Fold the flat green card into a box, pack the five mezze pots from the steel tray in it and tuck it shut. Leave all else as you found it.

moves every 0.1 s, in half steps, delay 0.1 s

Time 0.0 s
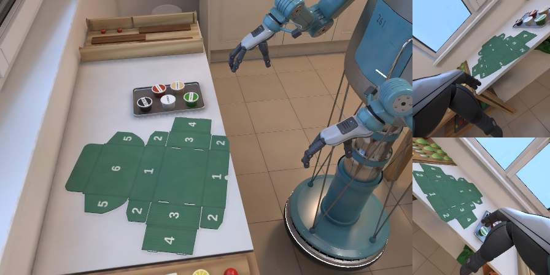C545 R533662489500600500402500482096t515488623i521606624m504606625e597650543 L575669394500600500598500518096t515512623i521394624m504394625e659655378

hold
B504502499
B514507498
B526514496
B538520494
B547524493
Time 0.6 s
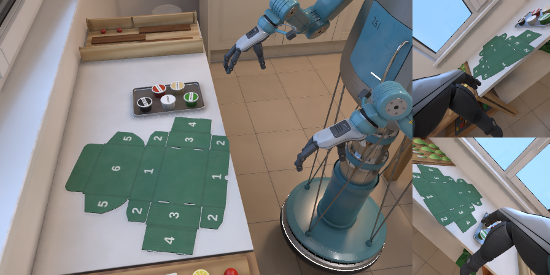C545 R527662485500600500401500483096t515488623i521606624m504606625e593650539 L567668390500600500599500517096t515512623i521394624m504394625e653655374

B551526493
B550526493
B546524493
B539520494
B529515495
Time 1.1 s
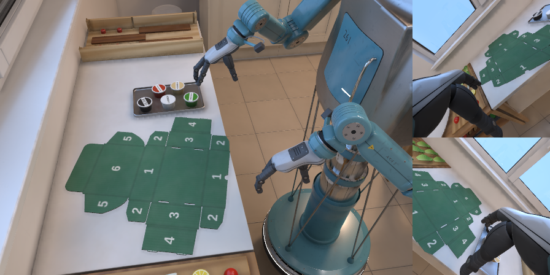C545 R501663468500600500401500486096t515488623i521606624m504606625e567650520 L539669372500600500599500514096t515512623i521394624m504394625e623655353

B516508497
hold
hold
hold
hold
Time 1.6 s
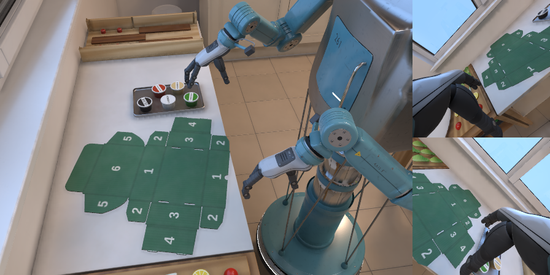C545 R498662467500600500401500486096t515488623i521606624m504606625e564650518 L535668371500600500599500514096t515512623i521394624m504394625e619655351

hold
hold
hold
R500504500 L500504500
R498516499e504520493 L500516500e500516503
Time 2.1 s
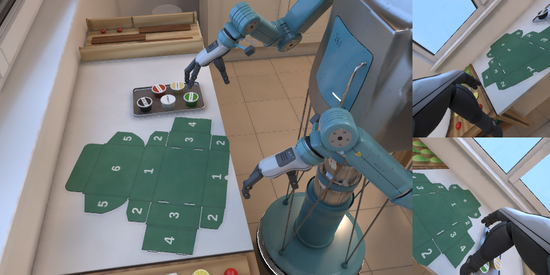C545 R498663467500600500401500486096t515488623i521606624m504606625e564650518 L535669370500600500599500514096t515512623i521394624m504394625e619655351

R500534500e505542485 L500534500e500536506
R500548500e507556485 L500548500e502546507
R500554500e509556487 L498554499e505546507
R500552500500500500500e508554488 L500552500e503546508
R500548500e505552488 L500550500501500498500e501546508
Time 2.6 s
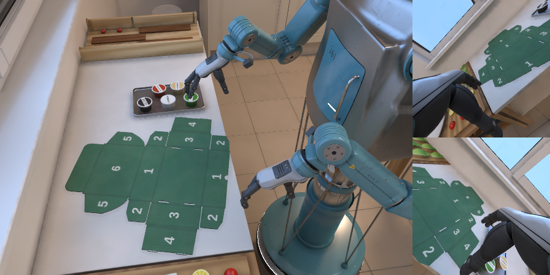C545 R498674467500600500401500487096t515488623i521606624m504606625e566661515 L535680370500600500599500514096t515512623i521394624m504394625e620663352

R500542500e502550488 L497548500500500497500e496544505
R500532500e498548487 L497542500500500497500e493542502
R500518500e495540485 L500524500e490536499
Re496520489
R500498500 L500500500
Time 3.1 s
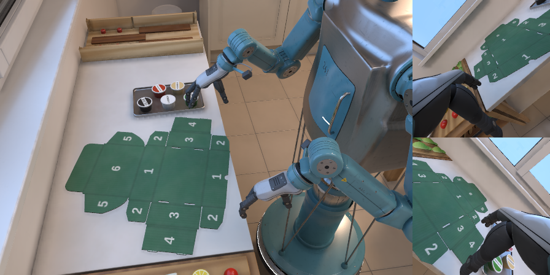C545 R498682467500600500401500486096t515488623i521606624m504606625e566675511 L535690370502600500599498514096t515512623i521394624m504394625e618676353

hold
hold
hold
R482510503500502497500 L456504499501504498500
R464518506501506496500 L415504498500508497500
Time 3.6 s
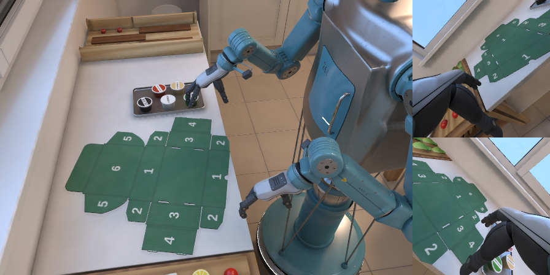C545 R497682467501600500401501487096t515488623i521606624m504606625e565674511 L532690370502600501599498513096t515512623i521394624m504394625e615676353

R454522508501508496500 L392504497500510497500
R455522509501508496500 L393504499500512497500
R458522509498506496500 L396502498500512497500
R459524507498506496500 L396502498500510497500
R459528507501506496500 L396506498501510498500
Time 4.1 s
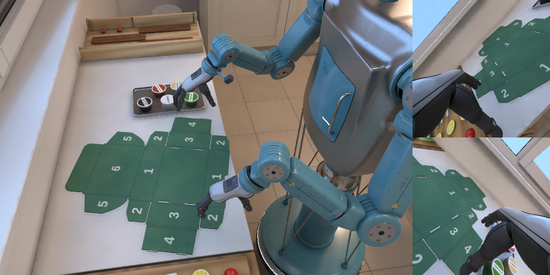C545 R485689469506600500400506493096t515488623i521606624m504606625e559672508 L503691370506600500600494503096t515512623i521394624m504394625e587674353

R462530507501506496500 L396508498501510498500
R468534507500506497500 L398510497500510500500
R474538506 L398514497500510500500
R479542506500502500500 L399524498500510500500
R486546504500502500500 L406536496500510500500e428450504
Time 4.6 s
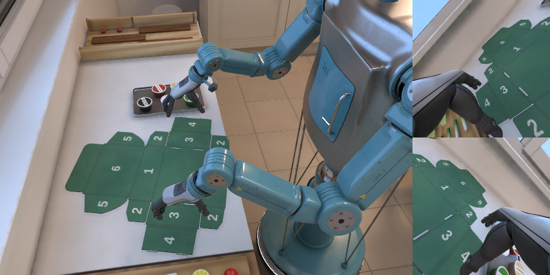C545 R477698471509600500400509498096t515488623i521606624m504606625e557671506 L476694369509600500599491493096t515512623i521394624m504394625e564664356

R493548505 L432560497500506500500e450460500
R497544503 L458576493500502500500e473474495
R499528502 L483556496e488490495
hold
hold
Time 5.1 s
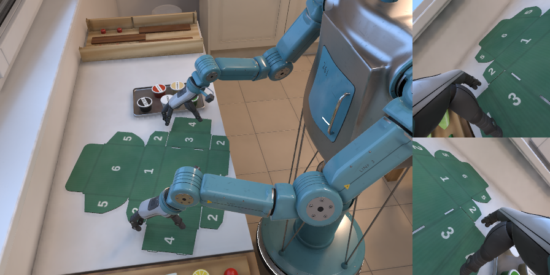C545 R476707471509600500400509498096t515488623i521606624m504606625e558672506 L465707368510600499599490490096t515512623i521394624m504394625e556657356

hold
hold
R500514500 L501514498
R501526498 L501526498
R501530498 L503530500
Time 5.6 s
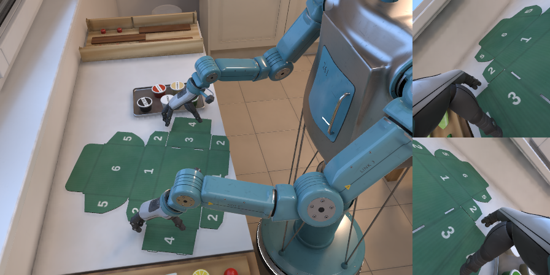C545 R476710471509600500400509498096t515488623i521606624m504606625e559673506 L466710368509600499599491490096t515512623i521394624m504394625e557658356

R503526500 L502526501
L500516500
R503508500
R500508500
hold
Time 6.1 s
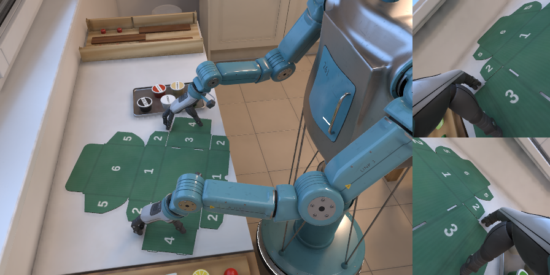C545 R476712471507600500400507498096t515488623i521606624m504607625e560673506 L466712368508600499599492490096t515512623i521394624m504395625e557658356

L504508501m500498500
R508506494 L512508505
R516504487 L522506508m501498501
R522504490501498496500m501498501 L532504509500498497500
R522504495501496496500 L540504505500496497500
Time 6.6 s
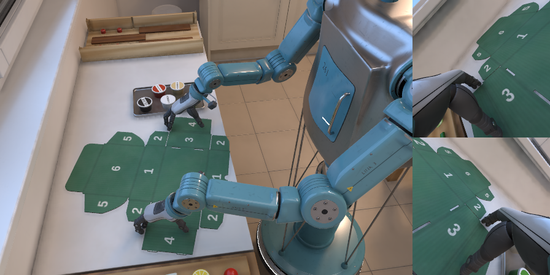C545 R478712470507600500400507498096t515488623i521606624m504609625e562674506 L469712369507600499599493491096t515512623i521394624m504390625e561661355

R526504501m501496502 L551506502501494496500m501503501
R530504502500496497500 L560506501501492496500m500504501
R534504503500494497500m500495501 L568506503498490496500m500505501
R536506504500494497500m500494501 L574506505498488496500m500506501
R537506503500494497500 L579506507501488496500m500506501
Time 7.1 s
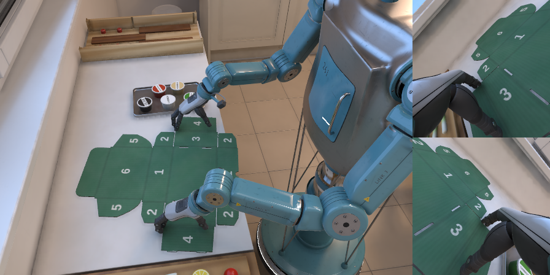C545 R486712470507600500400507494096t515488623i521606624m504608625e568675509 L484712370507600500600493499096t515512623i521394624m505391625e575669352

R540506502501494496500m500495501 L580506505501488496500m500506501
R540504502501494496500 L580506505501488496500i500501501m500506501
R538506501500494494500 L577504505500488494500
R536506501498494496500m500495501 L571504506500490494500
R533506502500494497500 L564506505501490496500m499505501
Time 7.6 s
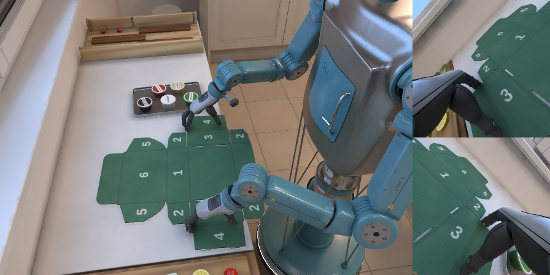C545 R494712471507600501401507489096t515488623i521606624m504607625e574676512 L502712372507600501599493508096t515512623i521396625m505394625e590674351

R528506501 L556506505500492497500
R524506500501496496500 L546506505498492496500i500498499
Rm500495500 L527506502m500503500
hold
L506506500501500496500i501496499
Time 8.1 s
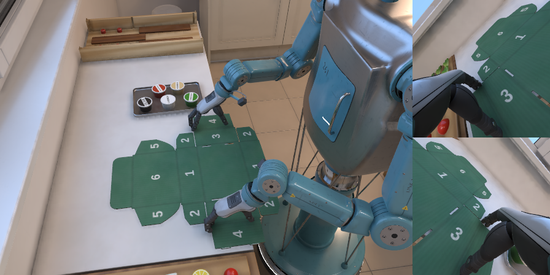C545 R499712471507600501401507486096t515488623i521606624m504606625e578676515 L513712373507600501599493514096t515512623i521397625m504395625e601675351

Rm500496501
R506504500 L503504500i501496498m500502501
Li500497499e502506520
Rm500497501 Li500497499e508514543
Li500497499e510516559
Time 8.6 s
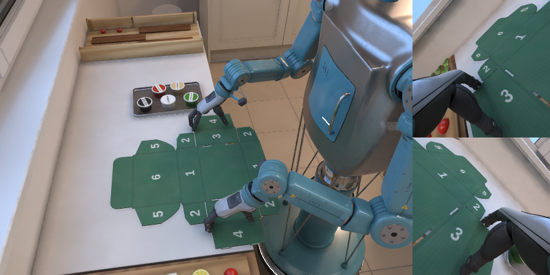C545 R499712471507600501401507486096t515488623i521606624m504606625e578676515 L513712373508600501599492514096t515512623i521394624m504395625e601676352

Li499500500m500501501e508514562
L503506500i500502501e505510544
Le502504520
hold
hold
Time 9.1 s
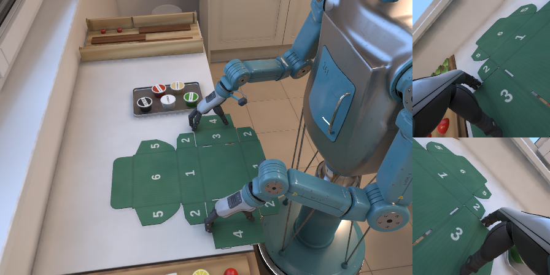C545 R499712471507600501401507486096t515488623i521606624m504606625e578676515 L513712373507600501599492514096t515512623i521394624m504394626e603679364

R500504500498500496500 L502504504500502497500
R492496503492496494500 L504496527498512499500m500501500e494496479
R484490507485492490500m501498501 L503486555499524502500m501501500e491496474
R481486510481492489500 L504484569499532504500m501500500
R481486513479492490500m500502500 L508490577498536506500m500499500
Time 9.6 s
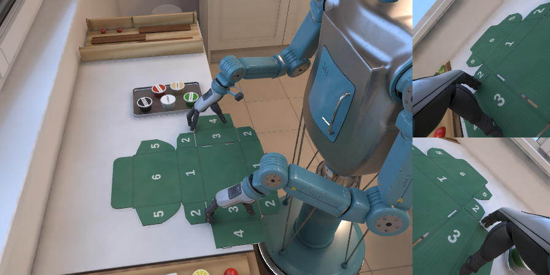C545 R497710472513599492402511481096t515488623i521606624m505604626e575675517 L514710383506600499600494499096t515512623i521394624m504395626e602678361

R484488513479490490500m500503499 L511496580498536506500
R484490513478490489500 L511498580498536506500
R485490511477490491500 L509498579498536509500
R484490513478490492500 L509498579498536509500e487498500
R486492514479490490500 L511498580498534506500e475496492
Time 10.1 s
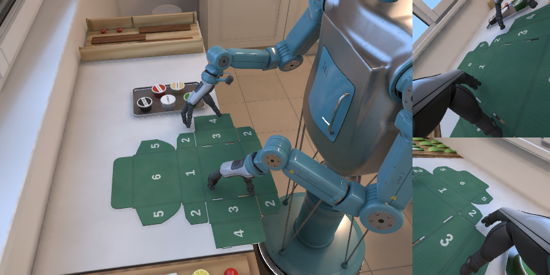C545 R493707474522595476406515471096t515488623i521606624m504606625e571673521 L516709402498600495595500469096t515512623i521394624m504394626e601679363

R485492511479490490500 L510498577498534506500e471496494
R485492511478492489500 L510498577498536506500
R485490511477492491500 L510500574498534506500
R485492511478490492500 L507512548499520504500
R485492511479490490500 L503524515502508501500
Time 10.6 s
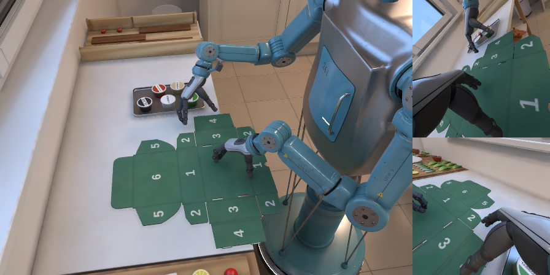C545 R490705477533585460410516459096t515488623i521606624m505606625e565670523 L518709422491599493581504441096t515512623i522394624m504394626e594678364

R485492511479490490500 L500522500502502501500
R485494511479490490500 L501514498500500506500
R485494511479490490500 L504506501498500512500
R485492511479490490500 L506504500497500519500
R484492510479492490500 L507504498496498526500
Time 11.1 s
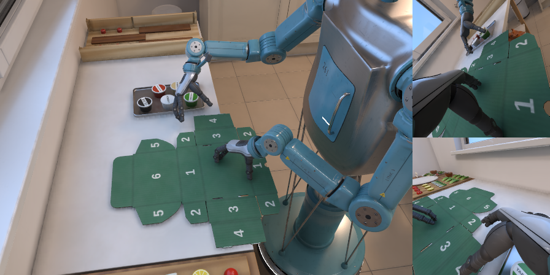C545 R486702480546571447417514447096t515488623i521606624m505606625e554665522 L518713423483598493579510440096t515513623i521394624m504394626e598678363

R484494510479492490500 L508504499497498531500
R485494511479490490500 L510502501496500533500
R488496508479490490500 L510502501496500533500
R496508489487494494500 L507502501495500530500
R505520470 L507504501496500523500
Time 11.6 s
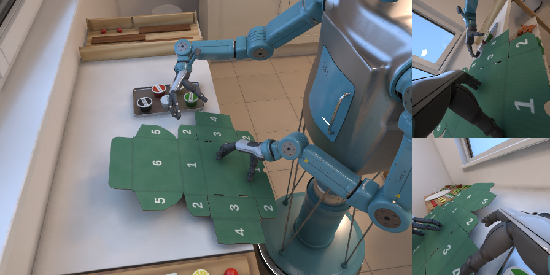C545 R483700481555557440422511438096t515488623i521606624m505606625e544660520 L520712423458590489575527440096t515512623i521394624m504394626e609679363

R509526455 L506502500499500517500t501499500
R507522448 L503502500499500510500
R508514438
R509508431 L500502500500500503500
R511504428
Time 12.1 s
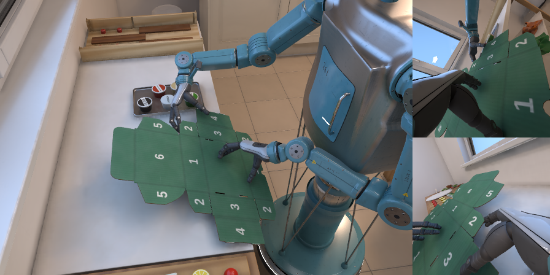C545 R486705465556557440422511438096t515488623i521606624m505606625e546664512 L520712423449585488572534439096t515513623i521394624m504394626e615679365

R509500431 Lt502499501
R508500441
R507500451
R505500473
hold
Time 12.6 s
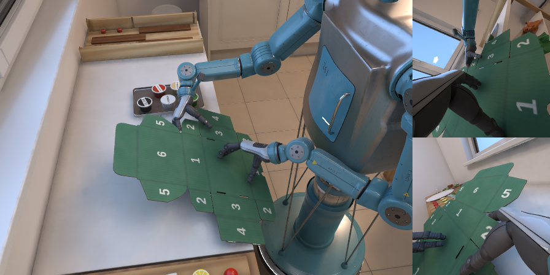C545 R487705452556557440422511438096t515488623i521606624m505606625e548666506 L520713423449585488571534439096t516513623i521394624m504394626e616679365

Lt500499500
hold
Lt499499500
Lt499499500
L496500499498498493500
R500502500 L493502499494496482500
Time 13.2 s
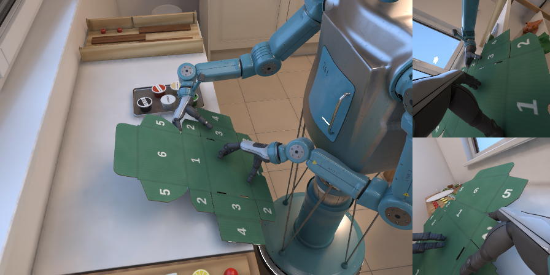C545 R488705451556557440422511438096t515488623i521606624m505606625e548667506 L520713423450586487572533439096t516512623i521394624m504394626e615679365

R500502503 L490502502491494471500
R500502503 L490504502489494467500t500501500m500499500e439504516
L492508501489496464500e427500509
R499500502i501498501 L491514498488496461500m501497500e424498512
R499500502 L491518498488498461500e427494514
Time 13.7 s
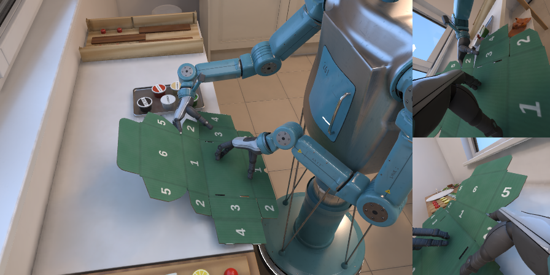C545 R488706452556557440422512438096t515488623i520606624m505606625e548667506 L519712424474594479580508441096t515512623i521394624m503396625e600679368

Ri502498501 L491520498488498461500e428490510
R496498502 L493522496490500465500m502496501e437488509
Ri503500500 L497524495493500468500e454492511
R500492503 L501524496494500474500m503496501
R513482503 L505522497494500482500
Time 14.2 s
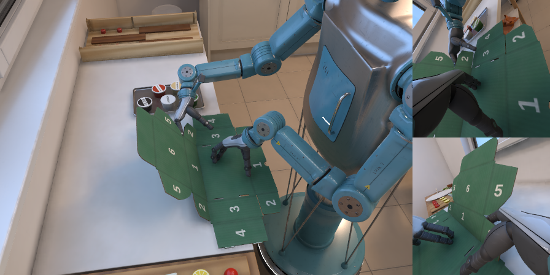C545 R488707452556556440422512438096t515488623i520603625m505606625e548666506 L517711424494597476580490441096t516512623i520393624m502395625e588677369

R522474505i503504499 Lm504496501
R526474504i504504499 L508526497i502502501m505495501
R529476503i504504499
R531480503
R533486504 Li501502501m506494501
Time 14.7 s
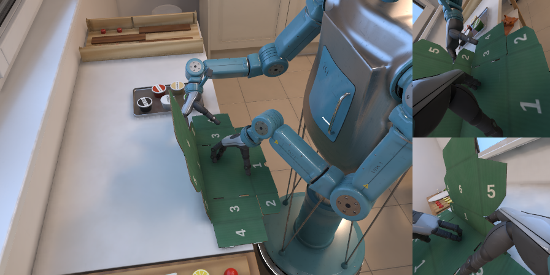C545 R495702454556557439422512439096t515488623i520608623m505606625e555670509 L517711424495597476580490441096t516513623i521394624m502396625e587677370

R534490503i505498501 Lm506493501
R533500504
R530506505i502496501
R526508504m500498501 Lm505493500
R526510504i500496502
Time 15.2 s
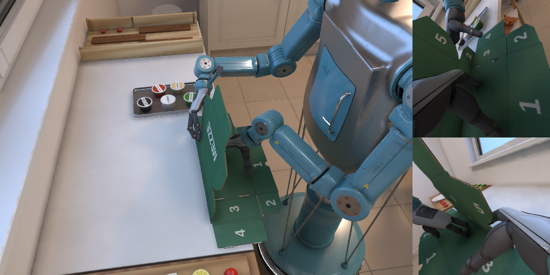C545 R502700455555557439421510439096t515488623i524608623m504609624e563673512 L517711424495597476580490441096t516513623i522394624m504395626e587677370

R523512504m500496501
R521514503i499496502m501494502
R507512501m501493501 Lm506492499
R484508497i498498501m502492502
R464506496m502491501 L502526494495508488500
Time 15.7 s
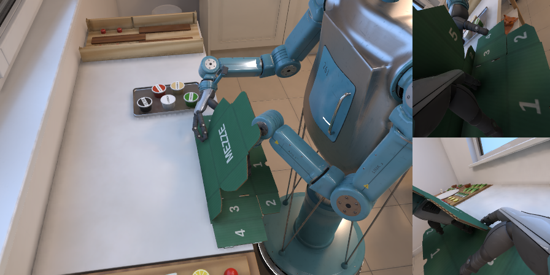C545 R504701455555557439422510439096t515488623i523604625m504608625e566674513 L517711423495597476580490441096t516513623i522394624m504394625e587677370

R453506499i498501499m501494501 L499524489496522486500
R453510509 L495524485497534485500
R455516522i499501500 L492524485497536485500m505492500
R459520533506500505500i499501500m499500500 L490526484499536486500m505491500
R463522537515498516500m499503499 L491526482499536486500
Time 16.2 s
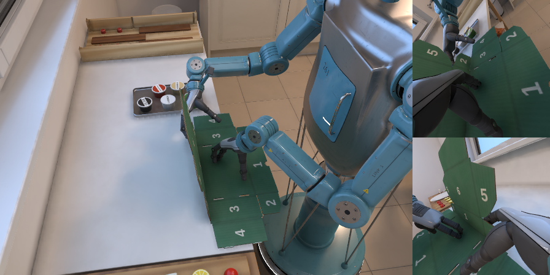C545 R493703458555558440422510438096t515488623i521607624m505602626e554669512 L514711421491598480562490422096t516513623i522394624m505396625e582675362

R466524537523498522500i500499500m499504499 L491526482496536486500i499502500m504489499
R469526537526498525500 L491526482496536486500i499501500m504489499
R475520529520498520500 L492526485498534487500m503489499
R487510515509498511500 L493528486502530488500i500499500m503489499
R496504505 L493528489506526487500i500499500m502490499
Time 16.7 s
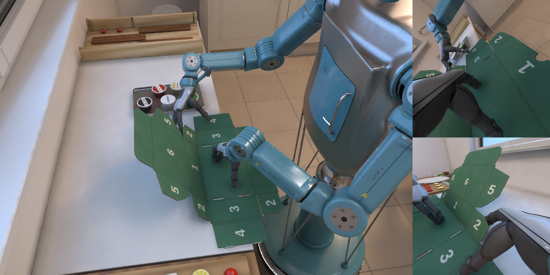C545 R486709466545576453422507438096t515488623i521606624m504606625e552667514 L511711418489599487538492408096t516513623i521396624m506393625e577671356

L493528489506524487500i500499500
L492528491506524490500m501493500
L492526491506524490500m501495500
L494522495502520491500m500497501
L498520496497510495500t498499500m500501501
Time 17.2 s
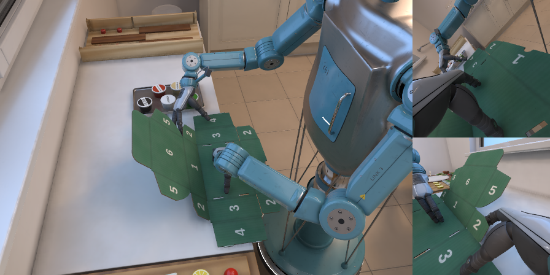C545 R486709467544576453422507438096t515488623i521606624m504606625e552667515 L508713416493600501517502402096t517514622i521394624m507385624e573668353

Lm499504501
L501520496497502497500t495497501m498506501
Lt494497501i501500500m498507501
Lm498509502
Lt493495501m498510502
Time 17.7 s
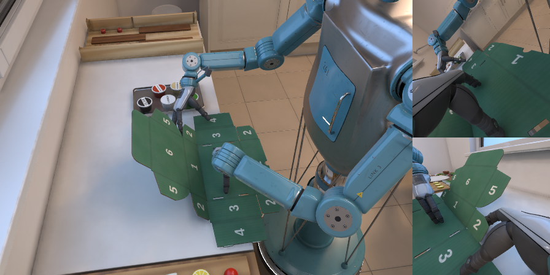C545 R486709467544576453422507438096t515488623i521606624m504606625e552667515 L508713417494600501515502401096t518515622i521395624m505387624e571667353

Ri501500500 Lm499511502
R498504499 Lt493494501m499512502
Lt492494502m499513503
Lt492493502m499513503
Lt492492502m499514503
Li501498500m499515503
R499500502502500501500 Lt493492502m499515503
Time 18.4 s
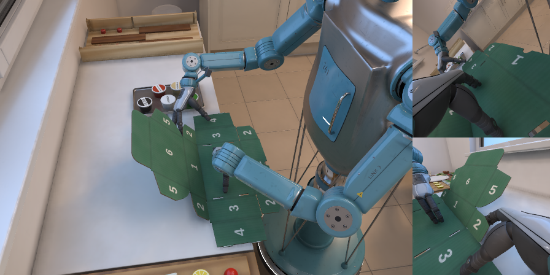C545 R486709467544576453422507438096t515488623i522606624m504606625e552667515 L508713417494600502515503401096t515514622i521395625m504389624e571667353

R505496510503500505500 Li501498499m500516502
R513490519507498511500 Li500499500
R533478517513498519500i499500500 Lt496492502i499500500m500515502
R549470507516498524500i499499500 Lm500515503
R555470497517494523500 L501520490
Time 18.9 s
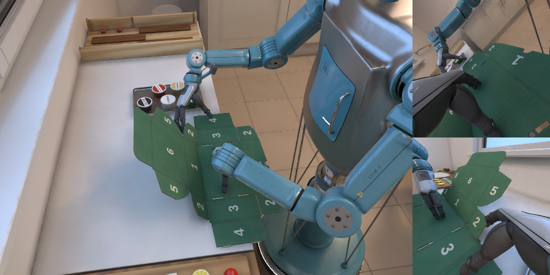C545 R489707470538582458422504438096t515488623i521607623m504606625e558669519 L508713417494600502514503401096t513513622i522393624m504393624e571667353

R549476489517492520500 Lt497492502
R541482480515488516500i501499500 Lt498492502
R536486470514486514500i501497501 Lt499492502
R527492462515480516500i501495502 Lm501515502
R519498456517474517500i501493502 Lt500492502
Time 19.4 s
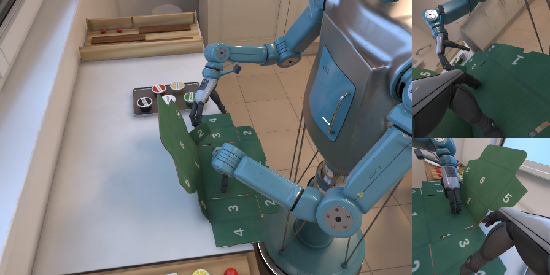C545 R502701466523594476428500431096t515488623i520605624m504606625e570671524 L508713417494600502514503401096t513512623i521394624m504393625e571667353

R509506450517472520500i502493502
R497512448516472521500i501495501
R486518451516474521500i501496501 Lt500493502
R477520459514474520500i500504500
R472524465511478518500i500509498 Lt501493502m500512502
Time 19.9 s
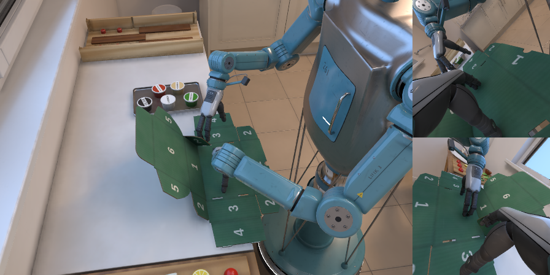C545 R502704454508600495447500415096t515488623i521596626m504605625e564671518 L508713417494600502514503401096t514512623i521394624m505396625e571667353

R477522475505486512500m501501500
R496504505498502499500i500504499 Lt501493502m499509502
R517484536490518487500m501502501
R531472556484524481500 Lm498505501
R538468566482522484500m500501500 Lt501494501m499503501
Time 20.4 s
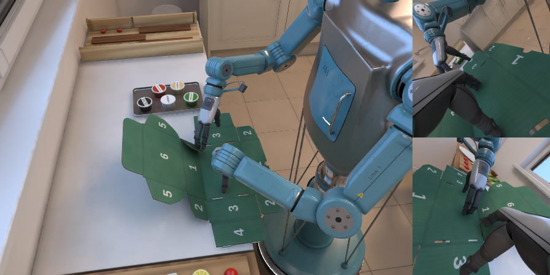C545 R501704455507600494447499415096t515488623i521605625m505607626e566671521 L508713416494600503514504401096t514511623i521394624m505400626e571667353

R538470569486514498500 Lm499502501
R541476566487502512500m499499500e580488560 Lt502494501m499501501
R557490551485494521500 Lm498500502
R574506534479490524500m500499500 Lm498499502
R585520520476490522500 Lt502494502m498497502
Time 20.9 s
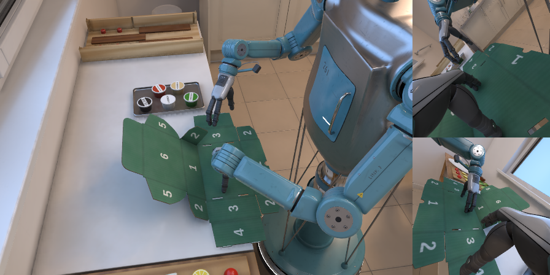C545 R514698470500598479444482419096t515488623i522605624m504606626e590667537 L508713416494600502514503401096t515511623i521394624m505399626e571667353

R592526513473490519500e622468523 Lm498497501
R594534504471492515500e614468505 Lt503495501m498496500
R591542498474494512500e600472491 Lt503496500m498495500
R585550493474494509500e584484472 Lt503498500m498494500
R580560487474494509500 Lt503498500m498493500
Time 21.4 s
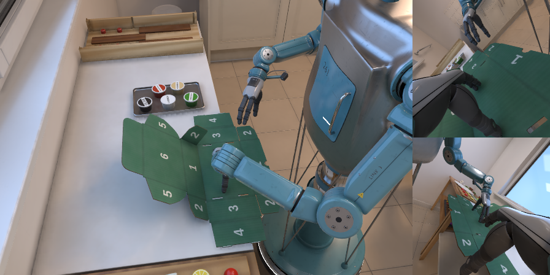C545 R539706471487588455455454423096t515488623i522605624m504606625e619660537 L508713416494600502514503401096t515509623i521394624m505398626e571667353

R569570480474494509500 Lt503497500
R558578476475494508500 Lt503497501m497492500
R537584469478496507500
R518588463482498506500 Lm498494500
R495586456487498502500
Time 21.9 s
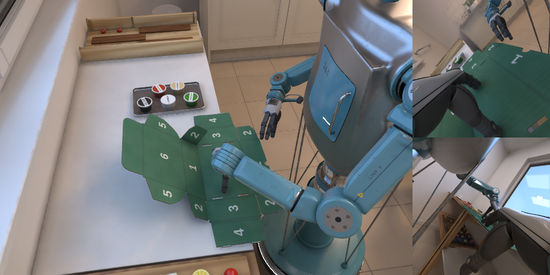C545 R553723465484576437461436434096t515488623i522605624m504606625e625665523 L508713416494600502514503401096t515510623i521394624m503394626e570667353

R482576456492498501500e440542457
R484546473e457524479 Lt503497501m500497500
R494518492500500500500e484506497
Lm501500500
hold
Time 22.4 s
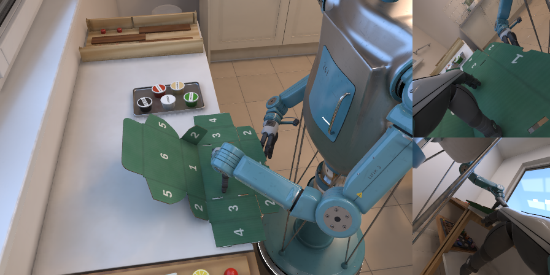C545 R552738456482570431463430439096t515488623i522605624m504606625e615673514 L507713416494600501514502401096t516510623i521394624m503390625e570667353

Lm501502500
Lm501502501
R499500502 Lm501503501
R499502504 Lt502497500m502504501
hold
Lm502505502
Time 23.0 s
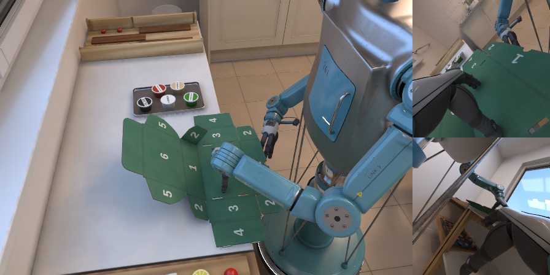C545 R552738457483570431463430439096t515488623i522605624m504606625e615673514 L507713416494600501514502401096t516511623i521394624m503390624e570667353

R498500499 Lm502506502
Lm502507502
Lm502508502
hold
Lm502509502
Lm502510502
Lm502510503
R500500500 Lt501496501m502511503
hold
Lm502512502
hold
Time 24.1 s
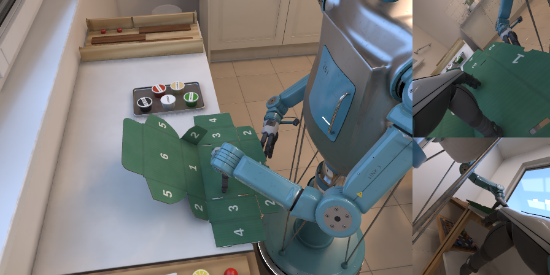C545 R552738457483570431463430439096t515488623i522605624m504606625e615673514 L507713416494600502515502401096t516512622i521394624m504393625e570667353

Lt500496501m502512502
Lm502512502
hold
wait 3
R478500489
R463498482503502500500e479508500 Lm501505501
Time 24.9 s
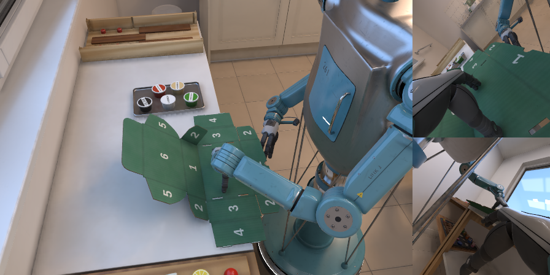C545 R551738457483570431463430439096t515488623i522605624m504606625e615673514 L507713416493600502514503401096t516511622i521394624m505398625e571667353

R479480487508504499500e508494515 Lt500496500
R508462499515506497500e546474529 Lm500503501
R521448503521508497500 Lm500502502
R516442503524508497500 Lm500501502
R506446502523508498500m500502499 Lm500501502
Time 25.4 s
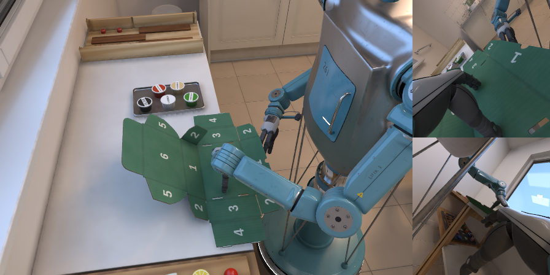C545 R550729456481581444458442431096t515488623i522605624m504604626e623667521 L507713416494600502514503401096t515510622i521394624m505397626e571667353

R497450500520506498500 Lm500500502
R493452499517504499500m499504499 Lm500499501
R488454498515504497500m499505499
R485456495517504496500m498506498 Lm500498501
R481458497520504496500m498506498e502502494
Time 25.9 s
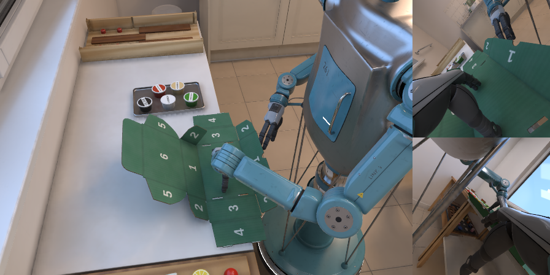C545 R550717456481589460454455423096t515488623i522605624m505604626e624661530 L507713416494600502514503401096t515509622i521394624m504397626e571667353

R479460497521504494500m498506498e506512474 Lm501497501
R476464498521504494500m498506499e507520458 Lm501496500
R471468497518502494500m498506499e494526455
R469472497515502492500 Lm501495500
R466476497513502490500
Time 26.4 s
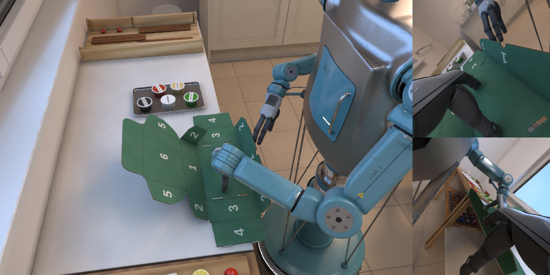C545 R544708456485596476450472418096t515488623i522605624m504607625e624666522 L507713416494600502515503401096t515509622i521394624m504396626e571667353

R463476497513500490500 Lm501495500
R454480495512500492500 Lm500494500
R446484493512500492500
R442494490512500492500 Lm500493499
R442504490512500492500
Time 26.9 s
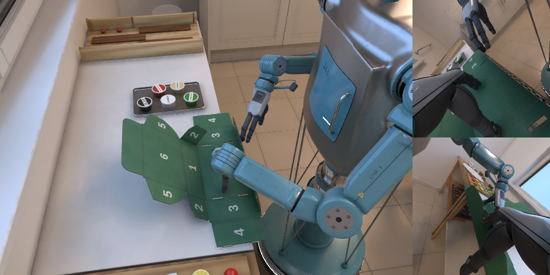C545 R535703455492599486449484416096t515488623i522605624m504607625e612673517 L507713416494600502515503401096t515509622i521394624m504396626e571667353

R446518493510502495500e444520470 Lm501493499
R460522498e468510478
R501506514497500500500e513496509 Lm501497500
R538488532495500503500m497505499e552482534 Lt502499500
R547492543493500505500e566472543 Lm501498501
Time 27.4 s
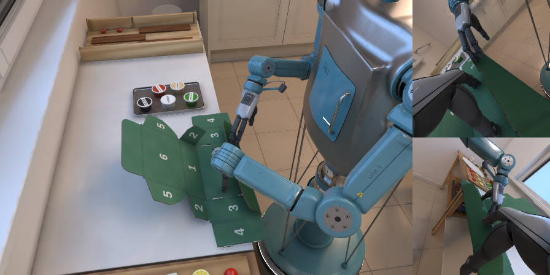C545 R530703456492599488448486416096t515488623i522605624m504610624e606675515 L507713416494600501515502401096t515509622i521394624m504391625e570667353

R539504544492500503500m498500500 Lm501499501
R532512543492500503500m498499500 Lt502499501
R529516543490500505500m499498500
R524526549485502508500m500498501 Lm501500501
R519536558481504510500m500497501e544448553
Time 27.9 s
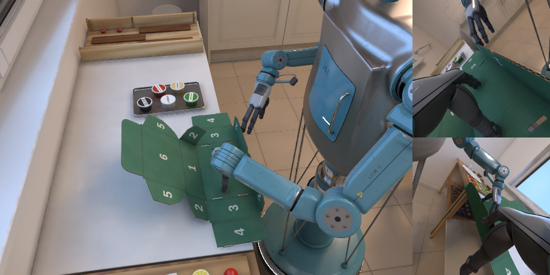C545 R539706468486597478449474418096t515488623i522605624m502609624e620665528 L507713416494600501514502401096t515509622i521394624m504392625e570667353

R514542564478504513500m501498501e532450551
R511540562480506514500
R503526539488504508500m501499500 Lm501500500
R500510513
R497500500500500500500
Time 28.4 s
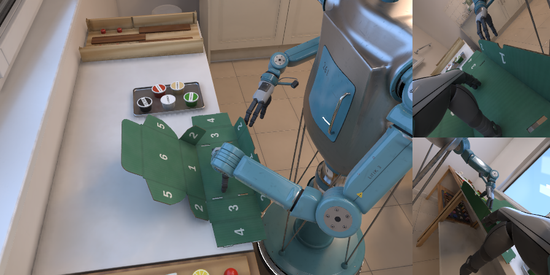C545 R541713479478591466450459424096t515488623i522605624m503606625e625657536 L507713416494600501515502401096t515509622i521394624m504393625e570667353

Rm501500500
Lm500501501
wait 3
Lm501502501
Lt503499500
hold
hold
R500502500
Lm501503501
hold
hold
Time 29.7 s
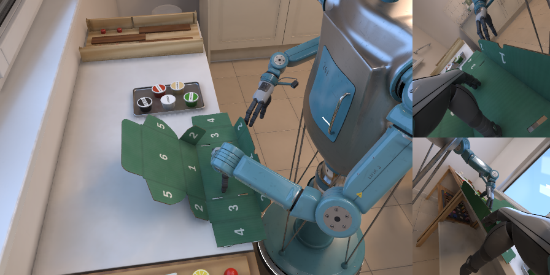C545 R541713479478591466450460424096t515488623i522605624m504606625e626657536 L507713416494600501514502401096t516510622i521394624m504393625e570667353

Lm501503502
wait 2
Lm501504501
R492496501 Lm501504501
R473488501504500498500
R459484499507498495500
R452482498507498495500
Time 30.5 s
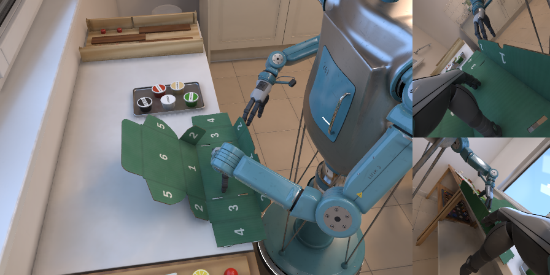C545 R537711479479593468449462422096t515488623i522605624m505606625e621658538 L507713416494600501514502401096t516510622i521394624m504393625e570667353

R451480495508496494500
R456480486509496492500m499501500
R457482479511494493500
R458486472512490495500
R461490469514486493500 Lm501505501
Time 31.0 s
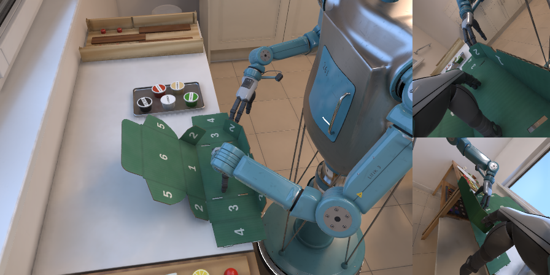C545 R526707476486596476452473417096t515488623i522605624m504606626e605664539 L507713416494600501514502401096t516510622i521394624m504393625e570667353

R466494469512484492500
R475494468512482492500
R481496463514480493500 Lm500505502
R487498460514476496500i500502499
R493500459514474496500i500503499
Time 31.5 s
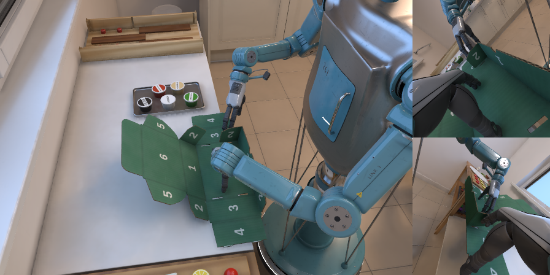C545 R520706468495599486464485408096t515488623i521604625m504607625e590668536 L507713416494600501514502401096t516510622i521394624m504393625e570667353

R500500460514474496500
R508502462514474496500i500503499 Lm501505502
R517504467513476498500
R526510472510482498500 Lt503498500
R521504481507488498500
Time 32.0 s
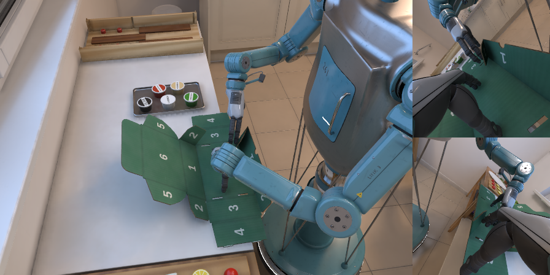C545 R523707458499600499488499401096t515488623i521607624m504607625e575670530 L507713416494600502514503401096t516510622i521394624m504393626e570667353

R501482493e488502490
R480466496500494500500 Lm501506501
R468466486499490502500i501500500
R464476472499486502500 L508508488497498495500
R463486463500484503500i500499500 L512474468498492493500
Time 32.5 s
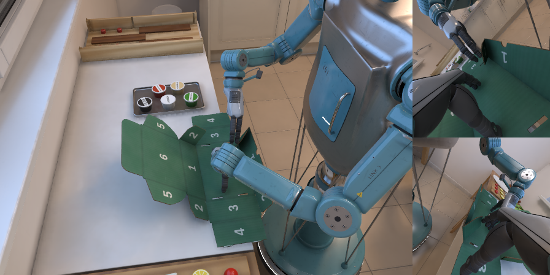C545 R520701455499600500495500400096t515488623i521607624m504607625e570670527 L507713416494600502514502401096t516510622i521394624m504393625e570667353

R465494457499484504500 L514444446499484492500t501500501
R468500454499484504500 L517440431502476488500t498503501m500499499
R471504454499484504500 L521458420503468487500t497504501m499496499
R472508453500484503500 L519474416505464485500m499495499
R478514452499488502500 L516482419506466484500
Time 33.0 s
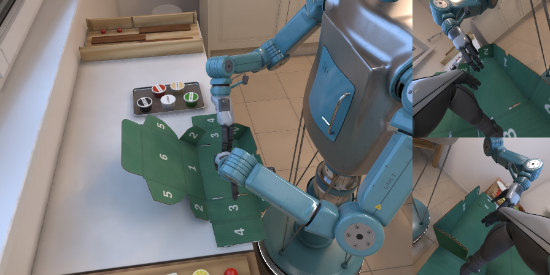C545 R510700442496600499512500401096t515488623i521606624m504607625e555669514 L513701397504600504538502407096t516513623i521394624m504395626e579664339

R483520452499492502500 L512488421507466482500
R489524451499494502500 L508490423508466481500
R493528452 L504492424508468481500
R498534459 L501496425511470481500
R501542477 L497498426511470481500
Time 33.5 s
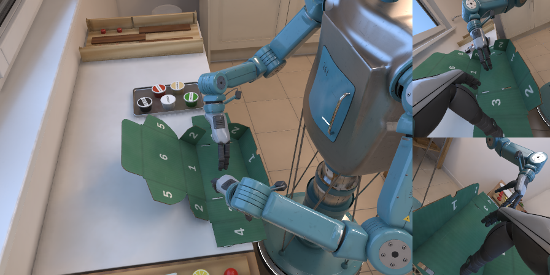C545 R507707430496600498516499401096t515488623i521606624m504607625e551669504 L515698377518597515564500423096t515513623i521394624m504394625e587661329

R501546493 L492502430511470481500
R499542504 L485506437514470480500
R498530509 L477510446517470480500
R499524510 L469514453517470483500
R501524508 L462520462517472483500
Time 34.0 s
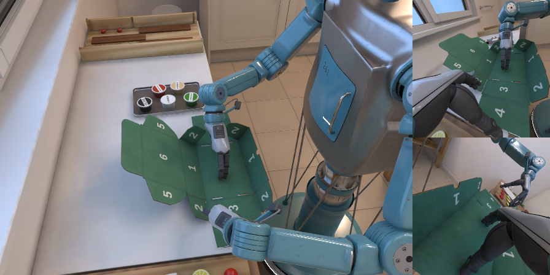C545 R507713429495600496516497401096t515488623i521606624m505607624e553670503 L511699362528589536582497444096t515513623i521394624m504394625e587658327

Rm499499501 L453526475519472484500
L447532494520472486500
L443542514520474486500
L448544540515478489500
Rm499498501 L469534573507488495500
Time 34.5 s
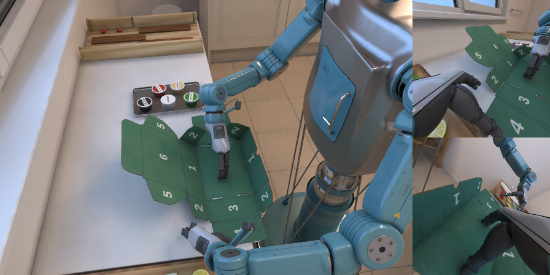C545 R507713429494600496516497401096t515487623i521606624m504607624e553670503 L499707362529578556592493462096t515513623i521394624m504394625e578660333

Rm499498502 L489520580
L498510548
Rt501501500 L498504514500500500500
hold
hold
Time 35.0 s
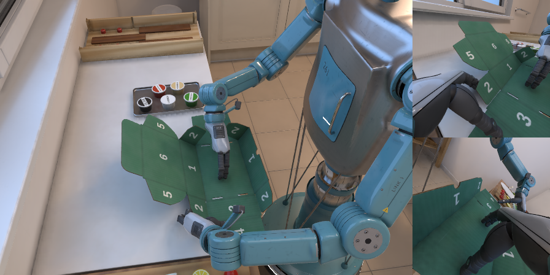C545 R507713429494600496517497401096t515487623i521606624m504607625e553670503 L497710374528576558593493465096t515513623i521394624m504394625e576663340

L498500499
Rm499497502
hold
Rt501502501
hold
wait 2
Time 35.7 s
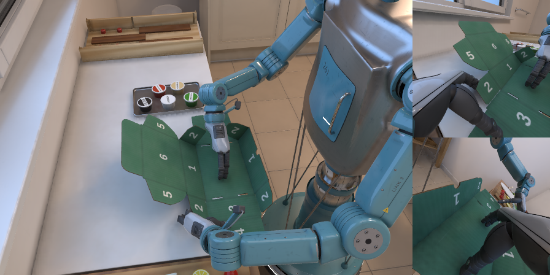C545 R507713429494600496517497401096t515487623i521606624m504607625e553670503 L497710374528576558593493465096t515513623i521394624m504394625e576663340

Rt501503500
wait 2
Rt501504501m499496501
Rt501505501
Rt502506502
Rt502507502
Rm498494502
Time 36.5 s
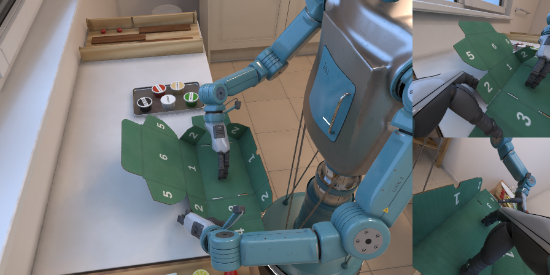C545 R507713429494600496517497401096t515487622i521606624m504608625e553670503 L497710374528576558593493465096t515513623i521394624m504394625e576663340

hold
Rt501505500
hold
Rt501505501 L510500498495500503500
R500524506m499493502 L525498495491500508500
Rm499492502 L540482500484500513500
L550464509477502517500
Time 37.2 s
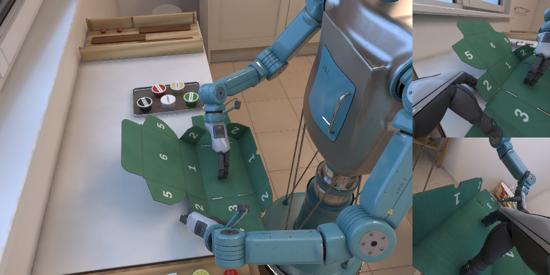C545 R507713429494600496517497402096t515487622i521606624m504608625e553670503 L501709373524580554594495466096t515513623i521393624m504394625e584665336

L550460522477506517500i500502501
L543466529478510513500
Rm499492502 L533474536480512512500i501502501
L524480539481514510500
Rm499492503 L513488543481520510500
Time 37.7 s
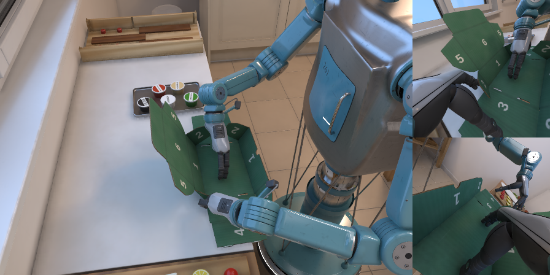C545 R507713429494600496517497401096t515487622i521606624m504608625e553670503 L512701379515593535592500460096t515512623i520394624m504394625e594664332

Rm499491503 L502494547478524510500
L494504550478526513500i502500500
L484512550477528515500
Rt501505501 L474518543479528516500
L467522532480528517500i501497499
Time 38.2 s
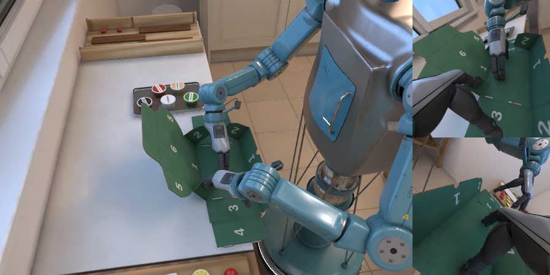C545 R507713429494600496517497401096t515487622i521606624m504607626e553670503 L511701391509599512580500440096t515512623i522397625m504394625e586666337

Rm498490502 L466528524484522513500i500497499
L469530518489514509500i499497499
L495508496503498500500
Rm499490501 L526480470515482489500
L550464451522476487500e562494458
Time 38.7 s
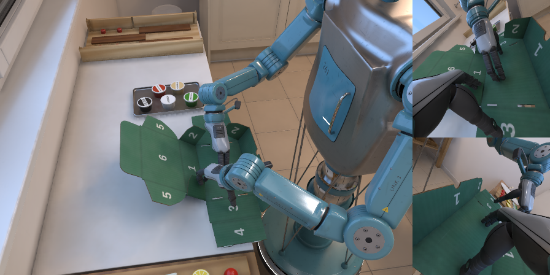C545 R507713429495600496517497402096t515487622i521606624m504608626e553670503 L506705394503600504574501432096t515512623i521394624m504394625e584666338

Rm499489501 L561462444521476491500e581490451
L569468443513488506500
Rm499489502 L574478444506500521500
L581492445502506528500
L589506447501506530500
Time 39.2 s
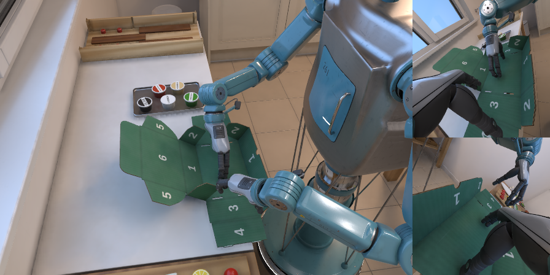C545 R507713429494600497517498402096t515487622i521606624m504607625e552670503 L522697381499599517581511442096t515512623i521394624m504394625e604661326

L596518453502504528500e629414457
L598528460505502522500e609408467
Rm499488503 L588534470505500515500e572412472
L575538480505500512500e522412461
L567542489505498510500e466408445
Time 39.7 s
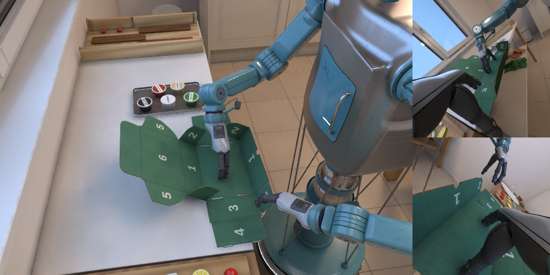C545 R507713429494600496517497402096t515487622i521606624m504607625e552670503 L546701370477595521574531441096t515512623i521394624m504394625e634639314

L567556502505498510500e446444459
L558562518505498510500
L520542557506500508500
Rm499488502 L482520579
L473504556
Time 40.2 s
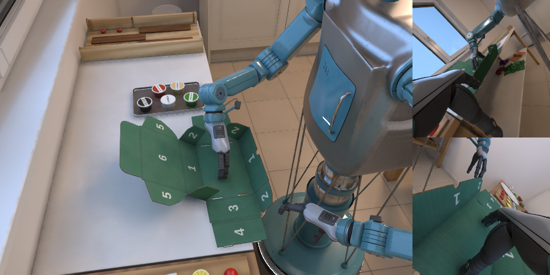C545 R507713429494600496517497402096t515487622i521606624m504607625e553669503 L561714375468591525572541443096t515512623i521394624m504394625e630633310

L489500519
Rm499487502
hold
L497500500
hold
hold
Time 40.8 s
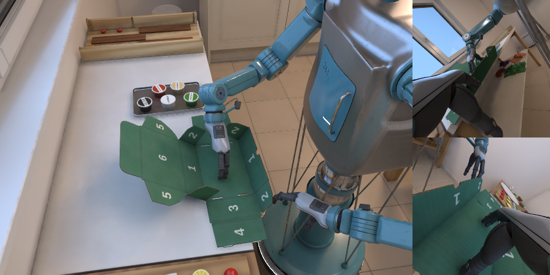C545 R507713429494600496517497401096t515487622i521606624m504607625e553669503 L558715382468591525572541443096t515512623i521394624m504394625e638642319

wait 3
Rt500506501
Rm500487502
hold
hold
Rt500505501
hold
hold
Rm499487502
hold
L497500500
L484490497498500496500
Rm499486502 L470480492497500495500
L462476492495500493500
L460474492494500492500
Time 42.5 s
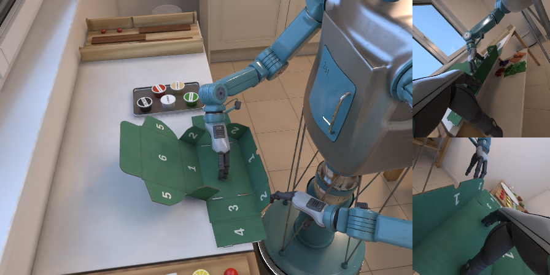C545 R507713429494600496517497401096t515487622i521606624m504606625e553669503 L555712381470592524572538443096t515512623i521394624m504394625e640644321

Rm500488502 L457476495492502491500
L452476501492504491500
Rm500492502 L448480508491508489500
L449484517491512489500
Rm499496503 L453488521491516489500m500498499
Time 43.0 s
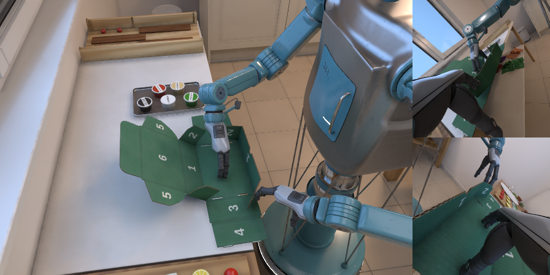C545 R507713429494600496517497401096t515488622i521606624m504600625e553669503 L543706381480596517573527437096t515512623i521394624m504395626e631656327

Rm499498502 L461492522491518489500e430532506
Rm499499502 L467494527491520489500
Rm499500502 L471496531491522489500
Rm499501502 L476498535488524490500i500497499m500501500
Rm499502501 L482502537487526491500
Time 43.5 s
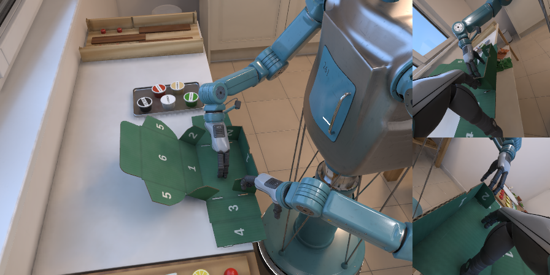C545 R507713429494600496517497401096t515489622i521606624m504601626e553670503 L534704388492599511561513422096t515512623i521396625m504393625e611663329

Rm499503501 L492504538488526492500
Rm499504500 L500508537488526492500i501498499
Rm499505500 L510512535491522492500
Rm499506500 L515512529494514495500
Rm499506500 L509480511500504497500
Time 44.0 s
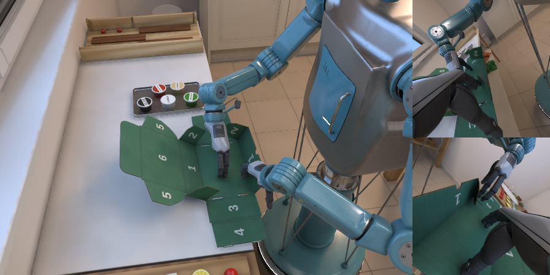C545 R507713429494600496516497401096t515490622i521606624m504602626e553670503 L534705397500600501544501410096t515512623i521396625m504394625e600666333

Rm499507500 L497442492507496495500i501495498
Rm499508500 L480436483513486490500
Rm499508500 L470454483519480484500
Rm498509500 L466472484523476480500i500497499
Rm498509500 L464480487524476481500
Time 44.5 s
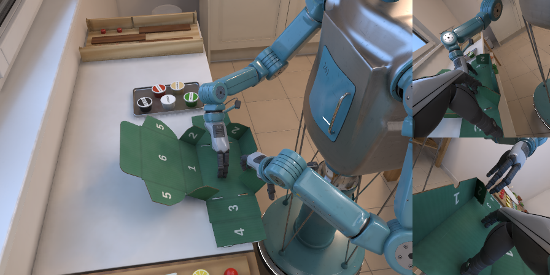C545 R507713429494600496516497401096t515490623i521606624m504604626e553670503 L533694396506599509550505414096t515512623i521396625m504394625e597664331

L465486489524476481500i500498499
L467488490523474483500
Rm500504499 L467490490523474483500
L467492490523476483500i500497499e496510517
Rm501501500 L465494489523476483500
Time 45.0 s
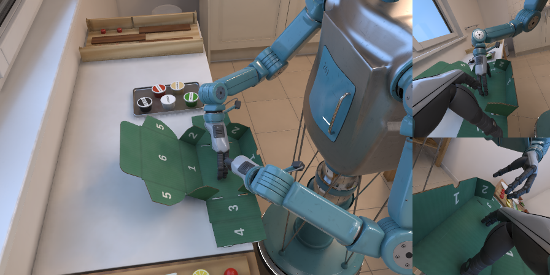C545 R507713429494600497516498401096t515490622i521606624m503610625e552670503 L525690394518593533570512430096t515512623i521398625m504394625e595665333

Rm501500500 L467496490523474480500
Rm501499501 L467498490521474481500
Rm501498501 L468498491523476483500
Rm501497501 L470498492523476483500
L470498492523476483500
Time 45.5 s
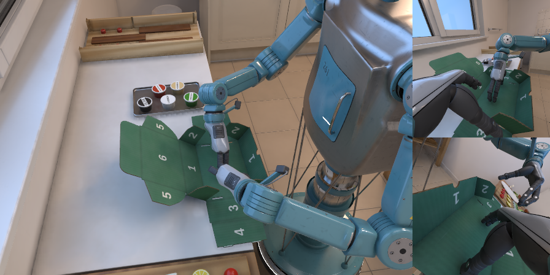C545 R507713429494600498516499401096t516489622i521606624m503610624e552669503 L516687392523578559587510452096t515512623i521395625m504394625e593668338

Rm501496502 L470500492524474484500
Rm501495502 L471502494524474484500
L473502495524474484500
Rm502494502 L473504495524476484500
Rm502493502 L474504494524476484500
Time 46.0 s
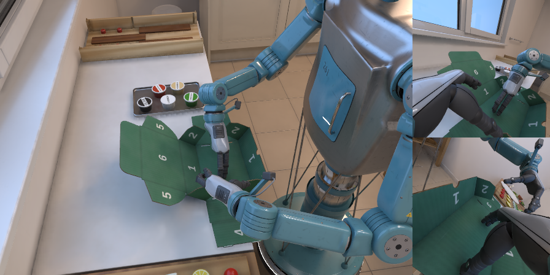C545 R507713429494600497516498401096t516489622i521606624m503610625e552669503 L509686391518561577596505474096t515512623i521395625m504394625e593670341

L475506495523476485500
Rm502492502 L479508497524474487500
Rt499504500 L480510502526474488500
Rt498504500m501491502 L485514503525474490500
Rm501490502 L489518504525474492500
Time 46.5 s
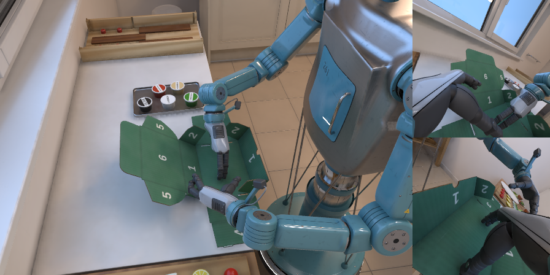C545 R507713429494600497516498401096t516489622i521606624m504610625e553669503 L502687391503537593600495499096t515512623i521395625m504394625e597674349

Rt498504501 L498524509527474496500
Rm502489503 L504530514527474502500
Rm502489503 L504522511517484501500
Rm502489503 L502510504507494501500
Rm502488502
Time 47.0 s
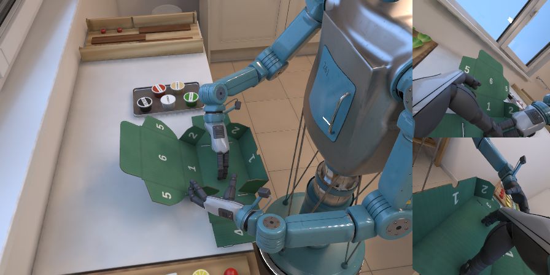C545 R507713429494600497516498401096t516488622i521606624m504609625e553670503 L501692394486518597598492516096t515512623i521395625m504394625e603678359

hold
Rt498505501m502488502
Rm502487502
hold
L496502502
Rt497505501m502486502
hold
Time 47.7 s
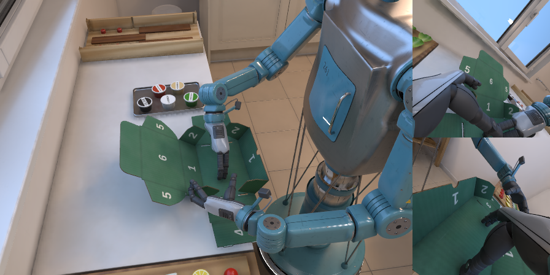C545 R507713428494600496516497401096t516487622i521606624m504608625e553670503 L501692394485517597598492517096t515512623i521395625m504394625e603678359

hold
Rm502486502
Rm502486502
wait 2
Rm502489502
hold
Rm502493502
Rm502494502
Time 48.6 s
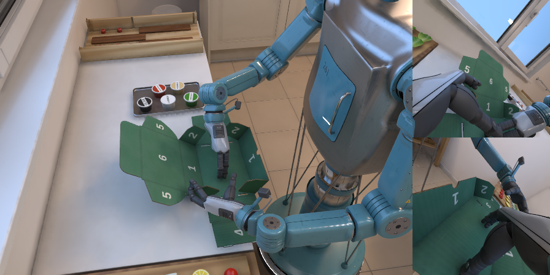C545 R507713429494600496515497401096t516488622i521606624m505602625e553670503 L501692394485517597598492516096t515512623i521395625m504394625e603678359

Rm501495502
Rm501496502
Rt497505500
Rm501497502
Rm501498502
Rm501498502
Rm501499502
Rm501499501
Rm501500501
hold
Rm501501501
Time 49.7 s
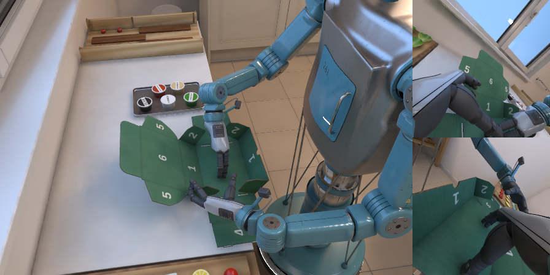C545 R507713429494600496515497401096t515490622i521606624m504604626e553670503 L501692394485517597598492517096t515512623i521395625m504394625e603678359

L500502500
Rm501502501 L509506502501500493500
L522510505502500488500
Rm501503501 L535506509
Rm501503500 L542502512499500502500
Rm501504500 L545504512500500500500m498501501
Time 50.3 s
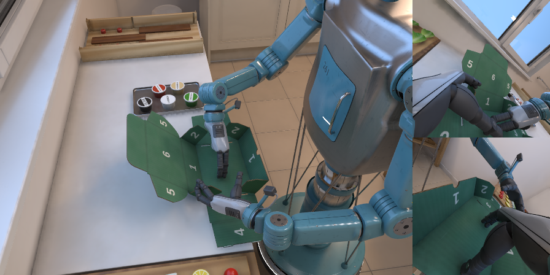C545 R507713429494600496515497401096t515490622i521606624m504604626e553670503 L508692396485517597598489517096t515512623i521395625m506392624e610678359

L545508512501502496500
Rm500504500 L542510512502502488500m497502501
Rm500505500 L538514511502500486500m496502501
L529516509502500491500
L519518506500500500500m495500500
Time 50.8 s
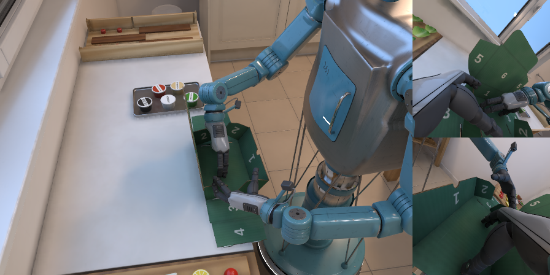C545 R507713429494600497515498401096t515490622i521606624m504605625e553669503 L519694399486517598597484517096t515512623i521395625m506395626e620677360

Rm501506500 L512518502498500512500
L509520502496502520500m495500500
L504522501497502519500e502502507
Rm501507500 L503518500498500514500m495501500e500500497
L501514498499500507500m494502500
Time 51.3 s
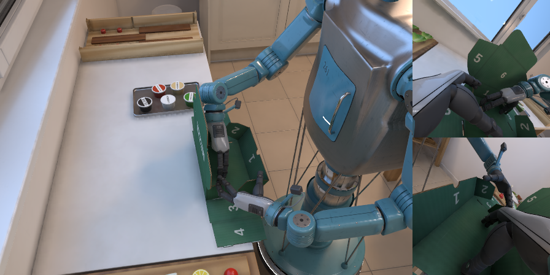C545 R507713429494600497515498401096t515491622i521606624m504605625e553670503 L521696399483517597599501517096t516512623i521395625m505393625e622677363

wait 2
Rt498502500 Lt498500500
hold
Lt497500500
Rt499502501 Lt497499500
Lt497498500i500502500m496503500
L498512499t498494501i500507501m499508500
L497512500500500497500t499489501i500512500m500513500e499498489
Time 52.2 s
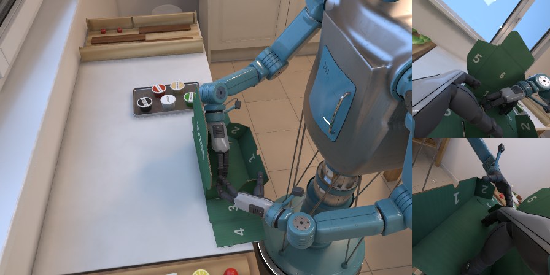C545 R507713429494600497516498401096t515490622i521606624m504608625e553670503 L521697399483517597599502517096t516511623i521398625m504394625e622677363

Rm500503501 L497514500t499485501i500507499m499513500
L494512498t498486500i500504498m498513500
L491512498t497488500i500506499m498513500
Rm500502500 L491512498t496494500i500505500m498513501
L493512499498500499500t496495500i500505500m498511500
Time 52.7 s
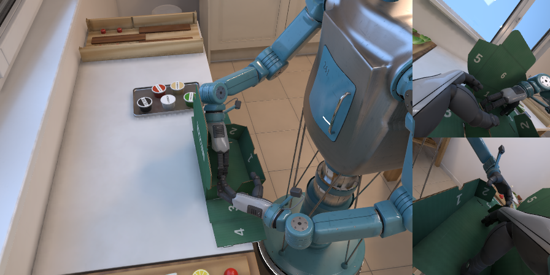C545 R507713429494600497516498401096t515490622i521606624m504608626e553669503 L519697399483517597599502517068t519493624i521411625m507407625e620677361

L493514499i500505500m497505500e494500492
L494514500500500500500m497505500e492500491
Rt500503500m500501500 L494514500500500500500m497505500
L493514499500500500500t497498500m498501500
L493514499t497493500i500504500m498502500
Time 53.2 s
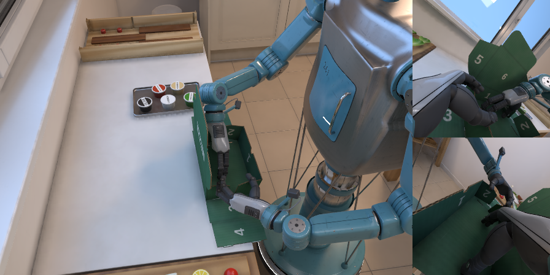C545 R507713429494600497516498401096t515490622i521606624m504608625e553669503 L517697399482517597598505517058t519489625i521417625m507414625e619677360

L494514500499502502500t497492499i500505500m498502500
Rm501499501 L494514500t497495499i500504500m497502500
L494514500499500502500t497500500i500501500m497502500
L496514499500500503500t497504500i500498500
Rm500498502 L496514499499500504500t497505500
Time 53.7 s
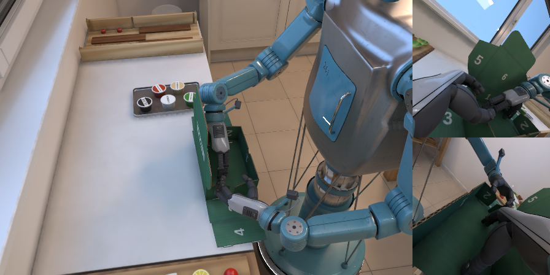C545 R507713429494600497516498401096t515490622i521606624m504608625e552669503 L516698399482517597598509517047t519482624i521421625m507418625e617678362

L496516499496500507500i500498500e493502502
L496516499498500509500t495504500i500498500e494502498
Rm501497502 L496516499499500507500e493500496
L497516497t494505500
Rt500503501 L498516499m498498500
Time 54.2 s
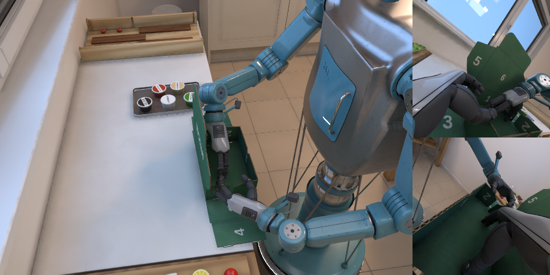C545 R507713429494600497516498401096t515490622i521606624m504608625e553670503 L516698398481516597597516516049t522483624i521419625m506420625e616678361

L500516500498500499500
Rm500497501
Rm500497501
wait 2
Rt501503501
hold
Rm501497501
hold
Li500499500
hold
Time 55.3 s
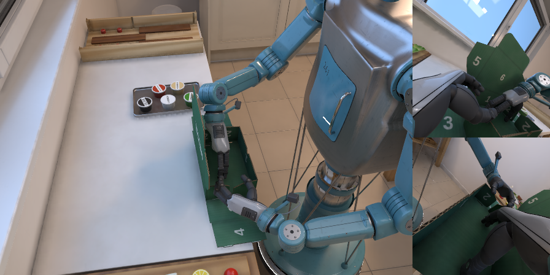C545 R507713429494600497516498401096t515489622i521606624m504607625e553669503 L516698398481517597597517516049t522483624i521418625m506420625e616678361

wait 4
Rm501497501
hold
hold
R503504505t500513504i500491502m500494501
R502478507t500518503i500485502m500490501
R500438506t500517501i500484501m500487500
R498408512500500500500t500508499i500488500m500489499e482488509
R497408534497502500500t500504499i500496500m500489500
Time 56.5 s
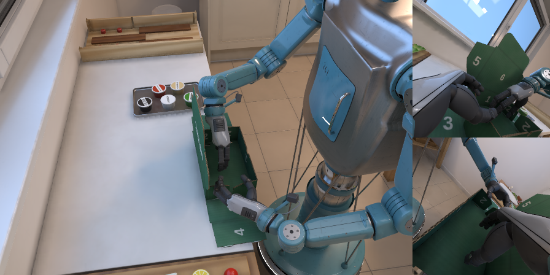C545 R507701431495600498516499401069t515507625i521589625m504594625e550668505 L516698398481517597597517516049t522483624i521418625m506420625e616678361

R496424563494504498500i500496500m500495500
R496450588493504496500m500495500
R495470601491504498500t500505500m500499500 L500516500
R499484607488506498500t500516499i500491500m500495500
R504494609485508495500t500501500i500499500m500499500e554494578
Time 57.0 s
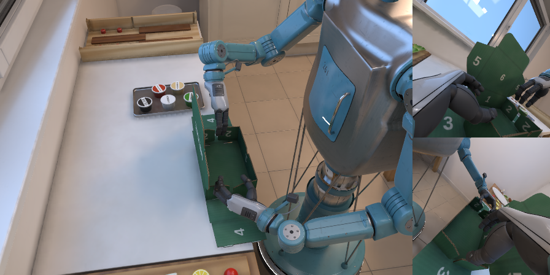C545 R507688450495600491513492401060t515511624i521585625m504587625e552666518 L515698398481517597597517516049t522483624i521418625m506420625e616678361

R512502610481510494500t500495500i500501500m500498500e568496574
R520510606478512495500e582494570
R536522596474516496500e600496559
R549536584470518495500e614500542
R562550572468518494500e617504521
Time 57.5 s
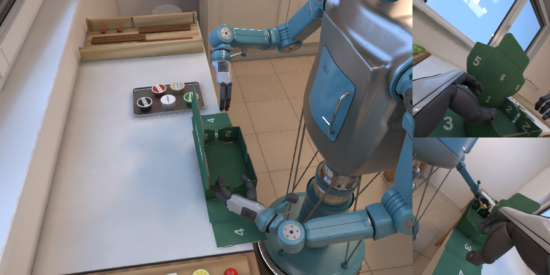C545 R515692479496595468499468405060t515509624i521584625m504585625e579664539 L515698398481517597597517516049t522483624i521418625m506420625e616678361

R567560560470518492500e612506501
R569572548471516494500
R565580537471516494500
R555592528473516495500
R540600521475514495500
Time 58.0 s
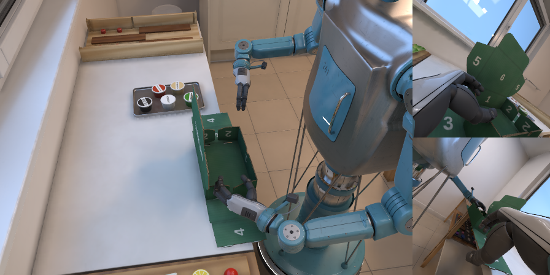C545 R531708491494583445484445418060t515509624i521584625m504585625e601666537 L515698398481517597597517516049t522483624i521418625m506420625e616678361

R519606511478512495500
R499606502481510497500
R474594496486508498500
R457578492490506497500
R438548489495504496500
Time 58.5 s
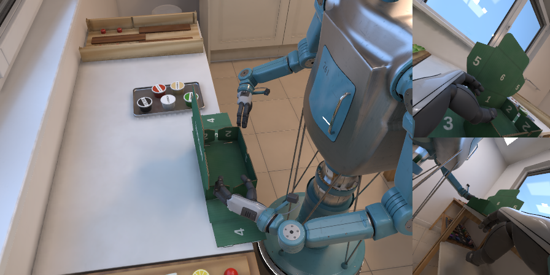C545 R530735491490571430474430433060t515509624i521584625m504585625e587674524 L515698398481517597597517516049t522483624i521418625m506420625e616678361

R428518489
R447482497
R475454508
R493436515503498500500
R491424513504496501500
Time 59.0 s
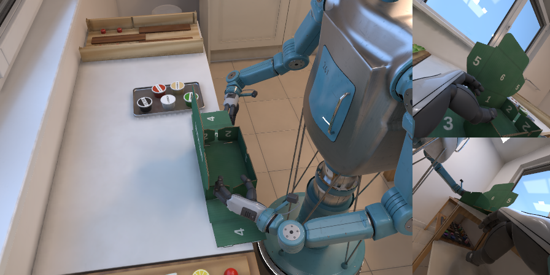C545 R519729491491571431473431433060t515509624i521584625m504585625e581673525 L515698398481517597597517516049t522483624i521418625m506420624e616678361

R476418503507488504500
R461414493510482503500
R454412480513478506500
R456412468516474506500e458480525
R461418453516474506500
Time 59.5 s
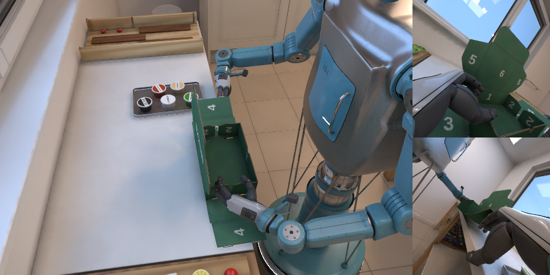C545 R511708489497578437486437423060t515509624i521584625m504584625e581670530 L515698398481517597597517516050t522484624i521418625m506419625e616678361

R464430443516476506500
R469442432513478506500
R474450425513478506500
R484462423512478505500m500501500
R497472424512480505500
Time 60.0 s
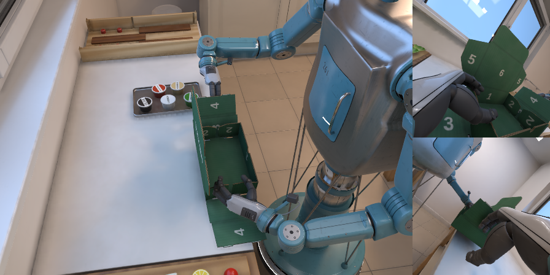C545 R504691471506586450509450414060t515509624i521584625m504584625e563666529 L515698398481517597597517516052t523485624i521418625m506418625e616678361

R506484429509488502500m500502500
R508492436
R508506441496500499500
R507520448493500499500
R505538457490500499500i500503500
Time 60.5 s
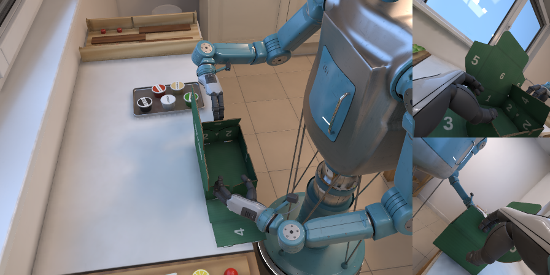C545 R505690456508588452515452414059t515509624i521582625m504584625e560668523 L515698398481517597597517516051t523484624i521418625m506419625e616678361

R504548464491500498500m500502500
R502546473504500501500i500504500
R498538480520500504500i500501500
R496522489520500504500
R497510497i500499500
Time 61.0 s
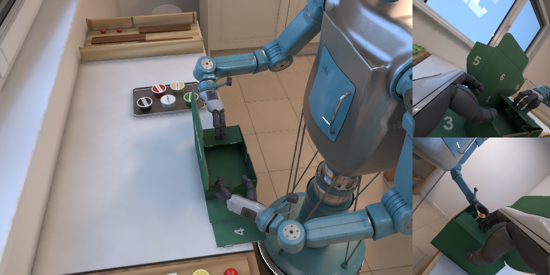C545 R506700448507590457516457411062t515509624i521585625m504586625e560670517 L515698398481517597597517516051t523484624i521418625m506419625e616678361

hold
Rm499499501
R498502499t500502500m500501500
R500506494510502501500t500505500i501500500m500500501
R501510490521500503500i500501500m501500500
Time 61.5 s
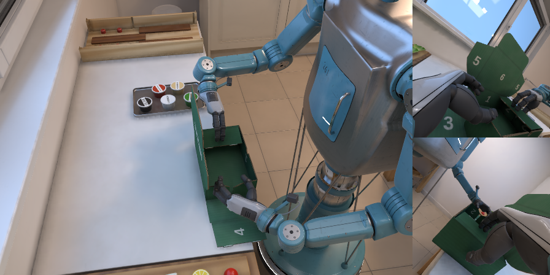C545 R506700448507591459515458411061t515510624i521585625m504587625e560670517 L515698398481517597597517516051t523484624i521418625m506419625e616678361

R501514490527500505500t500505500i500501500m500499500
R500516494527500505500t500504500i499500500
R500518497526500504500t500504500
R500518497526500504500t500505500i500495500m500498500
R498518499526500504500
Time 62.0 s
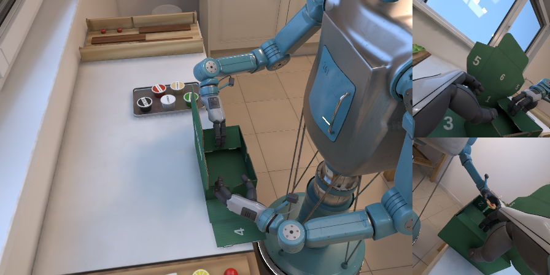C545 R506705448503599483517483403054t515516624i521585625m504586625e556669516 L515698398481517597597517516051t523484624i521418625m506419625e616678361

R498518499523500504500t500505499i500495500m500496500
R499516502519500503500t500505499i500495500m500496500
R499514504516500503500m500496500
R497512503514500502500t500504500i500496500m500497500
R497512503512500502500t500504500i500496500m500497500
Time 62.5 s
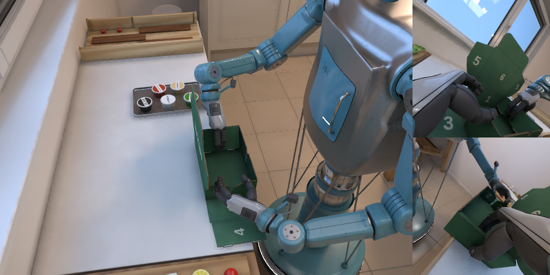C545 R506708449500600499517499401043t516522624i521579625m504581625e554668515 L515698398481517597597517516051t523484624i521418625m506419625e616678361

R498510506i500496500
R499508507t500503500i500496500m500497500
R498506509496500499500t500503500i500496500m500497500
R496502507491500498500t500503500i500496500m500497500
R496500507490500497500t500503499i500496499m500497499
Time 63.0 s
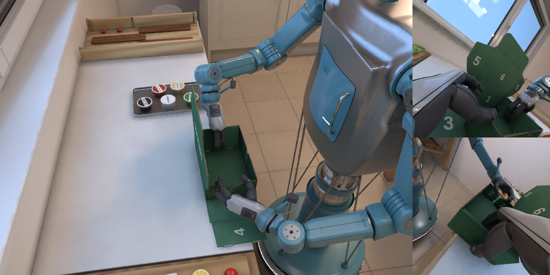C545 R506709450500600500517500401035t516527624i521576625m504577625e554668516 L515698398481517597597517516051t523484624i521418625m506419625e616678361

R498500506t500503499i500495499m500497499
R497500503497500500500
Rm500498500
Rt500502500i500495500m500498500
Rt500503500m500498500 L498500499500500500500
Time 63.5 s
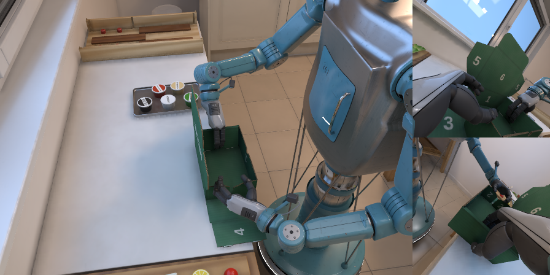C545 R506709451500600496517496401030t516529623i521574625m504575625e555668516 L515698398481517597597517516051t523484624i521418625m506419625e616678361

Rt500504499i500494499m500497499
R500500500t500505499i500493499m500496500
Rt500506499i500492499
Rt500507499m500497500
Rt501509498i500492498m500497499
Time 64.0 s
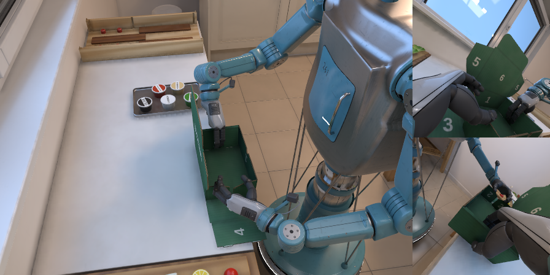C545 R506709451500600497517497401024t516532623i521570625m504571625e555668517 L515698398481517597597518516052t520486624i521418625m505419625e616678361

R498500499498500499500t501511497i500491498m500496499 L502512501
R497496500494500498500t501512497i499490498m500495499 L503520503
R497496503491500498500t501513496 L503522503500500497500
R497498503t501514496i499490498m500496499 L503520500
R499500502496500499500t501515495i500488497m500494498 L503518500
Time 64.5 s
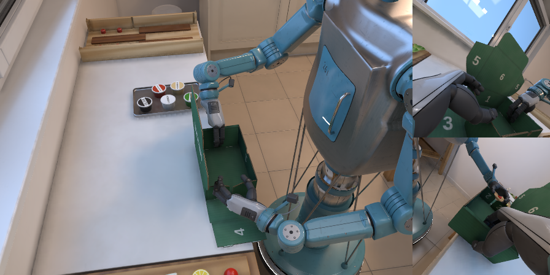C545 R505709451501600493517492402021t516534623i521569625m504570625e555668517 L515698398481516597597517516051t523484624i521418625m506418625e616678361

Rt501515495i500487496
R499500502t502516494i500486496m500493498
Rt502517494i499485496
Rt502518494m500493498
Rt502519493i499484496m500492498
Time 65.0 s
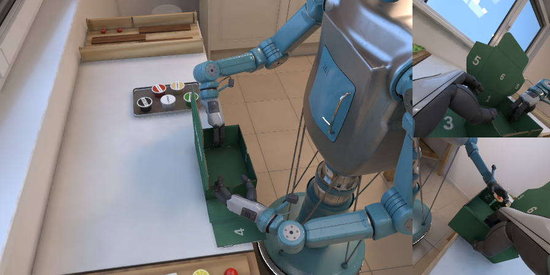C545 R505709451502600491517491402020t516534623i521569625m504569625e556668517 L515698398481516597597517516051t523484624i521418625m507418625e616678361

Rt502520492i500483495
Rt502521492i500482495m500491497
R499500502t503522491i500482494
Rt503523491i499482494m501491497
R499500502498500499500t503524490i499482494m501491497
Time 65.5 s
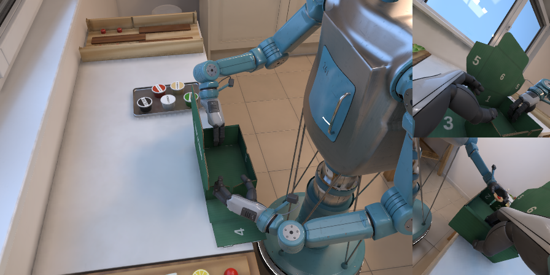C545 R505709452502600491516491402015t516536623i521566625m504567624e556668518 L515698398481516597597517516051t523484624i521418625m507418625e616678361

hold
Rt503524489i499483494m500493498
Rt503523489
R500500494t503522490m500496499
Rt503522490
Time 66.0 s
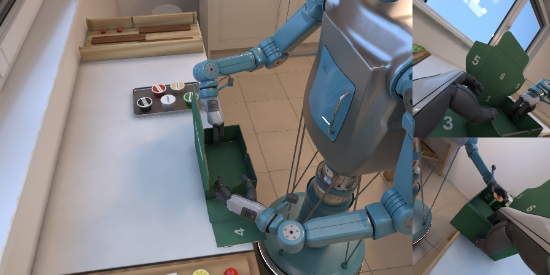C545 R505709453502600491516491402004t516541622i521559623m504561623e556668518 L515698398481516597597517516050t523483624i521418625m507418625e616678361

R500500494
R500500494497500500500
hold
hold
R500500494
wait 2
R501506493510500501500
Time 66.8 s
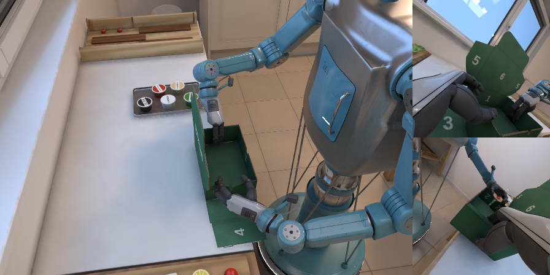C545 R505709453502599490516490402004t516541622i521560624m504561623e556668518 L515698398481516597597517516050t523483624i521418625m507418625e616678361

R501514493519500503500
R501516490520498504500
R502516491519498503500
R501520493517500501500
R501524493514500502500
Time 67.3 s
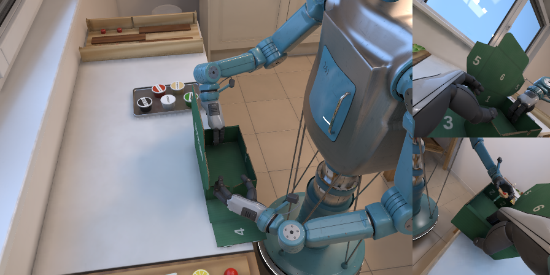C545 R505710453499600503517503402004t516541622i521559623m504560623e554667516 L516698398481516597597517516050t523483624i521418625m506418625e616678361

R501524493510500501500
R501522496
hold
hold
Rt501512495i500494498m500498499 L502508501t492506500m498499500
Rt501500500i500499500m500499500 L500496503t492508500i500498500m498497500
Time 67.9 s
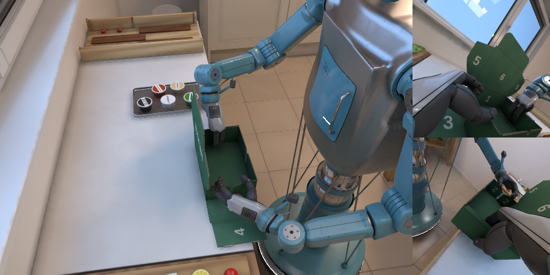C545 R505710452498600510517510402004t516540622i521558623m505559623e552667515 L516698398481517597597517516050t523483624i521418625m506418625e616678361

Rt500499500i500501500m500501500 L500480503t493511500i500496500m498495500
R501512498t500499499i500502500m500502500 L504468498499500502500i500495500
R503492497t500500499i500503500m500503500 L527474478490504512500t498507500m499497501
R501474496t500499500i500504501m500504501 L550490453479508522500t499503500
R501440493t499487502i500512502m500510502 L561502444475510526500
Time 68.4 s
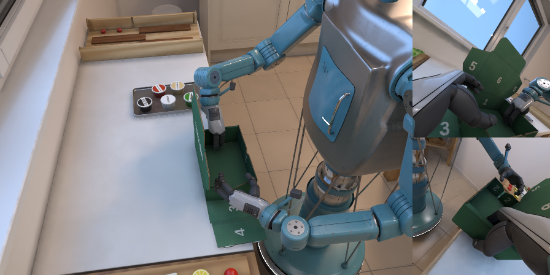C545 R505711452499599510517510402010t516537622i521561623m505562622e552667515 L520693395482522596596523513066t516494624i521413625m504413625e622676357

R500414487t499480502i500518502m500516502 L564508447474510528500
R504414467499500502500i500514501m500513501 L563514454474512528500
R508434444495500503500i500507501m500507501 L562518458472512526500
R510480427493500505500i500501500 L561524463472510526500
R510528427495500506500t500498500 L560528467474510528500
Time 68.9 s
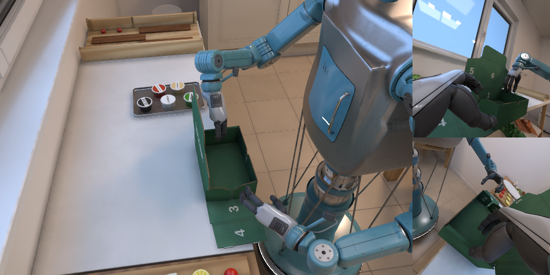C545 R506693444497600508517509402045t515518624i521578625m504577625e547664512 L535697383483539590589545497067t515494624i521412625m504412626e630672354

R507568448 L557532473475512526500
R505588473 L555538476474512525500
R503578490 L549546479472510526500
R501554498 L542556481472510526500
R500538500 L534564482472512526500
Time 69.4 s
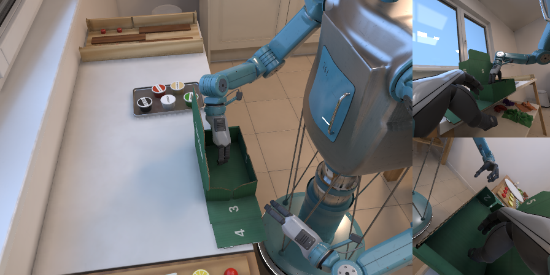C545 R508710433494600506516507402046t515516624i521578625m504577625e551669504 L551708375478557579573564474067t515494624i521412625m504412626e636670354

R500526500 L523572480472512526500
R499520504500500500500 L507584480474510525500
Ri500503501m500501500 L489594482475510523500
L466590481477508520500
Ri500505502 L452574483481506516500
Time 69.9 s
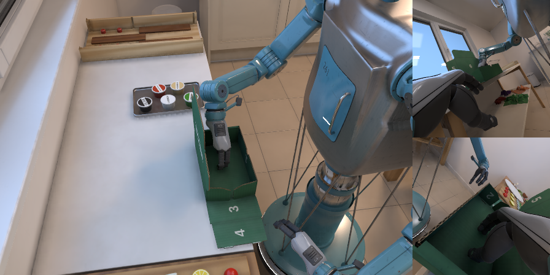C545 R508712432494600503517504402045t515516624i521575624m504577625e552669504 L553730369470568567553570452067t515495624i521412625m504412626e622674352

Rm499502501 L465544489488504508500
Ri500506502
Ri500507502
Rm501500500
R499520504i500508501
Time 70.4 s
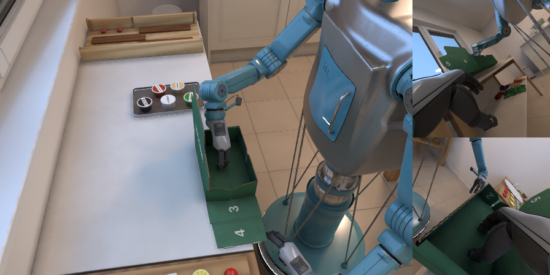C545 R508712432495600503517504402046t515516624i521575625m504578626e552669504 L547738367468571563548569446067t515494624i521412625m504412626e615675351

Rm500499499
Ri499509501 L498502499
Ri499510501 L497502497
hold
Ri499511501
hold
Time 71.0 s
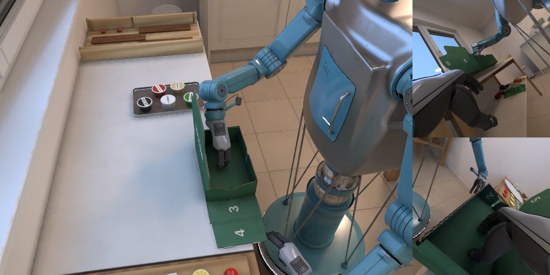C545 R508712432495600503517504402045t515516624i521575625m504577625e552669504 L547738367468571563548569446067t515494624i521412625m504412626e614675351

Ri499512500
L481500494t500497500i500501500
Ri500512500 L448500487t500492500i500504500m500502499
Ri500512501 L442486482t500497500i500502500m500502500
L467460483t500495500i500504500m500502500
Ri499513501 L493438484499502502500t500501500i500501500m500502500e541492483
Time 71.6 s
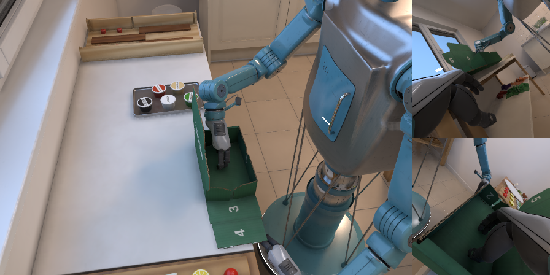C545 R508712432495600503517504402046t515516624i521576624m504577625e552669504 L538734364468571563548569446060t515490624i521415625m504414625e609675349

Ri499513501 L497426485497504500500
Ri499513502 L489422488494510500500t500502500
L477416493490516499500
L465412501486520501500
Ri500514501 L454410514483524501500
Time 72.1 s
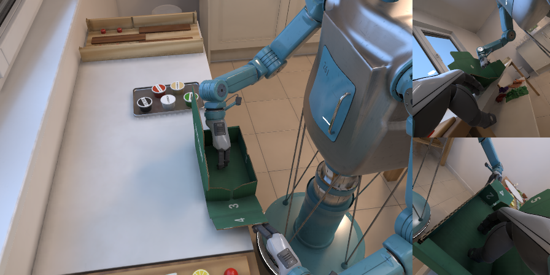C545 R508712432495600503517504402046t515516624i521576626m504577625e552669505 L535712362474576560541564435059t515490624i521416625m504416625e615671341

L448416527484526500500m501499500
Ri500515500 L446428538484526500500
L448438548484524500500
Ri499516500 L449448557486522501500
L455460565486520501500
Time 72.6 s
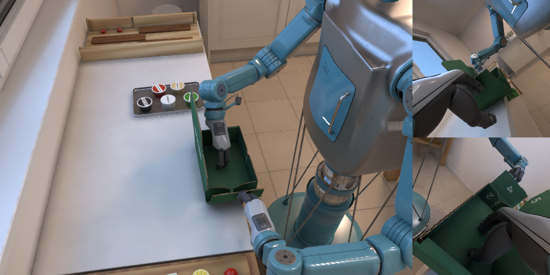C545 R508712433495600503517504402046t515516624i521576626m504577625e552669505 L523695371486584552526554420059t515490624i521416625m505416625e604668336

L467472569486520501500m499498500
Ri499516500 L477480570492516501500
L484490565497508500500
L488502558502502501500
Ri499516500 L490518552507498501500
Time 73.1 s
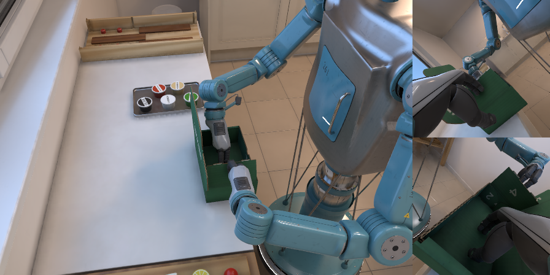C545 R508712433495600503517504402046t515516624i521577625m504577625e552669505 L517689390492588547514547413059t515490624i521418625m504416625e589669340

L491532545510500501500i500498500
Ri499517500 L493546536510500501500i500497500
L492548528500500500500i500496500
L492542519483498499500i500498500m500498501
L491526508479500497500i500500501
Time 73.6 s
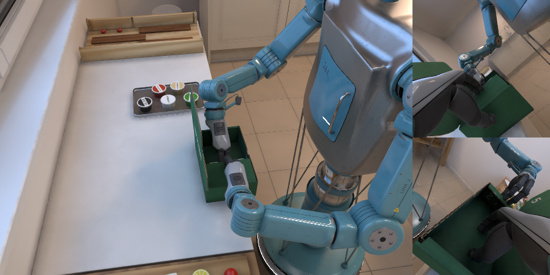C545 R508712433495600503517504402046t515516624i521577625m504577625e552669505 L515699399492588547515548413061t515490624i521415625m504415625e588672347

L493512502487500497500i500501500
hold
Lm500501500
Ri500517500
L497506500493500499500t500495500m500500499
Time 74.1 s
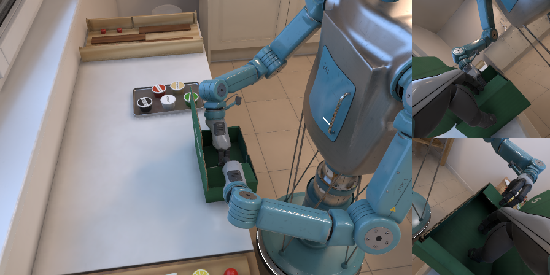C545 R508712433495600503517504402046t515516624i521577625m504577625e552669505 L514700400493591542515543411061t515491624i521415625m504414626e587671346

L498512506481500497500
L496514507475500495500t500495500
L496516507473500495500t500496500
L497518503473500495500t499500500i500501500
L499518502475500495500t500495500i500505500m500502500
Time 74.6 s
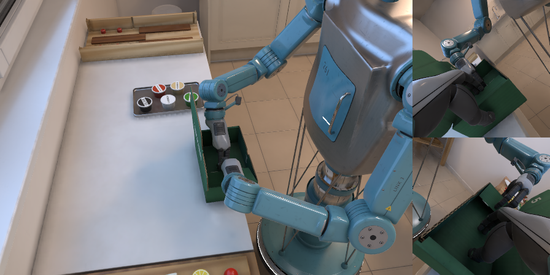C545 R508712433495600503517504402046t515516624i521577625m504577625e552669505 L514704400496598522516522404056t515486624i521416625m504414625e583670346

L499520502477500496500
L498520499477500496500t501494499i500504500m500503500
Ri499518499 L500518497478500495500t500495499i500503500m500503500
L498516496483500496500t500495499i500504500m500503500
L498514496487500497500t500497500i500504500m500503500
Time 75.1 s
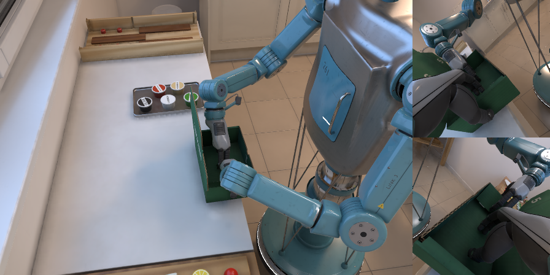C545 R508712433495600503517504402047t515516624i521578625m504577625e552669505 L514707400499600504517504401046t515480624i521421625m504417625e580669346

Ri499517500 L500514494488500498500t500497500i500504500m500503500
L500512494t500497500m500503500
L499508492t500497500i500503500
Ri499517501 L501506490t500497500i500503500m500503500
L499504489507500501500t500497500i500503500
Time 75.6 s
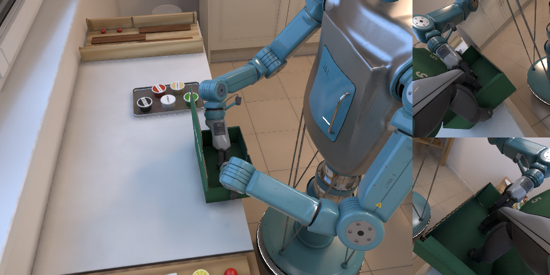C545 R507712433495600503517504402047t515516624i521580625m504577625e552669505 L514709398500600497517497401038t515476624i521425625m504421625e579669347

L501502490513500500500t500496500i500503500m500502500
Ri500512500 L499500492514500502500t501494499i500504500m500502500
Ri500509500 L501502496513500503500t501493499i500505500m500503500
R502522501507500501500i501508500 L501502496509500502500t501492499i500507499m500503500
Ri501507500 L500502497506500500500t501491499i500508499m500503500
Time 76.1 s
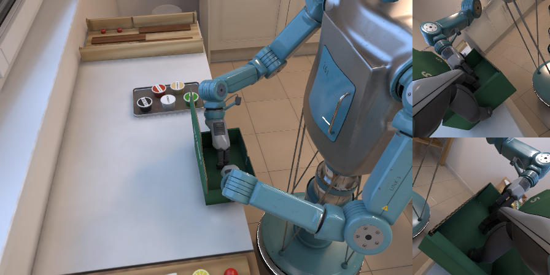C545 R507712432494600502517503402049t515516624i520583626m504577625e552669505 L515709396498600507517507402034t515475624i521426626m504425625e582669345

Ri501506500 Lt502490498i500509498m500503499
Ri501505500 L498502499t502489497i500509498m500504499
Ri501504500 Lt502488497i500508498
Lt502487497i500507499m500503500
Ri500503500 Lt502487497i500507499
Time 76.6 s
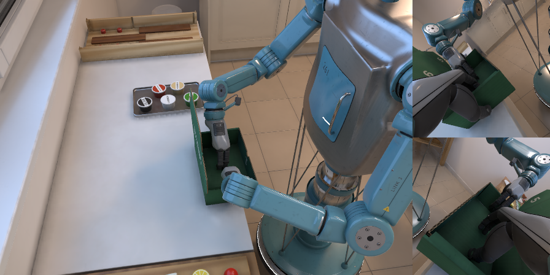C545 R507712432494600502517503402049t515516624i521582625m504577625e551669504 L515709396499600509517509402025t515471623i521432624m504430624e583669344

R503520505i500502501 Lt502486497i499508499m500503500
Lt502484496i499509498m500503500
R503520505i501501501 Lt502483495i499510497m500504499
Ri501500501 L499502502t503481494i500511497m500504499
Lt503480494i500512497
Ri501499500 L499502502503500500500t503479493
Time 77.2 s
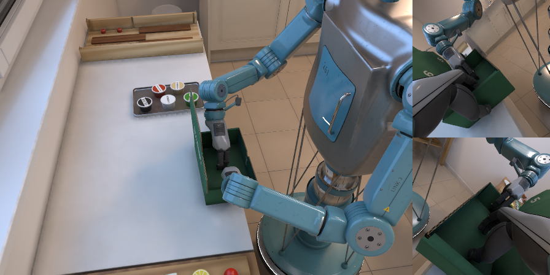C545 R507712432494600502517503401048t515516624i521581626m504577625e552669504 L515709395499600509517509402021t515469624i521434625m504433624e583669344

Lt503479493i499513496m500504499
Ri501499500 Lt503478492
Ri501498500 Lt503477492i500514496m500504499
Ri501498501
Ri501497501 Lt504475490i500515495m500505498
L500502503
Ri500497500 L500502503502502501500t504474489i499516494
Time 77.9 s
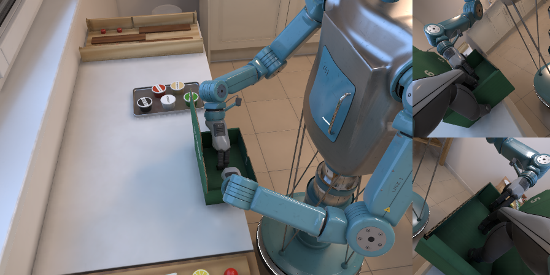C545 R507712432494600502517503401048t515516624i521580626m504577625e552669504 L515709395499600510517510402019t515468623i522434625m504433624e583669344

Ri500496500
Lt504473489i499517494m500506498
hold
Ri501495500
hold
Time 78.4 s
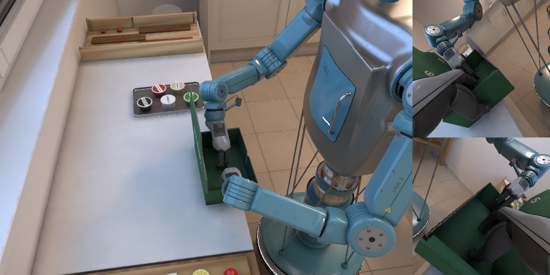C545 R507712431494600502517503401048t515516624i521579625m504577625e552669504 L515709395498599510517510402018t515467623i521435625m504434624e583669344

hold
Ri501496501
hold
hold
hold
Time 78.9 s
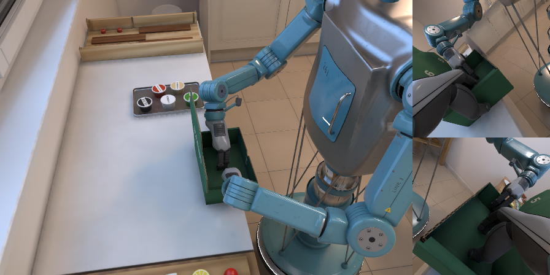C545 R507712431494600502517503401047t515516624i521578626m504577625e552669504 L515710395498599510517510402014t515466623i521436624m504435623e583669344

Ri500496500
Ri500497500
hold
L497500503503500500500t504475489i499517494m500506498
hold
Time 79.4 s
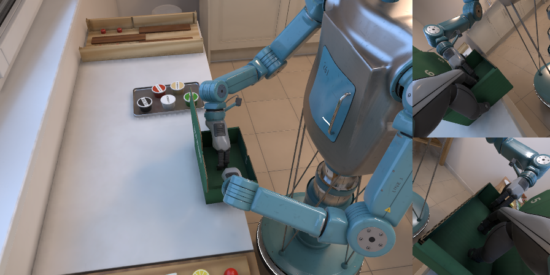C545 R507712431494600503517503401046t515516624i521576625m504577625e552669504 L515710395498599510516511402012t516464623i521437624m504436623e583669344

Ri500499500 L497500503504500501500
L497498503504500501500
Lt504476490i499514495m501504500
Ri500502501 L496496505503500500500i499513495
Ri501503501 Lt504478490i500514495m500504499
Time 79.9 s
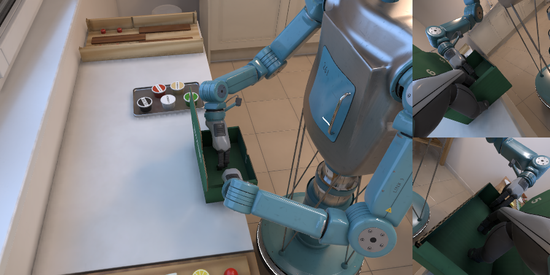C545 R507712432494600503517504402045t515516624i521574625m504577625e552669504 L515710395498599513517513402004t516460622i521441623m504440622e584669344

L497496503502500501500t504477490i500516494m500505498
Ri501505501
L497498503
Ri500506501 L498504506490500499500
L496510507477500496500
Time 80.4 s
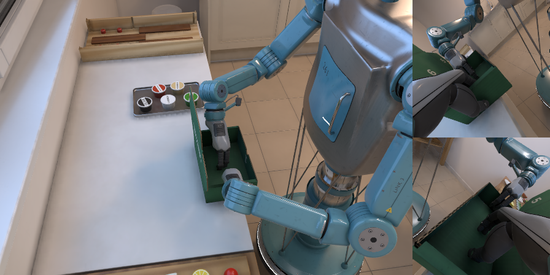C545 R507712432494600503517504402045t515516624i521574625m504577625e552669504 L515710395498599513517513402003t516460622i521441624m504440623e584669344

Ri500507502 L496516507473500495500
Ri501507502 L498522506477500496500
Ri501508502 L498526506481500497500
L499528504483500496500t503476488
Ri501509501 L499528502
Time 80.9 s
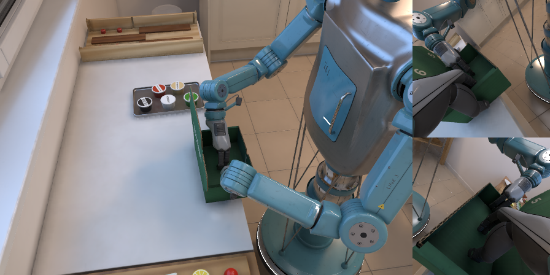C545 R507712432494600503517504401045t515516624i521575626m504577625e552669504 L515710395500600492517492402003t516461623i521443623m504442622e579668346

Ri501510501
hold
Ri502510500
R502518504t500499500i502512500m500501500
R500484503t500493500i502518499m500507500e500500497 L500522500
R502438504t500488500i502525498m500512500 L500514500
R494404519503506500500t500487500i500514499m500513500 L500510500
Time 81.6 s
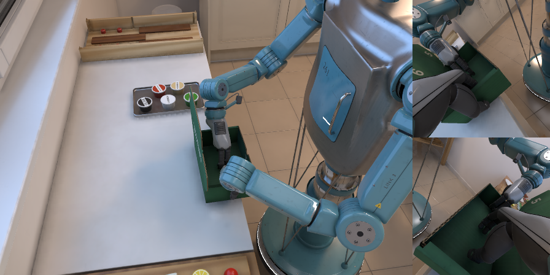C545 R508709433494600505517506402057t515513624i522589625m504581625e552669504 L515710396501600491517491402003t516461622i521443623m504442622e578668346

R492402543498512499500i499501500 L497506500
R490424570497520497500t500496500i498494501 L481506497498498499500
R487444589495526496500i499494501 L461506496
R486462603497530495500 L450506494497496500500
R484474608497532495500e535494570 L444508492
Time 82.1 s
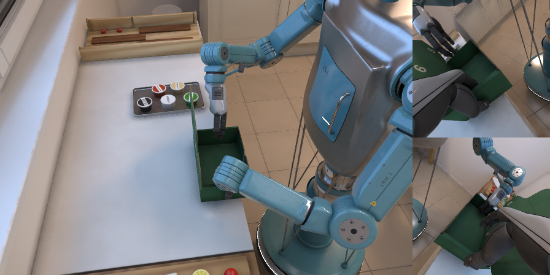C545 R506688449496600503500503400075t515502624i521592625m504592625e550666515 L510710395502600491518490402004t516461622i521443623m504441623e575667347

R486482609495532496500e541492566 L444508492499496502500
R486486606495530496500e542488565 L444506489t504475489m500506498
R489492572498520496500 L444508489500496500500
R494498529500508497500 L445508490498496499500
L461508493497496500500
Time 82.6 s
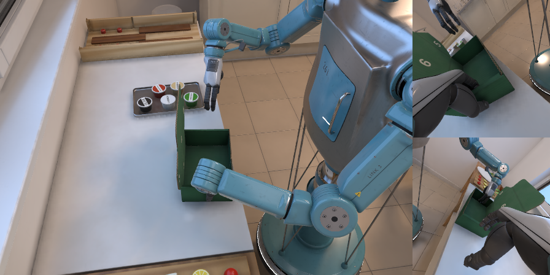C545 R503683473500600500476500403075t515502624i521592625m504592625e560663532 L497710394503600491520491403004t514461623i521443623m504440623e565663351

L481508494
hold
hold
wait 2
R497502497 Lt507475488m500508497
hold
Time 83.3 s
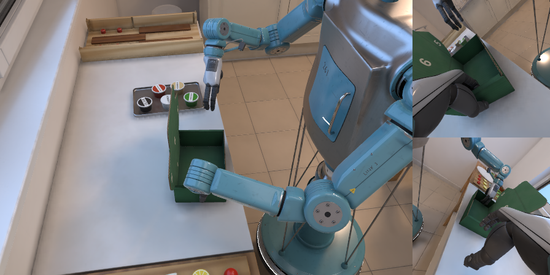C545 R503683473501600500476500403075t515502624i521592625m504592625e560663532 L493710393502599490521490403004t514461623i521443623m504439623e561661353

hold
hold
B501497500
B504487500
B508472501
B511459502
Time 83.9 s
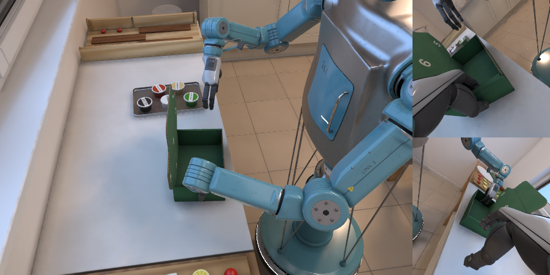C545 R500683477500600501477501403075t515502624i521592625m504592625e557663537 L491710397502600490522490403004t515461623i521443623m504440623e559661358

B512454501
B511457501
R500500497 L501508498500500500500 B509469501
L501508498 B504486501
hold
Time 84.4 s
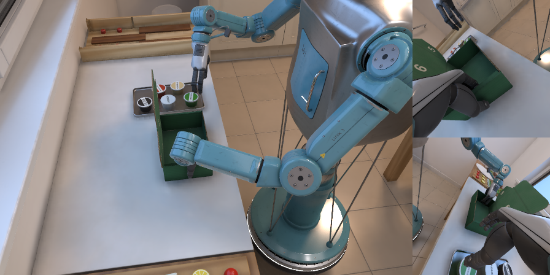C545 R492684497501600500477500403075t515502624i521592625m504592625e549663555 L483710416502599490522489403004t516461623i521443623m504441623e551661376

hold
hold
hold
hold
hold
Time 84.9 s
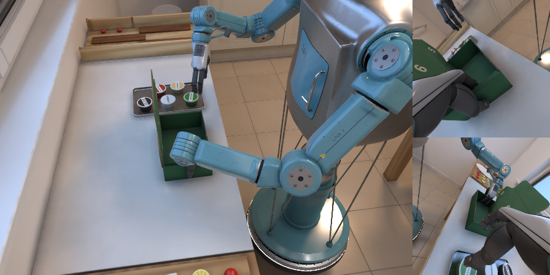C545 R492684495501600500477500403075t515502624i521592625m504592625e549663554 L483710415502600490522490403004t516461623i521443624m504441623e552661376

R463504513499506502500 L500500500500500500500t504484494i499509497m500504499
R425510526497512503500 L499498502t501497499i500502500m500501500
R409512527496516505500 L499496502t500501500i500499500m500499500
R411512524496516507500 L499488502t500501500i500499500m500499500
R411512518496516507500 L499456502t500501500i500498500m500498500
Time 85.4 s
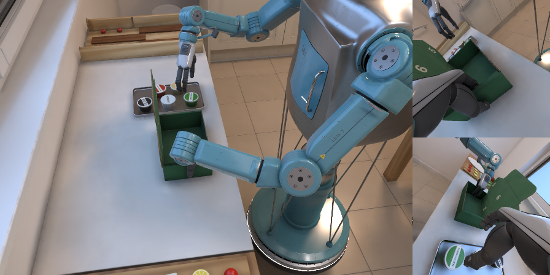C545 R477686500498600498469497405075t515502624i521592625m504592625e544661553 L483709416502600490522490403007t515463623i521441624m504440623e552661376

R409514512496518507500 L499422502t500502500i500498500m500497500
R407514505496520507500 L500402500t500511500i500491500m500492500
R408514497495522509500 L501404496502498501500t500517500i500484500m500486501
R410518489495524509500 L509436471510490503500t500520501i500480501m500483502
R415524483495524509500 L520470446520482507500t500520501i500480501m500481502
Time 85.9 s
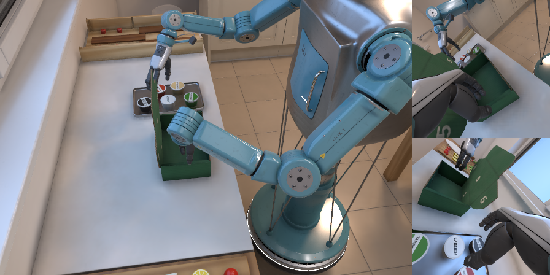C545 R452689501492599494453491412075t515502624i521592625m504592625e533658545 L483688415501600492524492403032t515476624i521429624m504428624e549657372

R430540480496520507500 L526488433525478511500t500519501i500481501m500480501
R448554484498514506500 L526490433526476512500i500489500m500487500
R472540492499508504500 L518490439526476512500m500495500
L512490442525474511500
R500504500 L507488448524474512500m500501500
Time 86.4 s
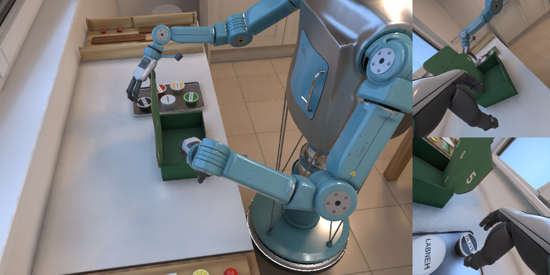C545 R438698498487599493442486420075t515502624i521592625m504592625e526655535 L489684398489598516545519413074t515497625i521408625m504408626e569663359

L502486454522474514500t500501500
L493486462521474513500
L483486470518472513500
L474484478518472513500
L467482483517472514500
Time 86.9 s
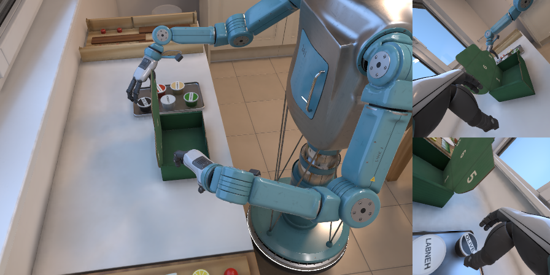C545 R438699498486599493442486420075t515502624i521592625m504592625e526655535 L486680389473592528560539430075t515498625i521408625m504408626e578666359

L462484489517470514500e504522535
L456482494517470514500
L450480500515470516500
L444480504514468514500
L441480510512468513500
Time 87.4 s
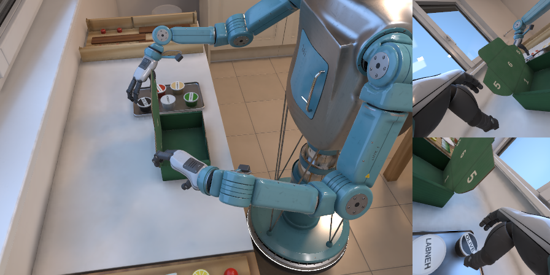C545 R438699498486599493442486420075t515502624i521592625m504592625e526655535 L474674387453582532569557456075t515498625i521408625m504408626e579670367

L440478512512468513500
L438478511513468516500
L443482509511470515500e478504539
L465488507508482509500e489500517
Le497500503
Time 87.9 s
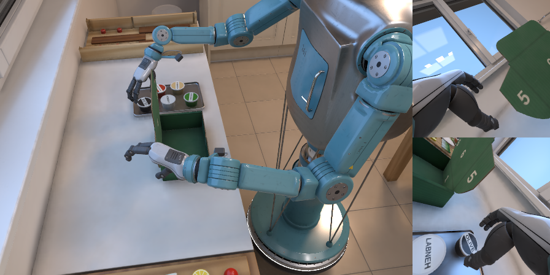C545 R438699498486599493442486420075t515502624i521592625m504592625e526655535 L457669390435572525570569483075t515498625i521408625m504408626e572673380

hold
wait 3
R500498500 L501500498
hold
R500498500
hold
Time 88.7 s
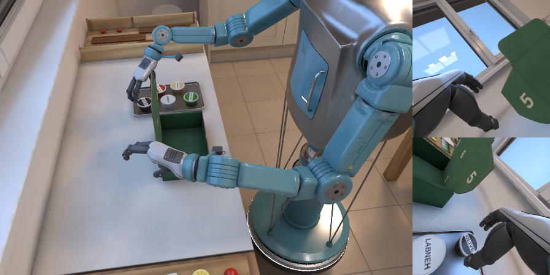C545 R438698498486599493442486420075t515502624i521592625m504592625e526655535 L457668389435572525570570484075t515498625i521408625m504408626e572673380

hold
hold
R502528501500504500500t500506500i500494500m500494500
R503554500500506500500t500512500i500489500m500488500 L500500500500498500500
R501552498500506500500t500513500i500488500m500488500
R500532500t500512500i500488500m500488500
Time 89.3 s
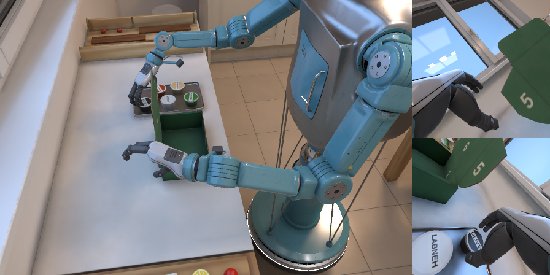C545 R439706498486599493440486421060t515509624i521584625m504584625e527657534 L457668389435572524570570484075t515498625i521408625m504408626e572673380

R500518500t500510500i500488500m500488500
R500510500t500499500i500499500m500501500
Rt501504500i500499500m500502500
Rt501509499i500497499m501501499
Rt501509499i500495499m500498499
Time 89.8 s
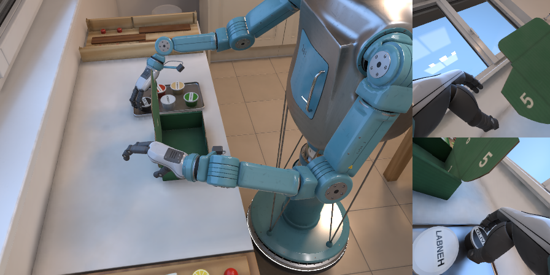C545 R439709498486599494439486422048t515515624i521578626m504579625e527657532 L457669389435572524570569484075t515498625i521408625m504408626e572673380

Rt501510499i500492499m500495500
Rm500495500
R500498500t501510499i499492499
Ri499492499
R500496500
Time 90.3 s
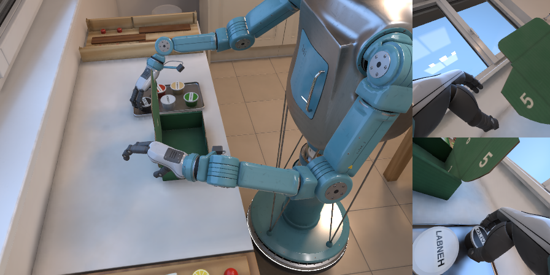C545 R439709498486599494439486422045t515516624i521577625m504576625e528657532 L457668389434572524570570484075t515498625i521408625m504408626e572673380

R500484500
R502468501
R508438506500498500500
R520418517500496500500
R544432535500494500500
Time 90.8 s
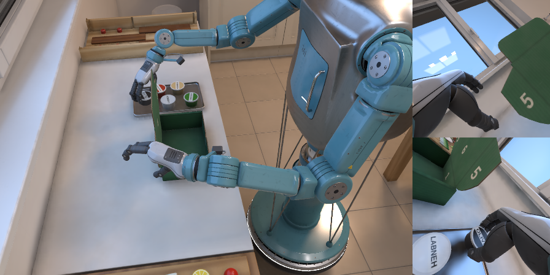C545 R440699499486599494440486421045t515516624i521576625m504576625e528657535 L457668389434572524570570484075t515498625i521408625m504408626e572673380

R569458543498490499500
R587476521498486499500e559526548
R594482485498484499500
R590484453500486500500t500511498i500493499
R580482434500486500500
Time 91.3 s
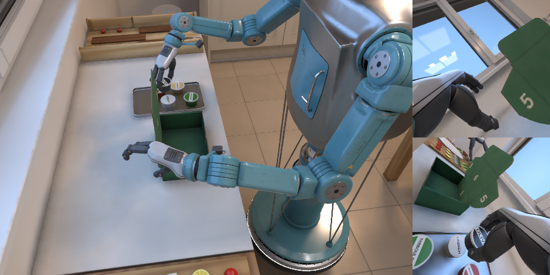C545 R462689500486599492449486415045t515516624i521576625m504576625e543663548 L457668389434572524570570484075t515498625i521408625m504408626e572673380

R564486418500486497500
R552490408500488497500
R540490400498488499500
R534492398498488499500
R524494397500488500500e482512438
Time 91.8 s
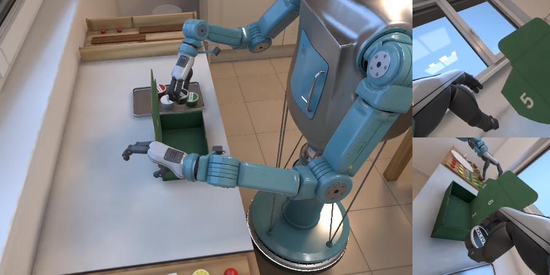C545 R475686478488599490458486410045t515516624i521576625m504576625e545667543 L457668389434572524570570484075t515498625i521408625m504408626e572673380

R519496395500488500500e480508431
R510498393500488500500
R503500392500488500500e465488439
R497502392497488500500e452474454
R492506396497490500500e443460465
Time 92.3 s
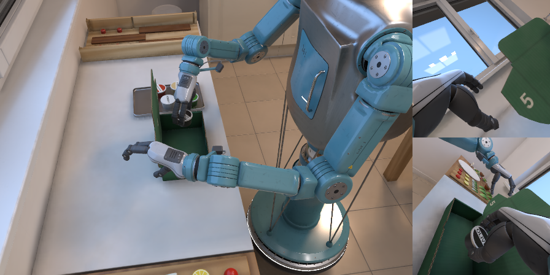C545 R478686450489599490469487406045t515516624i521576625m504576625e538667525 L457668389434572524570570484075t515498625i521408625m504408626e572673380

R481516405500492500500e448458456
R469530419500492500500
R467558446
R473582477
R484580497
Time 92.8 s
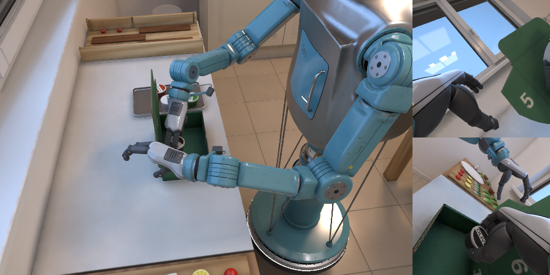C545 R472698429490599489475487404045t515516624i521576625m504576625e528659510 L457669389435572524570569484075t515498625i521408625m504408626e572673380

R493564502
R499546502
R502532501
R502518501
R500510500
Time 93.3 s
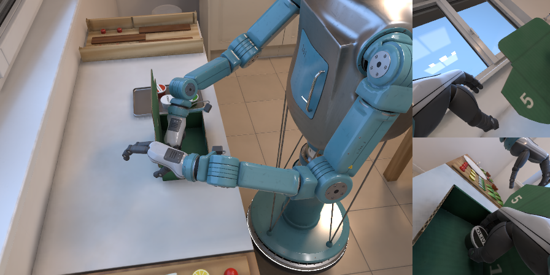C545 R471709429490599489475486404045t515516624i521576625m504576625e530660508 L457668389434572524570570484075t515498625i521408625m504408626e572673380

hold
hold
hold
Rt500505500i500497500m500498500
Rt501500500i500499500m500499500
Rt500499500i500501500m500501500
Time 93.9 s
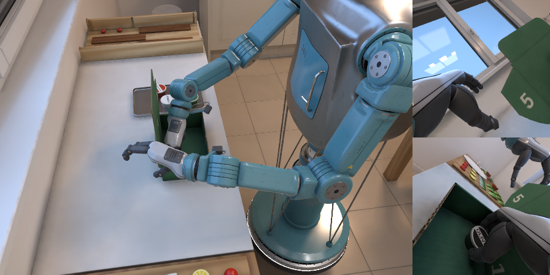C545 R471710429490599489475486404046t515515624i521577625m504576625e530660508 L457668389434572524570570484075t515498625i521408625m504408626e572673380

Rt500499500i500502500m500502500
Rt500499500i500502500m500503500
Rt500498500i500503500m500503500
Rt500492500i500508500m500509500
Rt500488500i500512500m500513500
hold
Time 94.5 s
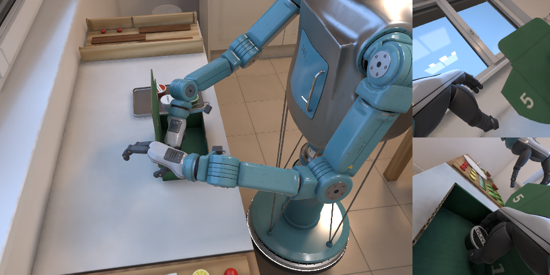C545 R471710429490599489475486404054t515512624i521581625m504581625e530660508 L457668389434572524570570484075t515498625i521408625m504408626e572673380

hold
hold
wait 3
R500498500
hold
R500492500
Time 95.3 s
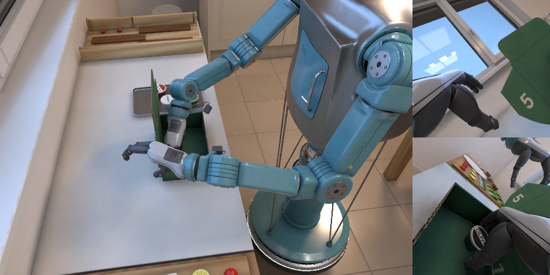C545 R471709429490599489475486404075t515502624i522591625m504592625e530660508 L457668389434572524570570484075t515498625i521408625m504408626e572673380

R500484500
R500466500
R500442500
R505422504
R515410510
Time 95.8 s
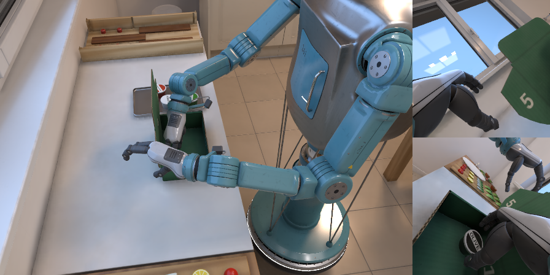C545 R471702429490599488475486404075t515502624i522591625m504592625e529659510 L457668389434572524570570484075t515498625i521408625m504408626e572673380

R524422534500506497500
R526454572500512494500e506506573
R525482597502516491500e516512590
R523492606502518488500
R520496606502518488500
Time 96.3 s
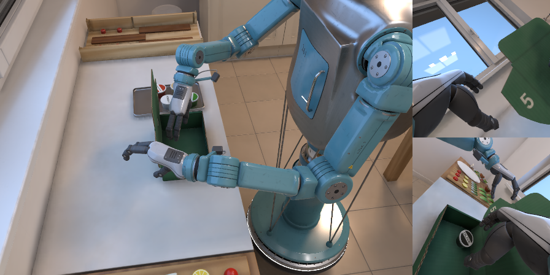C545 R477685445493599490465488407075t515502624i522591625m504592625e531661529 L457669390435572524570570484075t515498625i521408625m504408626e572673380

R517500606501518490500
R514504607501518490500
R513506608502518488500
R510506608502520488500
R509508607502520488500
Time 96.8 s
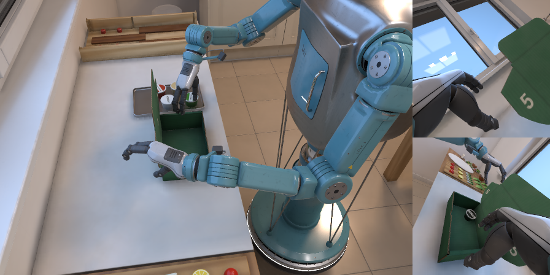C545 R482686474500600491449493414075t515502624i522591625m504592625e541660551 L457668389434572524570570484075t515498625i521408625m504408626e572673380

R504514606501520490500
R497522605502520491500
R495538593502518491500
R493562573502514491500
R494558547502508494500
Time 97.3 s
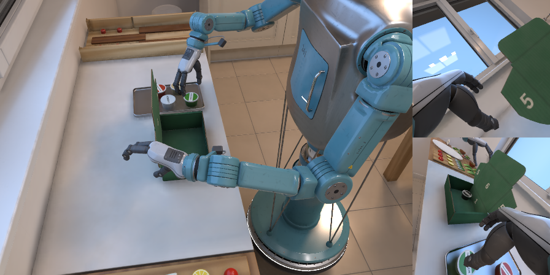C545 R482691499507599491435498424075t515502624i521591625m504592625e550657564 L457668389434572524570570484075t515498625i521408625m504408626e572673380

R496530520501504498500
R499508504
hold
hold
hold
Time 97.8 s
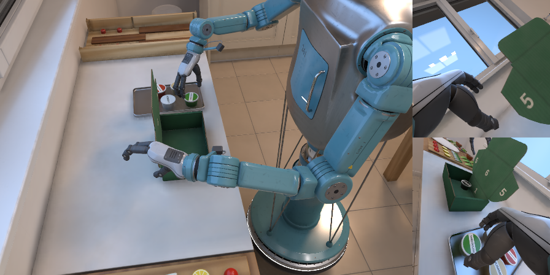C545 R482699505509599492432500427075t515502624i521591625m504592625e553657565 L457668389434572524570570484075t515498625i521408625m504408626e572673380

R500526500t500503500i500497500m500497500
R503552500t500509500i500492500m500492500
R503552500t500513500i500488500m500488500
R501534498t500512500i500488500m500488500
R500518500t500511500i500488500m500488500
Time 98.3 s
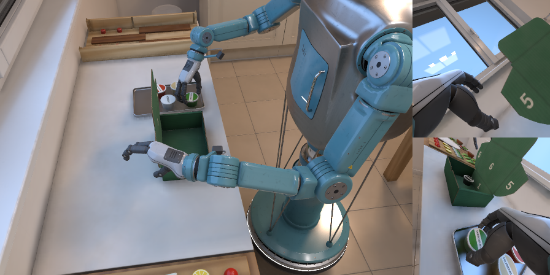C545 R482708505509599492432500427053t515513624i521580625m504581625e555660563 L457668389434572524570570484075t515498625i521408625m504408626e572673380

R500508500t500501500i500493500
Rt500501500i499499500m500502500
Rt501506499i499498499m500502499
Rt501511499i499497499
Rt501509499m500499499
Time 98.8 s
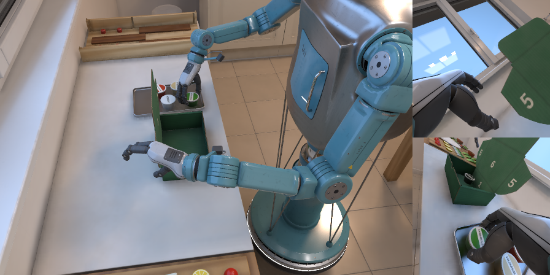C545 R482709505509599492432500427048t515515624i521577625m504578625e555660563 L457668389434572524570570484075t515498625i521408625m504408626e572673380

Rt500510499i500492499m500495499
Ri500491499
R499498502
R499496502
R500484500t500510499
R500466497
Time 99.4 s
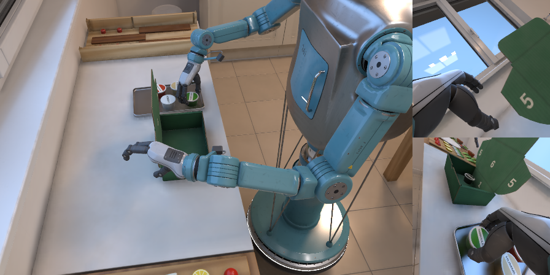C545 R482709505509599492432500427046t515516624i521577625m504577625e555660563 L457668389434572524570570484075t515498625i521408625m504408626e572673380

R501438493
R501418483
R505420457500496500500
R508438428501494498500e462508465
R510460408500492497500
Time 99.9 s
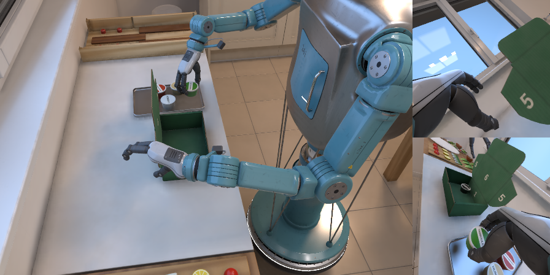C545 R482693501508599492433500426046t515516624i521577625m504577625e551657564 L457668389434572524570570484075t515498625i521408625m504408626e572673380

R508476401498492499500
R508486399500492500500
R508490399499492502500
R506492397499492502500
R506494397500494500500
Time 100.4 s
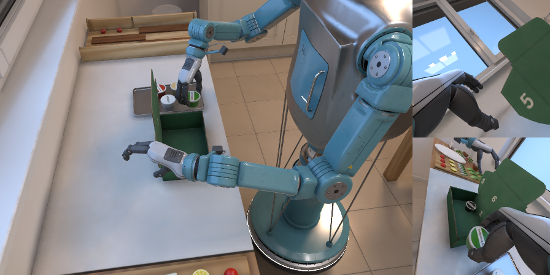C545 R485686475510599493438500421046t515516624i521577625m504577625e540661548 L457669389434572524570569484075t515498625i521408625m504408626e572673380

R506496397500494500500
R505500399500492500500
R505504399499492502500
R505506399497492500500e477490428
R506514403498494499500e475484437
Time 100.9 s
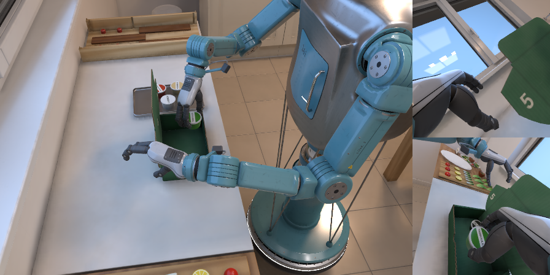C545 R486686447510599494444500417046t515516624i521577625m504577625e532662527 L457668389434572524570569484075t515498625i521408625m504408626e572673380

R505528415500496500500e485488440
R504558446
R502582476499498502500
R501582496
R500564503
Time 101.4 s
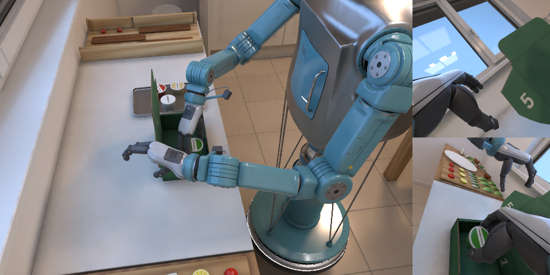C545 R487697429511599494447501415046t515516624i521577625m504577625e530661514 L457668389434572524570570484075t515498625i521408625m504408626e572673380

R500544503
R500532503
R500518500
R500510500
hold
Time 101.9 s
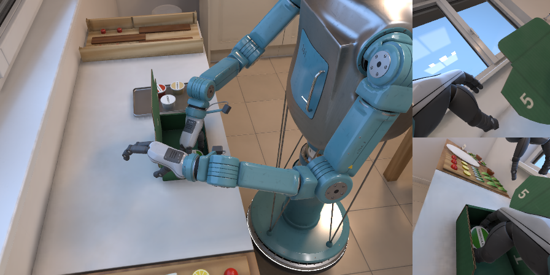C545 R487709429511599494447500415046t515516624i521577625m504577625e533664513 L457668389434572524570570484075t515498625i521408625m504408626e572673380

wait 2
Rt501505500i500496500m500498500
Rt500499500i500499500m500499500
Ri500501500m500501500
Rt500499500i500502500m500502500
Rt500499500i500503500m500503500
Rt500498500i500503500m500503500
Rt500492500i500508500m500508500
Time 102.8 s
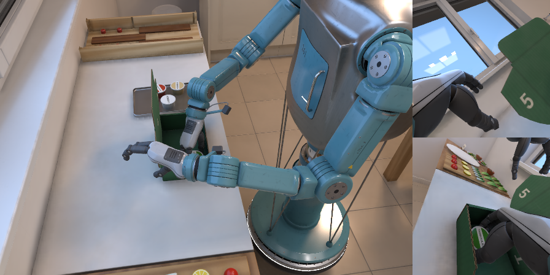C545 R487709429510599494447500415052t515513624i521580625m504580625e534664513 L457668389434572524570570484075t515498625i521408625m504408626e572673380

Rt500489500i500512500m500512500
hold
hold
hold
hold
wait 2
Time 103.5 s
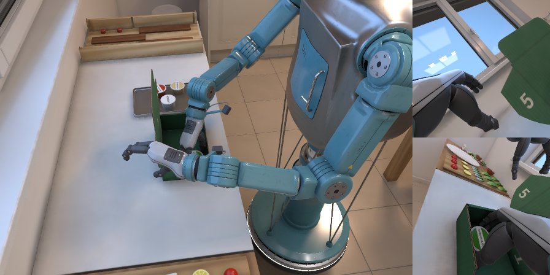C545 R487709429510599494447500415075t515502624i521592625m504591625e534664513 L457668389434572524570570484075t515498625i521408625m504408626e572673380

R500498500
hold
R498492499
R500484500
R500466500
R500442500
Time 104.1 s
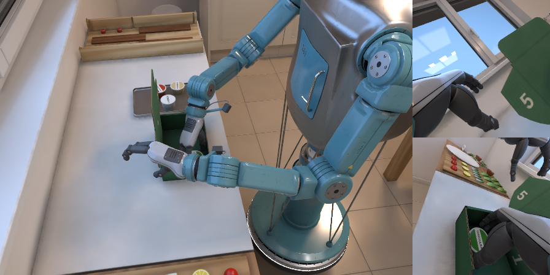C545 R487707429510599494447500415075t515502624i521592625m504591625e533664513 L457668389434572524570570484075t515498625i521408625m504408626e572673380

R499420504
R501408514
R496422539503500503500
R487454573506500505500
R479482598506500508500
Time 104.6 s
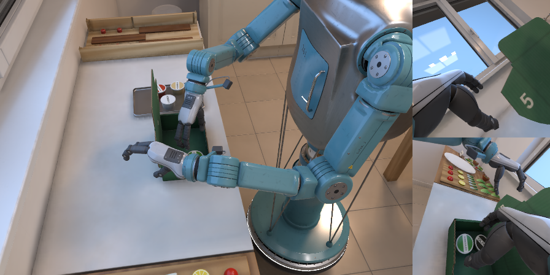C545 R487687435508600495447500415075t515502624i521592625m504591625e529660517 L457668389434572524570570484075t515498625i521408625m504408626e572673380

R476494605506500508500
R476496605509500508500
R474498604509500508500
R473502603508500509500
R471504604508500509500
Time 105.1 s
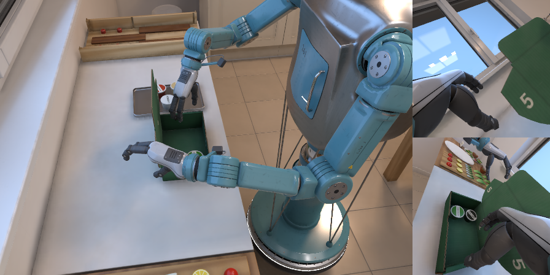C545 R480685463500600502447502415075t515502624i521592625m504591625e530658538 L457668389434572524570570484075t515498625i521408625m504408626e572673380

R470506603508500509500
R468508602508500509500
R467508601509500511500
R466510602511500509500
R463512599509502508500
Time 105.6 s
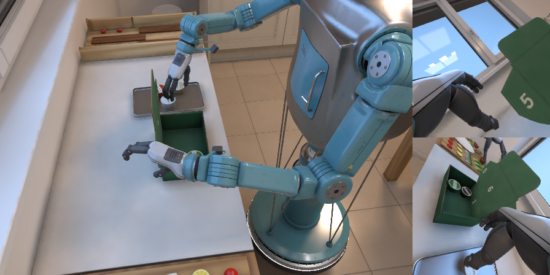C545 R470687494490599510447503415075t515502624i521592625m504591625e537651559 L457668389434572524570570484075t515498625i521408625m504408626e572673380

R459516597508502509500
R452518593509500511500
R443516588511500512500
R437526565509500511500
R440548530508500509500
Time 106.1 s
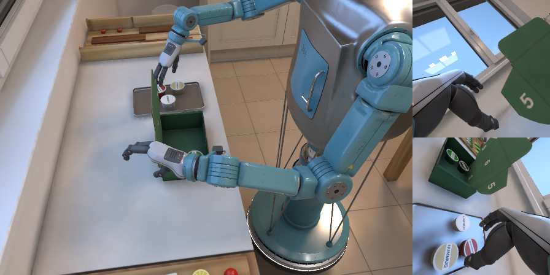C545 R456692518481597518446505416075t515502624i521592625m504591625e538647565 L457668389434572524570570484075t515498625i521408625m504408626e572673380

R458550503505500507500
R480526496
R495508496502500501500
hold
R501500498
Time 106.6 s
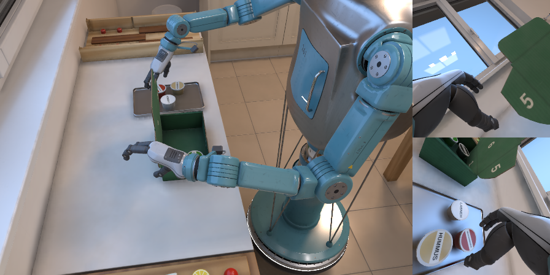C545 R450699518478596520446505416075t515502624i521592625m504591625e536649560 L457668389434572524570570484075t515498625i521408625m504408626e572673380

R501514498t501506500i500494500m500494500
R501542498500502500500t501511500i500489500m500489500
R503554497t500512500i500488500m500488500
R501542498t500511500i500488500m500488500
R500524500t500510500i500488500m500488500
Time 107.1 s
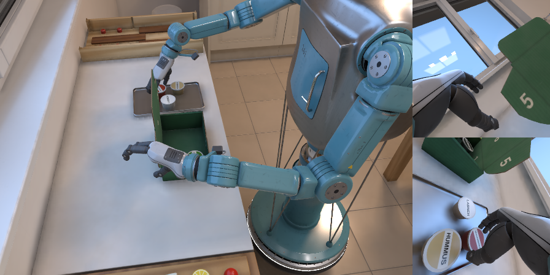C545 R450707518479596520445505417054t515512624i521581625m504580625e536651558 L457669389435572524570570484075t515498625i521408625m504408626e572673380

R502514501t500501500i500501500m501501500
Rt501505500i500500499m501502500
Rt501509499i500498499m501502499
Ri500495499m500499499
Rt501510498i500492499m500495499
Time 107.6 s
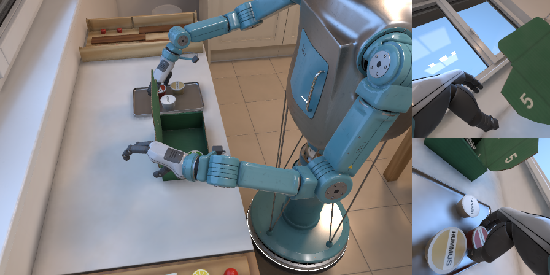C545 R450709518479596520445505417047t515516624i521578625m504579625e537652557 L457668389434572524570570484075t515498625i521408625m504408626e572673380

Rt501509499i500491499m500494499
hold
R498498499t500509499
Rm500497500
R500490500
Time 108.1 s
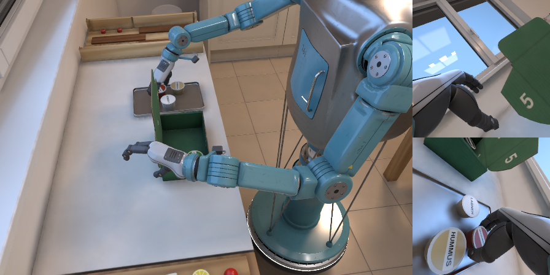C545 R450709518479596520445505417046t515516624i522577625m504577625e537652557 L457668389434572524570570484075t515498625i521408625m504408626e572673380

R500478500
R503452500
R511420499500498500500
R530416483500494500500
R557440461500490500500
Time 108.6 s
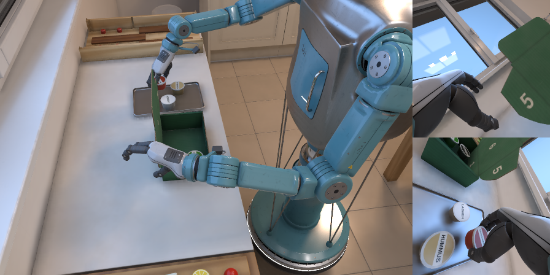C545 R453694517478595520447505415046t515516624i522577625m504577625e537648562 L457668389434572524570570484075t515498625i521408625m504408626e572673380

R569466438500486500500
R563478420500484500500
R552482408498484499500
R543482400498486499500
R536484396500486500500
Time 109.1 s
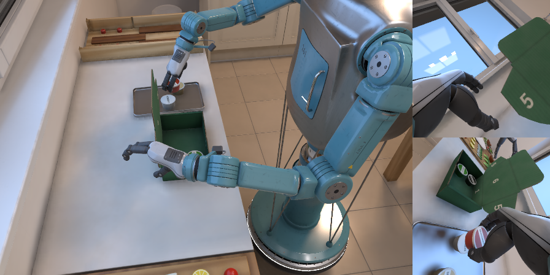C545 R469687495475595517458505409046t515516624i522577625m504577625e538651560 L457668389434572524570570484075t515498625i521408625m504408626e572673380

R527486394500486500500
R518492392498484499500
R510496393498484499500
R497504395500486500500
R483516399500488500500
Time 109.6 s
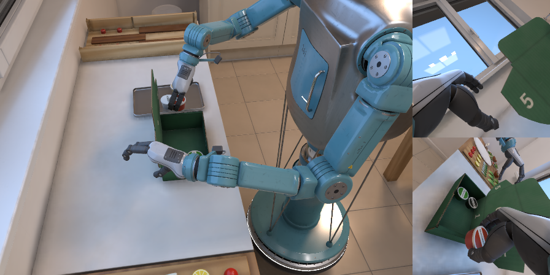C545 R472686466473596513471505404046t515516624i522577625m504577625e529655541 L457668389434572524570569484075t515498625i521408625m504408626e572673380

R478544421500490500500
R481578458
R488590487
R494576500
R499556504
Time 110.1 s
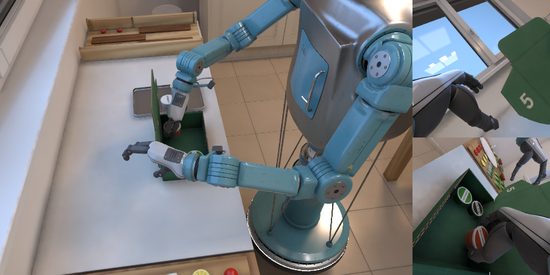C545 R468702455473596512475506403046t515516624i522577625m504577625e528658530 L457668389435572524570569484075t515498625i521408625m504408626e572673380

R500538503
R500524500
R500514500
R500506500
hold
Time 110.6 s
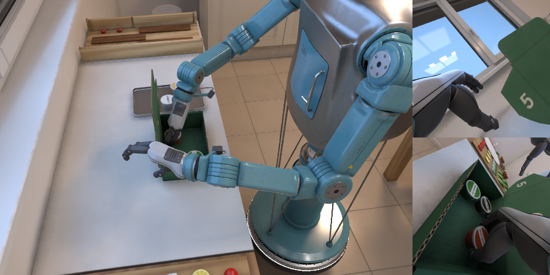C545 R468709455473596512475505403046t515516624i522577625m504577625e530660529 L457668389434572524570570484075t515498625i521408625m504408626e572673380

Rt502510499i499493499m500496499
hold
hold
Rt500505500i500496500m500498500
Rt499500500i501500500m500501500
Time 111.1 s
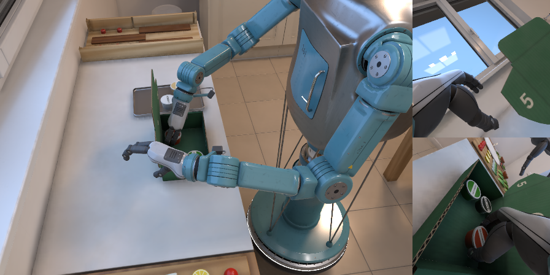C545 R468710455473596512475505403046t516516624i521577625m504577625e530660529 L457668389434572524570570484075t515498625i521408625m504408626e572673380

Rt499499500i500501500
Rt499499500i500502500m500502500
Rt500498500i500502500m500502500
Rt500497500i500503500m500503500
Rt500492500i500508500m500509500
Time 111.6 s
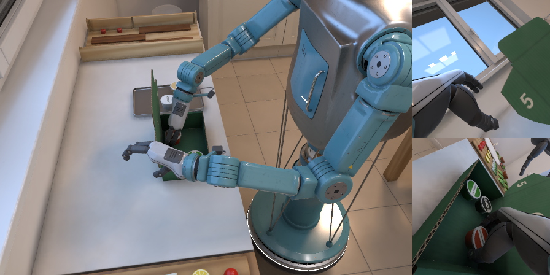C545 R468710455473596512475505403052t515513624i521580625m504580625e530660529 L457668389434572524570570484075t515498625i521408625m504408626e572673380

Rt500489500i500511500m500512500
Ri500509500
hold
hold
hold
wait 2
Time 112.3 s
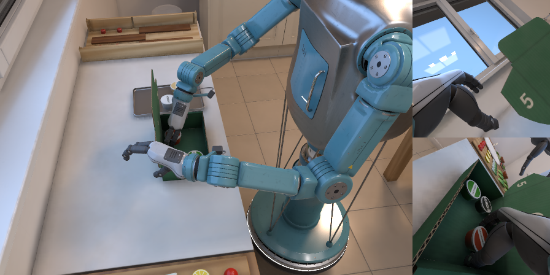C545 R468710455473596512475505403074t515502624i521591625m504592625e530660529 L457668389434572524570570484075t515498625i521408625m504408626e572673380

hold
R500498500
R500492500
R500484500
R500466500
R500442500
R506422502500502500500
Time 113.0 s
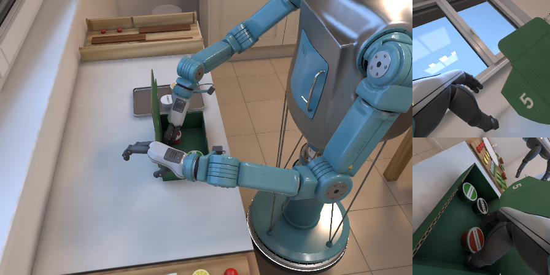C545 R468702455473595512475505403074t515502624i521591625m504592625e528659530 L457668389434572524570570484075t515498625i521408625m504408626e572673380

R518410507500504497500
R528422529500510494500
R531450563498520490500
R524478589495528488500
R512492600496532486500
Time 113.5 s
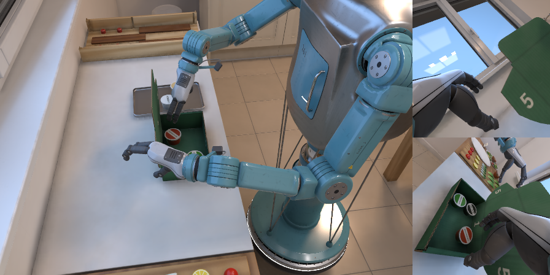C545 R474686465479597513465505406074t515502624i521591625m504592625e528656537 L457668389434572524570570484075t515498625i521408625m504408626e572673380

R498500601497534485500
R486508603496534486500
R474514601496534486500
R464518595496532486500
R456520583496532486500
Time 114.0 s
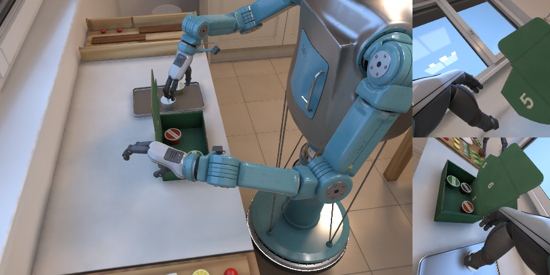C545 R471688494497599513437508423074t515502624i521591625m504592625e537654556 L457668389434572524570570484075t515498625i521408625m504408626e572673380

R450522568495534485500
R449530538496532486500
R457550501498524490500
R473548482500516494500
R489526488
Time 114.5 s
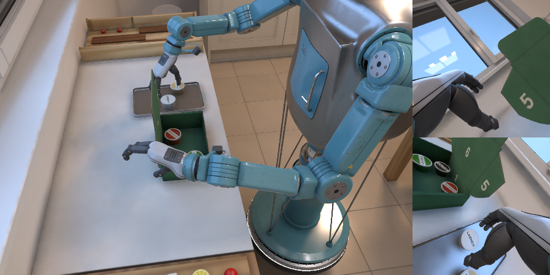C545 R461697502511599508422514439074t515502624i521591625m504592625e534654553 L457669389434572524570569484075t515498625i521408625m504408626e572673380

hold
hold
R501500498
hold
hold
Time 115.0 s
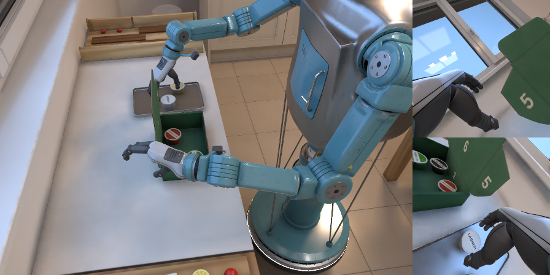C545 R460698501511599508421514441074t515502624i521591625m504592625e533655550 L457668389434572524570570484075t515498625i521408625m504408626e572673380

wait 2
R500528500t500506500i500494500m500494500
R500554500t500512500i500488500m500489500
R501552498t500512500i500487500m500488500
R500532497t500511500i500488500m500488500
R500518500t500510500i500489500m500488500
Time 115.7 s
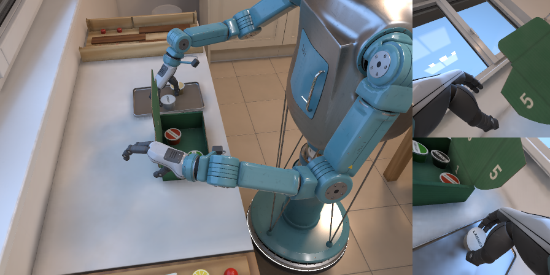C545 R460707501511599508421514441052t515512624i521579625m504581625e535657548 L457668389435572524570569484075t515498625i521408625m504408626e572673380

Rt500501500i499500500m500501500
R502506501t500506499i499499499
Rt500511499i499497499m500502499
Rt500509499m500499499
Rt500510499i500492499m500495499
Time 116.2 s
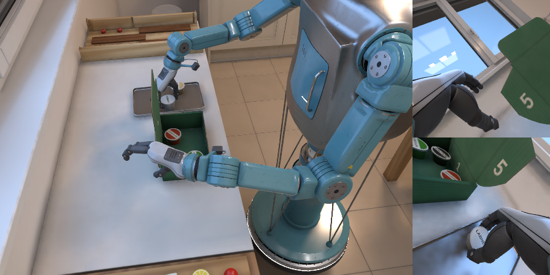C545 R460709501511599508421514441049t515514624i521578625m504579625e535657548 L457668389434572524570570484075t515498625i521408625m504408626e572673380

Ri500491499
Rt500510499
hold
R500496500
R500484500
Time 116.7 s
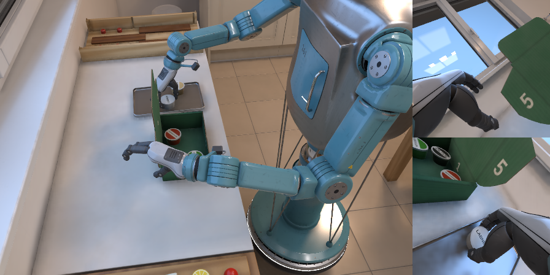C545 R460709501511599508421514441047t515515624i521577625m504578625e535657548 L457668389434572524570570484075t515498625i521408625m504408626e572673380

R499466502
R502436504
R512412505500496500500
R535422496500486500500
R555448479500476500500
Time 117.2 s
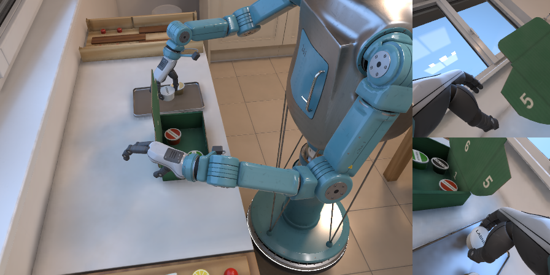C545 R461696502511599509421514440047t515515624i521577625m504578625e534654551 L457668389434572524570570484075t515498625i521408625m504408626e572673380

R560468448500474497500
R553474422500476497500
R548480407500478500500
R545486401500478500500
R543492400498478499500
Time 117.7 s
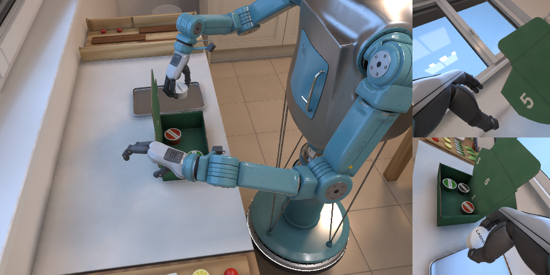C545 R475687487509599511436514425047t515515624i521577625m504578625e533655550 L457669389434572524570570484075t515498625i521408625m504408626e572673380

R539498399498478499500
R532510401500478500500t502510499
R523528412500480500500
R510562442500488500500
R498586475498494499500
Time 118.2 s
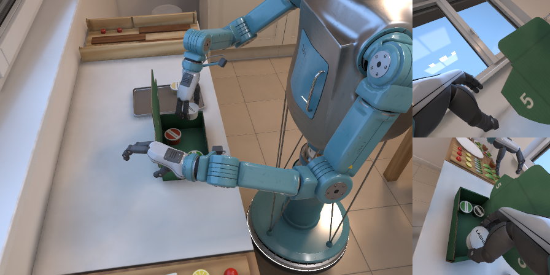C545 R485690459507599513453514413047t516515624i521577625m504578625e529659532 L457668389434572524570570484075t515498625i521408625m504408626e572673380

R497584495
R499564502499500502500
R499544502
R500530500
R500518500
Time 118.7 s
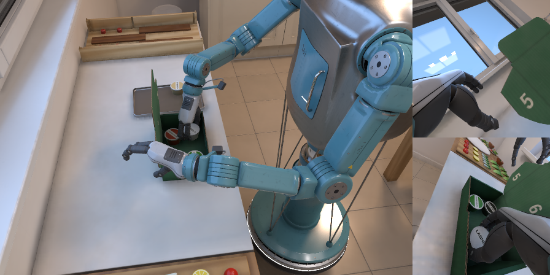C545 R484707457506599512455514412047t516515624i521577625m504578625e533662530 L457668389434572524570570484075t515498625i521408625m504408626e572673380

R502510501
R500504500
hold
hold
Rt500505500i500496500m500498500
Rt500501500i500501500m500501500
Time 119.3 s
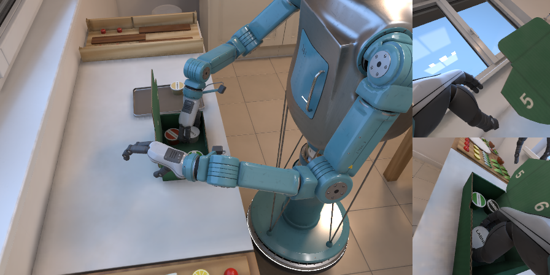C545 R484709457506599512454514412047t516515624i521577625m504578625e533663530 L457668389434572524570570484075t515498625i521408625m504408626e572673380

Rt500499500
Rt500499500i500502500m500502500
Rt500498500i500502500m500502500
Rt500498500i500503500m500503500
Rt500492500i500509500m500508500
Rt500490500i500512500m500511500
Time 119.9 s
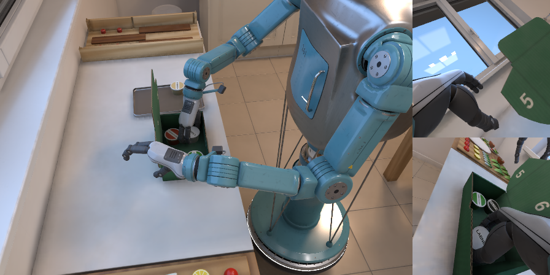C545 R484710457506599512454514412053t515512625i521580625m504580625e533663530 L457668389434572524570570484075t515498625i521408625m504408626e572673380

hold
Rm500505500
hold
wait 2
R500498500
hold
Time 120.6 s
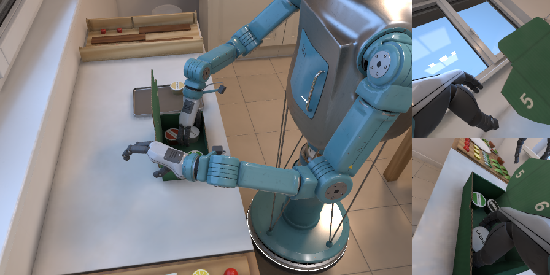C545 R484710457506599512454514412074t515502624i521591625m504591625e533663530 L457668389434572524570570484075t515498625i521408625m504408626e572673380

hold
R500494500
R500484500
R500464500
R502442501
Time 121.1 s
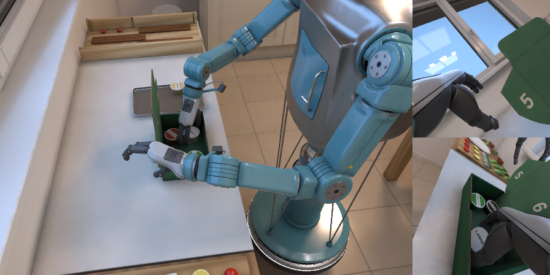C545 R484708457506599512454514412074t515502624i521591625m504591625e533662531 L457668389434572524570570484075t515498625i521408625m504408626e572673380

R500422506
R500406513500502500500
R492418538499510502500
R479452571496520502500
R468482596496526502500
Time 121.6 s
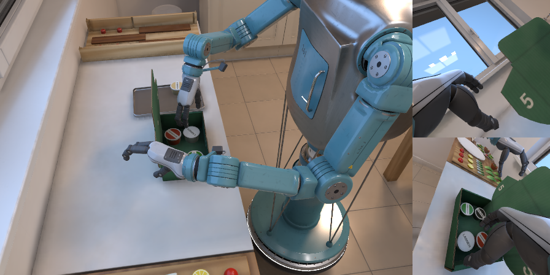C545 R483686463506599511450512414075t515502624i521592625m504591625e529657538 L457668389434572524570570484075t515498625i521408625m504408626e572673380

R466498605496528502500
R464504606495530503500
R469510607495530503500
R473512606495530503500
R476514605495528503500
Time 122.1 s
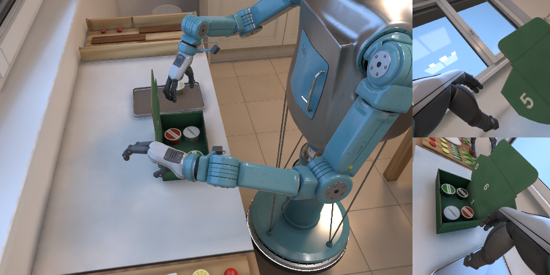C545 R475686488505600505430507429075t515502624i521592625m504591625e537656553 L457668389434572524570570484075t515498625i521408625m504408626e572673380

R477516607495528503500
R477522607495530503500
R481534597495528503500
R485552582496522505500
R490550555497514503500
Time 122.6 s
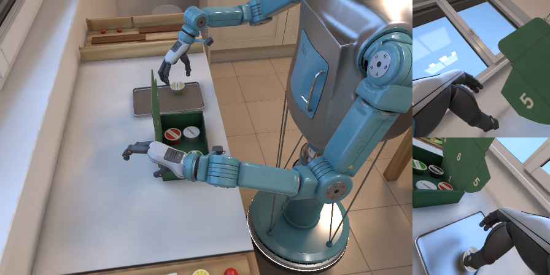C545 R469692516503600498414502449075t515502624i521592625m504591625e548653567 L457668389434572524570570484075t515498625i521408625m504408626e572673380

R495526525
R499506504502502501500
hold
hold
hold
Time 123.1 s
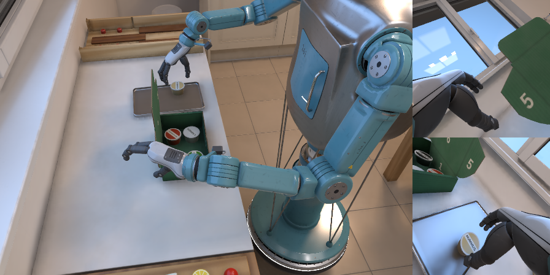C545 R467698523501600497411500455075t515502624i521592625m504591625e552653568 L457668389434572524570570484075t515498625i521408625m504408626e572673380

R501528498t500505500i500493500m500494500
R503554497t500511500i500488500m500489500
R503552497t500512500i500487500m500488500
R501534498t500511500i500488500m500488500
R500518500t500510500i500489500m500488500
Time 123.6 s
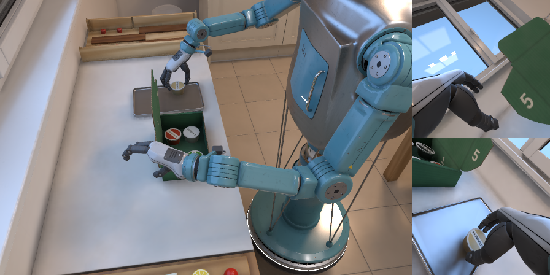C545 R468707523501600497411500455053t516512625i521580625m504580625e553656566 L457668389434572524570570484075t515498625i521408625m504408626e572673380

R500508500t499500500i500499500m500501500
Rt500504499i500500499m500503499
Rt500508499i500498499m500502499
hold
Rt501509499i499492500m500495500
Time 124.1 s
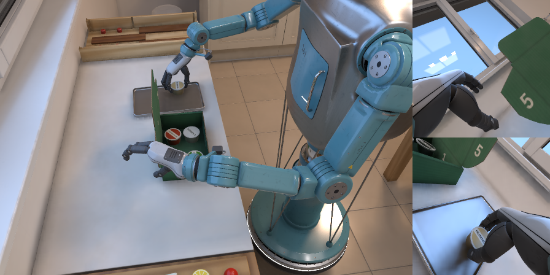C545 R468709523501600497411500455047t515516624i521577625m504578625e553657566 L457668389434572524570570484075t515498625i521408625m504408626e572673380

Rt501509499
Ri499491499m500494499
Rt501510499
R500496500i500492499
R500484500
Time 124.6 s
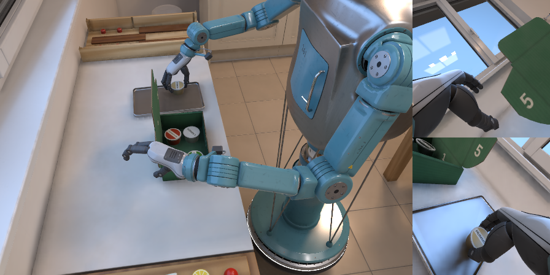C545 R468709523501600497411500455044t515516624i521575625m504576625e553657566 L457668389434572524570570484075t515498625i521408625m504408626e572673380

R501466498
R502440488500502500500
R505420473498504499500
R510428445498508499500
R515448418501512498500
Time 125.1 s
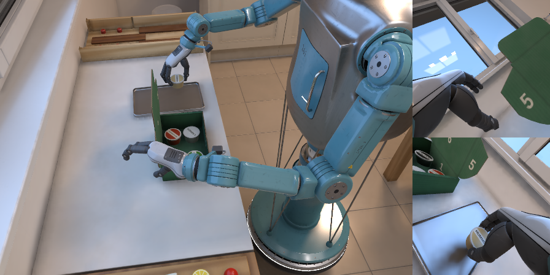C545 R468695519501600497410500457044t515516624i521575626m504576625e551655567 L457668389434572524570570484075t515498625i521408625m504408626e572673380

R518466402501512498500
R519474398500514500500
R517482396500514500500
R517486396500514500500
R516488395500514500500
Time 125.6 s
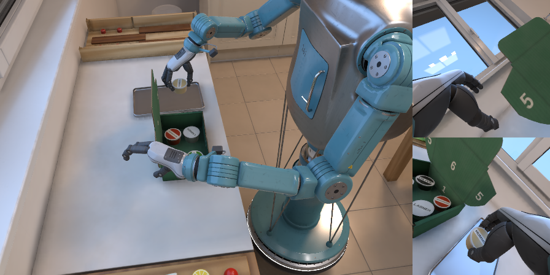C545 R473687492501600497405500469044t515516624i521575626m504576625e543662549 L457668389434572524570569484075t515498625i521408625m504408626e572673380

R516490395499512502500
R516494395500512500500
R514496394500514500500
R513500395500514500500e473498414
R512504397500512500500e470488424
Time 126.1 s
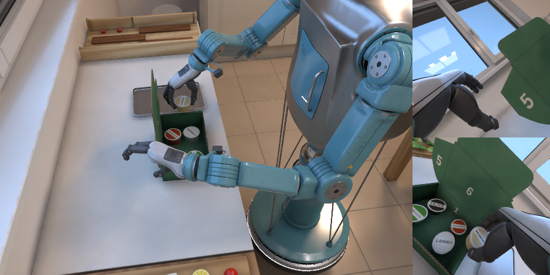C545 R477685464501600497402500481044t515516624i521575626m504576625e536666525 L457668389434572524570569484075t515498625i521408625m504408626e572673380

R509514400500512500500e481488421
R507528409499510502500e498494422
R504558440499506502500e513506454
R500586476e522516487
R500584497e521516503
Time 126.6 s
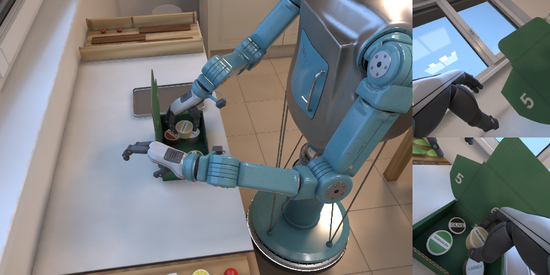C545 R479695442500600497400500490044t515516624i521575626m504576625e536666510 L457669389434572524570570484075t515498625i521408625m504408626e572673380

R500566503
R502546501
R500530500
R500518500
R500510500
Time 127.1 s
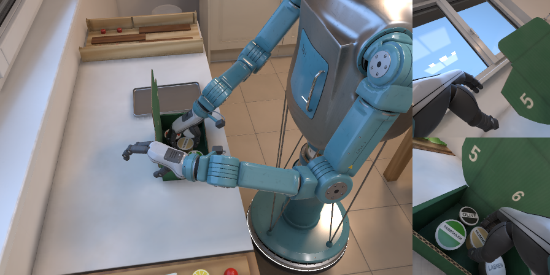C545 R479709442500600497401500490044t515516624i521575626m504576625e539668510 L457668389434572524570570484075t515498625i521408625m504408626e572673380

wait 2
Rt500508499i500495499m500498500
Rt500503500i500498500m500499500
Rt500499500i500501500m500501500
Rt500499500i500501500m500501500
Rt500498500i500502500m500502500
Rt500498500i500502500m500503500
Rt500495500i500507500m500506500
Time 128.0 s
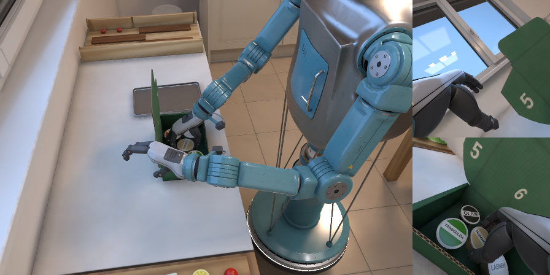C545 R479709442500600497401500490048t515514624i521577626m504577625e539668510 L457668389434572524570570484075t515498625i521408625m504408626e572673380

Rt500490500i500512500m500511500
Rt500489500i500513500m500512500
Rt500493500
hold
Rt500499500
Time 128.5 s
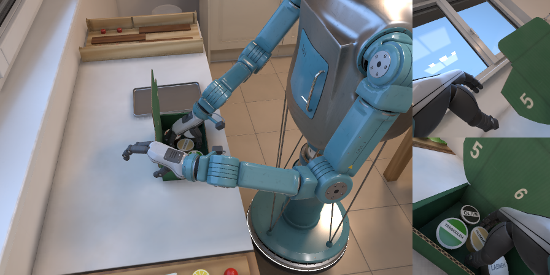C545 R479710442500600497401500490073t515503625i521591626m504591625e539668510 L457668389434572524570570484075t515498625i521408625m504408626e572673380

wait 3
R500498500
R500496500
R499488502
R499476502
R500454500
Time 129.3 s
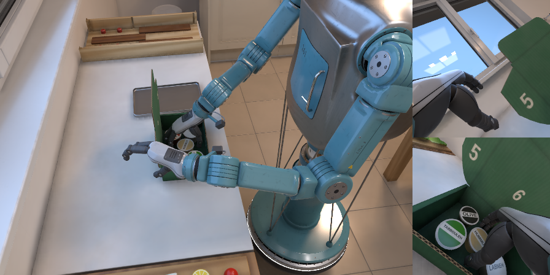C545 R479708442500600497401500490075t515502624i521592626m504592625e539668510 L457668389434572524570570484075t515498625i521408625m504408626e572673380

R503434500499500502500
R517430501500498513500
R530436505499496526500e506508526
R537442506498494533500e511510533
R535442506499494536500
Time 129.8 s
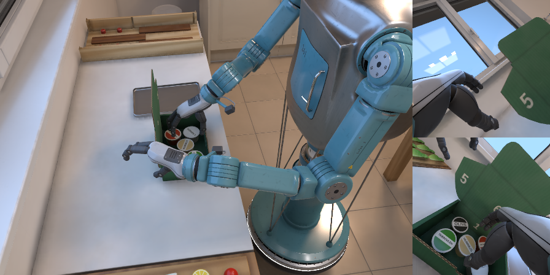C545 R483691443487599495402487488075t515502624i521592626m504592625e538667513 L457669389434572524570570484075t515498625i521408625m504408626e572673380

R527442505499496536500
R519442503498496533500
R510442503498498533500
R502442501497500534500
R493442502496500536500e488494511
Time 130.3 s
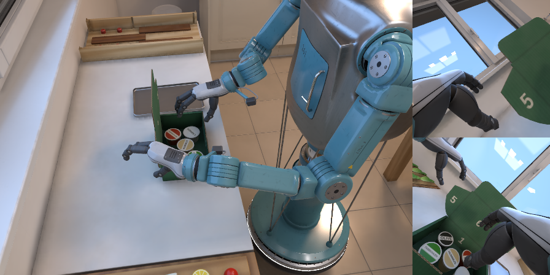C545 R487673444453588492413453486075t515502624i521592626m504592625e541669519 L457668389434572524570570484075t515498625i521408625m504408626e572673380

R486442501496502536500e484490510
R476440500496502533500
R470440498496504533500
R462440499494504535500
R453440497496504533500
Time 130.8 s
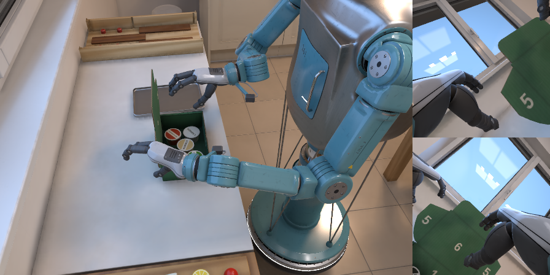C545 R480658444430571491430430490075t515502624i521592626m504592625e537667520 L457668389434572524570570484075t515498625i521408625m504408626e572673380

R436448495496504526500e465474494
R426462492497502519500e462472492
R428490492e473478495
R440518493e485488495
R461534496e498498499
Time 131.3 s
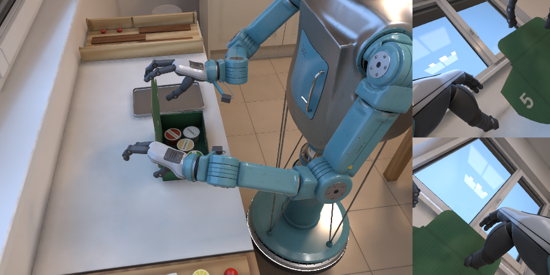C545 R461650442419557491443418493075t515502624i521592626m504592625e529660518 L457668389434572524570570484075t515498625i521408625m504408626e572673380

R481540497e506504502
R496528499
hold
hold
hold
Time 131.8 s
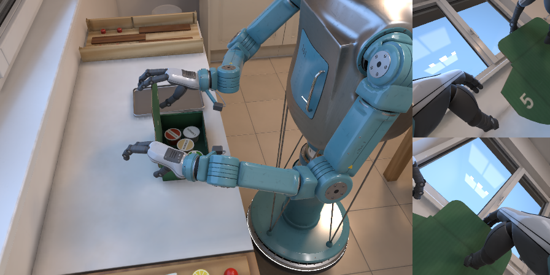C545 R459655442419557490443418493075t515502624i521592626m504592625e530661519 L457668389434572524570570484075t515498625i521408625m504408626e572673380

R499514502
R502526501500500503500
R524526502497500516500
R546520505495500530500
R540520505496500536500
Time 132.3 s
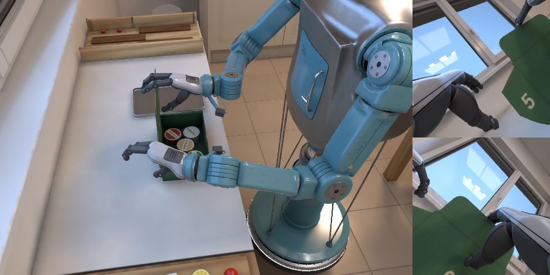C545 R462659442414551490450414494076t515502624i521594625m504592625e532663520 L457668389434572524570570484075t515498625i521408625m504408626e572673380

R520520504496500536500i500497500e510508503
R512522502496500536500
R514524502497500534500i500494501
R519530503498500527500i499492501
R519538503500500518500i499490502
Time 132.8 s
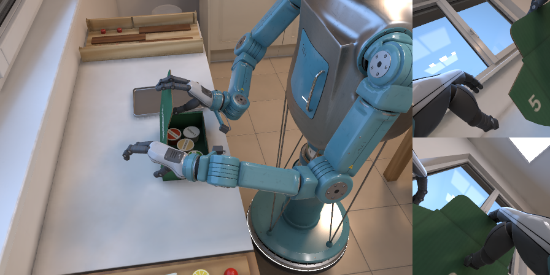C545 R468661443402518488482402499078t515502624i521598624m504592625e536666520 L457668389434572524570570484075t515498625i521408625m504408626e572673380

R516550503i499488502
R515558505i500486503
R512550505503502497500i500485503
R513532503501500493500i500490502
R512526502503500484500
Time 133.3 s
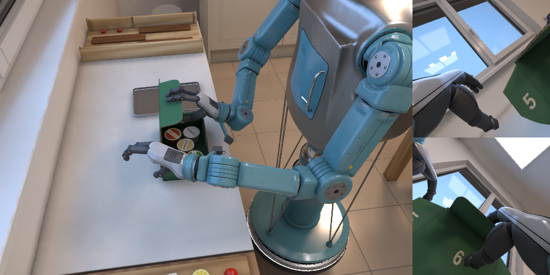C545 R473670443402515488485401499075t515502624i521591626m504592625e540668518 L457669389435572524570569484075t515498625i521408625m504408626e572673380

R509528502504500477500m501499500
R509532502505502470500i500490500
R509534502504502467500m501497500
R507538504506500463500m500496500e510506513
R509538502507500461500i500490500
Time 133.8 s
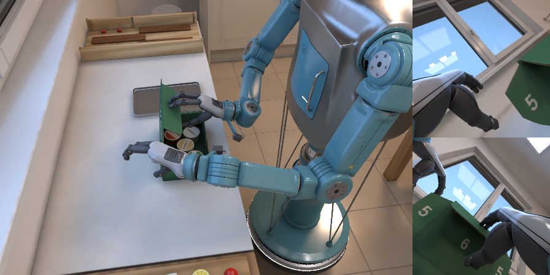C545 R476678444409540489460408496076t515502624i521590626m504594625e544671522 L457668389434571524570570484075t515498625i521408625m504408626e572673380

R520498496506500468500m500495500
R533450489504500474500i500495500
R525418490503500479500i500498500m500501500e492496494
R507412504503500481500i500501500e480488496
R496438544502496486500i500503500e483486538
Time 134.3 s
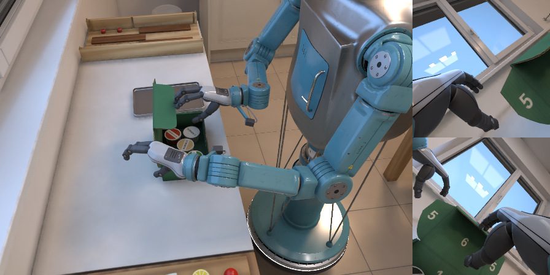C545 R482669442420559490441419493070t515502624i521584626m504590625e545671522 L457668389434571524570570484075t515498625i521408625m504408626e572673380

R495470583502492488500i500505500e494486587
R491488603501492490500i500506500e502478612
R483494604499492492500i500505500e505464617
R474500601501490493500e508452620
R467506601501490493500e511442617 L499502502
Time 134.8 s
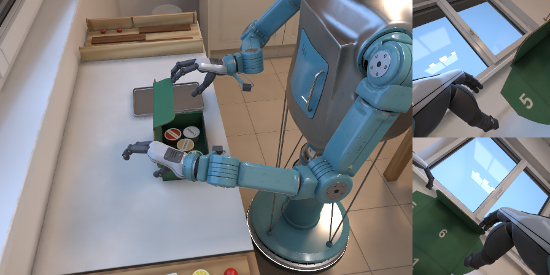C545 R479662465427567485434426488074t515502625i521591626m504591625e543665543 L457668389434571524570570484075t515498625i521408625m504408626e572673380

R454510594498488493500e510432608 L492500509500502500500
R441510584497484495500 L484500515e487494491
R423514566498478496500 L479500519500502500500e485490487
R410516544498474496500 L479500519e484490491
R402516513497472495500 L480500520500504500500e482492500
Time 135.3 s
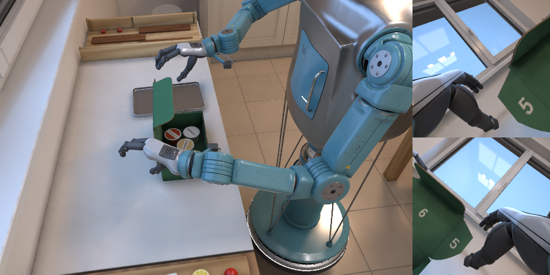C545 R464665486434571474433429477075t515502625i521592626m504591625e545648569 L454668393435571525570570483075t515498625i521408625m504408626e570672379

R401516487497472495500 L480502520e480494504
R405512464497476497500 L480500520e482494503
R415508454498482499500 L483500517500502500500e483492499
R449504464500490500500 L491500511
L497500503
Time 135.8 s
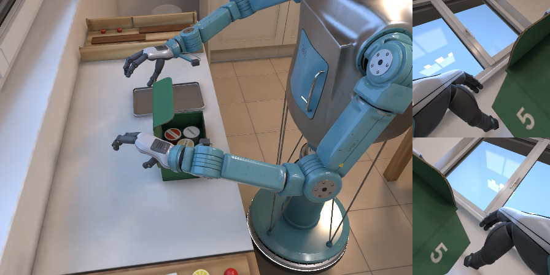C545 R439668480444572459437431465075t515502625i521592626m504591625e530642561 L449669398436572527570569481075t515498625i521408625m504408626e565670379

hold
R501500498
hold
Le501488464
L500500500e503476432
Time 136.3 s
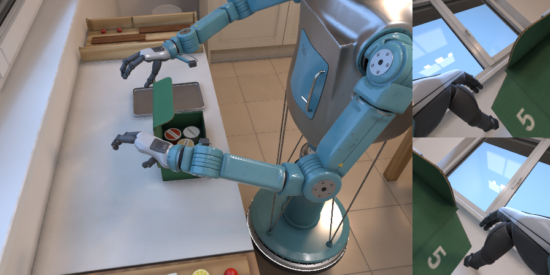C545 R439668479443572459437431465075t515502625i521592626m504591625e530643561 L449668398436572527569569481075t515498625i521408625m504408626e565669376

Le500466423
Le499464431
Le495462438
Le493462447
L500500500e492464457
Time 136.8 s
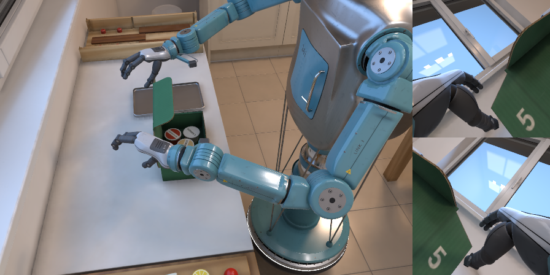C545 R439668479443572459437431465075t515502625i521592626m504591625e530643561 L449669398435572526569569481075t515498625i521408625m504408626e565662362

Le491466464
Le490468468
L500500500e492470472
Le491472477
Le493474481
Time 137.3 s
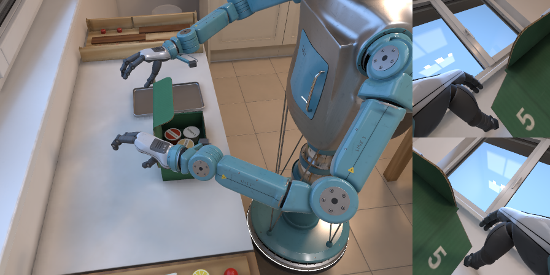C545 R439668479443572459437431465075t515502625i521592626m504591625e530643561 L449669398435572526569570481075t515498625i521408625m504408626e563653352

R508500494500502500500 L508500509
R520500486500504500500 L516500519500498500500
R542504491500506500500 L537504521501494498500
R560504501500508500500 L558504515500492500500
R556504503500516500500 L556504511499484502500e553548521
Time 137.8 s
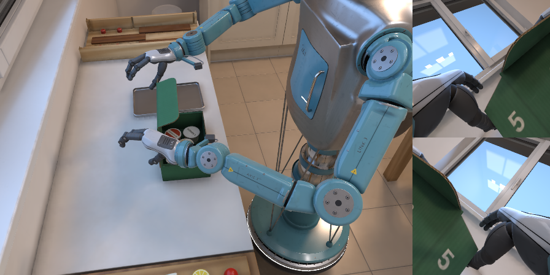C545 R447669478442572462436431468074t514502624i521592626m504591625e534645563 L456669401435572524570569484075t514498625i521408625m504408626e568656352

R535504499502526501500 L536502510497474500500e540554545
R522502493502530501500t503500500 L521502510497470500500
R520500488502528501500 L518500516497472500500t505499500
R524498481503526500500t507501500 L519498524499474502500t507499500
R524498475503526500500t508501501e494530458 L518498528499474502500t508499500
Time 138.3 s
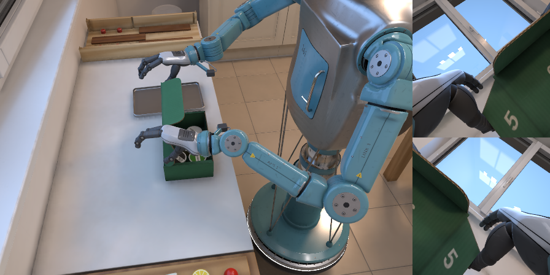C545 R455669478434572478430431482075t512502624i521592626m504591625e538653558 L463669403431572506572570498075t512498624i521408625m504408626e576669365

R522498471502522501500 L512498532497476500500t507499500
R517498470503520503500t506500501 L510500535496480499500
R513500466504518501500t504501500 L506500536496482499500t504500500
R511502465504516501500 L503500537497486500500e491512550
R507502477503510500500 L501502527498490499500e491504526
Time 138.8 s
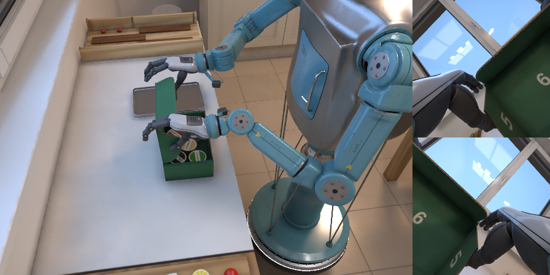C545 R459668471431572490429431491075t517502625i521592626m504591625e536659548 L466668410431572493572569508074t517498624i521408625m504408626e577675379

R502502488t501500500 L501502511500496500500t501500500
R500500497 L500500503
Rt500499500 Lt500500501
hold
R503502497497492497500t500499500 L502502504503508497500t499500500
R508504494495480493500 L508502509506518492500
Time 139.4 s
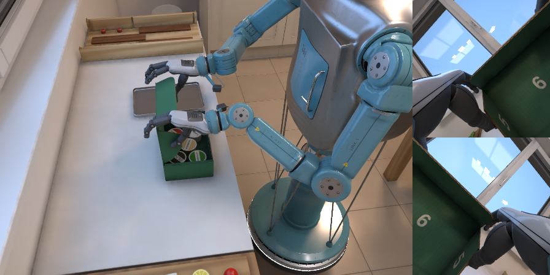C545 R459669470431572493428431493074t517502624i521592626m504591625e536660544 L466669412431572491571569510075t517499625i521408625m504408626e576675382

R512504492493474489500t500499500 L511504512509524492500
R515502492493474489500 L511502512509526492500
R516504490499472492500 L512506513501528493500
R515508489508468497500e489466535 L513508516492532494500
R514512486514466499500 L511510518487534494500
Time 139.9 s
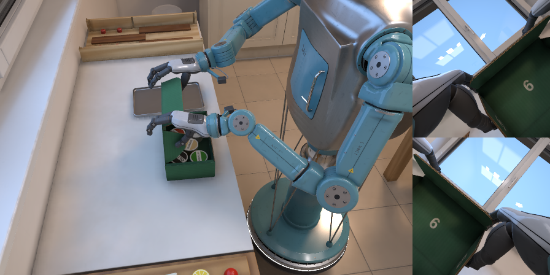C545 R463670467441577475427436476075t513502624i521592626m504591625e535654554 L469670416437577510577564494075t514498624i521408625m504408626e575669367

R514512486517468499500t503500500 L510512516484534494500t503500501
R514512486517468499500t504500500 L513512516483532496500
R514512486517468499500 L513512516484532497500
R515512489517468499500 L510512516485532495500t504500500
R514512486516466500500t504500500 L511512515485532495500
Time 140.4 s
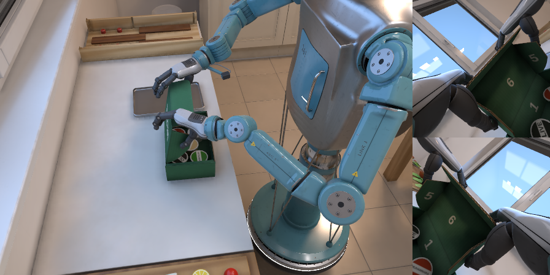C545 R467673463449581472437442448075t514501624i521592626m504591625e532646559 L472673420443581516573558464075t513498625i521408625m504408626e571660355

R516514490512466502500 L515514513490534497500
R521516494507466501500t504501500 L519516511493534499500t504499500
R524518497504466501500 L522518511496534502500
R524520497502466501500t504502501 L522520511497534500500t504498500i500501500
R525526498502472504500 L523526507497528503500
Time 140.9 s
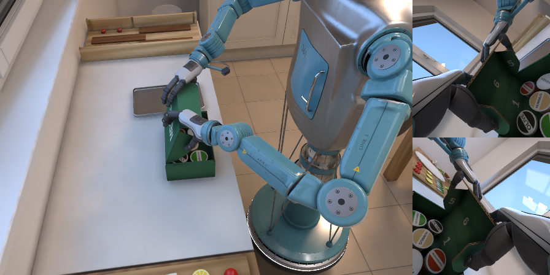C545 R473677461458584464461448424076t515500624i521592626m504591625e528636563 L478677424451583525556553436076t515500624i521408625m504408626e564644343

R528534498502480510500 L527534505496520507500
R528540501501488511500 L529540506497514510500t503497501
R526540504501490511500t502503500 L526540504497510510500
R516528503 L517528501498506506500t502497501
R507512501500498503500 Li501501501
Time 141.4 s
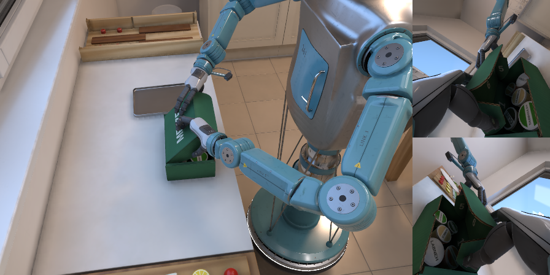C545 R480685461458581459477447419076t516501625i521592625m504591625e532640564 L484685425449581530542554427075t516499625i521408625m504408626e565643342

Rt501503500 L502502501t501498500
Lt501500500
R500500500 Lt499498500i500503500m500501500
R498496506t501503501i501498500 L507500501496506499500t500499500i500501500
R497490516t500503501i501497500 L515502497490512497500t501500500i500499500m500499500
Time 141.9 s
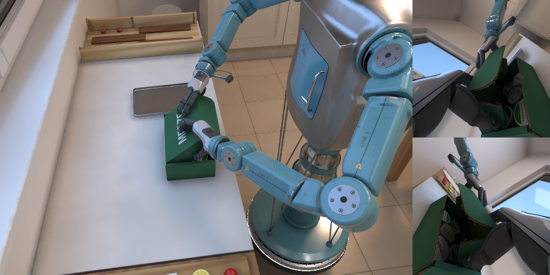C545 R480687461457580458479446418076t516501624i521593625m504591625e533641565 L485687425449580531540554426076t516499625i521407625m504409626e565642341

R509466526501502498500 L517504496491510495500t501501500i501499500m500498500
R530444533501502496500i500500499 L513508498498504496500t500501500i501499500m500497500
R558448531499504492500t499501500i500501500 L510512501505504497500t500501500i501499500m500497500
R581466522499506486500t499499499 L508514499508504499500t500503501i501499501m500496500
R591488507499506483500t499498499e530494526 L505510497507504501500t501503501i501499501
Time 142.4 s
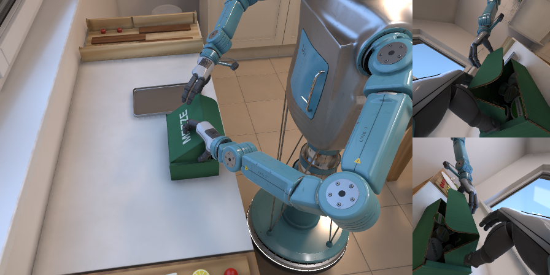C545 R489677468460582460474448419072t516504625i521591625m504591625e539633575 L488688425453582533536552422082t515501624i520402625m504406626e563636339

R593504490498506480500e522510511 L503512497t503503500
R584518466498506480500 Lt504505499i502501500
R571528450498504480500 Lt502506499
R546538437497502482500 Lt501501500i501504501m500502500
R518546429497498485500 Li500505501
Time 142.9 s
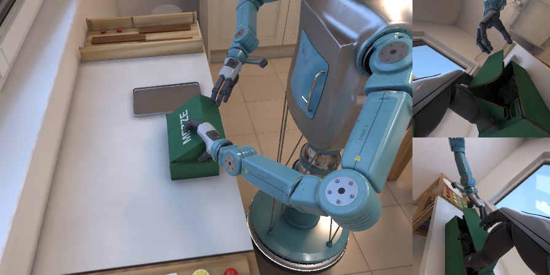C545 R510680463471587460462452421075t515502624i521592625m504591625e541639573 L489688425453581535535553423082t514500626i521400625m504403626e562635339

R494546448498498490500 Lt501500500m500502500
R483542477
R478536495 Lt502502500
R477528499 Lt502503500i501502501
R477524499 Lt502504499i501501500
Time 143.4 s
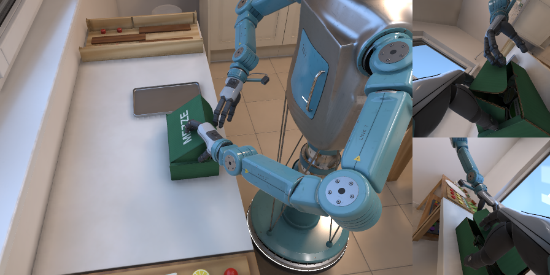C545 R510691452478588458459453422075t515502624i521592625m505592625e539650563 L489688425454582535535553423080t513499626i520402626m504405626e562635339

R477524499
R483524499m499501501 L499514507494508498500t502501500i500503501m500501500
R493522499 L501518511484518491500t503502500i500503501
R502518501 L501522511475522489500t503503500i501501501
R504512501 L501524511472518489500i502500500m500499500
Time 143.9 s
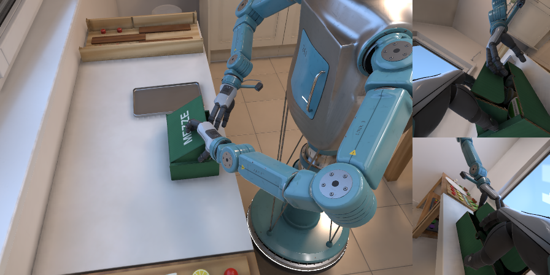C545 R507697452478588459459453421074t515502624i521592625m505591626e539652561 L489689426459586531531545416079t513499626i519403626m504406626e552624341

R503506500 L502522507478512492500t501503499
Lt501501500i502503501m500497500
Rm498504499 Lt501500500
Lt501501500
Rm498505499 Lt501500500i502503500
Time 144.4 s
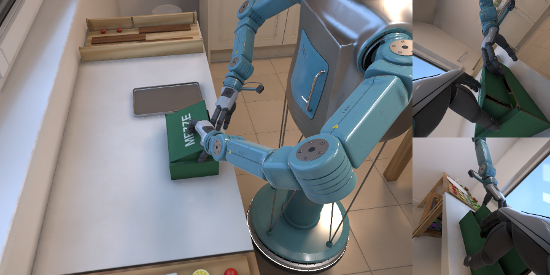C545 R508699452479589459459454421073t515502624i521592625m504589626e540652561 L490691427464590524526535410082t515500626i519402626m504403626e547617343

Rm498506499 L506510508496500499500t501502500i502501500m500499500
L514508512494498498500t501505499i502498500m500496500
R500494503 L515508513490502497500t501508498i502496500m500495500
R505492507m498507500 L510508513484506494500t501508498i502495499m500495499
R508492509 L504506514481508492500i505497500m500497500
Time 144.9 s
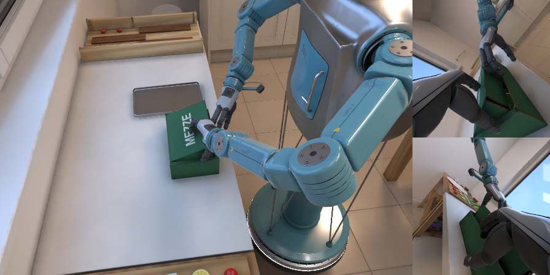C545 R509699453478589459459454421074t515502624i521592625m504590625e541652562 L491691428466592519527529408093t515507624i516398625m504399625e546617344

R508490509m499507500 L504506511478508489500i506498500
R506480526 L510508503474502488500i507499500
R502464547 L518512497469496487500i505501501
R489456562 L520512498470492485500i505502501
R476454569m500499500 L512510502475492486500i505504502
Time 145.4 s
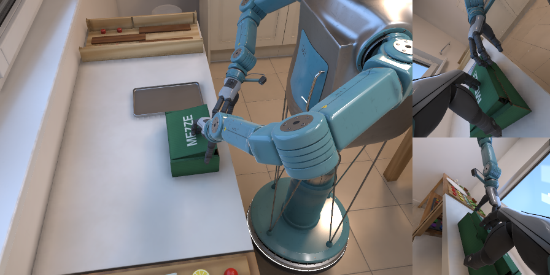C545 R510693460478588459459453422077t515502624i521592625m503596625e543648568 L494693427475597500529507405096t515509624i520393624m504397626e539609350

R462462570m501496500 L507512504484494491500i504506502
R451472566 L503512503i503506502
R465484544m501497500
R486494517 L498504499i501502501
hold
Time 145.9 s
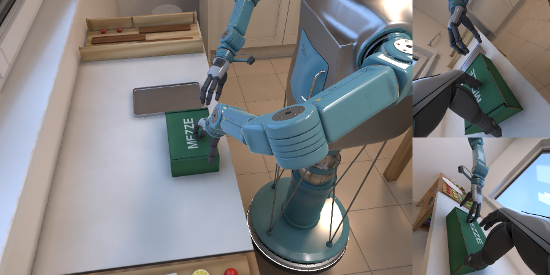C545 R501686476478588459459453422075t515502624i521592625m504592625e544632579 L495695428480597490533497406096t515509624i524398626m504397626e536608354

R500500500 Li500502500
R499500502t500499500i500501500m500501500 Lt500501500i499501500m500499500
R491496513505500497500t500493500i500507500m500506500 L500490500t500503499i499498499m500497499
R481492531515500492500t500488499i500512499m500512500 L500474497i498498499
R474488543519500490500t500488499i500512499m500513500e465418504 L500450484m500498500
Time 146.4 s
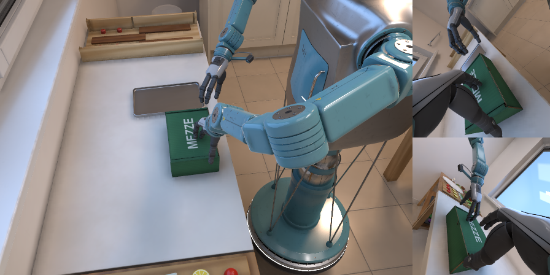C545 R499685479481591463458458419088t515496624i522598625m504598625e541626580 L495692427480597490533497406096t515512623i523396625m504395625e536606353

R471488546520498488500t500492499e467416501 L503434466500496497500i499498500
R471488546522500490500e471418497 L507438446501488496500e540454456
R474488546521500491500 L508454428501480493500e556484443
R474488543520500488500 L509466418502476488500e563500441
R472488545520500488500e473414479 L510472414502474488500
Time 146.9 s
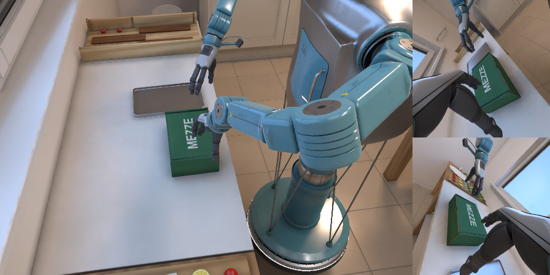C545 R493682491489597478456476414096t515488623i522606624m504606625e535609579 L497679414485598489543496410096t515512623i522394624m504394625e544597345

R470488548522500490500 L510478414502474488500
R471488546522500490500e487442484 L508480417502474488500e562504458
R480490530514500493500e498478493 L507486443501482493500e545510472
R498498512 L504496477500492497500
R499500504501500498500 L500498497
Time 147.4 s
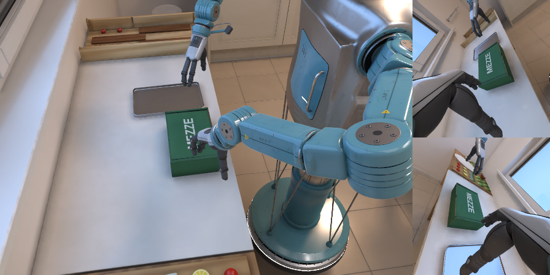C545 R487680501497600493455493411096t515488623i522606624m504607625e531592575 L500674395496599489559493420096t515512623i522394624m504394625e560598333

hold
hold
hold
hold
hold
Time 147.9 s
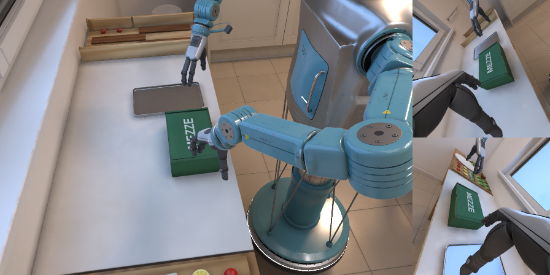C545 R487680501497600494454493411096t515488623i522606624m504607625e531592575 L500674395496599488560493420096t515512623i522394624m504394625e561598332

hold
hold
hold
hold
hold
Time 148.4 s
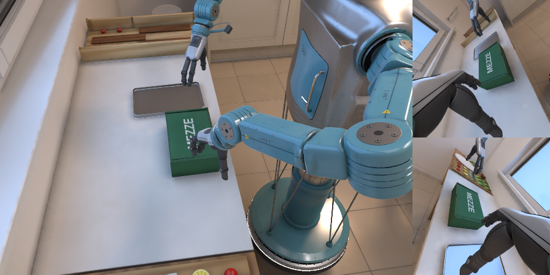C545 R487680501497600494454493411096t515488623i522606624m504607625e531592575 L499674395496599488560493420096t515512623i522394624m504394625e561598332

done
